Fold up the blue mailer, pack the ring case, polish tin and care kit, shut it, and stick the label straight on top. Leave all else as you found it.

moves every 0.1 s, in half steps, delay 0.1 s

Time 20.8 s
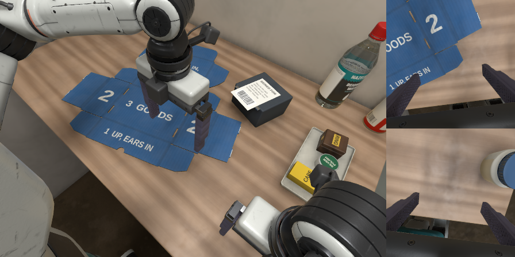C556 R535614260500600500576500435128e577559198 L496601321500600500576500435128e424550337

hold
B500500505
B500500517
B500500533
B500500547
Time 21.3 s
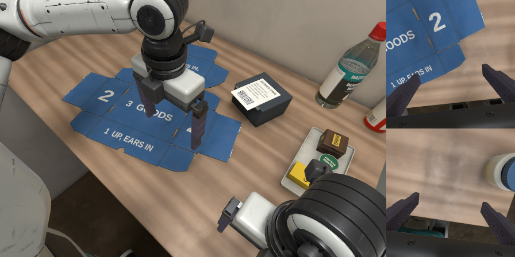C556 R534614263500600500578500438128e577559201 L493601323500600500578500438128e422550336

R498500503 L496500503 B500500558
B500500566
B500500568
B500500565
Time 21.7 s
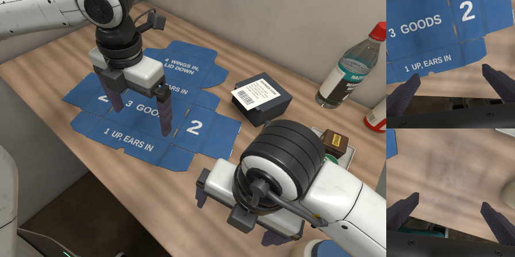C556 R525614278500600500588500453128e579559223 L473601329500600500588500453128e403550330

B500500559
B500500549
B500500535
R501500498 L503500499 B500500518
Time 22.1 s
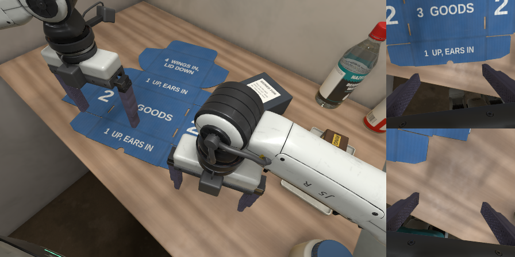C556 R514614289500600500595500469128e576559246 L455601331500600500595500469128e384550319

hold
R504500497
hold
L500500500
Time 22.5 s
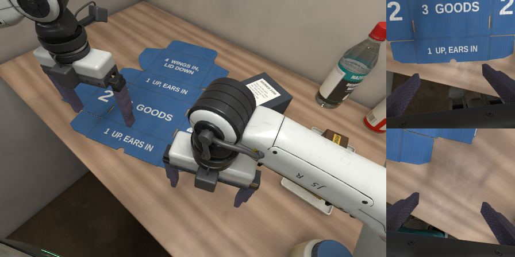C556 R513614290500600500595500470128e575559250 L453601331500600500596500470128e381550317

hold
hold
R497510517500502500460 L470518517500502500460
R494520536500504500460 L438536537500504500460
R490524543500504500460 L425546545500504500460
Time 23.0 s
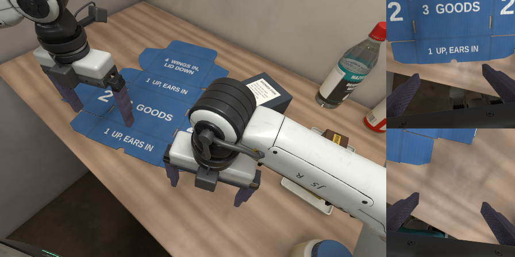C556 R513615291500600500595500470128e575559251 L451602332500600500595500470128e379551317

R493522542500502500460 L426544543
R494522540500502500460 L429542541500502500500e444530489
R494522540502504501460 L429542541499504502460e448528487
R493522542503504499460 L427542542501504503460e452530487
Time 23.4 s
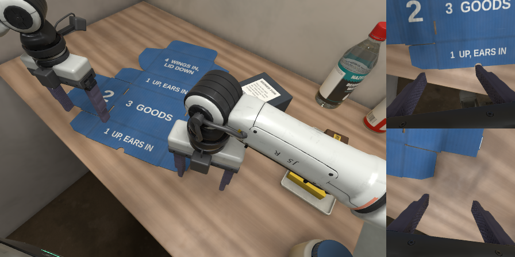C556 R512620300500600499595500468083e572562257 L435612342501600500595499468090e365560316

R493524542501504498460 L427542542502504501460e453532485
R493524542500504500460 L428542542500504500460e457530483
R493522542502504501478 L428542542500502500469
R494522540 L428542542502502501500
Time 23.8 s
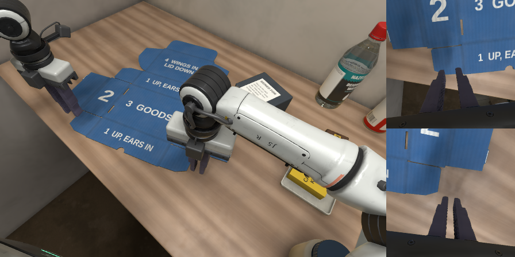C556 R510625310500600499594500465001e568563263 L418621351501600500593499464012e355566313

R495520538500502500500 L433538538502504501500
R496512523500502500500 L458524522
R498504508 L486508508
hold
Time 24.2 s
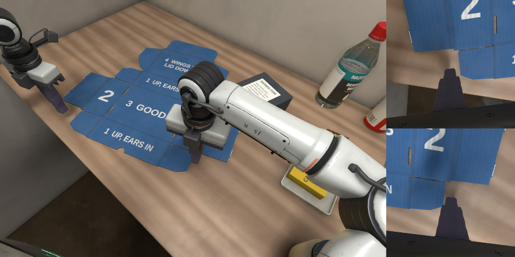C556 R508629317500600499593500463000e565566267 L405629358501600500593499462000e349572310

R501500498
hold
hold
R504526497500502500500 L507526504
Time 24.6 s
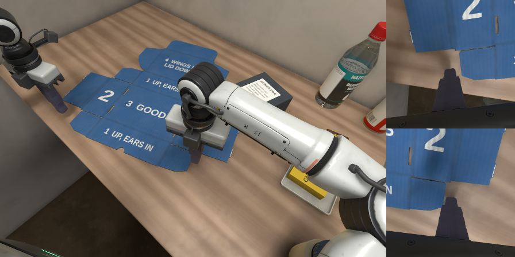C556 R509629317500600500593500463000e565566267 L405629359500600500593500463000e349572310

R506550497500504500500e507516499 L513550505500502500500
R505550498 L510550503
R503532499 L503532502
R499516497 L500516500
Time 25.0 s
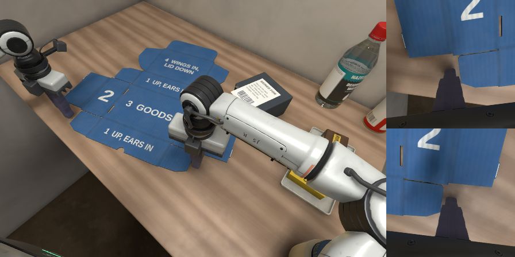C556 R509636317500600500592500461000e566568267 L407636359500600500592500462000e349574311

hold
hold
R490508501 L507510495
R484504505 L516506493
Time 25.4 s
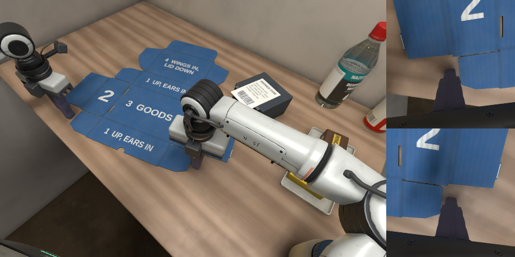C556 R510638317500600501592500461000e566569267 L407637359500600501592500462000e349574311

R478502506 L521504491
R481500501 L517502486
R486494472 L508496461e486492488
R482486437501498503500 L501488428
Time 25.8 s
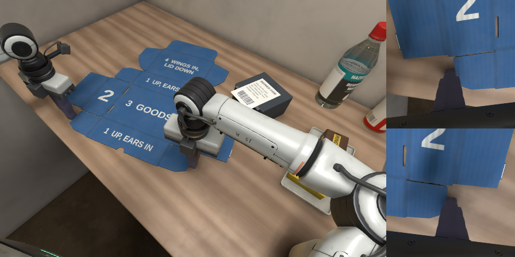C556 R507638317501600500592499461000e564569269 L409637358499600501592501462000e350574311

R476476416503494504500 L498478405497508496500
R472472411503490502500 L497474402500512496500
R475474429515492497500e511470472 L502476419512508491500
R476476452530496491500e501460478 L506476439524504486500
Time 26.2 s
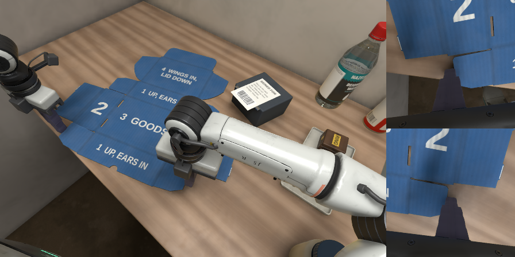C556 R504634301502600500593498464000e569566263 L407634341499600502591502458000e342574304

R476474477535498490500e487458490 L514474462531504481500
R473472499533498491500 L522474478529502482500
R465468513522502501500 L534472480514496483500
R453466519512508516500 L548468476497492480500
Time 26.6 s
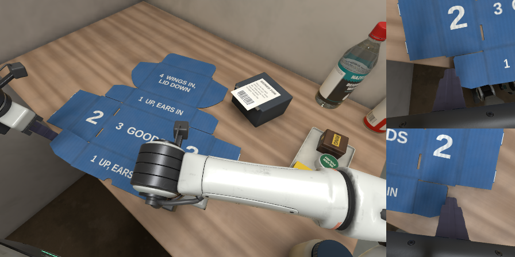C556 R501628294512596524594497465000e566557261 L408628334508597525591503458000e333577293

R438472525502504529500 L562474471479496479500
R425484532495498538500 L574486466467502477500
R423496535494496540500 L578496470468504475500e524488527
R420512533495496538500 L581512465470506476500e522492526
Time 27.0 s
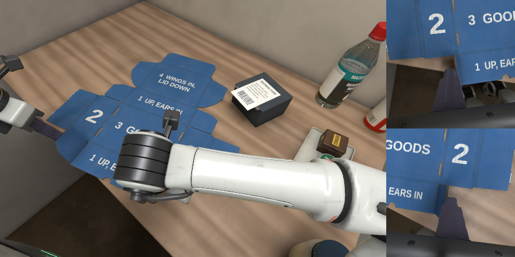C556 R491622298500596527592511462000e565557263 L418622329519596518592489462000e336574297

R422530532494494531500 L576532467473506483500e528496532
R431546530492494523500 L567546471478504490500
R445556524489494517500e478540536 L554556477480504498500
R462556515488494509500 L538556482485506503500
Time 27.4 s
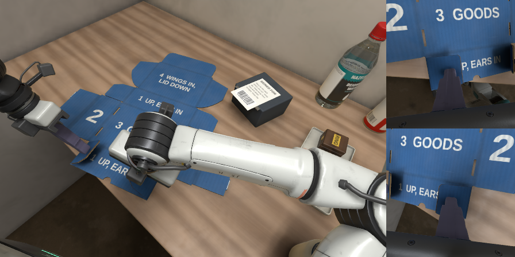C556 R473628306473594520587532463000e563566270 L436628321533594495587467464000e342573304

R482536508493496505500 L519536490492504502500
R497508501497498501500 L504508497499502502500
R516474493496500491500 L484478505503500511500
R537442484492500482500 L462446515506500517500
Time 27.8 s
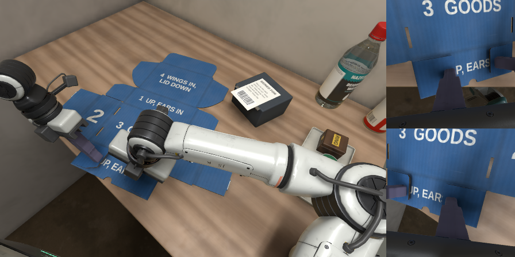C556 R468634308469594513587534464000e560571274 L441634319531594488587467464000e348574309

R558430475494500485500 L442430525506500515500
R569440470497500489500 L429440529506500510500
R579464466492500482500 L422464532508500518500
R582484472488500473500e510474478 L423484540510500526500e496484491
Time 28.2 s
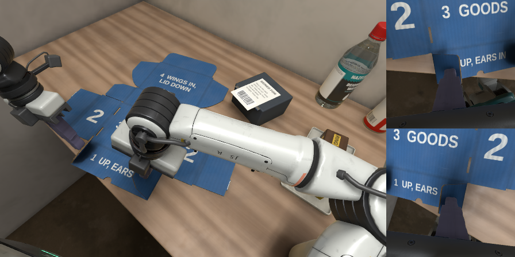C556 R479622303479597509590523462000e563563269 L430622324521597492590478463000e346570306

R574502511491500479500e506490490 L456502563509500521500e516484509
R567514553494500490500e505510498 L493514583505500512500e533492527
R562520573497500494500 L511522595e546498537
R561522575 L513522596503500504500e547498535
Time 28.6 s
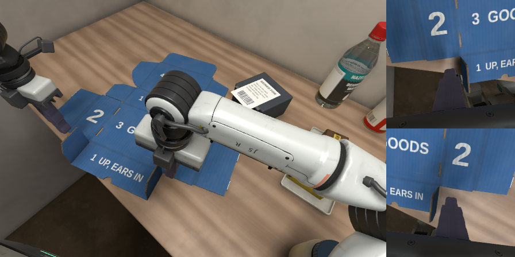C556 R493620303492600504592509462000e565562266 L420620334508600497592491462000e348568308

R558520573500500496500 L511520595503500504500e551500535
R559518574500500496500 L514518595504500505500e556502536
R561518575500500496500 L515520596e558502532
R561520575500500496500 L513520596503500502500e560500529
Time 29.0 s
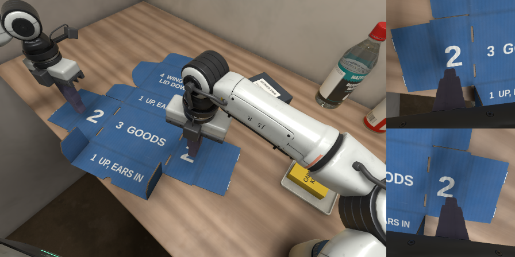C556 R508625322495600501592505462000e564566268 L422625358504600497592495462000e360568316

R559520574500500496500 L511518595505500503500e566504530
R558518573500500496500 L513518596504500505500
R556518572500500496500 L514520595
R553516569500500496500 L513518587503500502500
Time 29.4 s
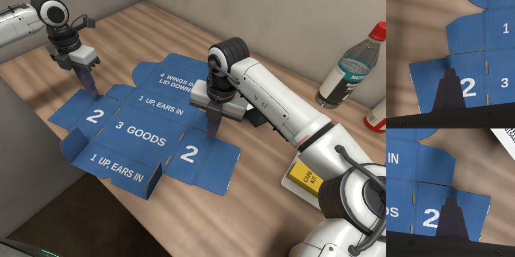C556 R522630338498600500592502462000e560569273 L425629378501600498592498462000e375569323

R535512545 L509512558
R514504517 L503504523
hold
hold
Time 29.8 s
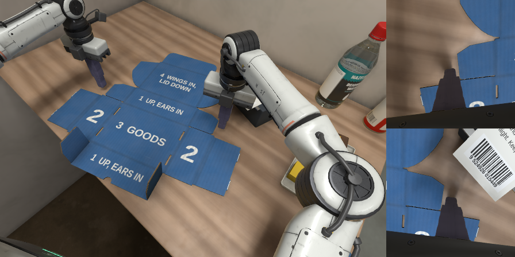C556 R529632348500600499592500462000e555571278 L427632391500600499592499462000e389572326

R499514502501502498500 L505516507502502501500
R498528503500504500500 L508530511502504501500
R497530501 L508530507
R497522501 L505520503
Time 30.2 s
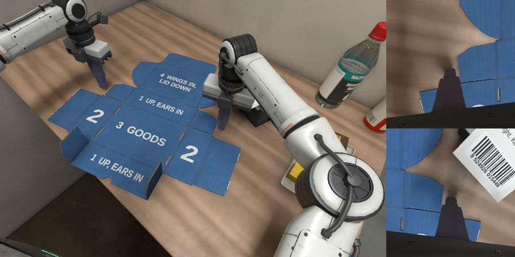C556 R529635348500600500592500460000e555573278 L427635392500600500592500460000e390573327

R492510502 L506510497
R487502507 L513504493
R486502508 L516504493
R488500505 L516504493
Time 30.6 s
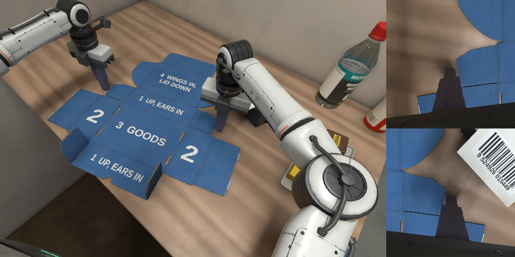C556 R528638349500600500592500460000e554574279 L428637392500600501592501460000e390575327

R492492502 L513496493
R492484502 L513488493
R491476504502494501500 L512478495499506497500
R488474505504488500500 L514474496500512496500
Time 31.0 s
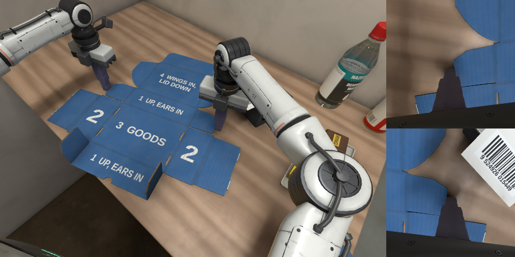C556 R527636349501600499592499460000e553573279 L429636391499600501592502461000e391574327

R488476505515490497500 L514476496511510492500e462478490
R487476507528496491500 L516478495526504487500
R483474506535498487500 L518476492533502482500
R476472507534498489500 L525472489531502481500
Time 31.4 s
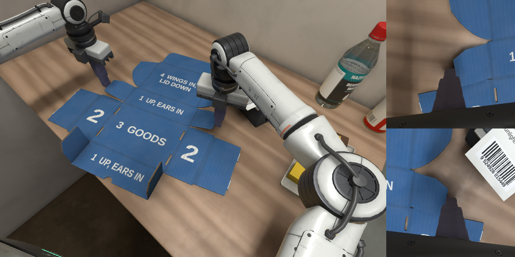C556 R527631350506599510593498464000e556570276 L430631391502599511590503456000e382570325

R465470513525504500500 L535468483515498481500
R455466519514508512500 L547466478499492481500
R440470526503504527500 L561472472482494479500
R428482531496498537500 L574484466471502477500
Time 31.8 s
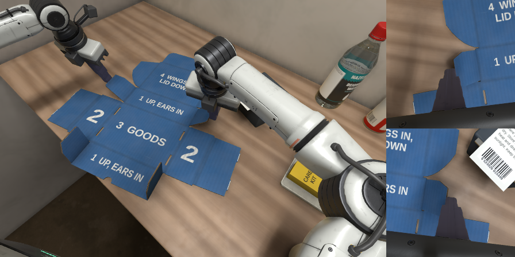C556 R521624352509596528592503460000e559566273 L435623389513596526592498460000e371568321

R426496534495496538500 L578498468467504477500e549508516
R421510534496496537500 L580512462469504478500
R421530534494496531500 L577530465473504483500
R430546532494494524500 L569546470477506492500
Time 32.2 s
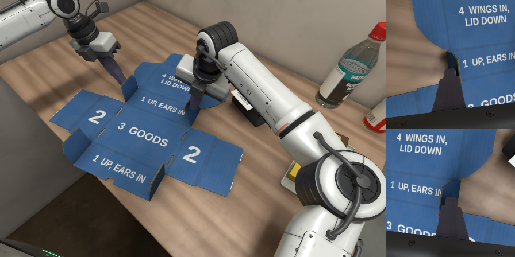C556 R505623359483596524589526461000e554570278 L452623381530595504589474462000e381570325

R445556524491494516500 L555556476480506498500
R461556517488494509500 L542558482485506503500
R478538511491496504500 L522538489491504504500
R494510503 L505510498
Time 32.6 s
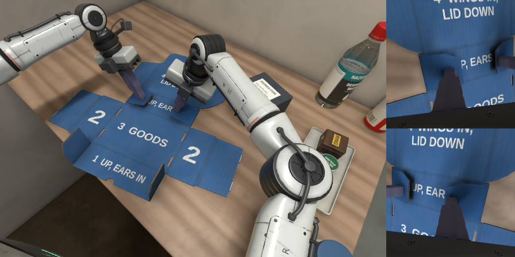C556 R493632364470594517586534462000e543579286 L464632376533594489586466463000e394577328

R512480495496500491500 L487480507504500509500
R533446486492500482500 L466446516508500518500
R557428477495500484500 L442430525507500516500e509452491
R569438467496500491500 L432438528506500510500e499458493
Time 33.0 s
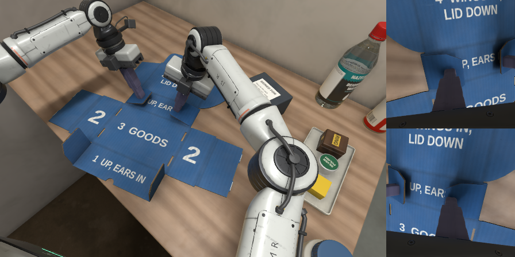C556 R495629363476596510588526461000e539575287 L461629378524596489588473462000e397574327

R579462466493500484500 L423460535507500516500
R578482468489500475500 L422482537510500526500
R551494478491500479500 L448494524509500521500
R521498491 L480498507
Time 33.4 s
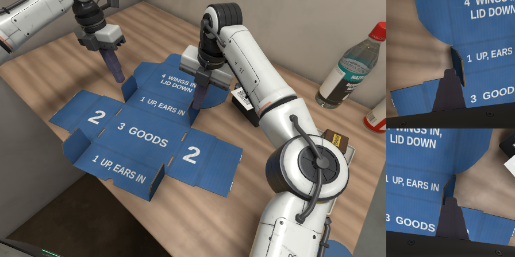C556 R511620356488599505591513461000e544568283 L445620385512599495591487460000e398567326

hold
hold
hold
hold
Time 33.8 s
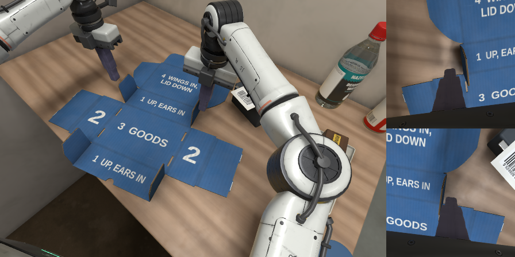C556 R514619355492600504591509460000e544568283 L443620385508600497591491460000e398566325

L503500499
L504502500
L502502501
hold
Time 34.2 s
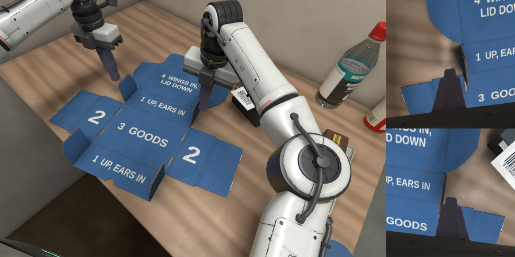C556 R514619355492600504591509460000e544568283 L443620385508600497591491460000e398566325

hold
hold
R491500472505500496500e532486479 L488484468497524498500
R481498444509500491540 L476468436493550496540
R473496433512502491540 L469466423494558494540
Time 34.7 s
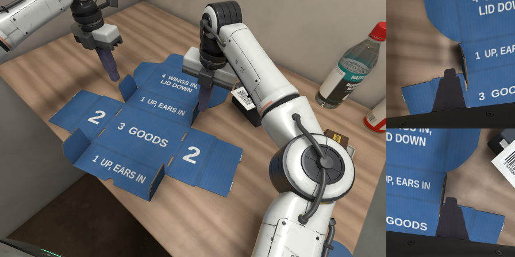C556 R513620354492600504591509460000e547566281 L443620385508600496590491458000e395566325

R468500443511502492540 L469478421494558494540
R454508468511500492540 L469490421492560493540e431494484
R439512487511500492540 L469494421492560493540e438498484
R432514494511500492540 L466494417491558495540
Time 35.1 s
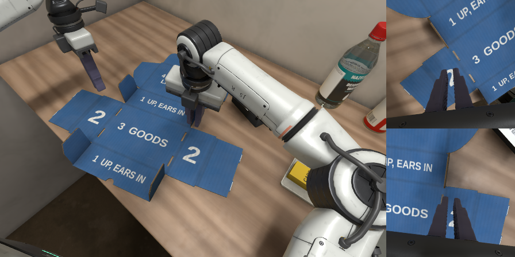C556 R506620341500599515592506460022e555563275 L436613366509599487559485421023e379564322

R430516498512500491540 L466494417491558495540
R429516500512500491540 L468494418491560495533
R429518500512500491529 L470494419491560495500e461492480
R431522501511500492500 L468494418491558495500e463484477
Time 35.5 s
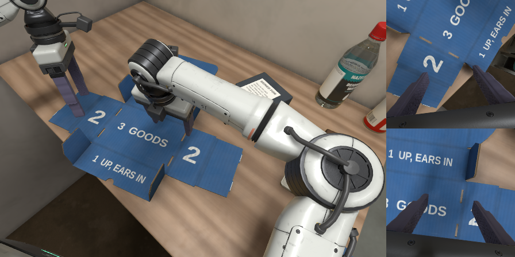C556 R492623340506597523592503461091e546561280 L429612350506598481524480405091e367566319

R434526500513500493500 L472496418491558495500e468488480
R440536501514500492500 L496504425491558495500e490488490
R450542500511500492500 L520512436491554495500e511494504
R470528500506500497500 L521510462495534497500e516500509
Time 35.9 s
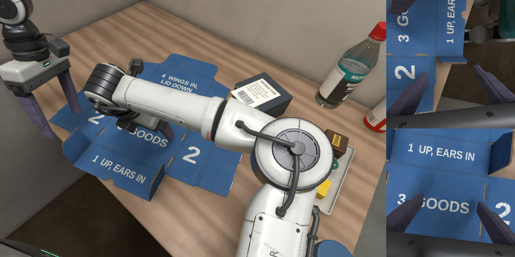C556 R476629340514593533592501460110e534561285 L424612330498597474474474407094e360563315

R491508500503500499500
hold
R500500500
hold
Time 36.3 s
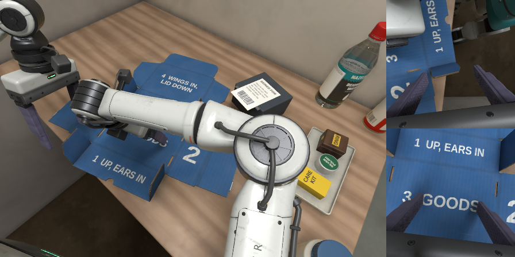C556 R472633340516592536592500460110e530562286 L427613326495596472460473412094e362563316

hold
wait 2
L499500502
hold
hold
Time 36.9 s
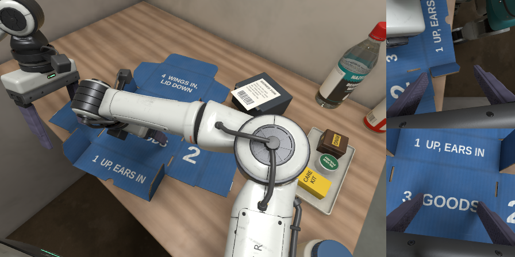C556 R472633340515592536592500460110e530562286 L427613326495596472461473412094e362563316

hold
R501512498 L500530500
R502524497 L500562500
R502530497 L501574503
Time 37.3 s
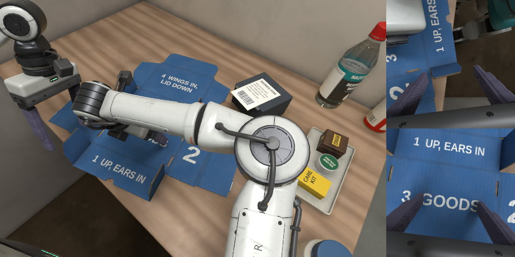C556 R472634340515592536592500460110e530562286 L427615326495596472461473412094e362564316

R502528497 L503566504
R502530497 L505542512e503510504
L508512523503500499500
L514478533509500496500
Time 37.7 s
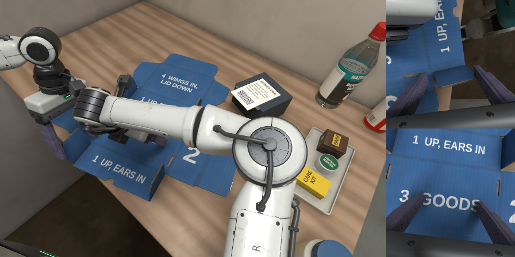C556 R472636340516591537592500460110e530563286 L427629327495596472461473412095e361569317

L518458542513500493500
L524456552516498493500
L526460560518498492500
L528470566520498493500
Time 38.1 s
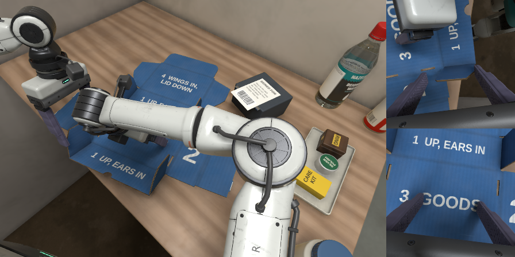C556 R472636340517591538592500460110e530563286 L430620335499598480460481410096e363566317

L529480567518498492500
L529494567518498492500e514492503
L528506566518498492500e512492502
L526520565515500494500
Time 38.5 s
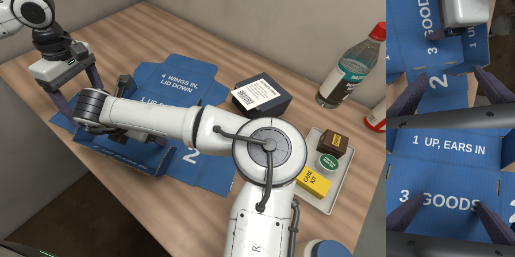C556 R472636340516591538592500460110e530563286 L436615347504600492460494408095e368563319

L524524559509500496500
L516494541
L510460526
L518462542
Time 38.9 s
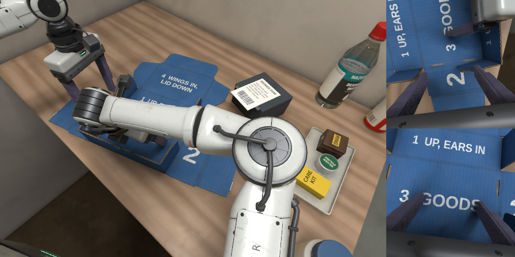C556 R472636340516591537592500460110e530563286 L440614357506600496460499408094e373563321

L529488567
L536508579
L538510580e587500512
L533508573
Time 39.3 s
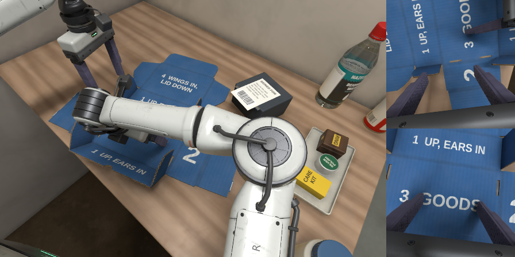C556 R472636340516591537592500460110e530563286 L446612371507600496460499408094e386562323

L528504566
L523506554
L515506531
hold
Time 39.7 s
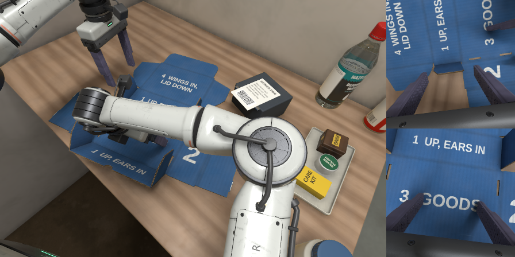C556 R472636340516591537592500460110e530563286 L451612382507600496460499408094e406564324

hold
L500500504
hold
hold
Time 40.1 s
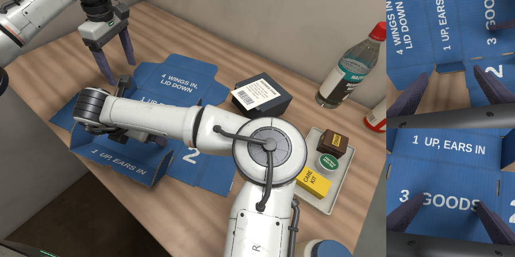C556 R472636340516591538592500460110e530563286 L451612383507600497460500408094e408564324

hold
hold
L502504505
L502506505
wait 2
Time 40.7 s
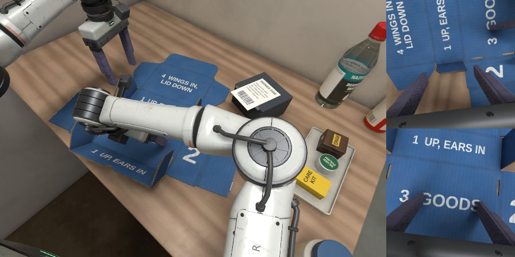C556 R472636340516591538592500460110e530563286 L451613383507600497460500408094e408564324

L502526501
L500552500
L498562499
L498556499500500500490
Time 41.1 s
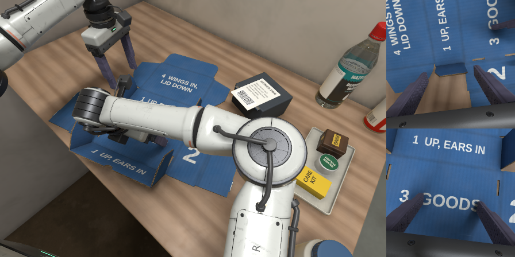C556 R472636340516591538592500460110e530563286 L451618383507600497460500408094e405567325

L497534496
L496510491
L490482481500506500500e471480498
L483464472500512500500
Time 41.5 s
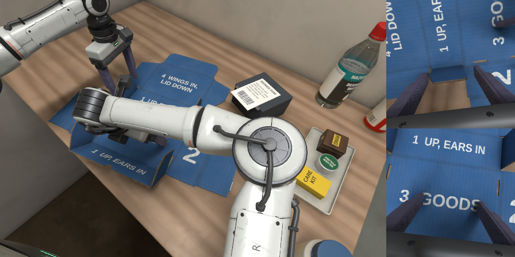C556 R472636340516591537592500460110e530563286 L450625381506600498460500408092e399570326

L475464459497516501500
L470468451497518501500
L468478446496518500500
L468488446492518498500
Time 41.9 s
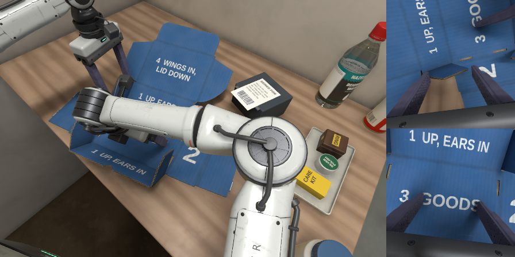C556 R472636340516591537592500460110e530563286 L446617374507600499451502413085e388565325

L469498448486518497500
L470506451481518494500e459506491
L474516456479514488500
L477524462480510487500
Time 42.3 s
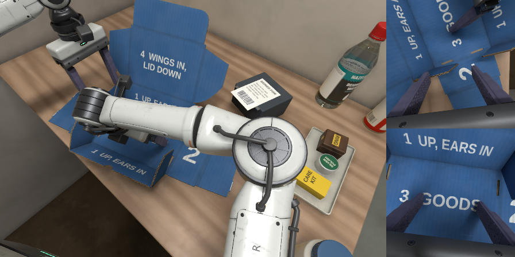C556 R472636340516591538592500460110e530563286 L440615363511599491440500420085e377565322

L483532472484506491500
R500522496496500503460 L488536484489502499500
R499486493496500503460 L494534494
R496446486494500503460
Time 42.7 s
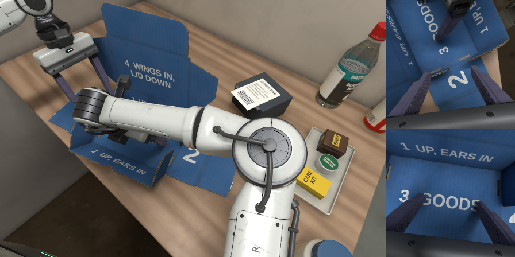C556 R472636340516591538592500460110e530563286 L436617356519597483436499423083e368569321

R492420477494500503500
R489426457489500503460
R487440438484500507460
R485450425481500510460
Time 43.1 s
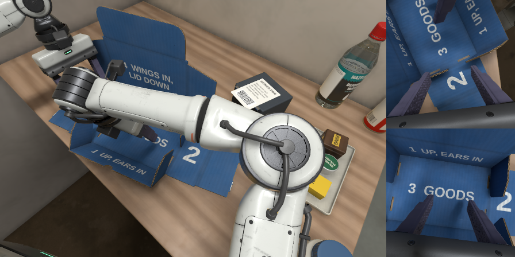C556 R471622333514593533592500460070e531556283 L436617356520596483436499423083e368569320

R489458421479500509460e513476484
R500468422477500508460e520482484
R526482428477500508460
R555498434477500508466
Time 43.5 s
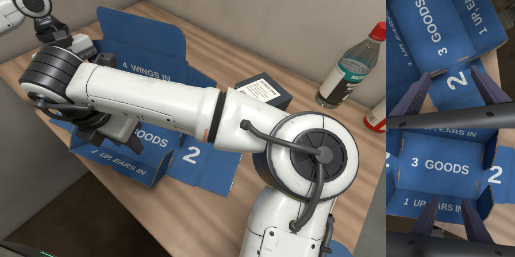C556 R468612317508597521592501461045e535552280 L436617356520596482436499423083e368569320

R572510437476500510500
R572512444477500508500
R546510466485500506500
R517506491
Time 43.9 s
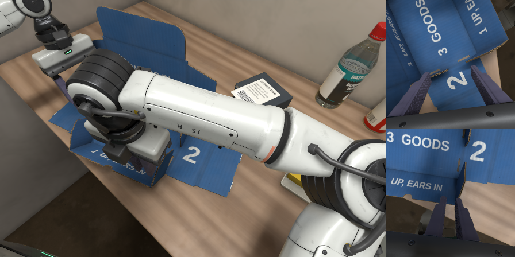C556 R482611300501600504592501461007e552556274 L436617356520596482436499423082e368569320

hold
hold
hold
hold
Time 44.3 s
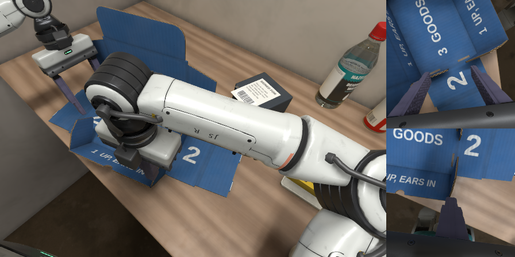C556 R484612298500600502592501461000e554557273 L436617356520596482436499423083e368569320

hold
R501502507
R501504510
R501506510
hold
R501502507
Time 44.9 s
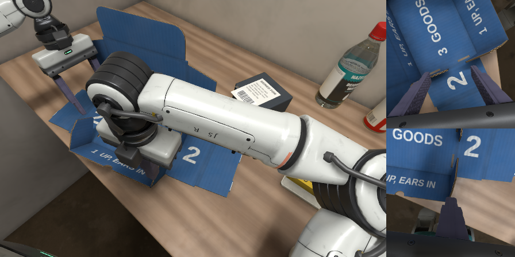C556 R484612299500600502592501461000e554557273 L436617356520596482436499423083e368569320

hold
hold
R506516515498500499500
R510526526497500501500
R517518544495500502500
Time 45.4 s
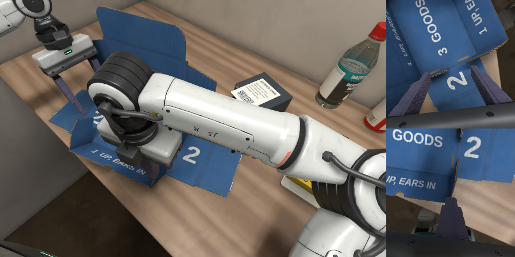C556 R485613300500600501592500461000e554558274 L436617356520596483436499423083e368569320

R523506557492502502500
R526514560491500504500e495514509
R527522558491500504500
R524530552492500502500
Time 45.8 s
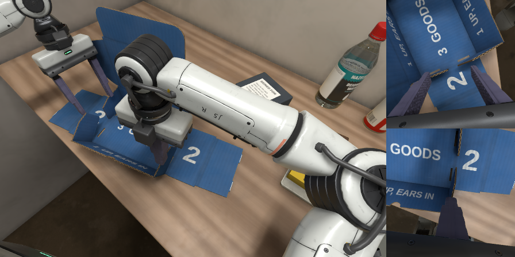C556 R489614310498600497592501460000e553561275 L436618356520596483436499423083e368569320

R518534542493500501500 L499526506
R509530525 L500524504491490509500
L503522502487480511500
R500516500 L503522502490474510500
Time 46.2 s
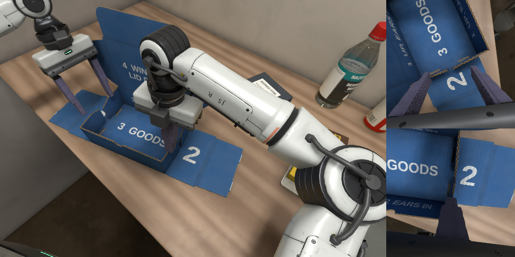C556 R492617319497600493592500460000e552564277 L437617355520596482437498422083e368569320

L503522502493474508500
L503524502494474506500
R498514499 L503526502497476505500
R499508502495498502500 L503536504503482502500
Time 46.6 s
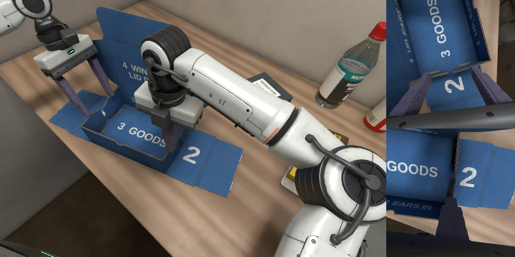C556 R493618319497600494592500460000e552564277 L438617354522596483452495412083e367569320

R504500505 L503542504507488499500
R528488507498500499500 L501542503503494502500
R556478506 Le501506503
R580492504504500497500
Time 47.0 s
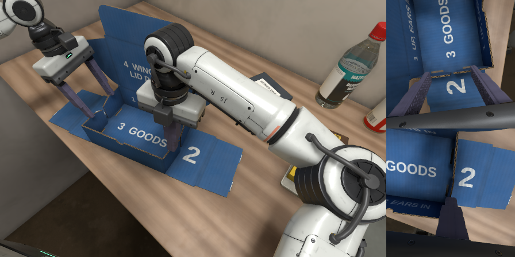C556 R495616319497600492592500460000e553564277 L440617355526596492460503408082e363570318

R596514501
R598532493502500497500
R594542484503500495500
R592548478503500495500e558522441 L497542498
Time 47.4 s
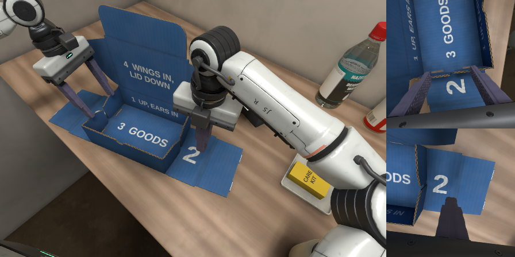C556 R515618318499600495592499460000e565567268 L440618355526596491460503408082e363569318

R592550475503500495500
R589548476503500495500
R583546478503500495500
R552530488
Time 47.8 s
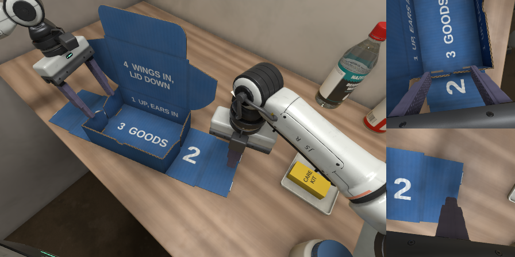C556 R535628313502600498592497460000e577573255 L440618355526596491460503408082e363569318

hold
hold
hold
hold
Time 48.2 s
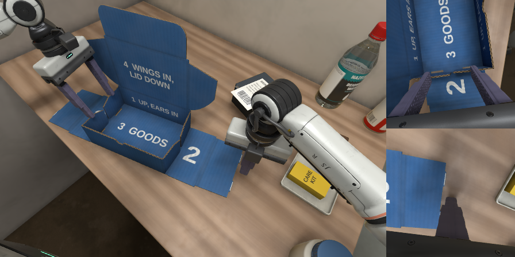C556 R541632311503600499592497460000e580575250 L440618355526596491460503408082e363569318

hold
hold
R499500502
hold
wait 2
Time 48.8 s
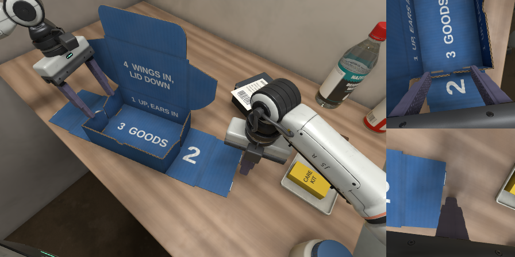C556 R541632310503600499592496460000e580575250 L440618355526596491460503408082e363569318

R499518506501500503500
R496532507
R495532504501500503500
R494524506
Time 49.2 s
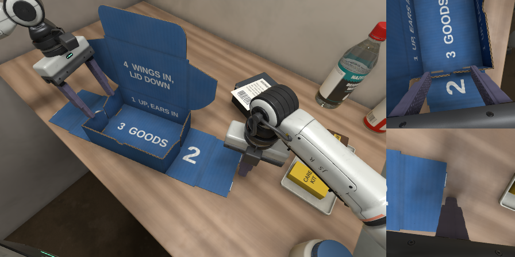C556 R541636311502600499592498460000e581576250 L440618355526596491460502408082e363569318

R493514508
R489506508
R488504509
R488502509
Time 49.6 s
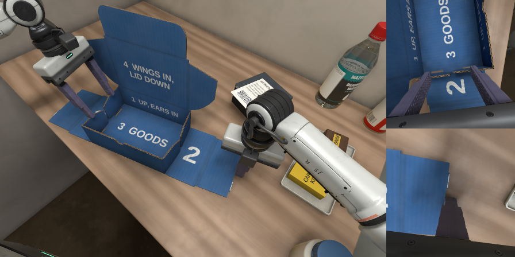C556 R540638311502600500592498460000e581578250 L440618355526596491460503408082e363569318

R491494509
R491484509
R491476509499494502500
R490472510502488501500
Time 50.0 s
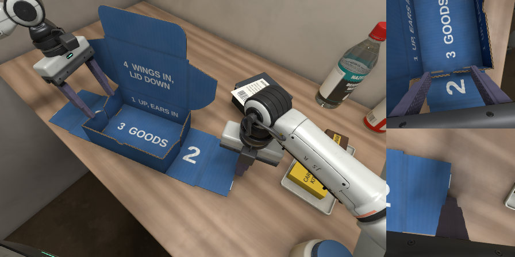C556 R539635311502600499592497461000e580577251 L440618355526596491460502408082e363569318

R485462510516490495500e502478488
R479452513530496491500e505472478
R462452520534502501500
R443458528532506513500
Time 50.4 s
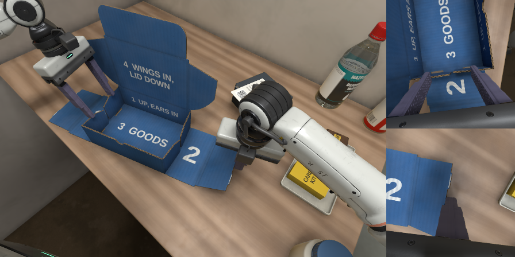C556 R537628312507599510594497465000e580573249 L440618355526596491460503408082e363569318

R426484534522506526500
R416510536512504532500
R429498529503502523500
R444468522500500512500
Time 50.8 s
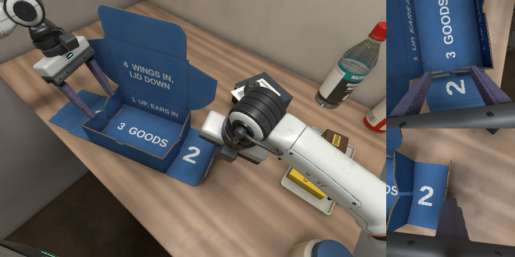C556 R522623318492596527590519461000e580573249 L440618355526596491460502408082e363569318

R448454519502498505500
R449452517503498504540
R446462518502500505540e475474529
R443476521502500508540e476480528
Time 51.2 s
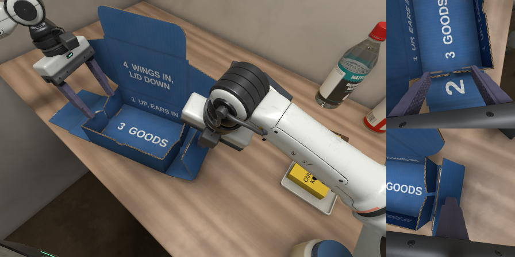C556 R511614322488595529589523462000e576569256 L440617354526596490460501408083e363569318

R445492520502500508540e478492527
R448506519502500505540e478496527
R449514522501500503540
R449518526500498500526
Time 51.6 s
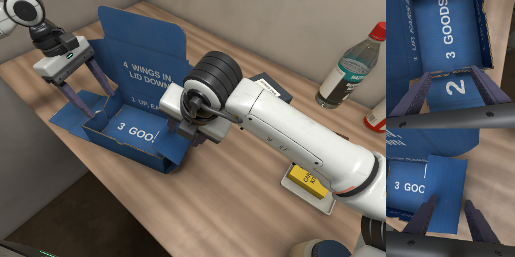C556 R499612325484594530588527462067e570566262 L440618355526596491460502408082e363569318

R457524524496498495500
R469530519494500490500
R487534511491500479500
R503536504487500470500
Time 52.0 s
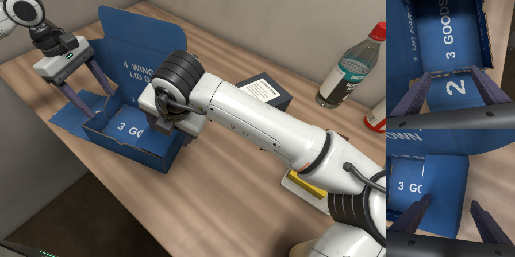C556 R491617329489596527590521461084e562566270 L440618355526596491460502408082e363569318

R512536500484500466500
R518536496484500466460
R521538496486500467460
R521540496487500470460
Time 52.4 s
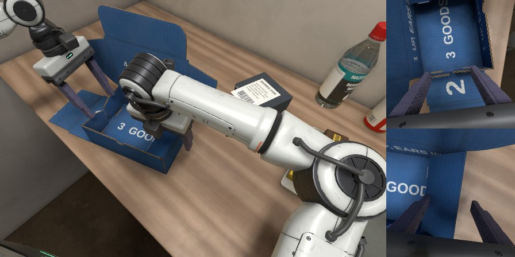C556 R493623328510598518592498460084e550563278 L440617355526596491460502408082e363569318

R514528499489500478500
R506512501493500487460
R506502501498500492460
R510500499497500496465
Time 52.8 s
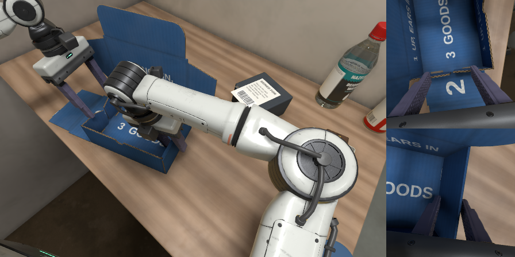C556 R495629327526596512590480461033e543563282 L440617355526596491460502408082e363569318

R509502500498500499500
hold
hold
hold
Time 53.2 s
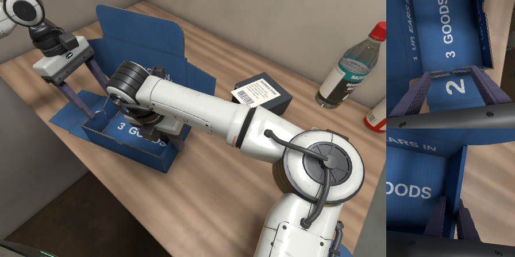C556 R496628327525596512590482461019e544563281 L440617355526596491460502408082e363569318

R503504502
hold
hold
hold
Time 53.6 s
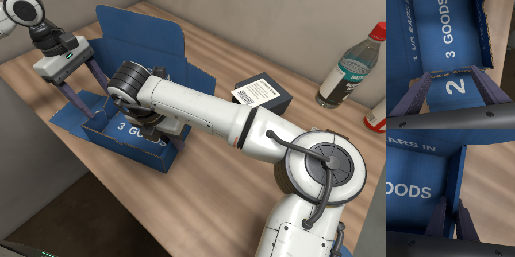C556 R496628327525596512590482461018e544563281 L440617355526596491460502408082e363569318

hold
hold
R501504503499500502500
R500502504503500511500
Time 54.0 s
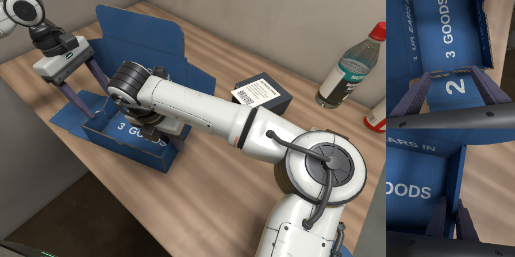C556 R496628327525596512590482461017e544563281 L440617355526596491460502408082e363569318

R500504504508500518500
R501504503509500521500
R504510500503500511500
R506512497
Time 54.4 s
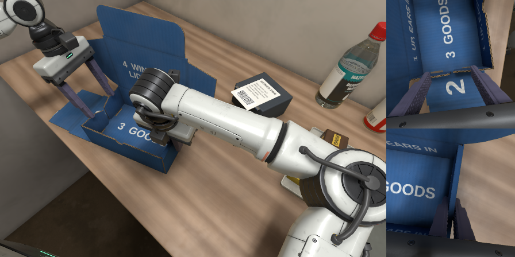C556 R495629327509598519592499461010e554566277 L440617354526596491460502408082e363569318

R507514495
R509520491498500499504
R513528489
R514534487497500501500
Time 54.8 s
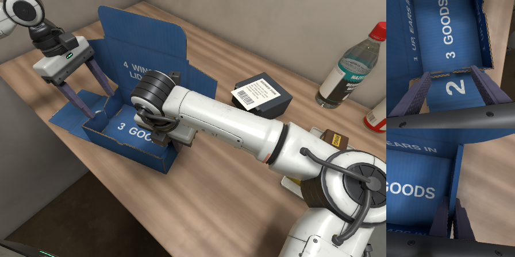C556 R495630327509598520592500461010e555566276 L440617354526596491460502408082e363569318

hold
hold
hold
hold
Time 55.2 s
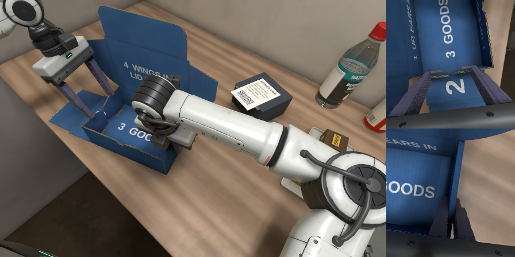C556 R495631326508598520592500460010e555567276 L440617354526596491460502408083e363569318

hold
R517522491496500495490
R519524490495500493500
R520528488
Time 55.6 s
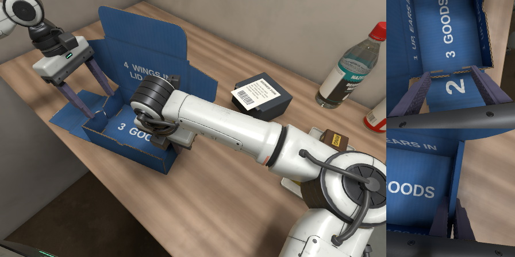C556 R495631326509598520592500460010e555567276 L440617354526596491460502408083e363569318

R518532487494500494500
R519536486e500502500
R519542486e499506502
hold
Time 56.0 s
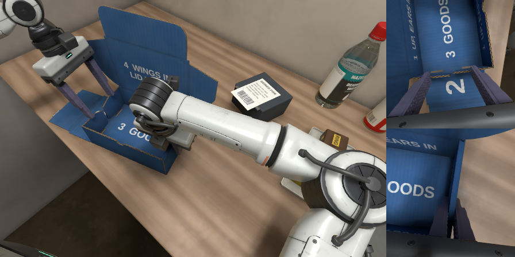C556 R495632326510597521592499460010e555566276 L440617354527596491460502408083e363569318

hold
hold
R510524494490500497508 L500500500496498507460
R502512501 L506466497493490508460
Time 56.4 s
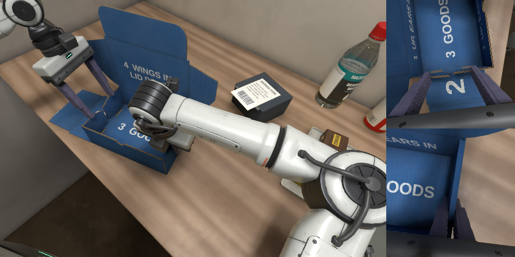C556 R495632326510597522592499461010e555566276 L440617354527596491460502408083e363569318

R501510503 L531458490487462507460e528470504
L547476485480432507460e532468504
R500508500 L555494483474418506460e531478506
L558500482471414507460e529482505
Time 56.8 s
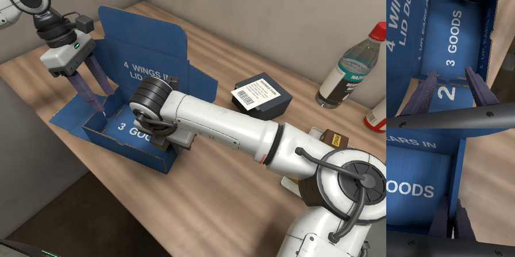C556 R495633326511598519592498461011e554566277 L447611352525596487495488401049e369564319

L559500480471414507460
L559502480472414505460
L559502480472414505476
L561500481472416505500e525480500
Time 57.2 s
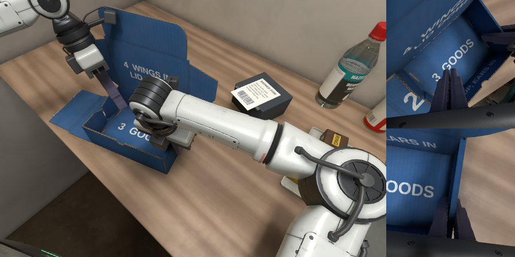C556 R495633326511598519592497461011e554566277 L460611347530594485556469423000e375561320

L567502478474430502500e528480499
L576504474476450494500
L590506470482474483500
L600506469486492476500
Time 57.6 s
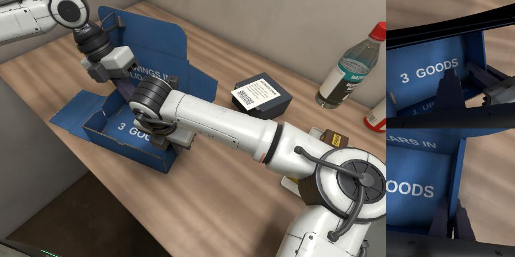C556 R495633326511598519592497461011e554566277 L475611342539590483583457463000e381558321

L602508465489498475500e537526516
L595506468490500476500e534522512
L559504480494500483500e521514507
L521502496e503508502
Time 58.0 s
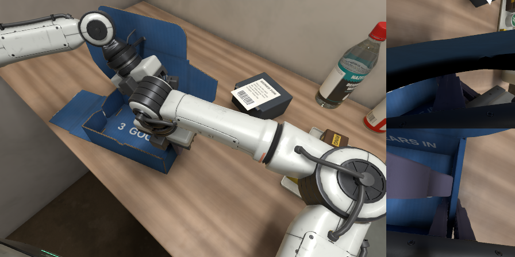C556 R495633326511598519592498461011e554566277 L496612335554581476575441468000e389563324

R500506500497502496500
hold
hold
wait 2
L498500499
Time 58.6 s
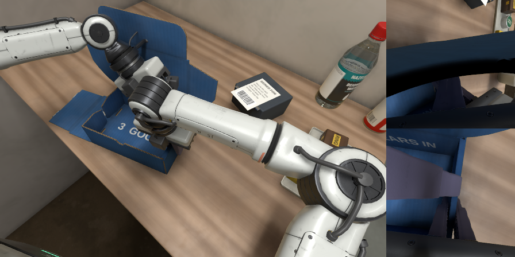C556 R495633326511598518592497460011e553566277 L497612335555580476573440469000e390564324

hold
hold
L499502502
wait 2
L503514499
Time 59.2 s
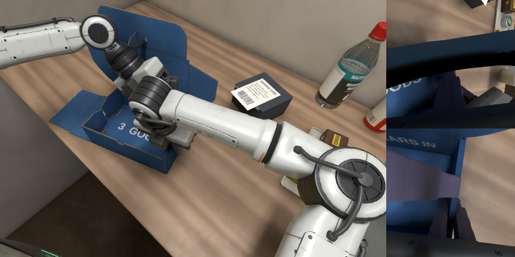C556 R495633326511598518592497460011e553566277 L497612334555580476573440469000e389564324

L506524497
L505526496
L500522496
L501530494
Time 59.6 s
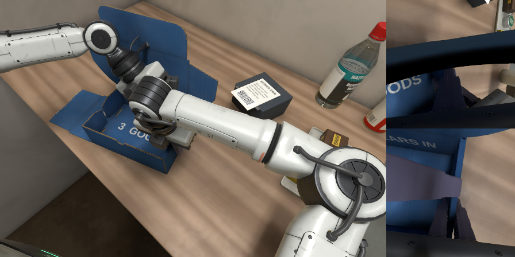C556 R495633326511598518592497460011e553566277 L498615334556579477573439469000e389565325

L500538491
L500546488
L501554487
hold
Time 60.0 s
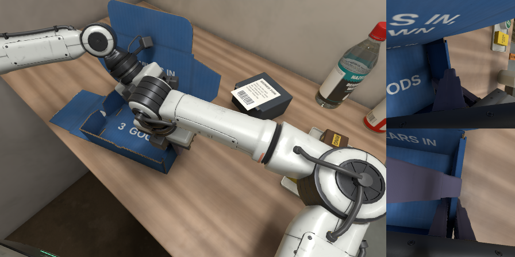C556 R495633326511598518592497460011e554566277 L498615334558578477572438469000e388566325

L501554487
hold
hold
L501556487
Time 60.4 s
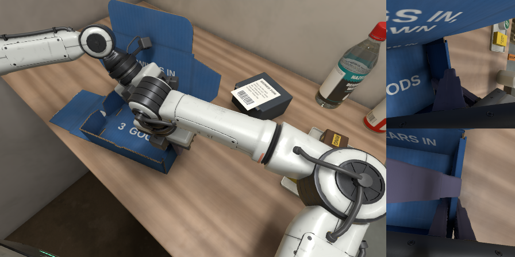C556 R495633326511598518592497460011e554566277 L498615334559577477571436470000e387567325

L502558485
L500560484
L500562484
hold
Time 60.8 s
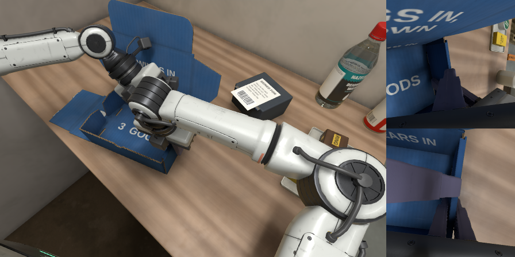C556 R495633326511598518592497460011e554567277 L498615334560577477571436470000e387567325

hold
hold
hold
hold
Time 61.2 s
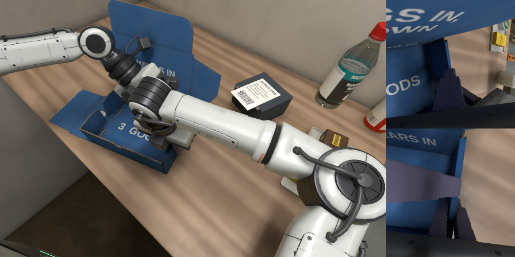C556 R495633326511598518592497460011e554567277 L498615334560577477571436470000e387567325

hold
hold
hold
hold
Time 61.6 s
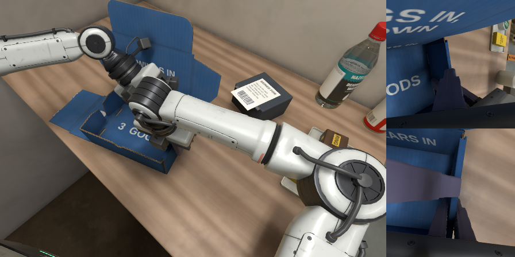C556 R495633326511598518592497460011e554567277 L498615334560577477571436470000e387567325

hold
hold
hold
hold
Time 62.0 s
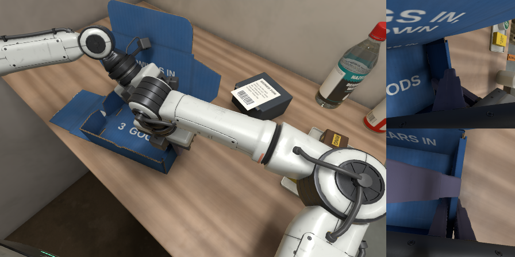C556 R495633326511598518592497460011e554567277 L498615334560577477571436470000e387567325

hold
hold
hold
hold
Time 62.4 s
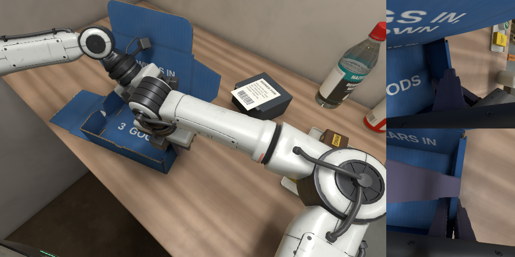C556 R495633326511598518592497460011e554567277 L498615334560577477571436470000e387567325

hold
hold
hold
R499504502499500497490
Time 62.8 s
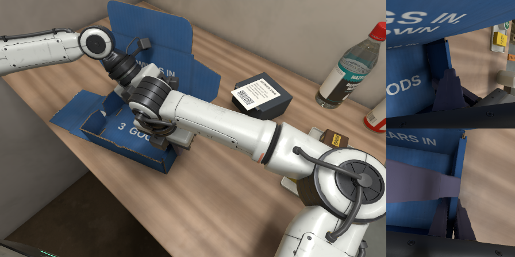C556 R495633326511598518592497460011e554567277 L498615334560577477571436470000e387567325

hold
R502504501
hold
L503558483
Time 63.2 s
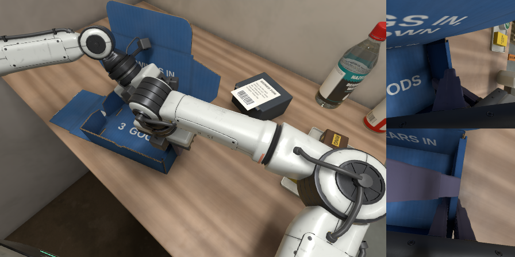C556 R495633326510598519592498460010e554567277 L497616334560577477571436470000e387567325

R503508499
R504512497
R505516496
R506520494
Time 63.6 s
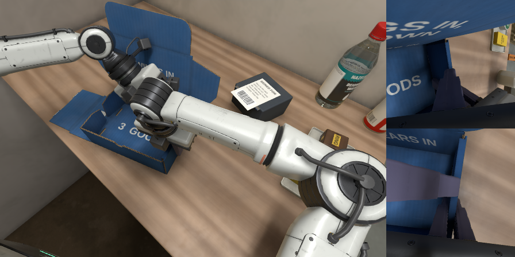C556 R495633326510598519592498460010e554567277 L497616334560577477571436470000e387567325

hold
hold
R505510498497500496511 L501538489
R503502502498500499500 L499520493e521488500
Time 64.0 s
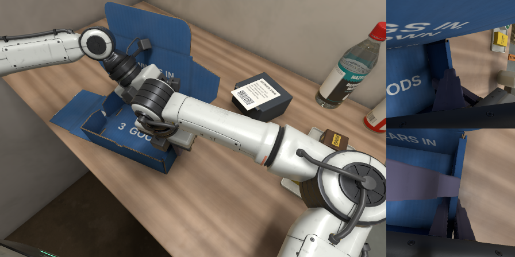C556 R495633326509598519592499460010e555567276 L498616334560577477571436470000e387567325

R503494506498500499500 L501500498
R501486510499500502500 L501484503
R498486508 L500480504
R498494503 L497492501502502501500
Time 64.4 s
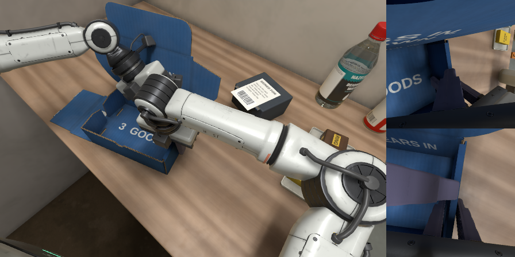C556 R496632327508598519592500460021e555567276 L498614334556580476573439469000e390565325

hold
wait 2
L500500500
hold
hold
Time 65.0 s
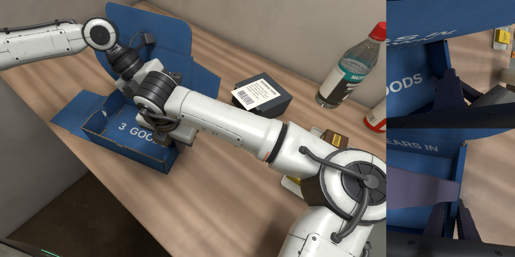C556 R495631327508598519592500460021e555566276 L497613334555580476573440468000e390564325

hold
hold
R500502496
hold
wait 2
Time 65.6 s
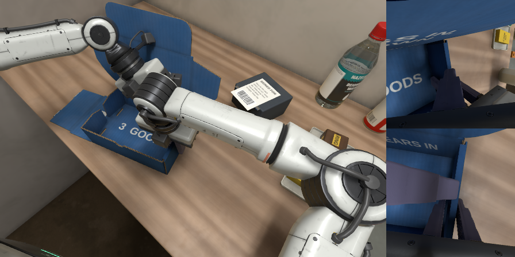C556 R495631327508598519592500461021e555566276 L497613334555580476573440468000e390564325

R501502498500502500485 L462490511503500504500
R504502497 L423478523502500508500
R501500498 L403482531505500512500e444484485
L401498534507500516500e451482484
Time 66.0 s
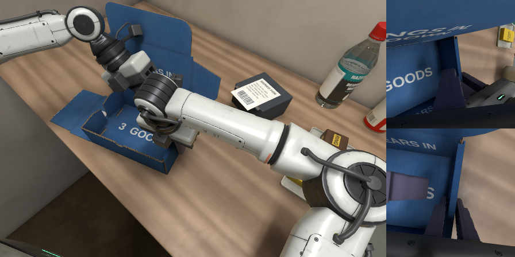C556 R496632327508598519592500460019e555566276 L489611337553582477575442467000e384563324

L403504535508500518500e458488486
R500502500 L402504537505500519500e462492486
R501508498 L402504537505500519500e465494485
R500514496500500500504 L402504537508500518500e465494485
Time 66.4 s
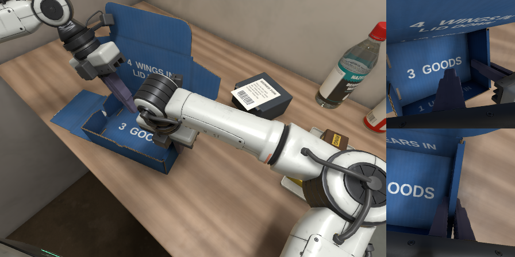C556 R496632327508598519592500460010e555566276 L467611344543589482581454465000e374561320

R500516496 L402504537508502518500e465496485
L402504537508500518500e468496484
L402506537508500518500e469500485
L403504538508500518500e474498485
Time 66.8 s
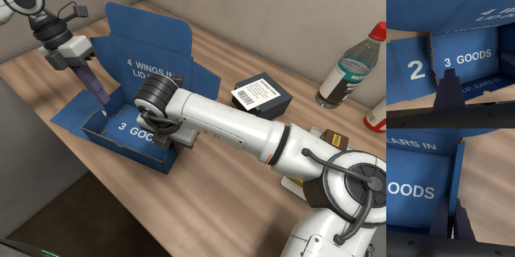C556 R496632327508598519592500460010e555567276 L443611353529595488587468462000e366560316

L405510539508500518500e476500486
L408520538506500517500e478504490
L412536538505500519500
L419548539508500518500
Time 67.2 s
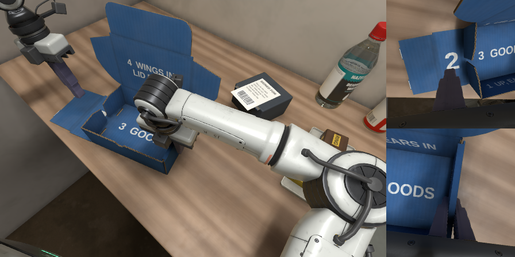C556 R496632327508598519592500460010e555567276 L422615361517598493590482461000e360561313

L420554540508500518500
L420554540508500518500
L420556540508500518500e488514498
L426552539509500517500e489510496
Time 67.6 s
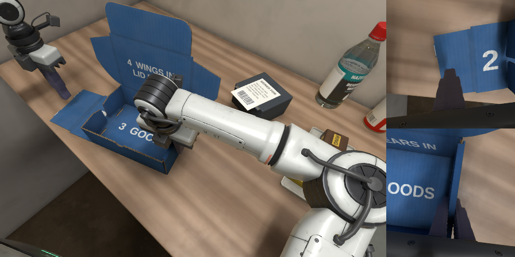C556 R496632327508598519591500460010e555567276 L406625369505600498592495460000e356565313

L454532525506500510500
L486510508
L500500500
hold
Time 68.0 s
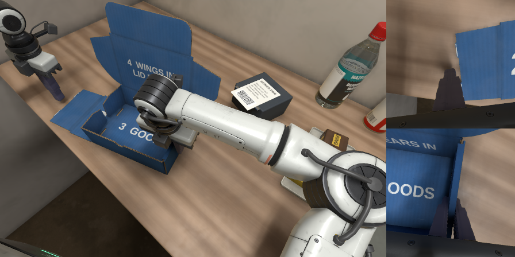C556 R496632327508598519592500460010e555567276 L396632374497600501592503460000e354567312

hold
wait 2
L502498501
hold
L502500501
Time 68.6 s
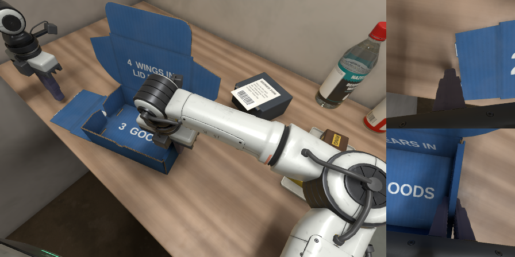C556 R496632327508598519592500460010e555567276 L396632374497600502592503460000e354566312

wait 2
L503516499498500499500
L505530498
L504530500499500497500
L504522500
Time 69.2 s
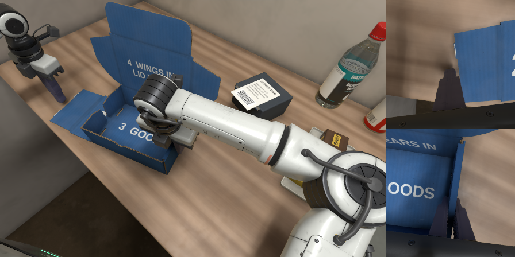C556 R496632327508598519592500460010e555567276 L396635374497600501592503460000e354568312

L506512497
L512504495
L515504494
L515502494
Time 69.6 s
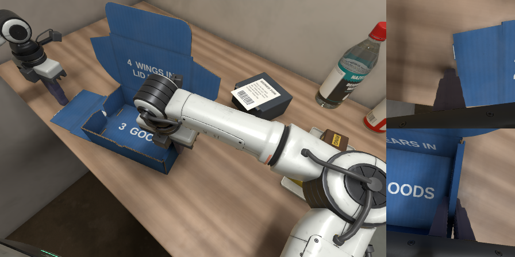C556 R496632327508598519592500460010e555567276 L397637373498600501592502460000e354569312

L511496497
L511486497498502499500
L511474497498506499500
L513468498502510497500
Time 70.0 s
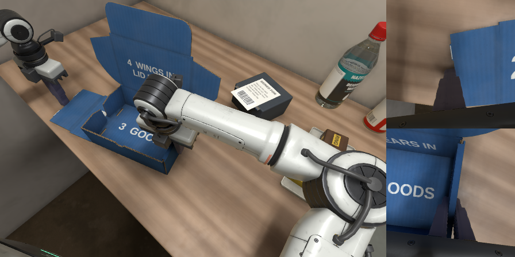C556 R496632326508598519591500460010e556567276 L398636373498600501592503460000e354568313

L516462495514510492500
L521454491525504484500
L538448485524498474500e450496458
L555454476511496467500
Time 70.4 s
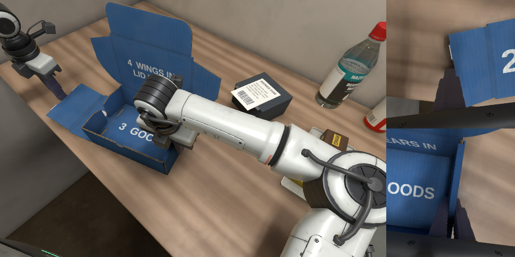C556 R496632326509598519591500460010e556567276 L400630372501600508590503456000e349567308

L571484466496496466500
L580512460484496471500
L567496466485498482500
L551464474493500492500
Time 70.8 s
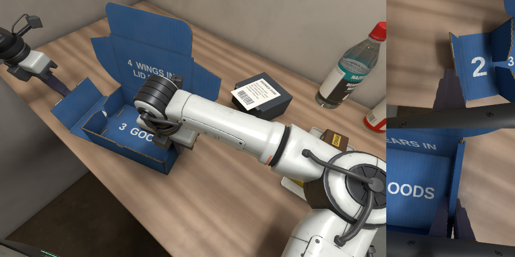C556 R496632326508598519591500460010e556566276 L413624366524596513590483460000e344569305

L546452475
L544454474499500497540e517470503
L548464472497500494540
L551476471496500491540
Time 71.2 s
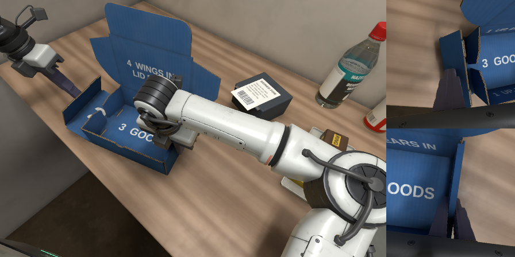C556 R496632326508598520592500460010e556566276 L424615360528595511590478461000e348564306

L548492472497502494540
L545506472496502495540
L549514474497500496540
L549518477500500500540
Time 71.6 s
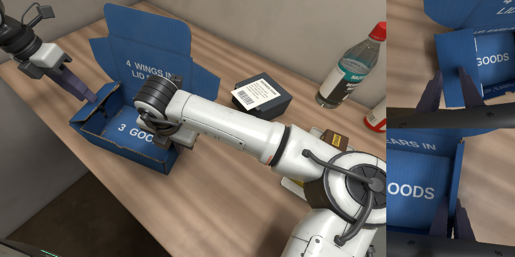C556 R496632326508598520592500460010e556567276 L434612354532594509588473461041e351562308

L542522482502500505523
L532528488505500512500
L516532495509500521500e538476514
L501534503513502530500e543470513
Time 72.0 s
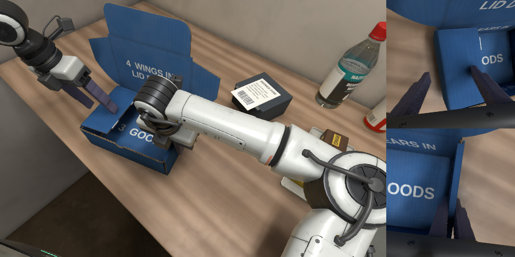C556 R496632326508598520592500460010e556567276 L443616350529595510589477461084e356560311

L489534508514500533500e546472512
L481534510514500533460
L477536512515500531460
L478540511514500528460
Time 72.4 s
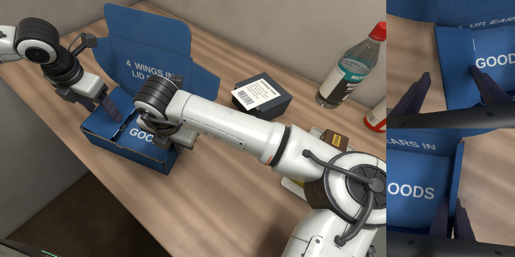C556 R496632326508598520592500460010e556567276 L442623350506598520592502460084e366555314

L486528508511500522500
L493510505506500515500
L496500503502500508460
L494498503501500503460
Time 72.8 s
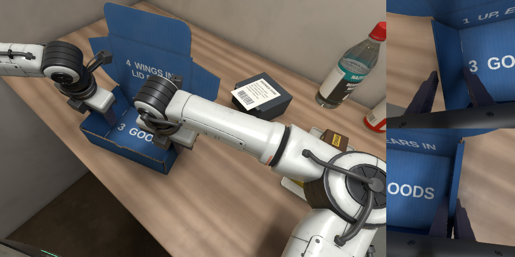C556 R495632326507598520592501460010e556567276 L439629352490596527590520461045e373553316

L495498504500500500460
L494498506501500503462
hold
hold
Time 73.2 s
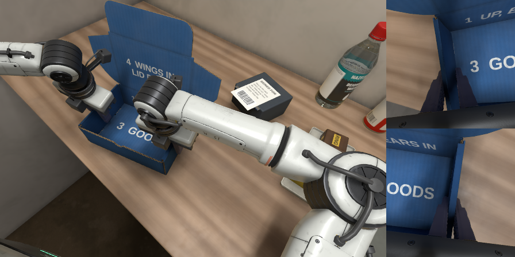C556 R495632326507598520592501460010e556567276 L438628352490596527590520461020e373553316

hold
hold
hold
hold
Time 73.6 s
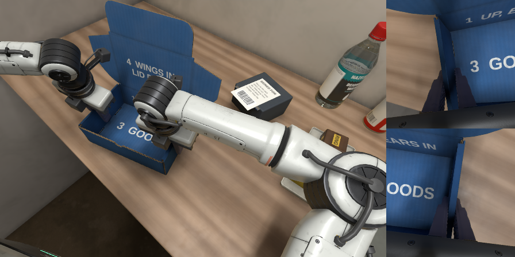C556 R495632326507598520592501460010e556567276 L438628352491596527590519461018e372553316

hold
R503508499497500496518 L502506497497500496500
R500504500 L504506493493500487500
R497502501 L501504494491500483500
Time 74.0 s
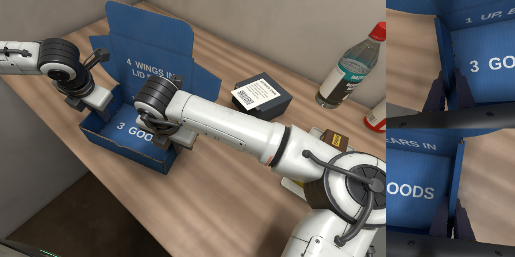C556 R495632326507598520592501460010e556567276 L438628352492596526590518461018e370554316

R498494499 L501504494493500484500
R500458500 L497506496497500494500
R500422500500500500472
R496410503499500502500
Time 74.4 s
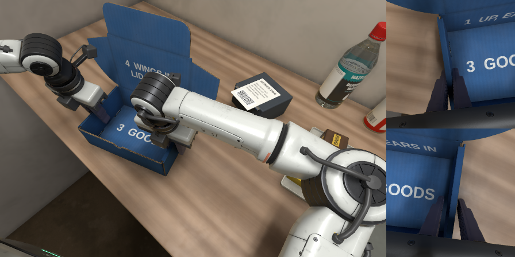C556 R495628326509598519592500460028e554565276 L439629351507598520592501460010e363558314

R489418508499500506500
R467450523498498515500
R435476539500496530500
R413490550501496539500
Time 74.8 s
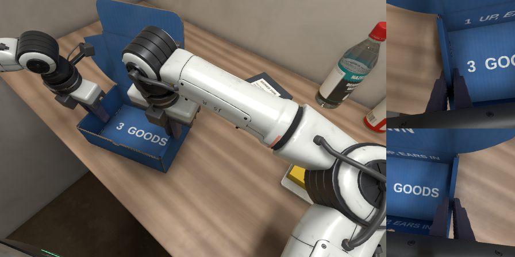C556 R494612328505598517592502460010e552559275 L438629351508598519592500461012e361559314

R398494555502496545500
R383498558505494549500
R372498561509496551500
R503500499501500498500 L500500500500500500500
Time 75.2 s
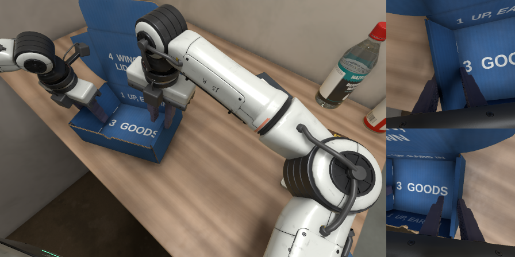C556 R484611336486598512590517461035e547564280 L433630353506598520593502464046e359560313

hold
hold
hold
hold
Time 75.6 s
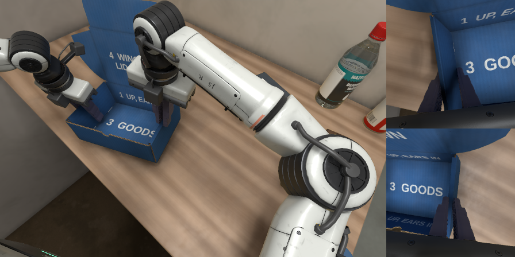C556 R488611335492599510591511461010e547563280 L431630354507598519594501465021e357561312

hold
hold
hold
hold
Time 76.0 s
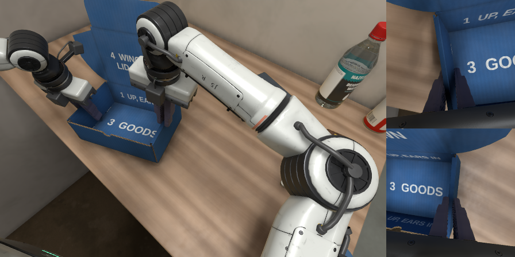C556 R488611335492599510591511461009e547563280 L431630354508598519594499465016e357561312

hold
hold
hold
hold
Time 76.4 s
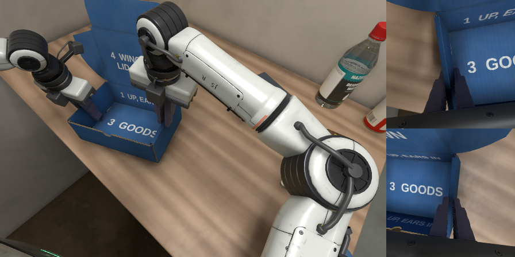C556 R488611335492599510592511461009e547563280 L431630355508598519594499465014e357561312

hold
hold
hold
hold
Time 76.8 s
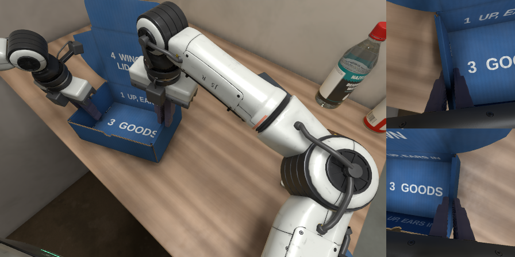C556 R488611335492599510592511461009e547563280 L431630355508598519594499465013e356561312

hold
R479508497506502510500 L530502487503506506500
R489516487507502508500 L542504482506508506500
R494518483508502507500 L548506479506508506500
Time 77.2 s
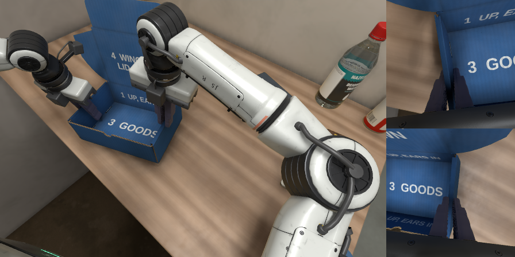C556 R489612334493599510591511461009e548563279 L431631354508598519594499465012e357561312

R494518483508500507500 L547506481504508505500
R492518482508500507500 L547506481504510505500
R491516483508500507520 L546508480
R485510494 L538506482
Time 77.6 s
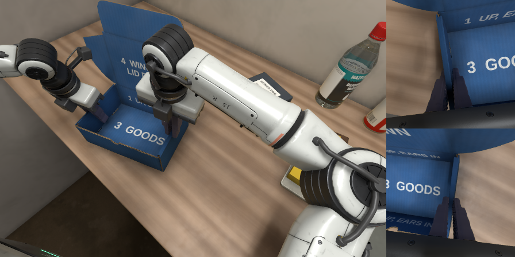C556 R494616329496599513591508460009e555565276 L437631353508597523592501461010e360560314

R476506503504498509500 L527504485498504503500
hold
hold
hold
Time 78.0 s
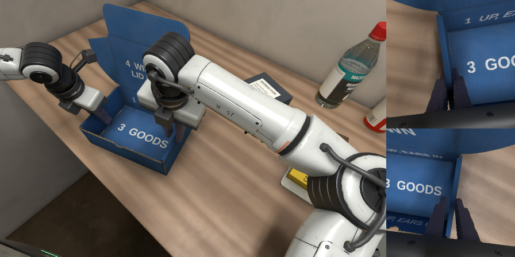C556 R494617327497599514591508460019e556565275 L439632352509597524592501460010e362560315

L513504493
R485506506 L513506493497502505500
R486504504502500508507 L513508493496502507500
hold
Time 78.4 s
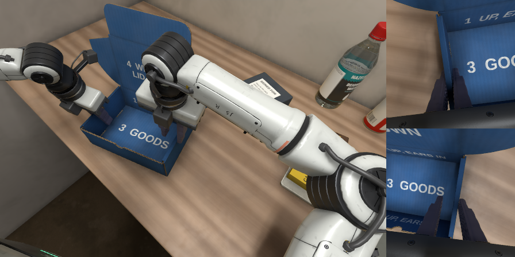C556 R494617328497599515591509460033e556565275 L440632351509597524591501460010e362560315

hold
hold
R501502498 L503508495494500506500
R517498491 L497508498493502505500
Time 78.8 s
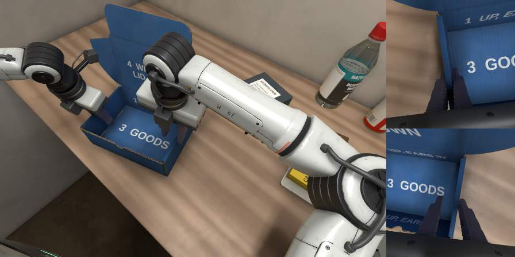C556 R494617327496599515591510460033e556565275 L440632351509597523591501459010e363560315

R517480491
R502466501501500503500 L496510500495500504500
R462470523504500509500
R431482542507500520470
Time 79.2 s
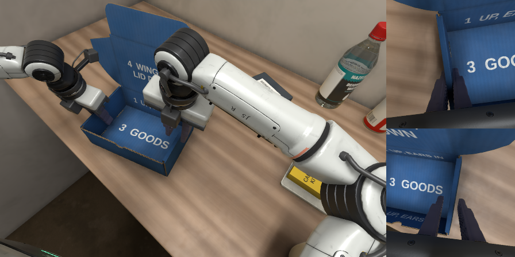C556 R496612326492598516591514461030e559564272 L440632351509597522591501459010e362560315

R421492552506498526500
R421496552502496529500
R420498549500494530500
R420498549500496530500
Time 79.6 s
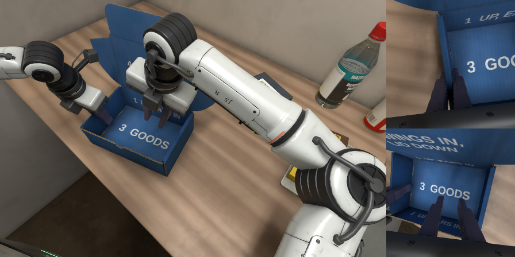C556 R479609336475595519588531463029e552567278 L440632351509597522591501459010e362560315

R421498548504498530500e472524521
R423500549511498529500
R422500550515500527500
R426500546511500525500
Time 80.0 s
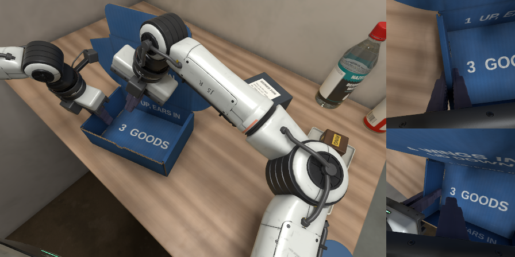C556 R462609346454587520580550466000e545573284 L440632351509597522591501459010e362561315

R455498528507500516500
R485500510
hold
hold
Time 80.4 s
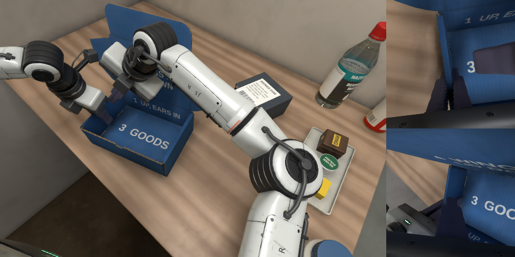C556 R451609352445580525573561469000e541577286 L440632351509597522591501459010e362561315

hold
hold
R501500503
hold
hold
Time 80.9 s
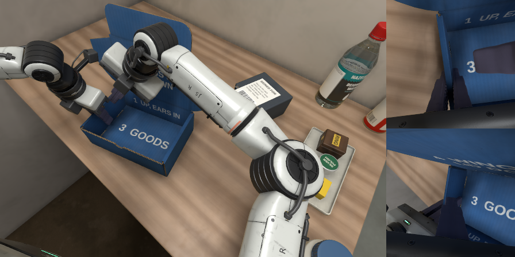C556 R452609352445579525573561469000e541577286 L440632351509597522591501459010e362561315

hold
R474518522497502501500
R451532539
R458536529498502499500
R482526513500502500500
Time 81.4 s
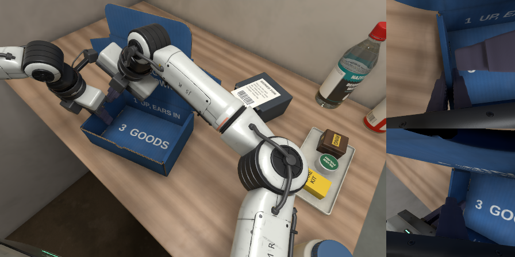C556 R446612356445580524573560468000e535578289 L440632351509597522591501459010e362561315

R496522503 L495512497
R498522499 L495514497496500507500
R497528496 L495516497
R497538496 L493518496497498510500
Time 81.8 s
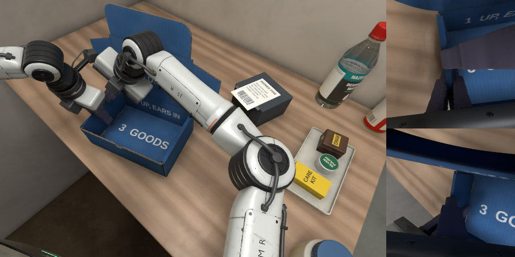C556 R444615358444579525572561467000e533580289 L440632351509597522591501459010e362561315

R497546494 L493522496e516490504
R497552494 L491524495e518492505
R494552494 Le515498506
hold
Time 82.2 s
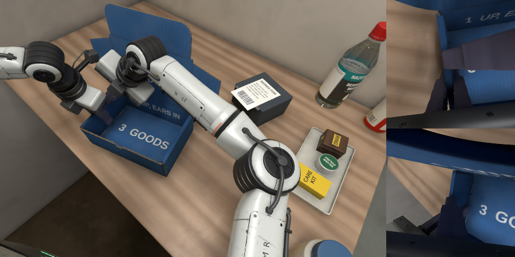C556 R444616357442577527570564468000e535581289 L440632351509597522591501459011e363560315

L493518496498500508500
hold
hold
hold
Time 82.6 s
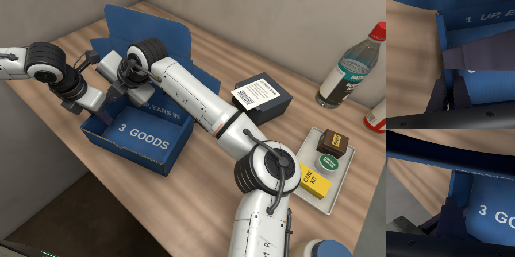C556 R444616357442577527570564468000e535581289 L440633351508597522591502459010e363560315

R494510494 L495510497494498506518
R503480490494498490500 L498504499492498502500
R529470477493498484500 L499502502
R564474463493500480500 L499494502
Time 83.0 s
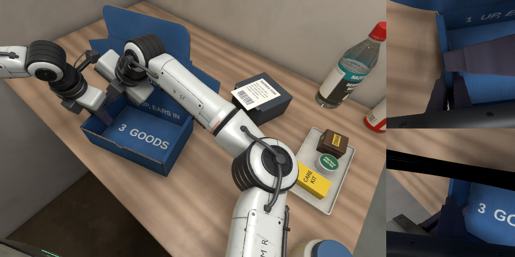C556 R444615356444579525572561467000e534580289 L440633351509598520591500459010e363560315

R580486455489500478500 L502454501498500503500
R580492455489500478500 L502412501
R577492456490500476500 L497400501
R580492455489500478500 L494410503500504500500e504466484
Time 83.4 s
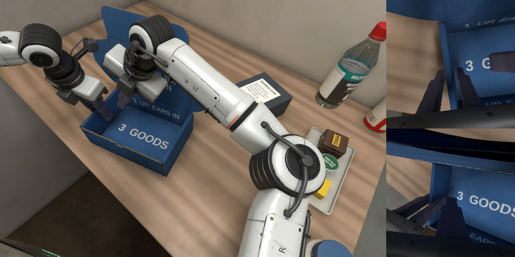C556 R460611348457588519580547463000e541572285 L440623351507598518591501459028e364557314

R584498453492500482500 L485436510502518501500
R589502451498502487500 L478464515503530502516
R592504450501504489500e573492451 L473480519504536500500
R590502449501504489500 L474488522504536500500
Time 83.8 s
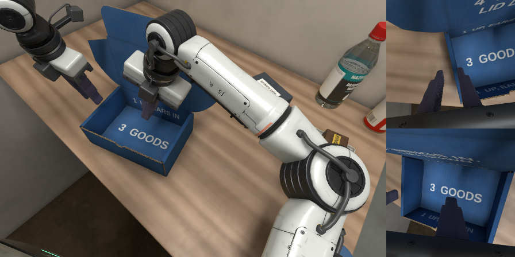C556 R476610339469594516585535461000e552569279 L438609353508598518587502451028e363553311

R590502449500502491500 L476490528506536501500
R590504449500502491500 L478492531506538501500
R590504449500504491500 L482494533506538501500
R591502452501504489540 L482494533504536500500
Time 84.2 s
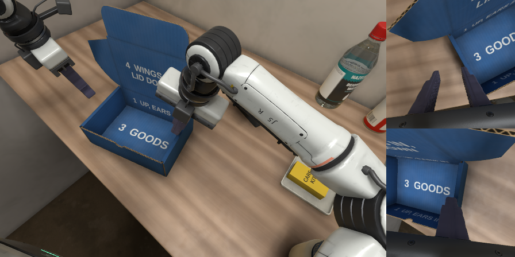C556 R498611327477596519587529459000e567569266 L432605359514597519567505426044e358556310

R592502455501504489540 L482494533503536502500
R592504462499504490540e540504436 L482494533505536503500e497504501
R595506477499504490540 L482492533506538501500e497504501
R598506493501504489540 L482492533506538501500e499506502
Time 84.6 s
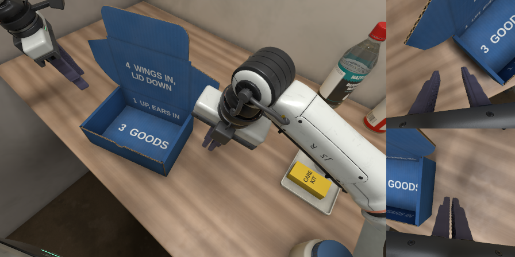C556 R518611317484597521587523457016e578571252 L428604366518597517544508411044e357559311

R599508507501504489535 L483494534506536501500
R600510517501504489500 L488492534506536501500
R600508521501504489500 L494490531506538501500
R600508521501504489500 L500490530504538500500
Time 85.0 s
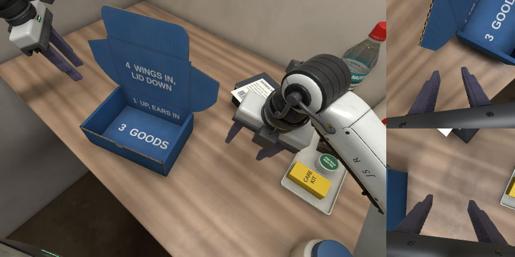C556 R540613318492597522587518455073e583573243 L424602374523596516517512402044e358560312

R601508520501504489500 L508488527504536500500
R603510521503504490500 L513488526506536501500
R602508522503504490500 L521486523506538501500
R600508521502504488500 L526484524506538501500
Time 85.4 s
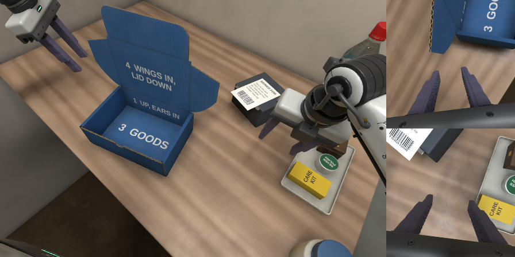C556 R563614322499597523587512452073e585575240 L425599380526596512489515402044e364560316

R600508521502504488500e500496496 L527484522506536501500
R601508520503504490500 L525484521506534501500
R603506521503504490500 L517490511504522500500
R602508522501504489500
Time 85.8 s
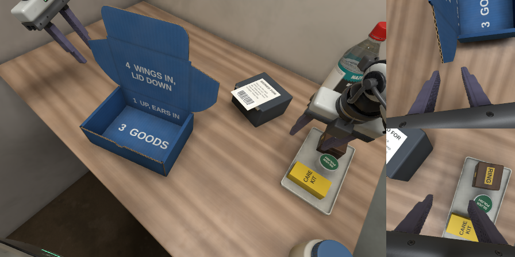C556 R585616327507597525586506450073e585575239 L431596384529596508462519409044e375559320

R599508523504504489500
R591506521504504489500
R558504512
R518502505
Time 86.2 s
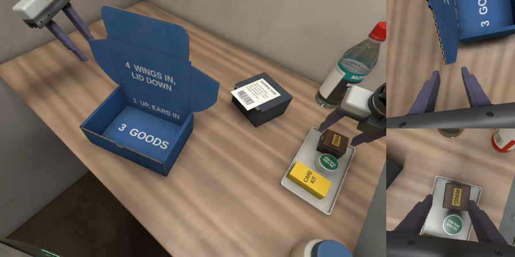C556 R607618332514596526585501448073e583576244 L431596385529595508460520411044e376559320

hold
hold
hold
hold
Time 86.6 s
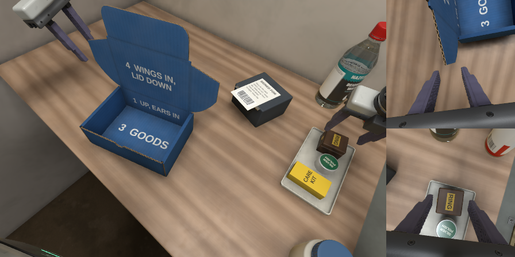C556 R609618332516595526585500448073e583576244 L431596385529595508460520411044e376559320

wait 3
R498522499
R498546499501500498500
R500562500
R500564500500500500496
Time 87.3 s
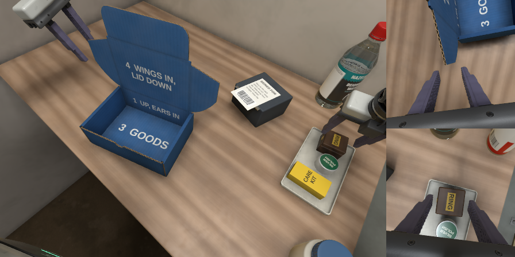C556 R609623332516595526585500448073e584578243 L431596385529595508460520411044e376559320

R500546500
R499524502500500500496
R500508500500500500496
hold
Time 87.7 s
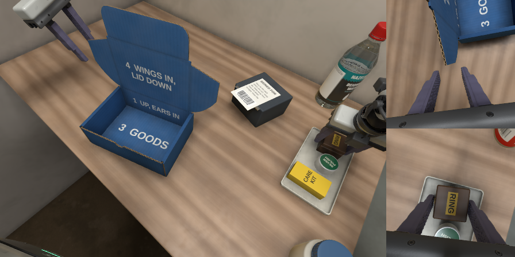C556 R609633332516595526585500447069e585582241 L431596385529595508460520411044e376559320

R500500500500498500496
hold
R500500500500500500496
hold
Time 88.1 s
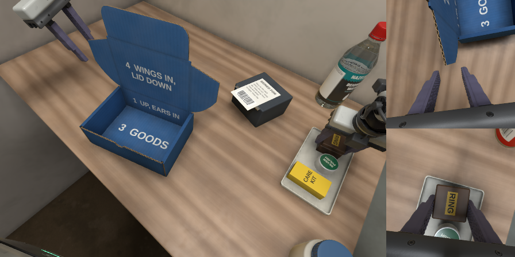C556 R609633332516595526585500448062e585582241 L431596385529595508460520411044e376559320

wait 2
R500454500
R494414499
R464418494
R438448488500498500500
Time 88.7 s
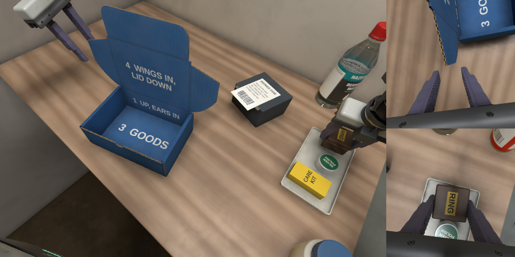C556 R608624332516595527585500448062e584579242 L432596385529595508460520411044e376559320

R418472482
R404486479499498502500
R395490478499496502500e503492486
R394490480499496502500e500490496
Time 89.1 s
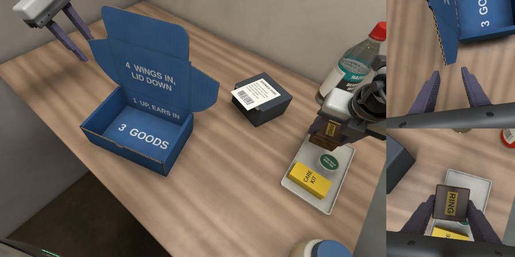C556 R594616329517595527586500449062e585576239 L431596385529595508460520411044e376559320

R394490480499496502500e497490505
R393492479499496502500e494488510
R394490480499496502500 Le501494498
R395490478
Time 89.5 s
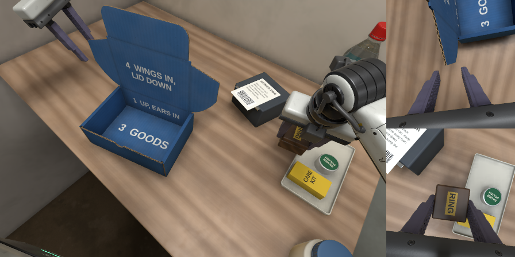C556 R571614324516595528587500451062e585574239 L431596385529595508460520411044e376559320

R395490478499496502500
R395490478
R396490481499496502500
R396490481
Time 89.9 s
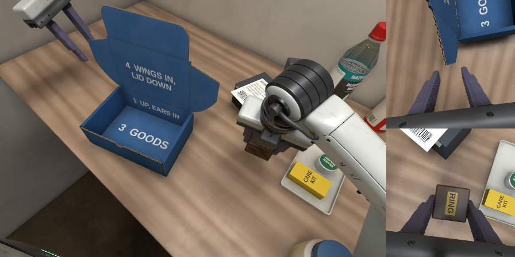C556 R546612319515595528588500453062e581571245 L431596385529595508460520411044e376558320

R396492486499496502500
R396492493
R399494505500496500500e448470560
R399496517500496500500e437470563
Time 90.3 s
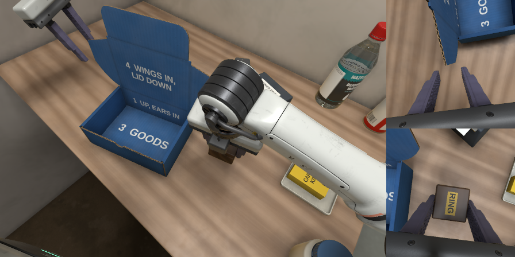C556 R523610316514595528589500455062e574566257 L431596385529595508460520411044e376558320

R399498526e430476564
R398500530499496502500
R401500534
R402502537502498501500
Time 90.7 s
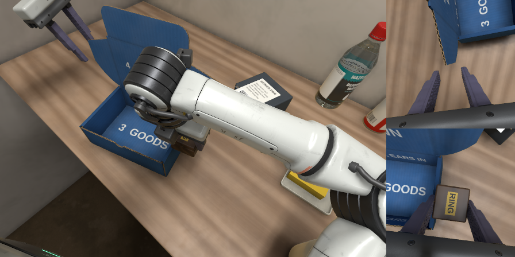C556 R500609321514595527590499457062e558560271 L431596385529595508460520411044e376558320

R405504539
R415514537502498501500
R447546525
R479580513
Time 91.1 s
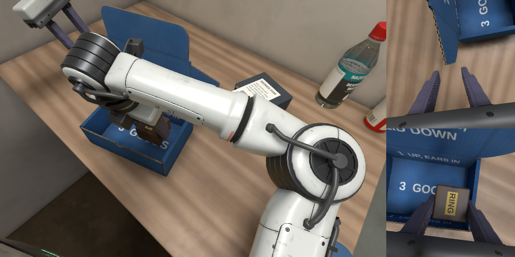C556 R480611329514595527591499458062e539559282 L431596385529595508460520411044e376558320

R498598503
R500596500
R500564500
R500530500500500500510
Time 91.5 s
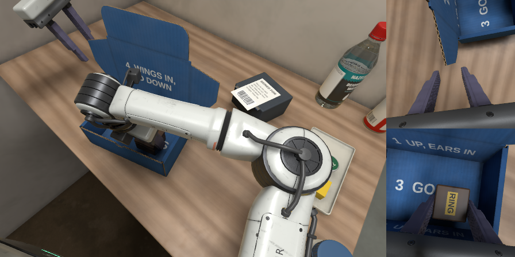C556 R477630330513595528591500459062e539568285 L432596385529595508460520411044e376558320

R501508498
hold
hold
hold
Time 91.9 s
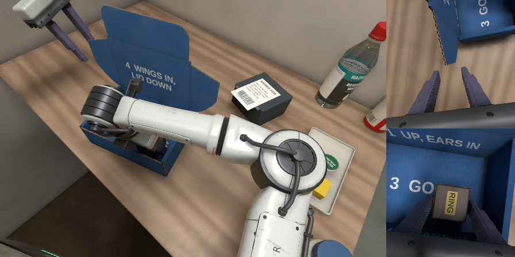C556 R477634330513595528591500459072e539570286 L431596385529595508460520411044e376558320

hold
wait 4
R502454501
R503410499
R502396497
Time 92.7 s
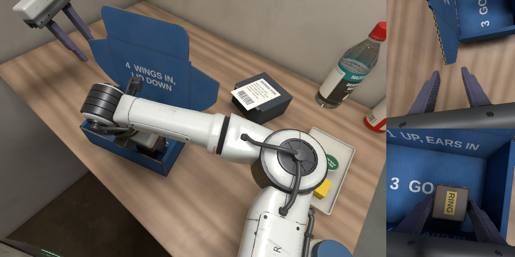C556 R477630330513595528591500458072e539568285 L431596385529595508460520411044e376559320

R510408494500500500495
R538438485500504500500
R569470474500506500500
R591492468500508500500
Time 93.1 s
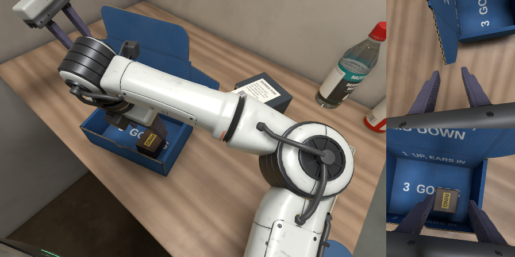C556 R481611328513595528591500458066e541559281 L431596385529595508460520411044e376558320

R597500465500508500500
R598504463498508499500e579502444
R598504463498508499500e573488431
R599502466498510499500e568492428
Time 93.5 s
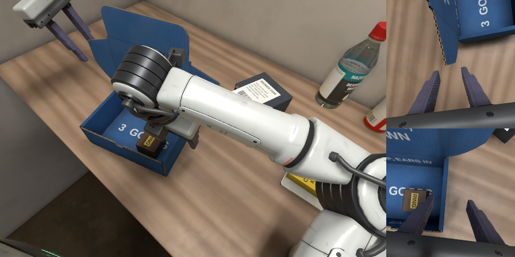C556 R502610321514595528588500453067e559560271 L431596385529595508460520411044e376558320

R599504470500510500500
R600508480498508499500
R603510488498508499500
R603512496498510499500
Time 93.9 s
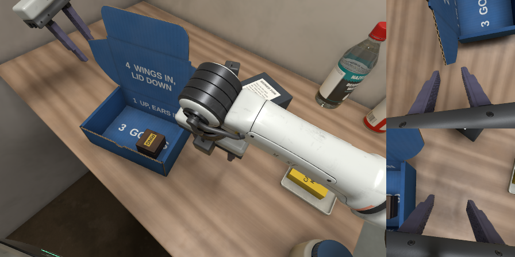C556 R521611315516595527585501447067e573562255 L431596385529595508460520411044e376558320

R603512500501510498500
R604512503501508498500
R604514503500508500500e524516449
R603514505498508499500e521518454
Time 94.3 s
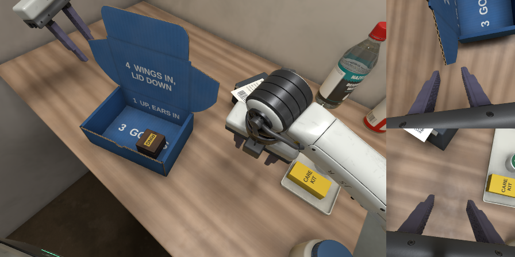C556 R546614315518595525581500441067e582569243 L431596385529595508460520411044e376558320

R603512505501508498500e516522463
R604514503501510498500e513518464
R605514504501510498500
R604514503501508498500
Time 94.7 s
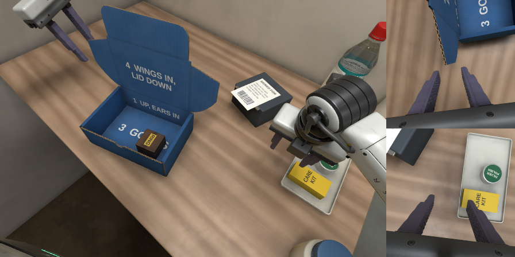C556 R569617316519595524577500436067e586573233 L431596385529595508460520411044e376558320

R604514503501508498500
R604514503501508498500
R597512503501508498500
R559508501501506498500
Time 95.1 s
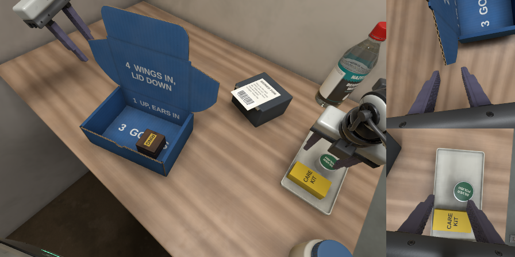C556 R592620316521595523573500432067e588576229 L431596385529595508460520411044e376558320

R520500502
hold
R497498501
R497504501
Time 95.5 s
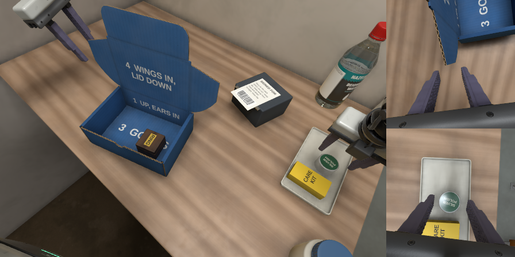C556 R600621317522595522571500430067e588577229 L431596385529595508460520411044e376558320

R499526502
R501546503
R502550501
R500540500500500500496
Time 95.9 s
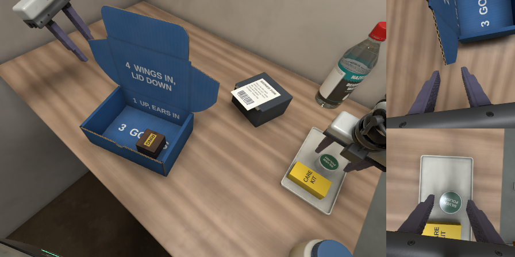C556 R600626317522595522571500430067e588578228 L431596385529595508460520411044e376558320

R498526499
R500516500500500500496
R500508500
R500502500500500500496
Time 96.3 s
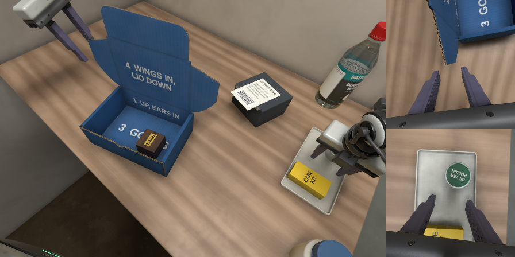C556 R600633317522595522571500430062e588580228 L431596385529595508460520411044e376558320

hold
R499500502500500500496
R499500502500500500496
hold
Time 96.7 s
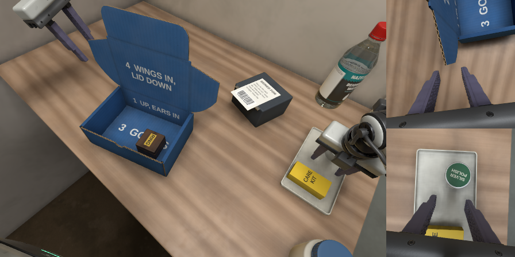C556 R600633317522595522571500430059e588580228 L431596385529595508460520411044e376558320

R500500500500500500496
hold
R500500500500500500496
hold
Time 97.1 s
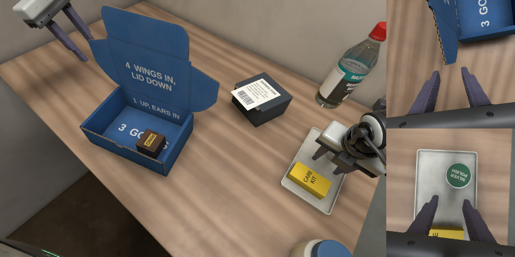C556 R600633317522595522571500430051e588580228 L431596385529595508460520411044e376558320

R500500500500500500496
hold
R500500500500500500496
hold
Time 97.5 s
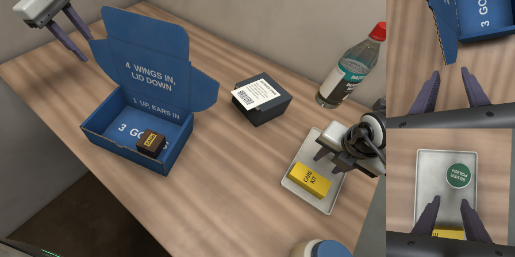C556 R600633317522595522571500430043e588580228 L431596385529595508460520411044e376558320

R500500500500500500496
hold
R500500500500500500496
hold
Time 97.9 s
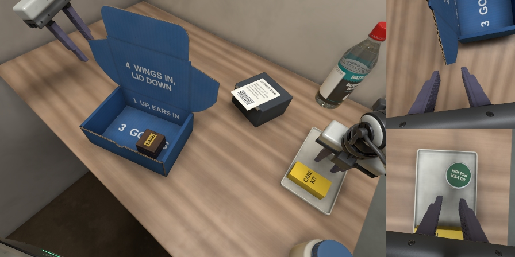C556 R600633317522595522571500430035e588580228 L431596385529595508460520411044e376558320

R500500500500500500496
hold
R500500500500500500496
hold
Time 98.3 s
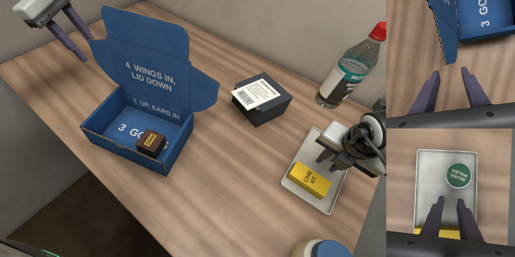C556 R600633317522595522571500430027e588580228 L431596385529595508460520411044e376558320

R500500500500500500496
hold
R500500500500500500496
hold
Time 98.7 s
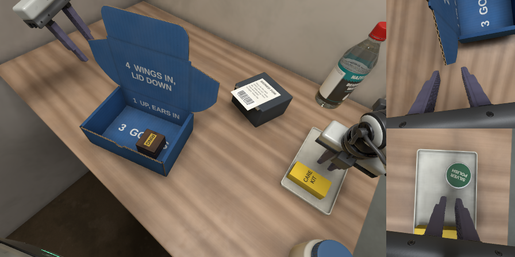C556 R600633317522595522571500430019e588580228 L431596385529595508460520411044e376558320

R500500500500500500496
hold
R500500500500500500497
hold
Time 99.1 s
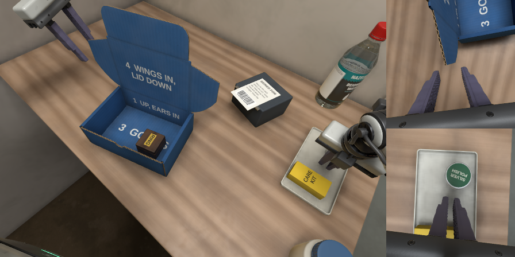C556 R600633317522595522571500430011e588580228 L431596385529595508460520411044e376558320

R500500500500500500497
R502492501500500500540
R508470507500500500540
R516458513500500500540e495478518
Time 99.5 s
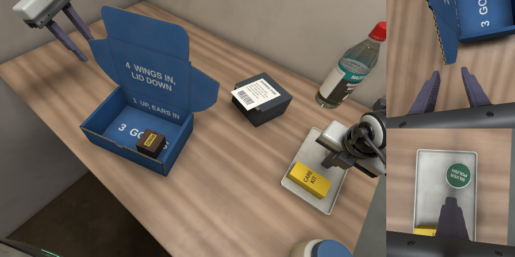C556 R600633317522595522571500430000e588580228 L431596385529595508460520411044e376558320

R527470522499500502540
R538484530500500500537
R545492534
R539494529
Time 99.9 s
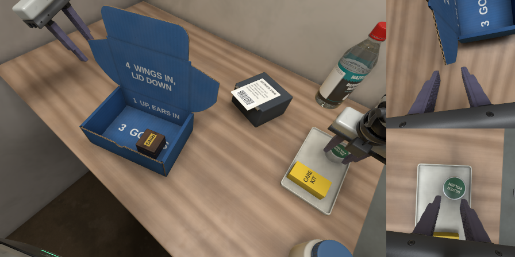C556 R604626321521595522571500430040e587577233 L431595385529595508460520411044e376558320

R521496516
hold
hold
hold
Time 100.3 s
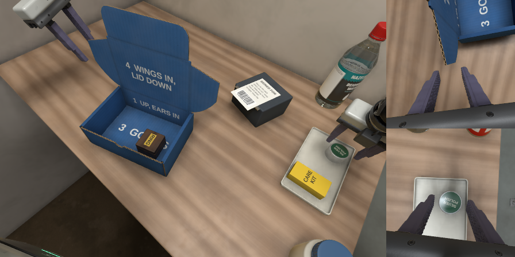C556 R611625326522595522571500430066e585576238 L431596385529595508460520411044e376558320

hold
hold
R500510500
R499520502
R499530502
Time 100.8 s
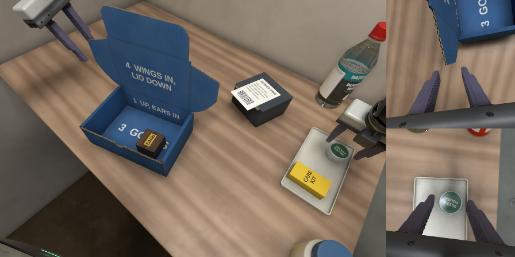C556 R611626326522595522571500430066e585577238 L431596385529595508460520411044e376558320

R500532500500500500496
R501526498
R500516500500500500496
hold
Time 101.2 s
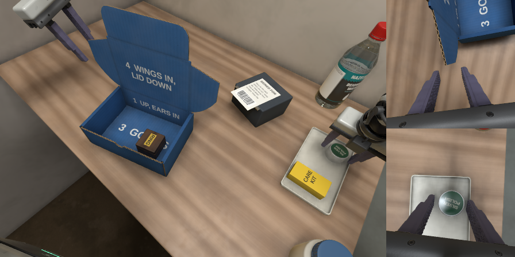C556 R611632326522595522571500430066e586579237 L431596385529595508460520411044e376558320

R500502500
hold
R500500500500500500496
hold
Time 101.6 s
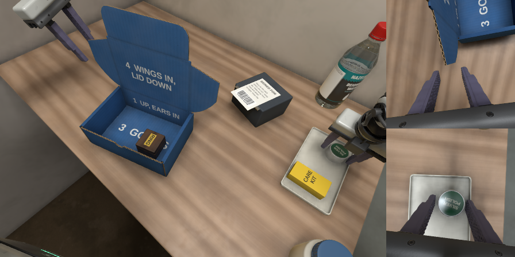C556 R611633326522595522571500430062e586579237 L431596385529595508460520411044e376558320

R500500500500500500496
hold
R500500500500500500496
hold
R500492500
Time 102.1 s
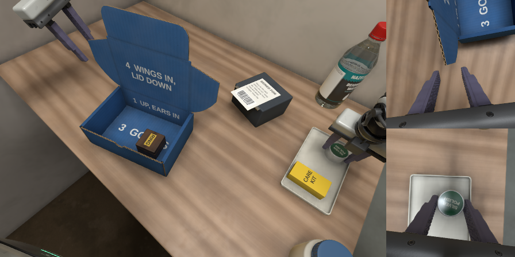C556 R611633326522595522571500430053e586579237 L431596385529595508460520411044e376558320

R500454500500500500496
R493418501500500500496
R463422496500496500505
R434450491500494500500
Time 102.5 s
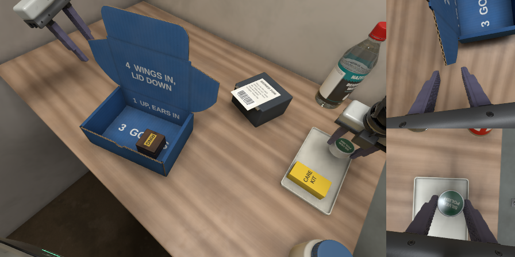C556 R610624326522595522571500430053e585576238 L431596385529595508460520411044e376558320

R413472488500492500500
R398484487499492502500
R391490485499492502500e499488493
R390490487499490502500
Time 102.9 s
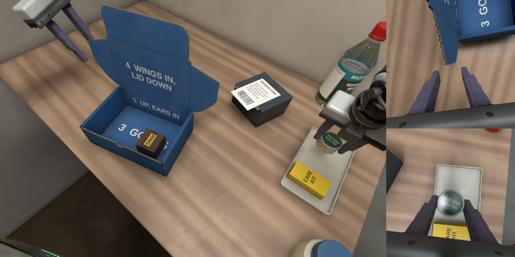C556 R592616323521595524575500434053e586574236 L431596385529595508460520411044e376558320

R391490485499490502500
R391490485499492502500
R390490487499492502500
R390490487499490502500
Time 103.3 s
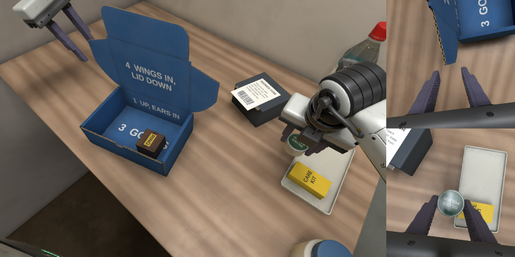C556 R572614321520595525579500438053e585571237 L431596385529595508460520411044e376558320

R393490486499490502500
R393490486499490502500e477472537
R392490488499490502500
R392490488499490502500
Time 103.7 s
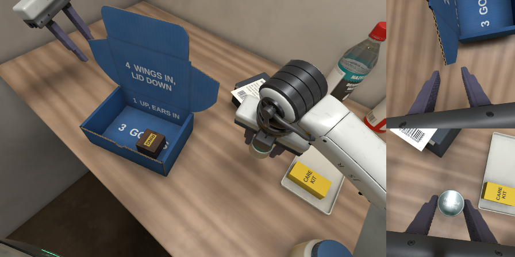C556 R545611317518595526583500445053e581567245 L431596385529595508460520411044e376558320

R395492496499492502500
R397494509500492500500
R400494527500490500500
R405496543499490502500
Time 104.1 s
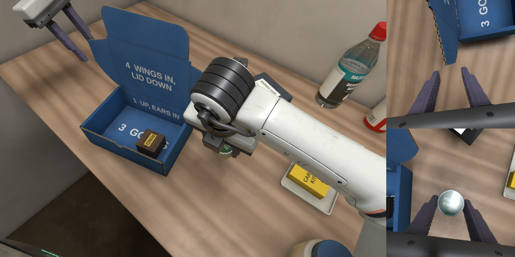C556 R522610316516595527587499450053e572561257 L431596385529595508460520411044e376558320

R409500552499490502500e431482562
R410500560502490501500
R415500567
R422502574502496501500
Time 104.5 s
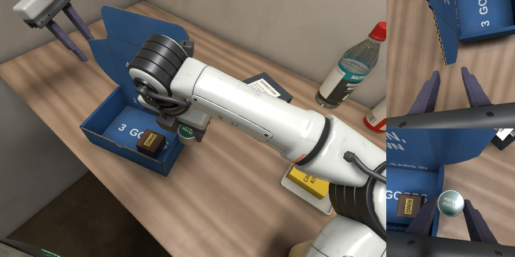C556 R501609327514595527590499457053e556557272 L431596385529595508460520411044e376558320

R431504578
R441512577
R464542553
R485578526
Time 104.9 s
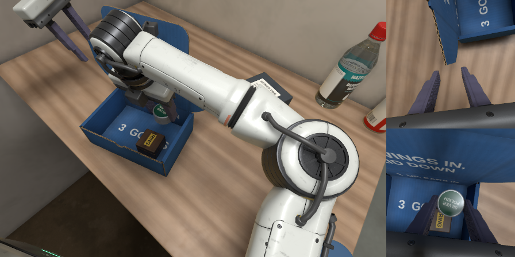C556 R485611343513595527591499458053e537558282 L431596385529595508460520411044e376558320

R500600509
R503600502
R502568501
R500530500500500500513
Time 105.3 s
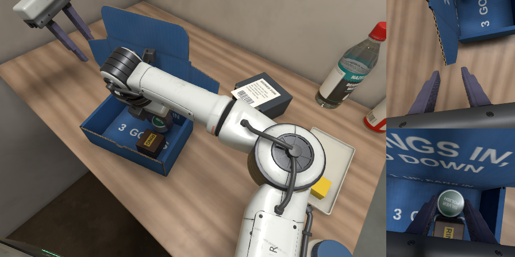C556 R483630346513595528591500458053e537567286 L431596385529595508460520411044e376558320

hold
R501504498
hold
hold
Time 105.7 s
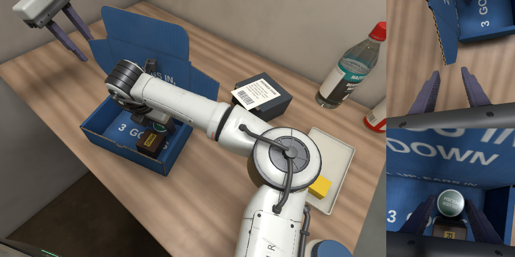C556 R483634346513595528591500458064e537569286 L431595385529595508460520411044e376558320

hold
R493454487
R489410475
R488396468
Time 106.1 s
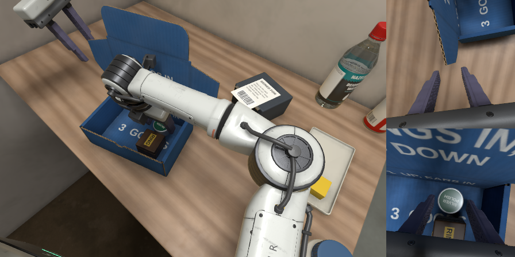C556 R482627345513595528591500458066e537567286 L431596385529595508460520411044e376558320

R495408468500502500500
R518438467498514503500
R544472463499526506500
R559492460498534508500
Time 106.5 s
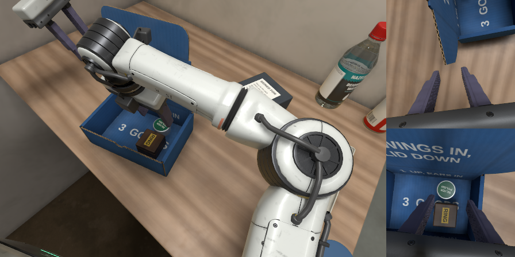C556 R484610337513595527588501452066e538558282 L431596385529595508460520411044e376558320

R565498456497536510500
R567502457497536510500e559498464
R567502457498536508500
R567502457496538507500
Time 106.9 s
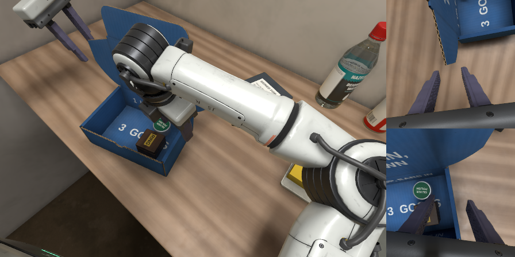C556 R499610328513597522571506430066e551557275 L431596385529595508460520411044e376558320

R566502459495538509500
R568502460497536510500
R568504460498536508500
R570506465496536507500
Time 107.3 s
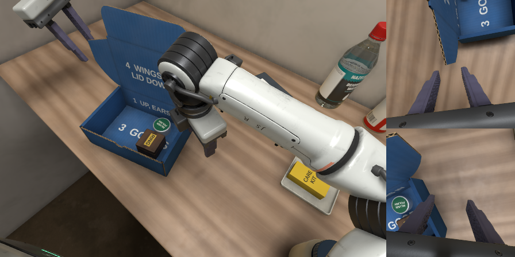C556 R513610319512598517548509413066e563559266 L431596385529595508460520411044e376559320

R571506471496536507500
R573510476497536510500
R574512482497538510500e537512450
R577512485498538508500e532514454
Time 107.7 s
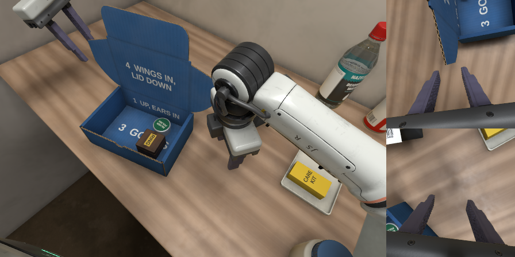C556 R529612313509599512522510403066e574563255 L431596385529595508460520411044e376559320

R577512490499536506500e529518457
R577514490498536508500
R577514490498536508500
R578514488498536508500
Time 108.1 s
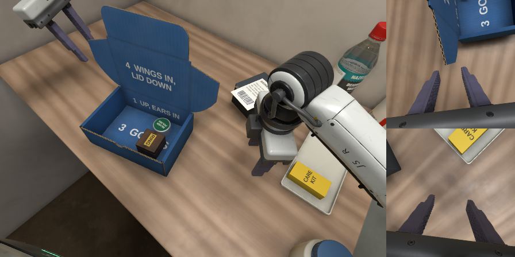C556 R544615311506599509497509400066e581567245 L431596385529595508460520411044e376559320

R578514488498536508500
R578514491498536508500
R578514491498536508500
R577514490498536508500
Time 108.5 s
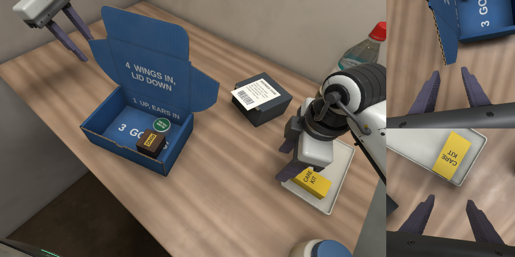C556 R563618308501600505465505406066e585571237 L431596385529595508460520411044e376558320

R577514490498536508500
R577514490499538506500
R572514490499534506500e505506478
R545508493500520504500e502498488
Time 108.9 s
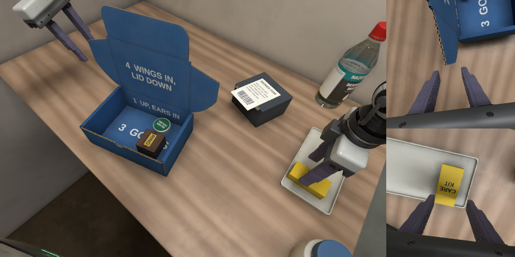C556 R580622306496600504440501420066e587575231 L431596385529595508460520411044e376558320

hold
hold
hold
hold
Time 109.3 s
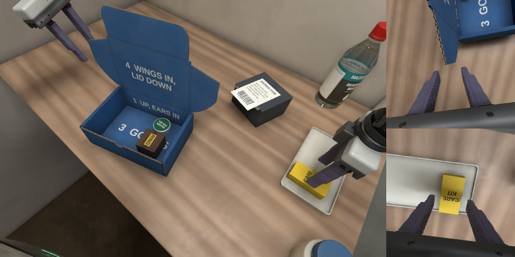C556 R584622306494600505436500423066e587574230 L431596385529595508460520411044e376559320

hold
R502526501500502500500
R503548502
R502548501
R500532500500500500496
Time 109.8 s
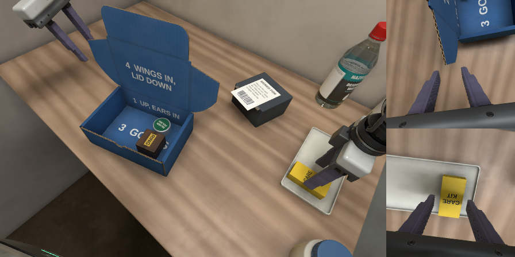C556 R584627306495600504435500424066e588576229 L431596385529595508460520411044e376558320

R500520500
R500516500500500500496
R500510500500500500496
hold
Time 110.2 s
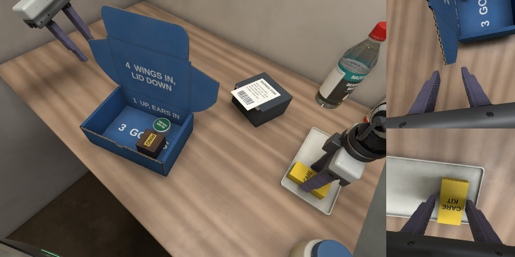C556 R584633306495600504435500424062e588578229 L431596385529595508460520411044e376558320

hold
hold
hold
R500498500500500500496
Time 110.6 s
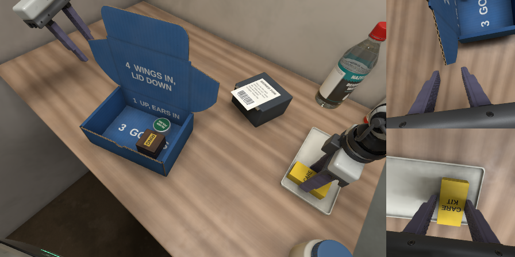C556 R584633306495600504435500424057e588578229 L431596385529595508460520411044e376558320

hold
R500500500500500500496
hold
R500500500500500500496
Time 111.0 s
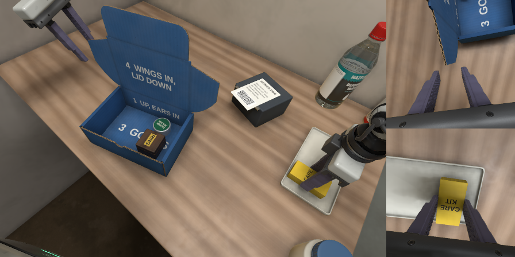C556 R584633306495600504435500424050e588578229 L431596385529595508460520411044e376558320

hold
R500500500500500500496
R500500500500500500505
R500494500
R500456500
R495420502
R468422505500498500500
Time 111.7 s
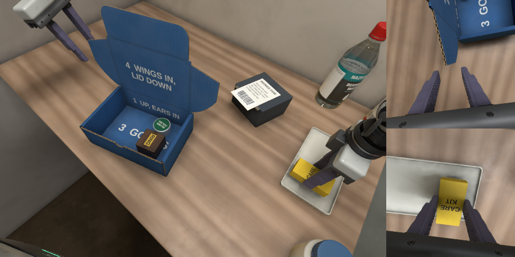C556 R584627306494600505435500424050e588577229 L431596385529595508460520411044e376558320

R441446508498494499500
R418468512498492499500
R404480513500492500500e490482526
R399484513502492501500e488478525
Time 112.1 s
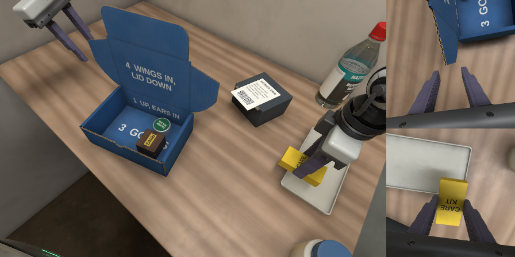C556 R570616308495600504439500421050e586572234 L431596385529595508460520411044e376558320

R397486512499492502500
R396488513499490502500
R397486516499490502500
R398486514501492503500
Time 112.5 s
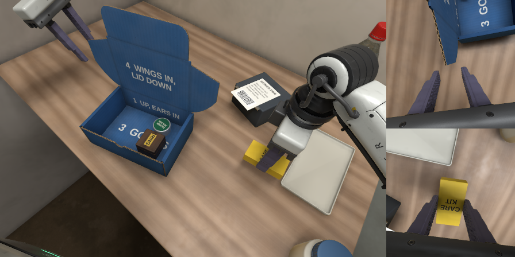C556 R547613311495600504444500417050e582568242 L431596385529595508460520411044e376558320

R398486514502492501500
R399486517500492500500e462472552
R401488522499492502500
R403494531499490502500
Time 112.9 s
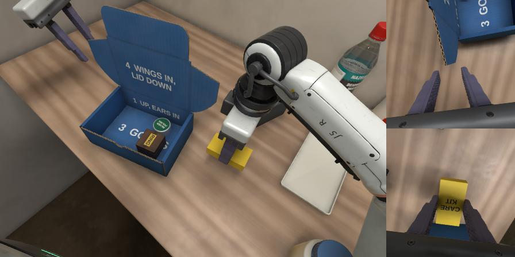C556 R528610313495600503449500414050e575563253 L431596385529595508460520411044e376558320

R404498536502490501500
R406498541502492501500
R407498544502492501500
R406500546502492501500
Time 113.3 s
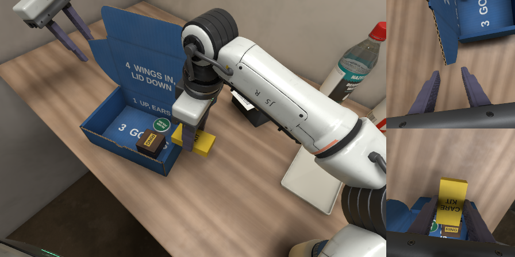C556 R507609321494600503455500411050e562559267 L431596385529595508460520411044e376558320

R406502546502494501500e419488551
R407500544
R407498544
R407500544
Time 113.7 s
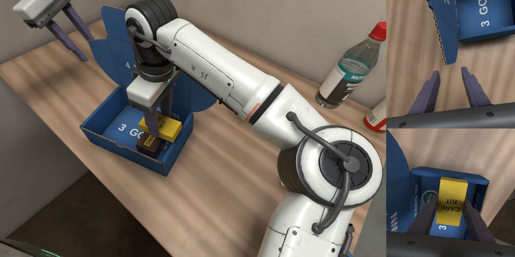C556 R483609332494600502458500409050e544557279 L431596385529595508460520411044e376558320

R407502544
R410506542
R420516538
R450546525
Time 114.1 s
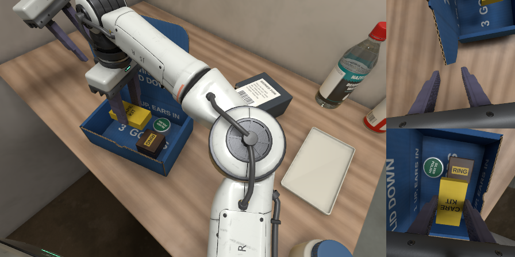C556 R463610341494600502459500409050e521558286 L431596385529595508460520411044e376558320

R482580513
R498598503
R502596501
R500564500
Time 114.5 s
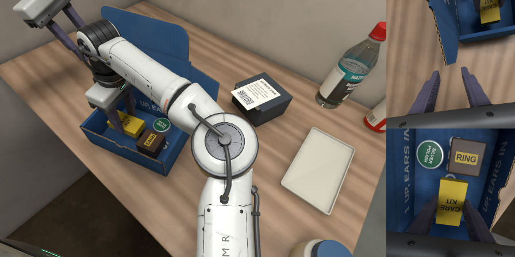C556 R458625343494600503458500409050e516566289 L431596385529595508460520411044e376558320

R500528500500500500513
R503508499
hold
hold
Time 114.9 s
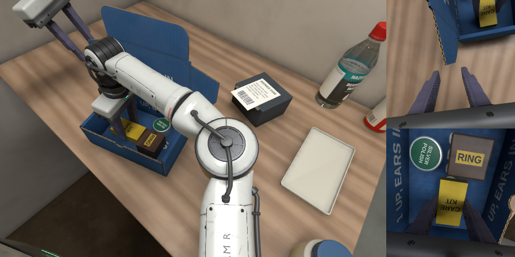C556 R458634343494600503458500409057e518570290 L431595385529595508460520411044e376558320

R500500500
hold
hold
R500452500
R500406500
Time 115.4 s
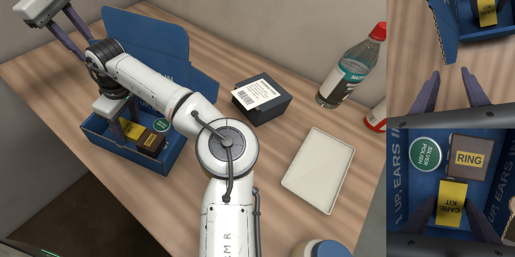C556 R458633343494600503458500409063e518570290 L431596385529595508460520411044e376558320

R501392498
R510404494
R542434482502500501500
R575466468506500501500
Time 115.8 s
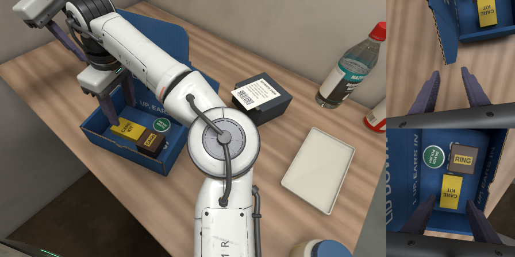C556 R460611342494600504459501409063e515560288 L431596385529595508460520411044e376558320

R593486460508500502500
R597490458508498502500e620488457 L506498497498500499500
R598494456508498502500e613492449 L525498480492500493500
R599494454508500502500 L552500460483502489500
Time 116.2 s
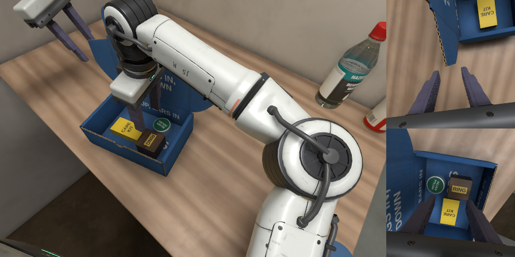C556 R480607334492599510459506409063e539556281 L432595384530595507460519410044e376558320

R599494457505500503500 L571504455477504485500
R600492464505500503481 L580506460472504484500
R602490481506500501500 L579506464470502483500
R603486500506498501500 L574506466472502484460e552512513
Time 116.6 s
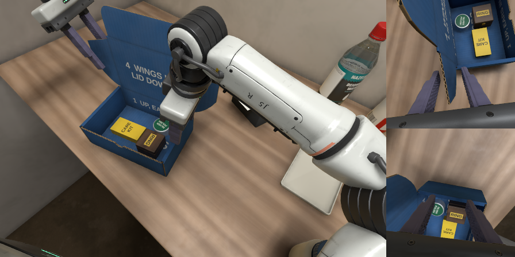C556 R502606325490598517459511409063e561558267 L448596375540591489459507409044e382561322

R602482513508498502500 L541504475483502490460
R598478525509500500490 L511502485495500497460
R578474546509500500500
R554472567508500502500 L497500498500500500463
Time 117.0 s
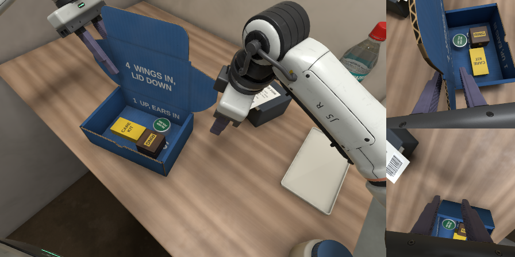C556 R522602328488597522460515410044e572562257 L456597370545587479459500409037e388563324

R535470586508500502500
R520470591509500500500
R508480559
R502492522
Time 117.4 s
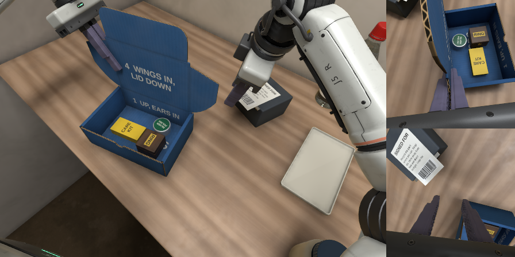C556 R531596345486595527460519411046e567561263 L456597370545587479459500409003e387563324

hold
hold
hold
hold
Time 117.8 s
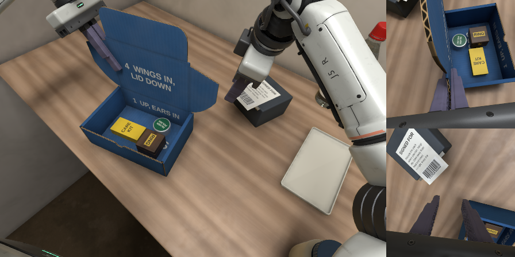C556 R531595348486595528460521411046e565560265 L455597370545587479459500409003e388563324

R473500508501500503500e489492508
R450500511499498506500
R447502489499492506500
R454504468498486508500
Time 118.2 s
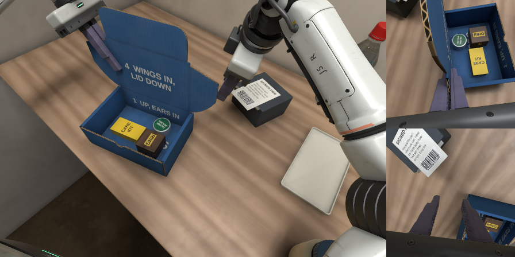C556 R524595349484595527460519410045e563559266 L455597370545587479459500409003e388563324

R451504473497486514500
R446504490494490519500
R440504501492492523500
R440506505493494526500
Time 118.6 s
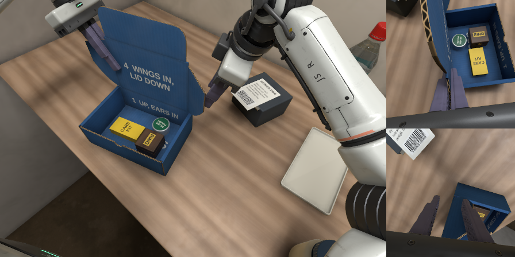C556 R514596344471593522467512406046e564562266 L455597370545587479459499409003e388563324

R441506508492500527500
R443506512492508527500
R454502518496514519500
R469502519501516507472 L505500498500500500511
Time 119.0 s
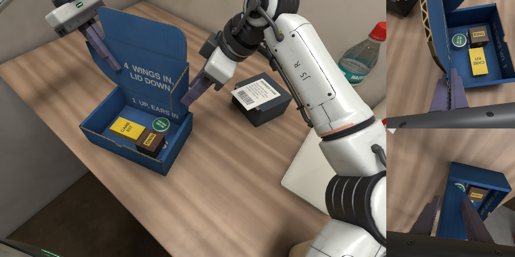C556 R502597346455587518464500407046e562566270 L455597370545587479459499409003e388563324

R484500516
R499500513500504500460 L504500497
R504500509500502500460 L501500498
R503502506500500500460 L490500506503500499500
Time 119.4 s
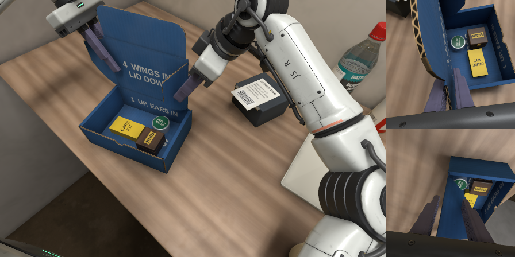C556 R500597349455587520459500409043e560566272 L455597370545587479459499409014e388563324

R500500504500500500467 L459498521513500505500
L430496532524500514500
L421496534528498516500
L429496534526498515500e452484483
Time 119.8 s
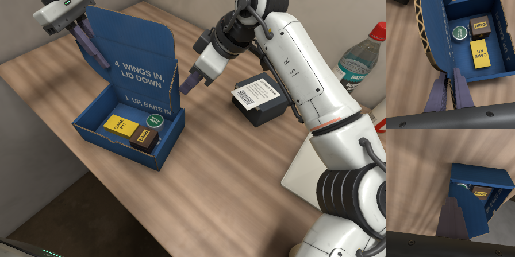C556 R500597350455587520459500409000e560566272 L445596375540591490459508409014e382562323

L433498534524498514500e457484483
L442496534523496513532
L477494549514498508500
L514494565
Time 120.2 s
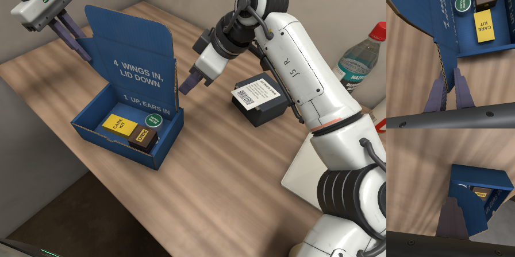C556 R500597349455587521459500409000e560566272 L432595383531595507460520411015e373559319

L537498548
L541502509498500499500
L526500473495504497500
L505500450495512497500
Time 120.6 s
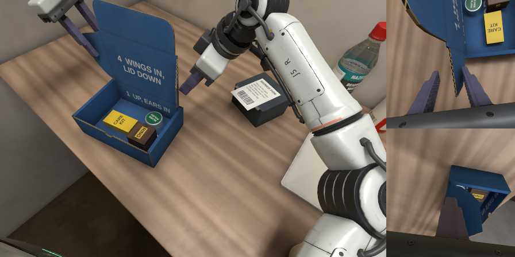C556 R500597350455587521459500409000e560566272 L439595389531595506459519411046e387559322

L503502445491514495500
L518502451484512491500e489504499
L532506456478508490500e513504505
L536506460477508492500
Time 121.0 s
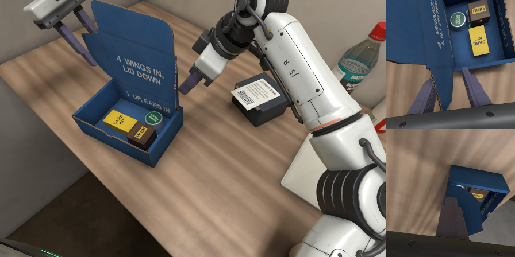C556 R500597349455587521459500409000e560566272 L441595378536593495452514413046e381560321

R500500500 L538506460475504491500
L543504460475498488500
L543504469478490490500
L537502484490486494500
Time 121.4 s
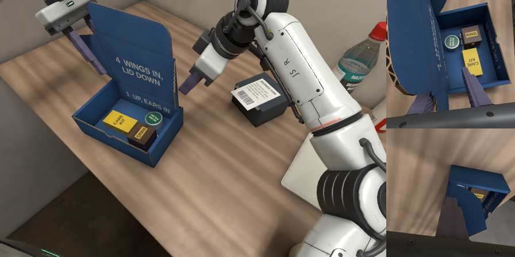C556 R500597350455587521459500409000e560566272 L449596370542589479451503413046e385563323

L528502495498488499472
L514500503500492500500
L507500508500498500460
L504500509500500500460
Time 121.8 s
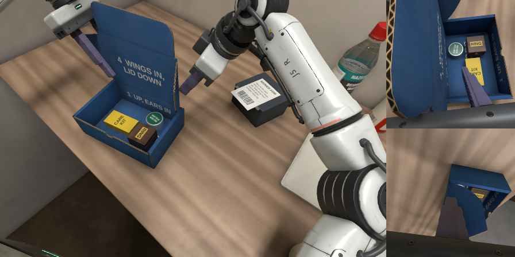C556 R500597349455587521459500409000e560566272 L455597369546586479459499409046e385564324

L502500505500500500460
L500500500500500500473
hold
hold
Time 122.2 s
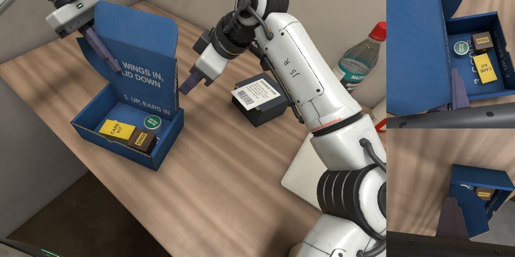C556 R500597350455587521459500409000e560566272 L455597370546586479459500409006e387564324

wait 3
L500498500
L498498499
hold
hold
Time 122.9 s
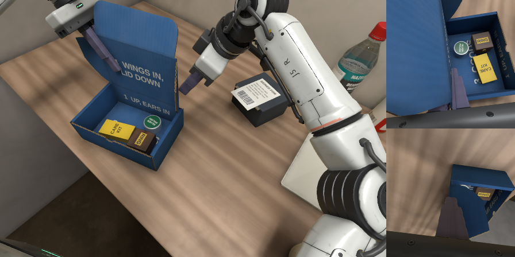C556 R500597350455587521459500409000e560566272 L455597370546586479459499409005e387564324

L500498500
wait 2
R500500500502494497540
R500498500503488490540
R499496502502484488540
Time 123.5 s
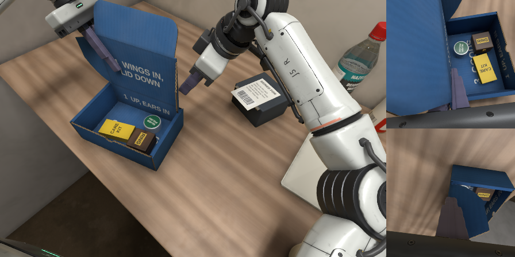C556 R500597350455587520460501408000e559566273 L455597370546586479459500409005e387564324

R496498503503486490540
R479500504501496503540
R462504506496504516524
R459504512495512513500
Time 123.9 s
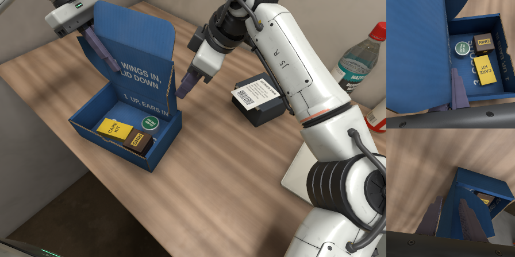C556 R498596350458589518468504405043e556565275 L455597370546586478458499409005e387564324

R466500516499516506469
R482498513501512503500
R494500510501504503460
R502500508500502500460
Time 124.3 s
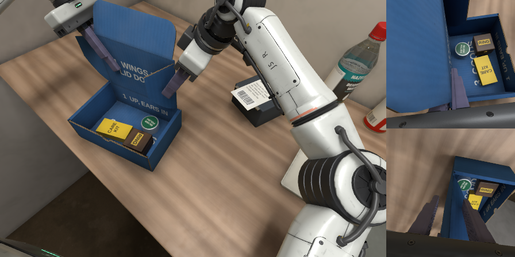C556 R492597352455587519461500408048e554565276 L455596370546586479458499409005e387564324

R503502506500502500460
R504502505500502500476
R502500501500500500500
hold
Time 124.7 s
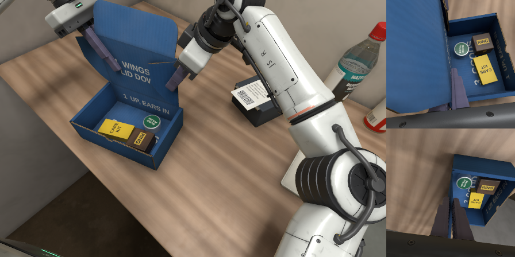C556 R492597354454587520460500408007e553565277 L455596370547586479459500409005e387564324

hold
hold
hold
L498500499501502503515
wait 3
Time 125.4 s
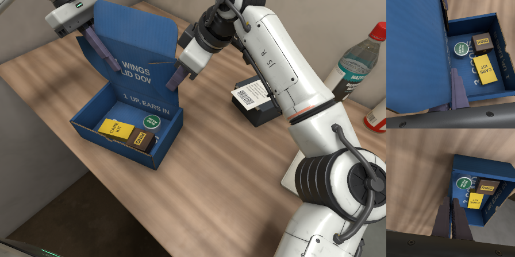C556 R492597353454587519461500408006e553565277 L455596370546586479459500409005e387564324

hold
hold
hold
hold
R506500497 L488500505503498502500
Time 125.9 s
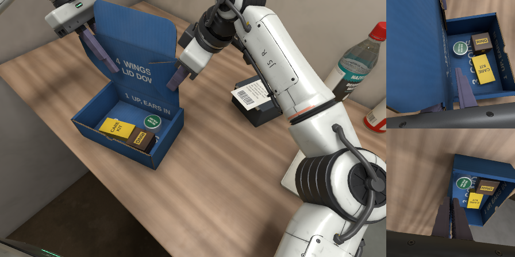C556 R492597354455587520460500408006e553565277 L455597370546586479458500409020e387564324

R518500492 L469498515510498506500
R532500488 L452498524514496508500e471484491
R536500488500500500500 L449498526516496509500
R528500491 L443498528517496510500
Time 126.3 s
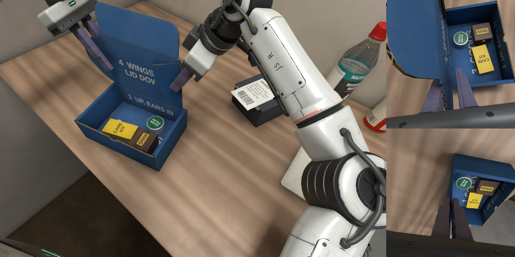C556 R496597352454587520460500408006e556566275 L449596373543589485460504409020e383562323

R514500496 L436498529521498512500
L431496530524498514500
L431496530524496514500
L454496541519496511526
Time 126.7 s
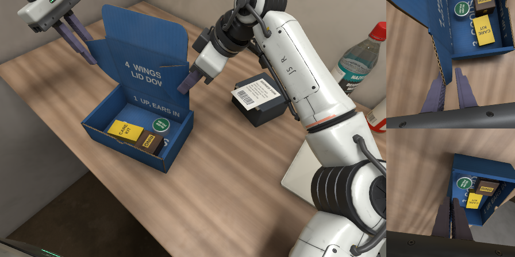C556 R499597351454587520461500408006e558566274 L438596378536593498461513409020e374560320

L497494558
L528496561
R502500501 L541500530497500501500e573490513
L540500490497502498530e528492504
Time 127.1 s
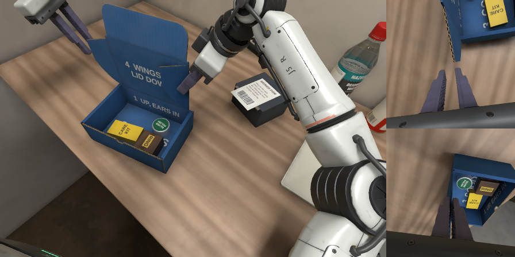C556 R499597351454587520460500408006e558566274 L432595390531595508462520410021e382559321

L522500460495510497500e481500494
L511500444491516495500
L524502445486514492500
L539502451481510489500
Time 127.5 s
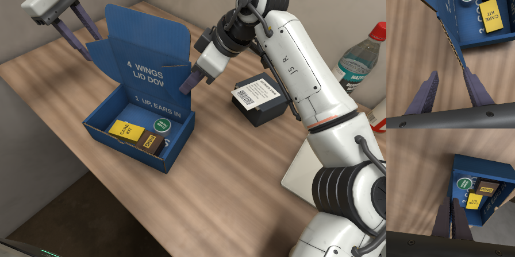C556 R500597351455587520460500408005e558566273 L436595384531595503456517412051e381559321

L546502455477508487500
L544504458476504486500
L547504460474500485500
L550504464476494486496
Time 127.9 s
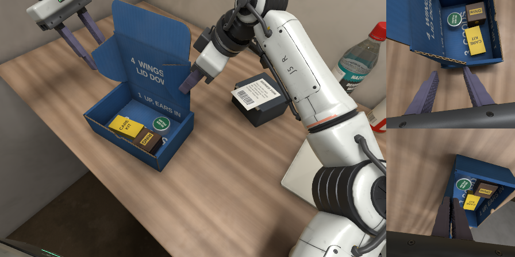C556 R500597351455587521459500409006e558566274 L444596375538591487452507413051e384561323

L542504473484488491500
L541500479494486494468e488500500
L535498490497492496500e501494498
L522498498497500496470
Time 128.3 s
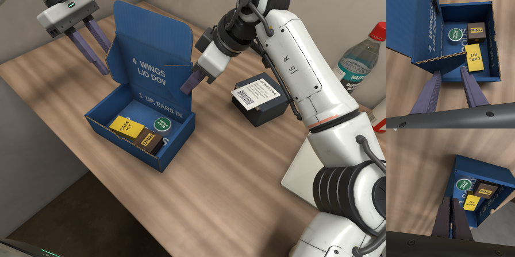C556 R501597351456587520459500409006e559566273 L451597370545587481460500408030e383563323

L512498502
L505500503
hold
L504500500
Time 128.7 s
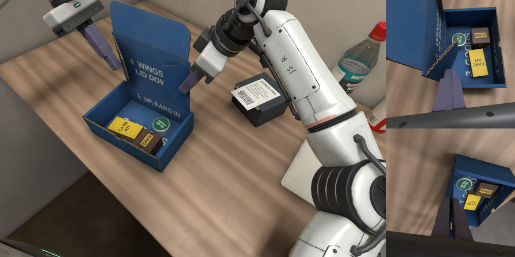C556 R500597351455587520459500409006e558566274 L454597370545587480461499408000e386563324

hold
hold
hold
L489500512507512499500
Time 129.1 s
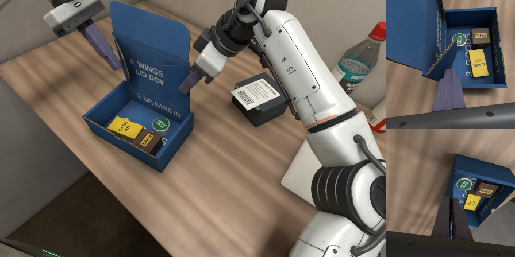C556 R500597351455587520459500409006e558566274 L454597370546587480461499408000e386563324

L477500524515524502500
L472500530517528503500
L475498529514528503540
L488498525510518503540
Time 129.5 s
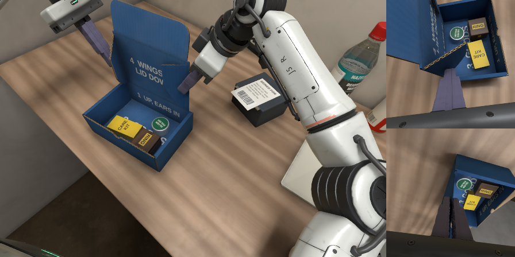C556 R500597351455587521459500409006e558566274 L451596374543588481450505413000e391562324

L504498521506506501540
L513496518503500499540
L514498512501500498540e590498486
L521500500497500496525e518502496
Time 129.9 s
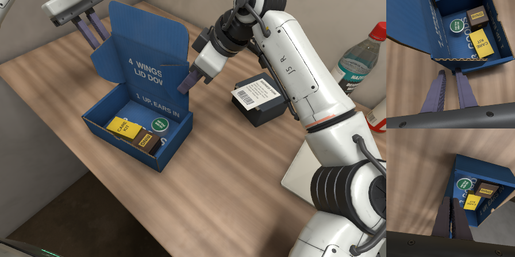C556 R499597351455587520460500408006e558566274 L449596379540590482441510420020e405561323

L524500486495498493500e444506510
L522498480492496489492e433508509
L526502478492492493500
L528500483493490501462
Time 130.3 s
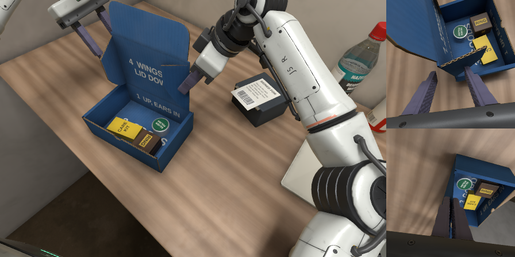C556 R499597351455587520460500408006e558566274 L454596377545587479443510419056e401562324

L517502491495488502500
L509502500497490501460
L500502504500494500500
L502502508
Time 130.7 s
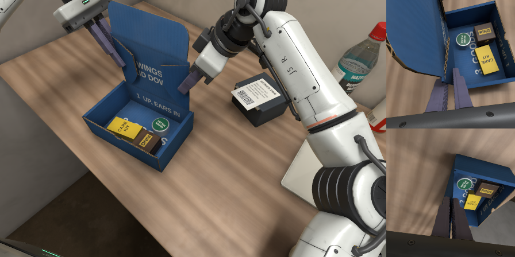C556 R500597351455587521459501409006e558566273 L458596374545586479448506414007e398562324

hold
hold
hold
L500500500500500500500
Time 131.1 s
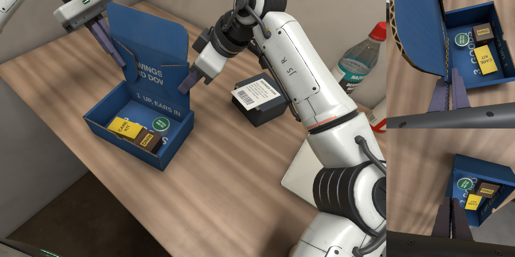C556 R500597351455587522459502409006e559566273 L458596374545587478449505414006e399562324

hold
hold
hold
R500500500497504501518 L502500505504498497518
R503500502497508501500 L501500510504494497500
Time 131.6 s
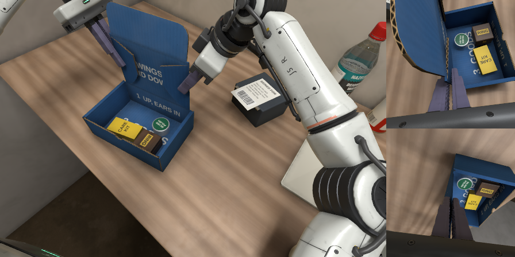C556 R500597351455587521459501409006e559566273 L458596374545587477449504414006e399562324

R505500503499512502500 L501500510
R508500502499512502536 L499500506501496498531
R505500496 L497500498497498501500
R498500487500502500504 L490500492496500503503
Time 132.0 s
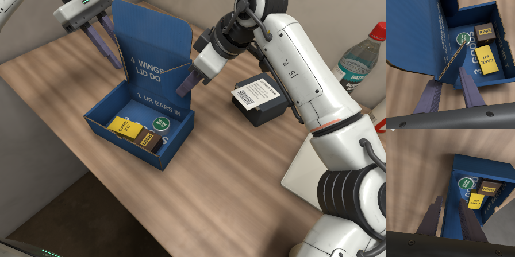C556 R501597352456587524452500412042e560566272 L458596375546586480451506413043e398563324

R505500482500494500500 L481500496502506501500
R521498479500486496500 L471498507508512498500
R535498478502490488500 L464496519512510502500
R542496482504496481500 L459498521513502510534
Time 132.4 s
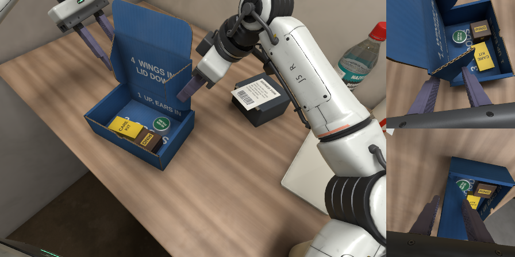C556 R502597348456587522456501410046e562566270 L454596375545587479447507415046e396563324

R539496504501500487500 L462512495508496514500
R534496530 L466528467501494514500
R527498542500500500460 L463536452498494515500e416504487
R526498544500502504460 L460540444497494517500e420506483
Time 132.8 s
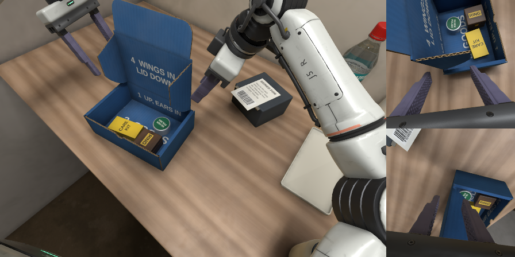C556 R510596348464590523457506410046e562564270 L447598375538591485447508416080e385562323

R511494538499506506460 L469546441497494514500e434512486
R486492533500506509500 L485556453497496510500e451516489
R463490530500506509500 L496548470497498505500
R450488527500508509476 L501524487
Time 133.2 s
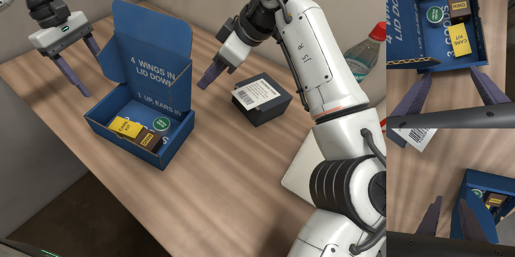C556 R512595358460589523455503411024e556564275 L439609363528595485451501413080e370564320

R457490520501506507500
R477494508
hold
hold
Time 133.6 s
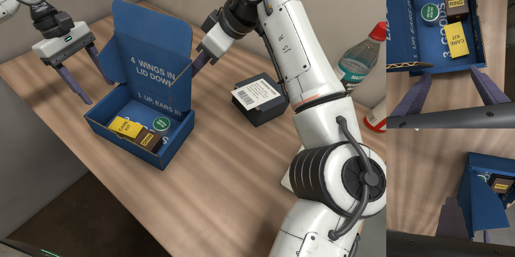C556 R504593362457587524452500413000e551563278 L439612361528595485451500413080e369566320

hold
R493500492500502500500 L501514503
R484500480 L503530506500502500500
R480496470500502500500 L502538501
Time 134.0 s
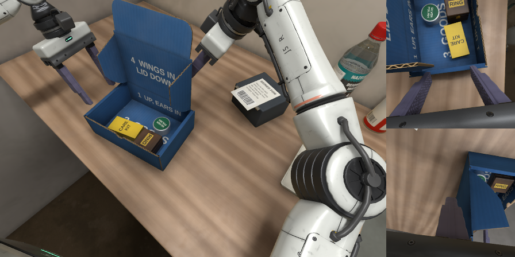C556 R504593361457587525451500413000e552564277 L440612361528595484451500413080e369566320

R475490463 L498534495
R457476451496500495500 L495530493
R436466442492500489500
R422468434492500486500
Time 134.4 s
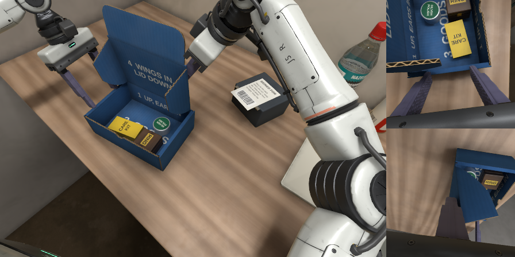C556 R498590352458587525450501414000e555562274 L440616362529594484451501413079e368568320

R422480427491500488500
R424496423490498490500e480468496
R424510426491498491500
R424522428492500489500 L495528502
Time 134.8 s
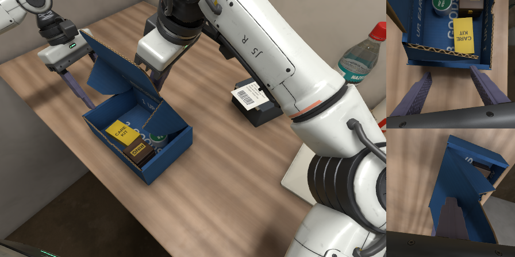C556 R482586336468593520450501413000e551554273 L440617361529594482450499413079e369568321

R424532430492500489500
R424542435491500488500
R430550441490500490500
R451562457494498494500
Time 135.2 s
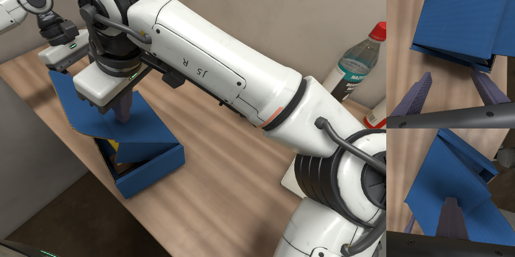C556 R466592320477596515450501414000e544549275 L440617360528594482450498413079e369569321

R475574475
R489580483497500501500
R490582485
R491590488e509526509
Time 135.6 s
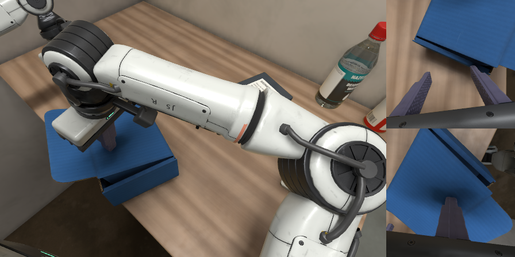C556 R459605313479597513450501413000e542553278 L441617359529594481451498413080e369569321

R491594491
R496598495
R497504510498500499510 L497506510498500499500
R497504510498500499505
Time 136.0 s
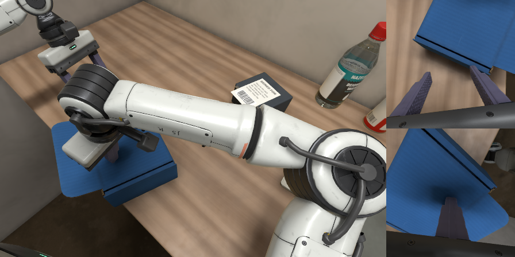C556 R458615311477596516450503414000e544555278 L440617359528594482451498413079e369568321

hold
R497504510500500500500 L500504504
hold
hold
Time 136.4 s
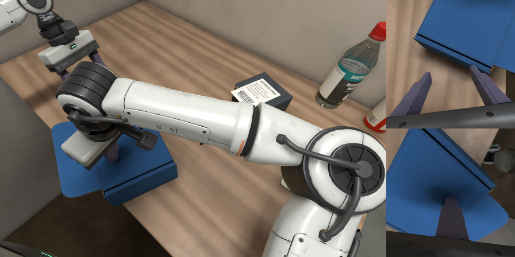C556 R458615311478596515450502414000e543555278 L440617360529594481451497413080e369569321

R500506504501500503500 L501500503503502502500
L503482504505508503500
R498506503500502500500 L506468501507516504500
R498504503500516500500 L509474496509524505500
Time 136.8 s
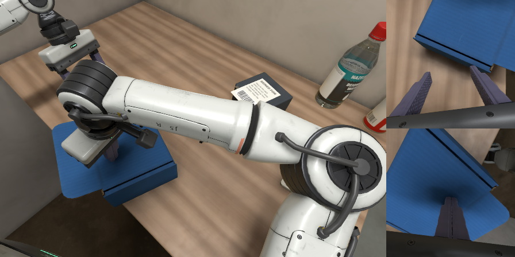C556 R457615311478596515450502414000e544555278 L440616360527594481449497414080e370568321

R498504503499530502500 L514490492510530508500
R499502502499536502500 L515500490511532509500
R499500502497536501500 L515502490511534509500e522482501
R497500501497536501500 L514500487511534509500e522482501
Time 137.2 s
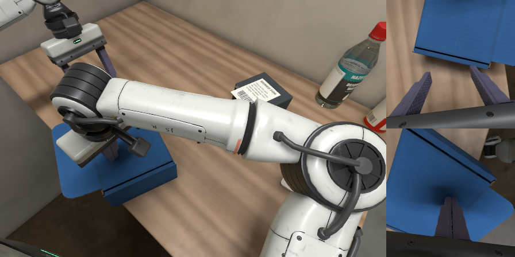C556 R458615312481596519435501424000e542552277 L443612359518597483432500427080e376565322

R499498502499538502500 L516500488511532509500
R500496500499538502500 L516500488511532509500
R500496500497534501500 L516500488510530508500
R500498500497520501500 L509500491504520505500
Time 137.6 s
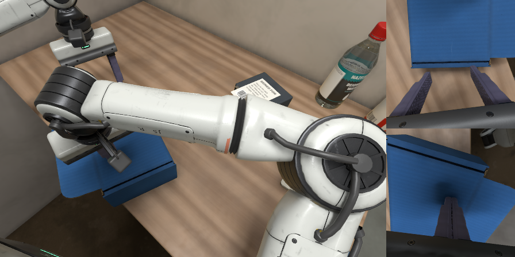C556 R457615312486597522416500445000e539548276 L446612356508599488416500446080e381562323

L503500499502506501500
hold
L500502500
hold
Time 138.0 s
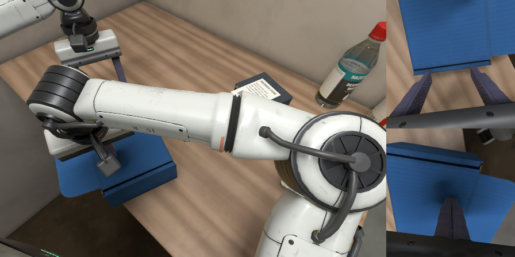C556 R457614312487597522412499453000e538547276 L448612355505599490412500453080e382562323

hold
L500502500
R500504500 L500504500
hold
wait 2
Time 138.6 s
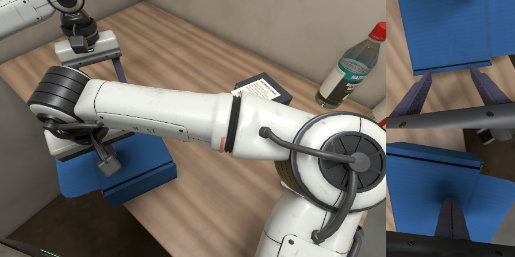C556 R457615312487597522412499453000e538547276 L448613355505599490412500453080e382562323

L500514500498500499500
L500526500
L499528497497500501500
L497524494498500503500
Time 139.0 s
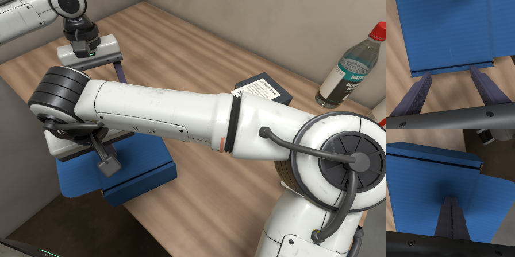C556 R457615312487597522412499453000e538547276 L448616355506599489412500453080e382563323

L495532493497500505500
R495502502 L493540492496500507500
R466498499
R433494497501502498500 L493540492494500506500
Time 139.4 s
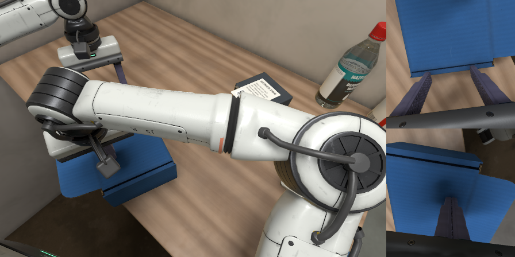C556 R457614311487597522412499453000e538547277 L448616355505599490412500453080e382564323

R418494495
R418494495
R419494494498500499500
R425494495
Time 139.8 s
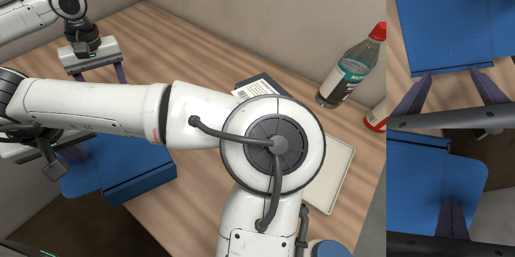C556 R439613310489597522411500454000e522545279 L448616355505599490412500453080e382564323

R453496499
hold
hold
hold
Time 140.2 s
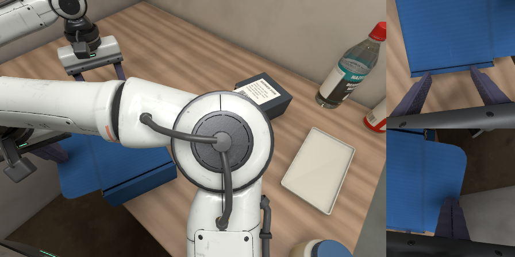C556 R431612309489597522411501454000e512545280 L448616355505599490412500453080e382564323

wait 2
R500500504
R499500506
hold
R500502504
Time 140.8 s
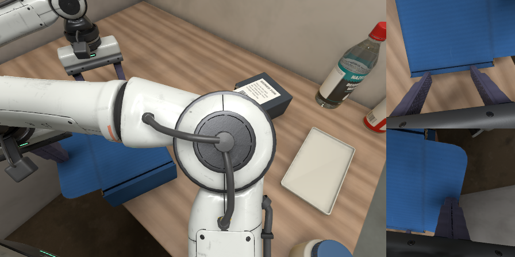C556 R431612309489597522411500454000e512545280 L448616355505599490412500453080e382564323

hold
hold
R495546502
R489588499
R489596499
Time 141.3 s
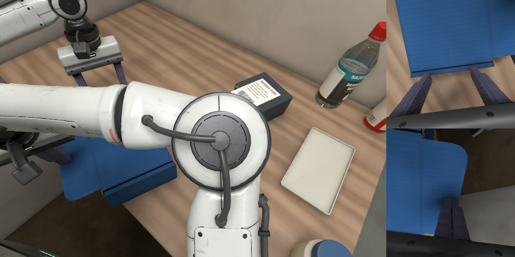C556 R431615309489597522411500454000e512546281 L448616355505599490412500453080e382564323

R494580499
R505542503
R516500509
R529460518
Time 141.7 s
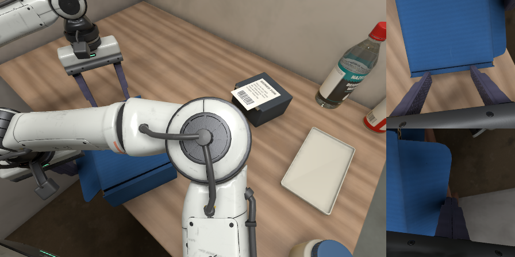C556 R430630309489597522411500454000e510551284 L448616355506599490412500453080e382564323

R537436523e537472484
R546426528
R548430529
R546458528
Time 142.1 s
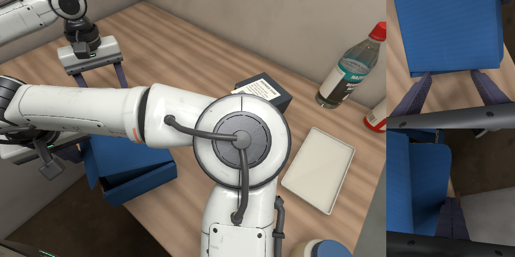C556 R437617313489597521411500454000e517547281 L448616355506599490412500453080e382564323

R539490524
R523518515
R510530508
R503522504
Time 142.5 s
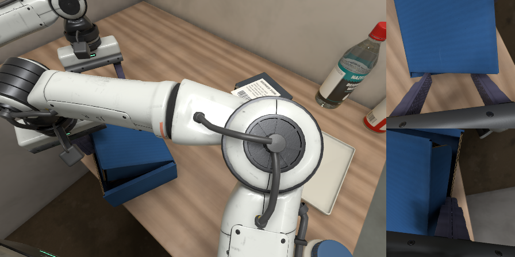C556 R444616316489597522411500454000e523547280 L448616355505599490412500453080e382564323

hold
hold
L493498501498500503500e504490497
L492456507499500502460e507474492
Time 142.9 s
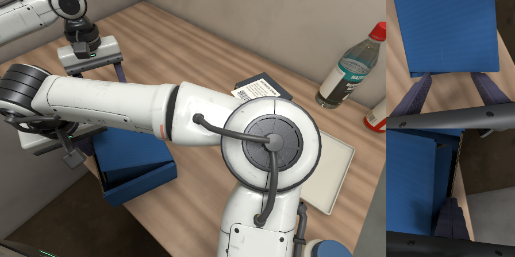C556 R444617316489597522411500454000e523547281 L448616355505599489412500453080e382564323

L490418501501500498460e504464489
L488410484498502499460e502460485
R502506501 L494442465494502499460
L506476453489500496460
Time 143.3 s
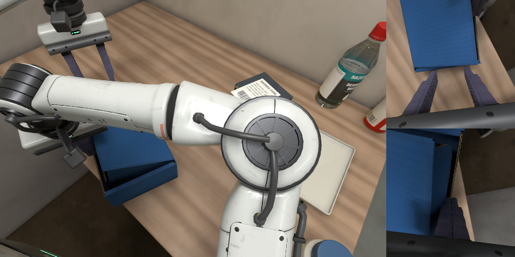C556 R444617316489597522411500454000e524547281 L445602354506599489411500454055e382557321

L512490442483500493461
R498506503 L513496439483500493500
R491498504 L505516450487500495500
R483488502 L493540464
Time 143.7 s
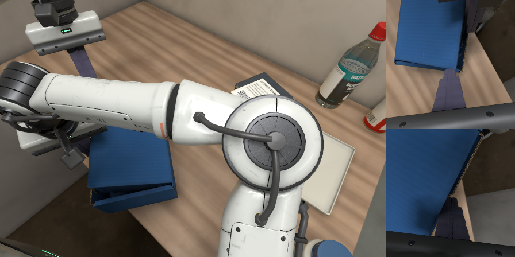C556 R444616315489597521411501454000e523547280 L447598344511598482412501453000e379557320

R479486500 L489550475
R478486495 L490544485
R486488492 L492536493e482514499
L495534497e485510498
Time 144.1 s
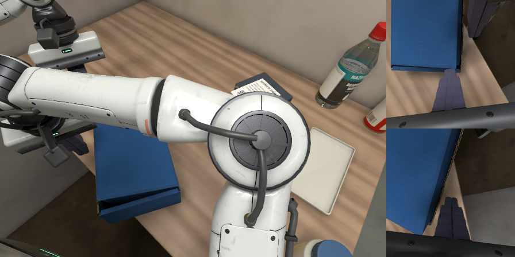C556 R440613314489597522411501454000e520545280 L444607340511597479411500453000e374562320

L497522498
hold
hold
hold
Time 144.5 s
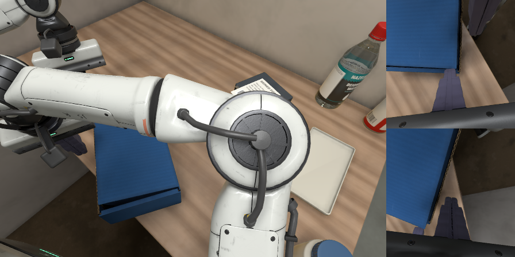C556 R440613314489597522411500454000e520545280 L444610340511597479411500454000e372563320

hold
hold
R499500497
hold
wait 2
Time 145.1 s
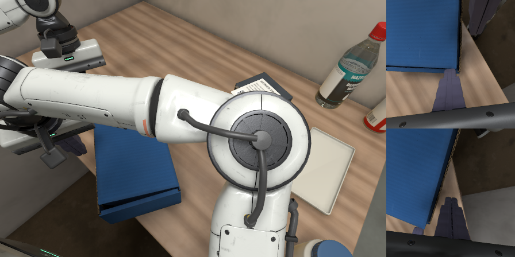C556 R440613314489597522411500454000e520545280 L444610340511597479411500453000e372563320

L500520500
L498536499
L497538496
L497528494
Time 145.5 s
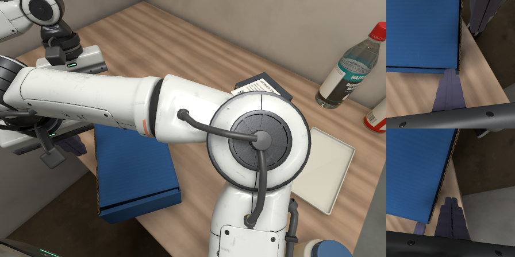C556 R440613314489597522411500454000e520545280 L443615340511597479411500453000e371565321

L498518495
hold
L497518496
hold
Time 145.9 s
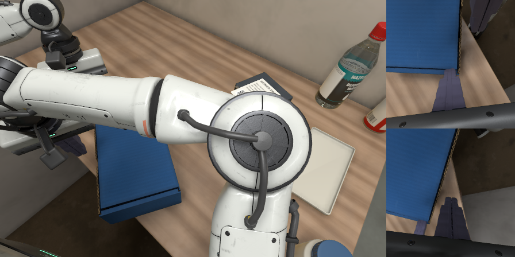C556 R440613314489597522411500454000e520545280 L443616339512597479412501453000e370566321

R501504494
R510518462500506500500
R519532428500514500500
R525540413500516500500
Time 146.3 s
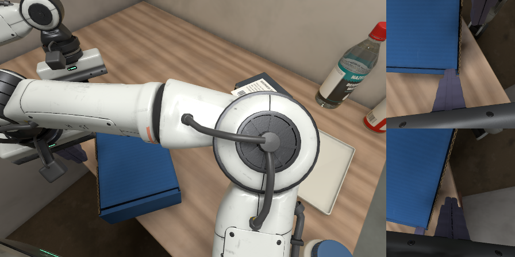C556 R441615308490597522410500457000e521544279 L443616339512597479412501453000e370566321

R526540412500516500500
R532538415500516500500
R537532422498514499500
R534518455498510499500
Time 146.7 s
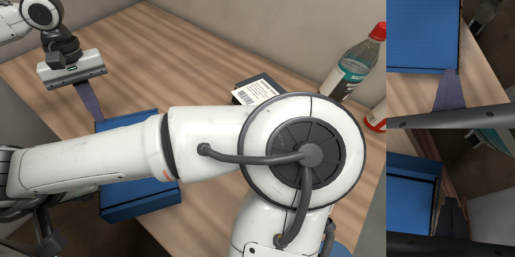C556 R448624288492597525405501468000e525540275 L443616339512597479412501453000e370566321

R528506491497502501500
R530502508497490501500 L497518496499494502500
R540502511498480499500 L497518496499486502500
R551500515499474497500 L497518496497480501500
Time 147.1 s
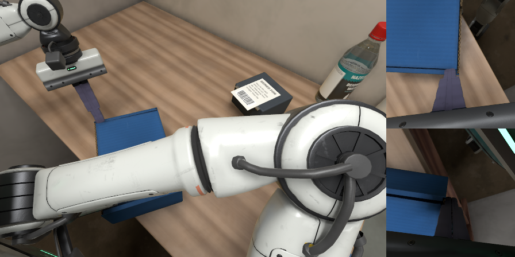C556 R454625285491597524405500467000e532539273 L443616339512597480412501452000e369566320

R557500520498470499500 L497518498496478503500
R559500526500468500500 L498518499498476503500e490498494
R558500528501466498500 L498518499499476502500
R556500531501466498500e565534474 L498518499499476502500
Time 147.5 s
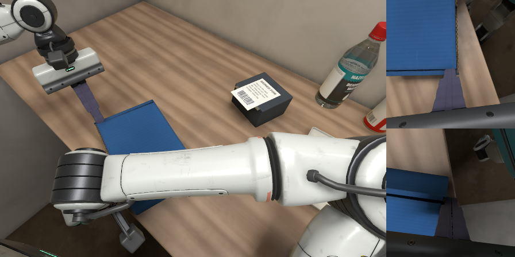C556 R467625290486597521417500445000e548547271 L443616339516597482423501436000e367566319

R554500535498468499500 L498518499499476502500
R549500536500470500500 L498518499499478502500
R541502534501474498500 L498518499498482503500
R532500529501478498500 L498518499498484503500
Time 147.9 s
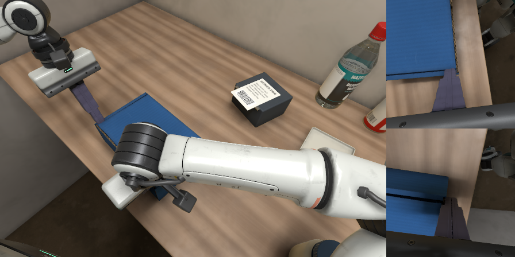C556 R478625297481597517432500427000e562555265 L443616339520597485435501424000e364565318

R525500525501482498500 L497518501499488502500
R515500515 L497518501499494502500
hold
hold
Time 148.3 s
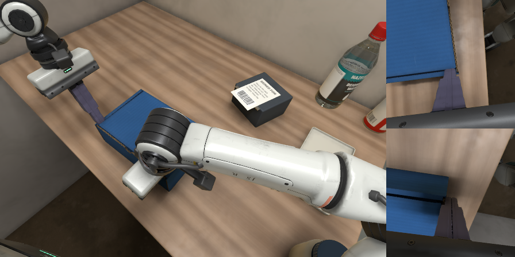C556 R483625300480597515440500420000e566559264 L443616339521597486441501420000e363565317

L500518500501500503500
hold
hold
hold
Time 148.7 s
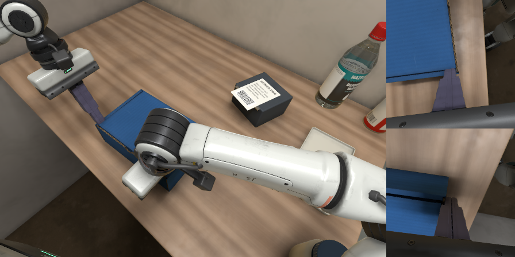C556 R483625300481597515440501420000e566559264 L443616339520597486441501419000e363565317

hold
hold
R500500504
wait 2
R490498492
R485488482501500498500 L499514502
R491452483503506490500 L497492501
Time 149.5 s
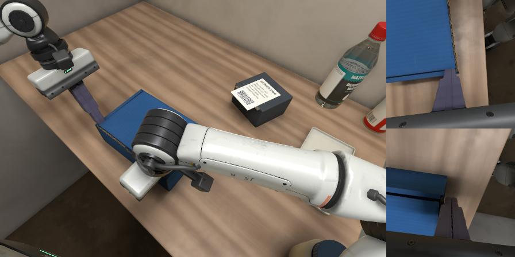C556 R481624299481597515440501420000e565559264 L443616339520597486441501419000e363565317

R502416492508512482500 L503472499
R513410501511514476500e459422484 L524470497
R526424510512514475500 L548486497500502500500
R549456539511514476500 L558500498e545486514
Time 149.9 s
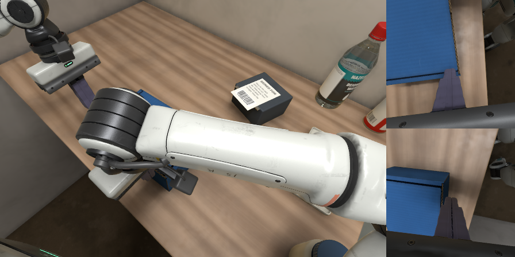C556 R483608298496597523434515426000e559546262 L446611338519597486441500420000e365563318

R568484563511514476500 L554506498500502500500e544486511
R576498572511514476500 L532512500
R576498574513514477500 L510524499
R574498573514514476500 L499528497
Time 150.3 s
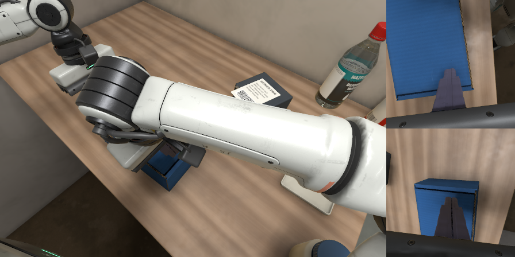C556 R497604311516594530431533435000e555542261 L456613338519597485439500421000e374561320

R576498574512514475540 L496524495
R575500576514514476540e484496512 L497516498
R573502579514514476540e480498516 L498510499
R569502582514514476540e476504523 L499490502
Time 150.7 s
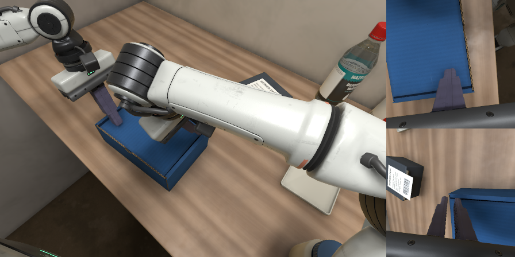C556 R513603328536586536432551447025e553541263 L455616338520597486440501420000e373563321

R566506583511514476540e472510530 L501466507
R566506583514514476539e468512533 L499458531502500501500
R566504583514514476500 L492470555503500504500
R565504584514514476500 L491480566503500504500
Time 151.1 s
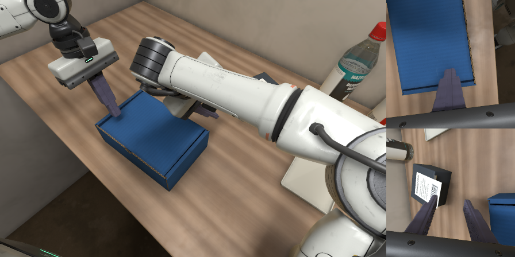C556 R528604345555575537437567460065e547543269 L455610342519597486439500420000e375561321

R561506580513512477500 L490484563503500504500
R537504548508506486500 L492490539
R513502518 L498496512
hold
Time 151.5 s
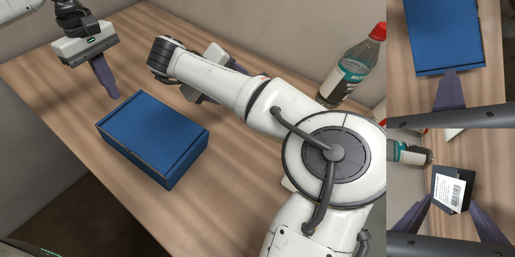C556 R538604358567565537444576468079e540548276 L453607353517598487439499421000e381560322

hold
hold
R500500500
hold
R499500497 L500498500
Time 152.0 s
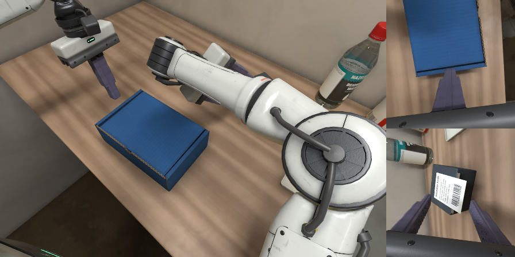C556 R539604359567564538444577469079e540548276 L453607353517598487439500420000e381560322

hold
L502500501
hold
hold
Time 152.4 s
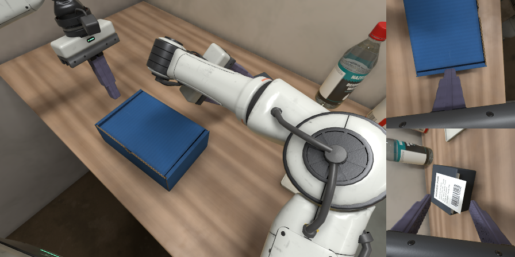C556 R538604359567564538444577469079e540548276 L453607353517598487439500420000e381560322

R522524514
R543544526500500500494
R543544526
R528528516
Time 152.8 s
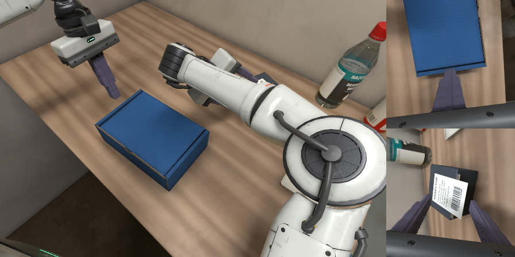C556 R544610362567564537444577469078e542551277 L453607353517598487439500420000e381560322

R512512507
hold
hold
R500500500500500500460
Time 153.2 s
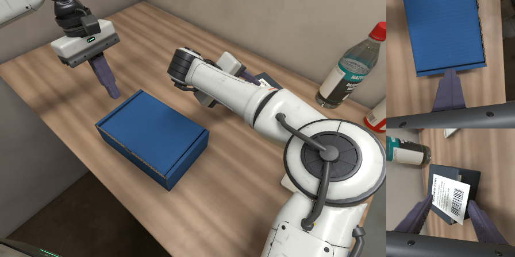C556 R547613364567564538444577469073e543553278 L453607353517598487439500420000e381560322

R500500500500500500460
R500500500500500500460
R500500500500500500467
hold
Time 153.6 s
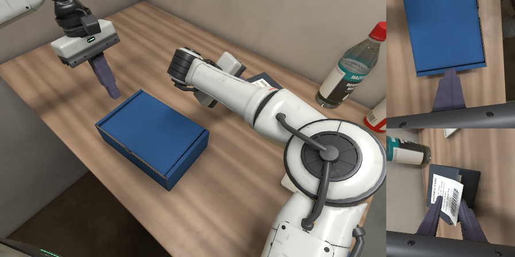C556 R547613364567564538444577469033e543553278 L453607353517598487439500420000e381560322

hold
hold
hold
hold
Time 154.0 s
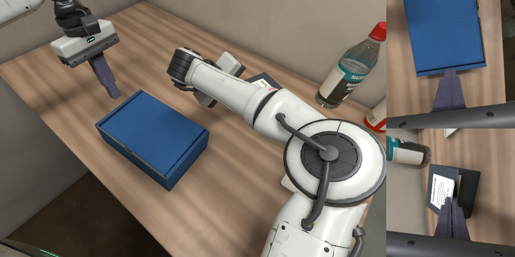C556 R547613363567564538444577468000e543553278 L453607353517598487439500420000e381560322

R500498500
R498498499
hold
R498500499
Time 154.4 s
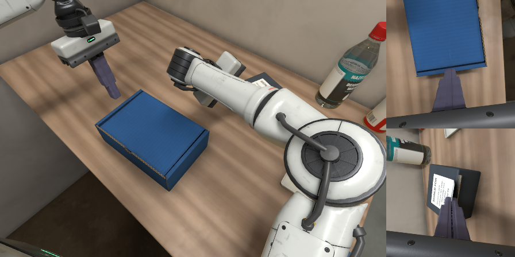C556 R547612363567564538444577468000e543553277 L453607353517598487439500420000e381560322

hold
hold
R498470499
R498440499
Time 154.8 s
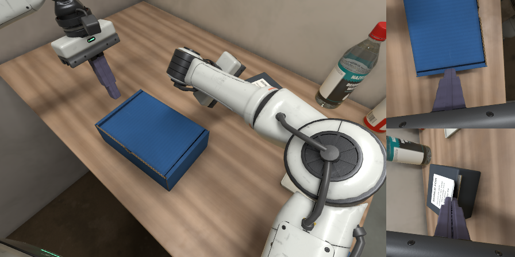C556 R547612363567564538444577468000e543553277 L453607353517598487439500420000e381560322

R495426497
R493428496
R477432487
R457436478500498500500
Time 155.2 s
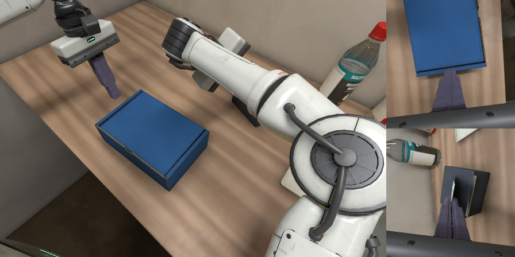C556 R545596363567564538444577469000e542548275 L453607353517598487439500420000e381560322

R449456476498484499500
R454480479499470497500
R461496483500466500500
R460500485500464500500e536484465
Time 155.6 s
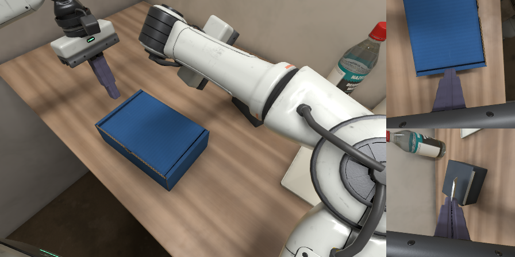C556 R535588358561564547450577460000e542541270 L453607353517598487439500420000e381560322

R459502484500462500500e536488465
R459502484499462502500
R460504485499464502500
R462504486500464500500
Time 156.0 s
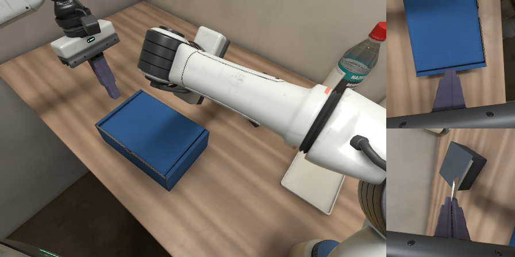C556 R526589354545564562463577448000e551539263 L453607353517598487439500420000e381560322

R459502487500464500500
R459502484499464502500
R459504484499464502500
R460504485498462499500
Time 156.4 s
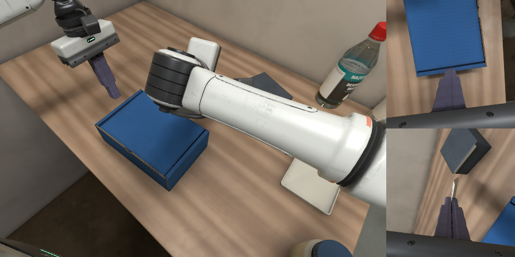C556 R517589351526564572479577440000e558541257 L453607353517598487439500420000e381560322

R459502487498462499500
R459502487500464500500
R460504485500464500500e526514478
R459504484499464502500
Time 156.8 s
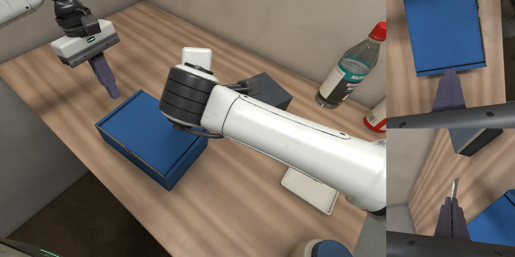C556 R508590348505564577497577436000e565545253 L453607353517598487439500420000e381560322

R460502485499464502500
R460502485500462500500
R460502485500462500500
R459502484500462500500
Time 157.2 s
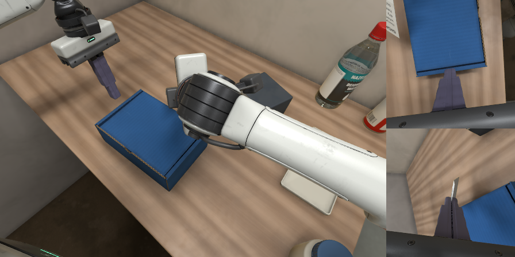C556 R500590344486564575512577437000e570549249 L453607353517598487439500420000e381560322

R458502486500464500500
R459502487499464502500
R460502485499462502500
R460502485500462500500e505518507
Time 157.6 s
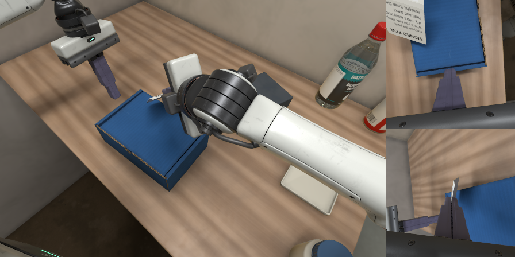C556 R490591341463564567531577444000e574554249 L453607353517598487439500420000e381560322

R459502484500462500500
R459504484500464500500
R460504485500464500500
R466508483500464500500
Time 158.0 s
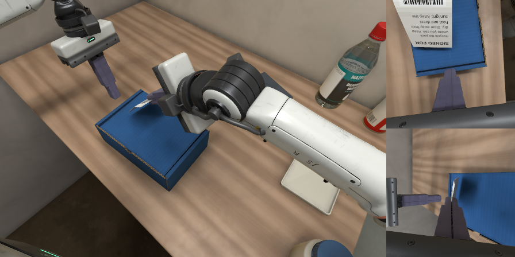C556 R481591337446564554545576454000e574558252 L453607353517598487439500420000e381560322

R498540474500478500500
R532572467 L505500496
R543574469 L531506476e513492501
R534564476 L561514456e527492501
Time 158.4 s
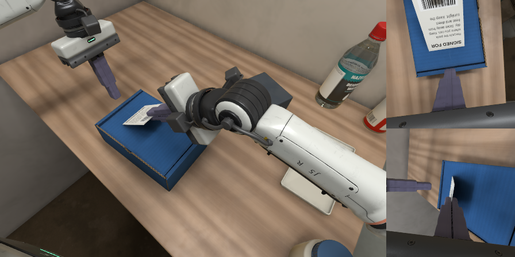C556 R483602331439564547551577461000e578567251 L454607352517598487440500420000e381560322

R521552482 L570526448e534498505
R513542489 L565530449
R506522497 L541520468
hold
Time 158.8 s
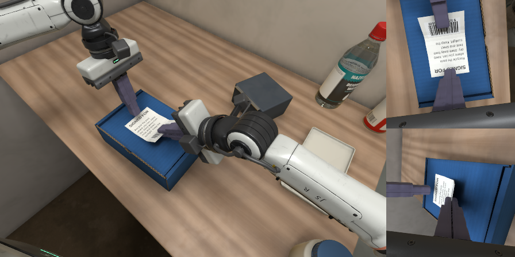C556 R487612328439564547551577461000e582573245 L469612342516598487439500421000e388559323

hold
hold
hold
hold
L504518497
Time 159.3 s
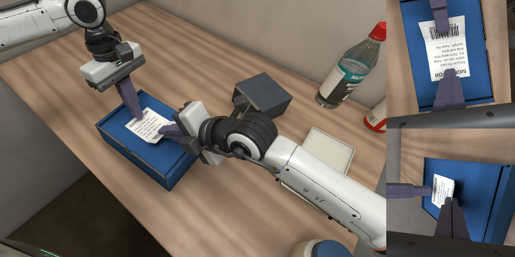C556 R487612328439564546551577461000e582573245 L469612341516598487439500420000e389560323

R500500500500500500510 L505532496
L504524497
hold
hold
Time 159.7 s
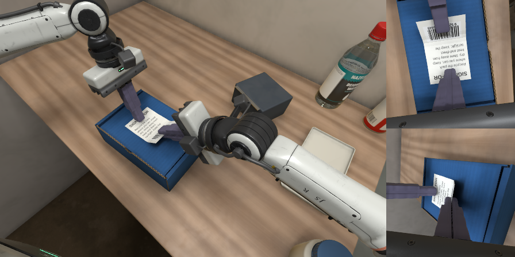C556 R487612328439564547551577461000e583573245 L470615341517598488439500420000e389561324

hold
L500510500
hold
R499498502
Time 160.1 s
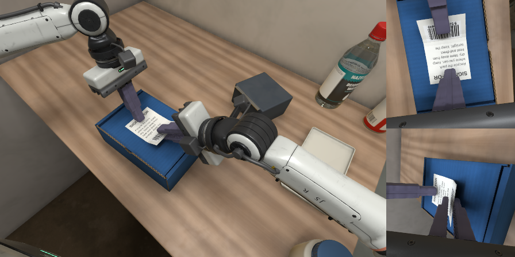C556 R487612328439564547551577461010e582573245 L470616341517598488439500420000e389561324

R503496499
R518482487
R534470476500500500490
R545482468
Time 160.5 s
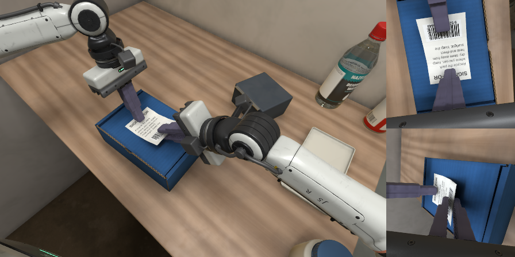C556 R488611327439564546551577461010e583573243 L470616341517598488439500420000e389561324

R548506463e521514438
R548516463e517514436
R546518466
R531536478
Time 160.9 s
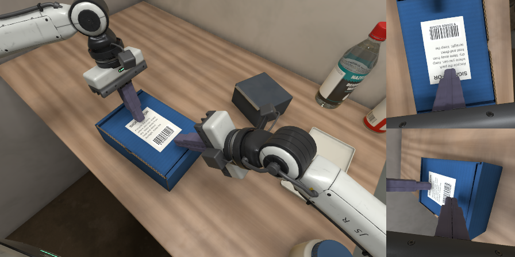C556 R499609319439564547551577461000e587576230 L470616341517598488439500420000e389561324

R511550492 L504510497
R503536499 L516510488
R503524499 L531510476
L544510467e528494499
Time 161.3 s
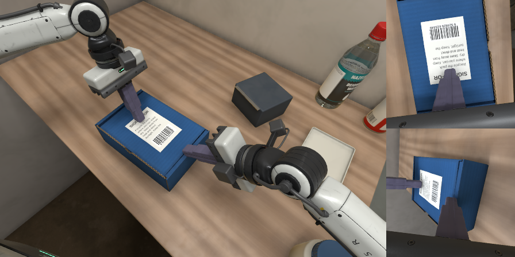C556 R502615316438563548550578462000e589579224 L470616340516598488440501420000e390561324

L546510466e530492499
L547510464
L546510466
L548510467
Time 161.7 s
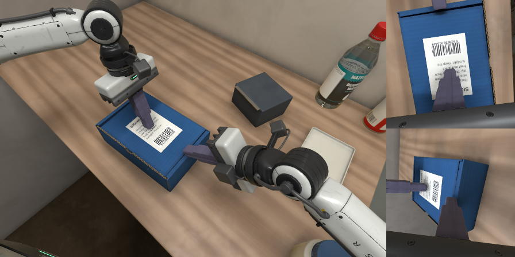C556 R503615316438563548550578462000e589580223 L478616334516598489440500420000e396559323

L545510468
L546510466
L545508468
L546508466e536494493
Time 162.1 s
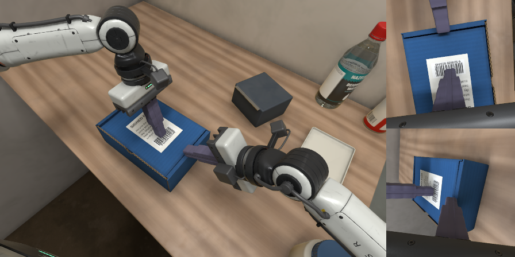C556 R503615316438562548550578462000e589580223 L486616328516598488440501420000e402559323

L543508469
L530508480
hold
hold
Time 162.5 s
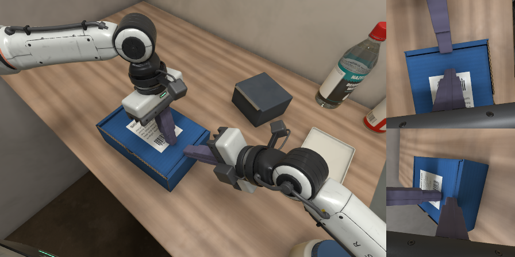C556 R503615316438563548550578462000e589580223 L493616323516598489440500420000e409557322

hold
R514484492 L502480501
R527448481495498497540 L494450506498500499540
R539424471499500497540 L474424522500500500540
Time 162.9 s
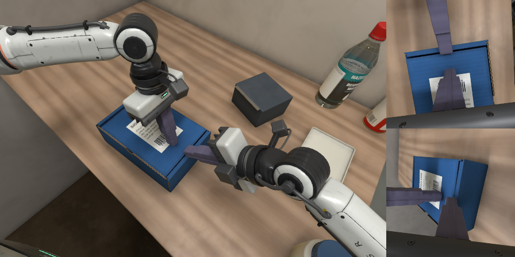C556 R504614315439564547550577461000e589580222 L494614323516598488440500420000e409557321

R544426463501500498540 L454414534500500500540e474468490
R548432463500500500540 L444414542500500500540e470466488
R546440466500500500534 L448422540500500500540e476472489
R528464479 L469452524500500500523
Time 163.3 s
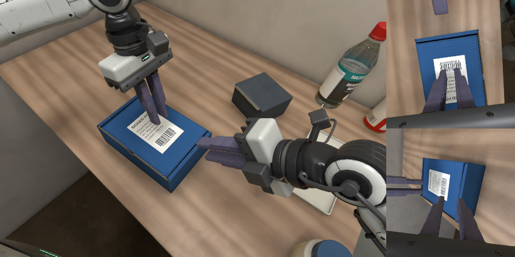C556 R514598308439564547551577461038e589578214 L485596329516598488440500420027e404550319

R508488493
hold
hold
hold
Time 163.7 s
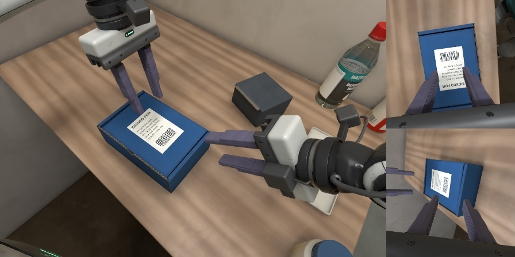C556 R517593305439564547551577461050e589578211 L481590332517598488440500420050e402549318

hold
hold
hold
hold
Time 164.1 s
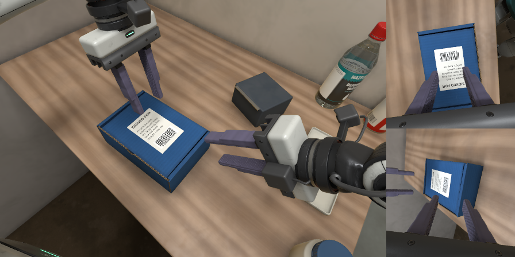C556 R517593305439564547551577461050e589578211 L481590332516598488440500420050e402549318

hold
hold
hold
hold
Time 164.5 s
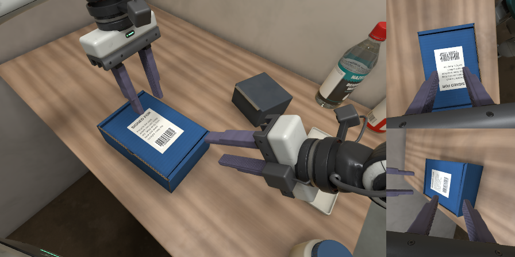C556 R517593305439564547551577461050e589578211 L481590332516598488440500420050e402549318

done
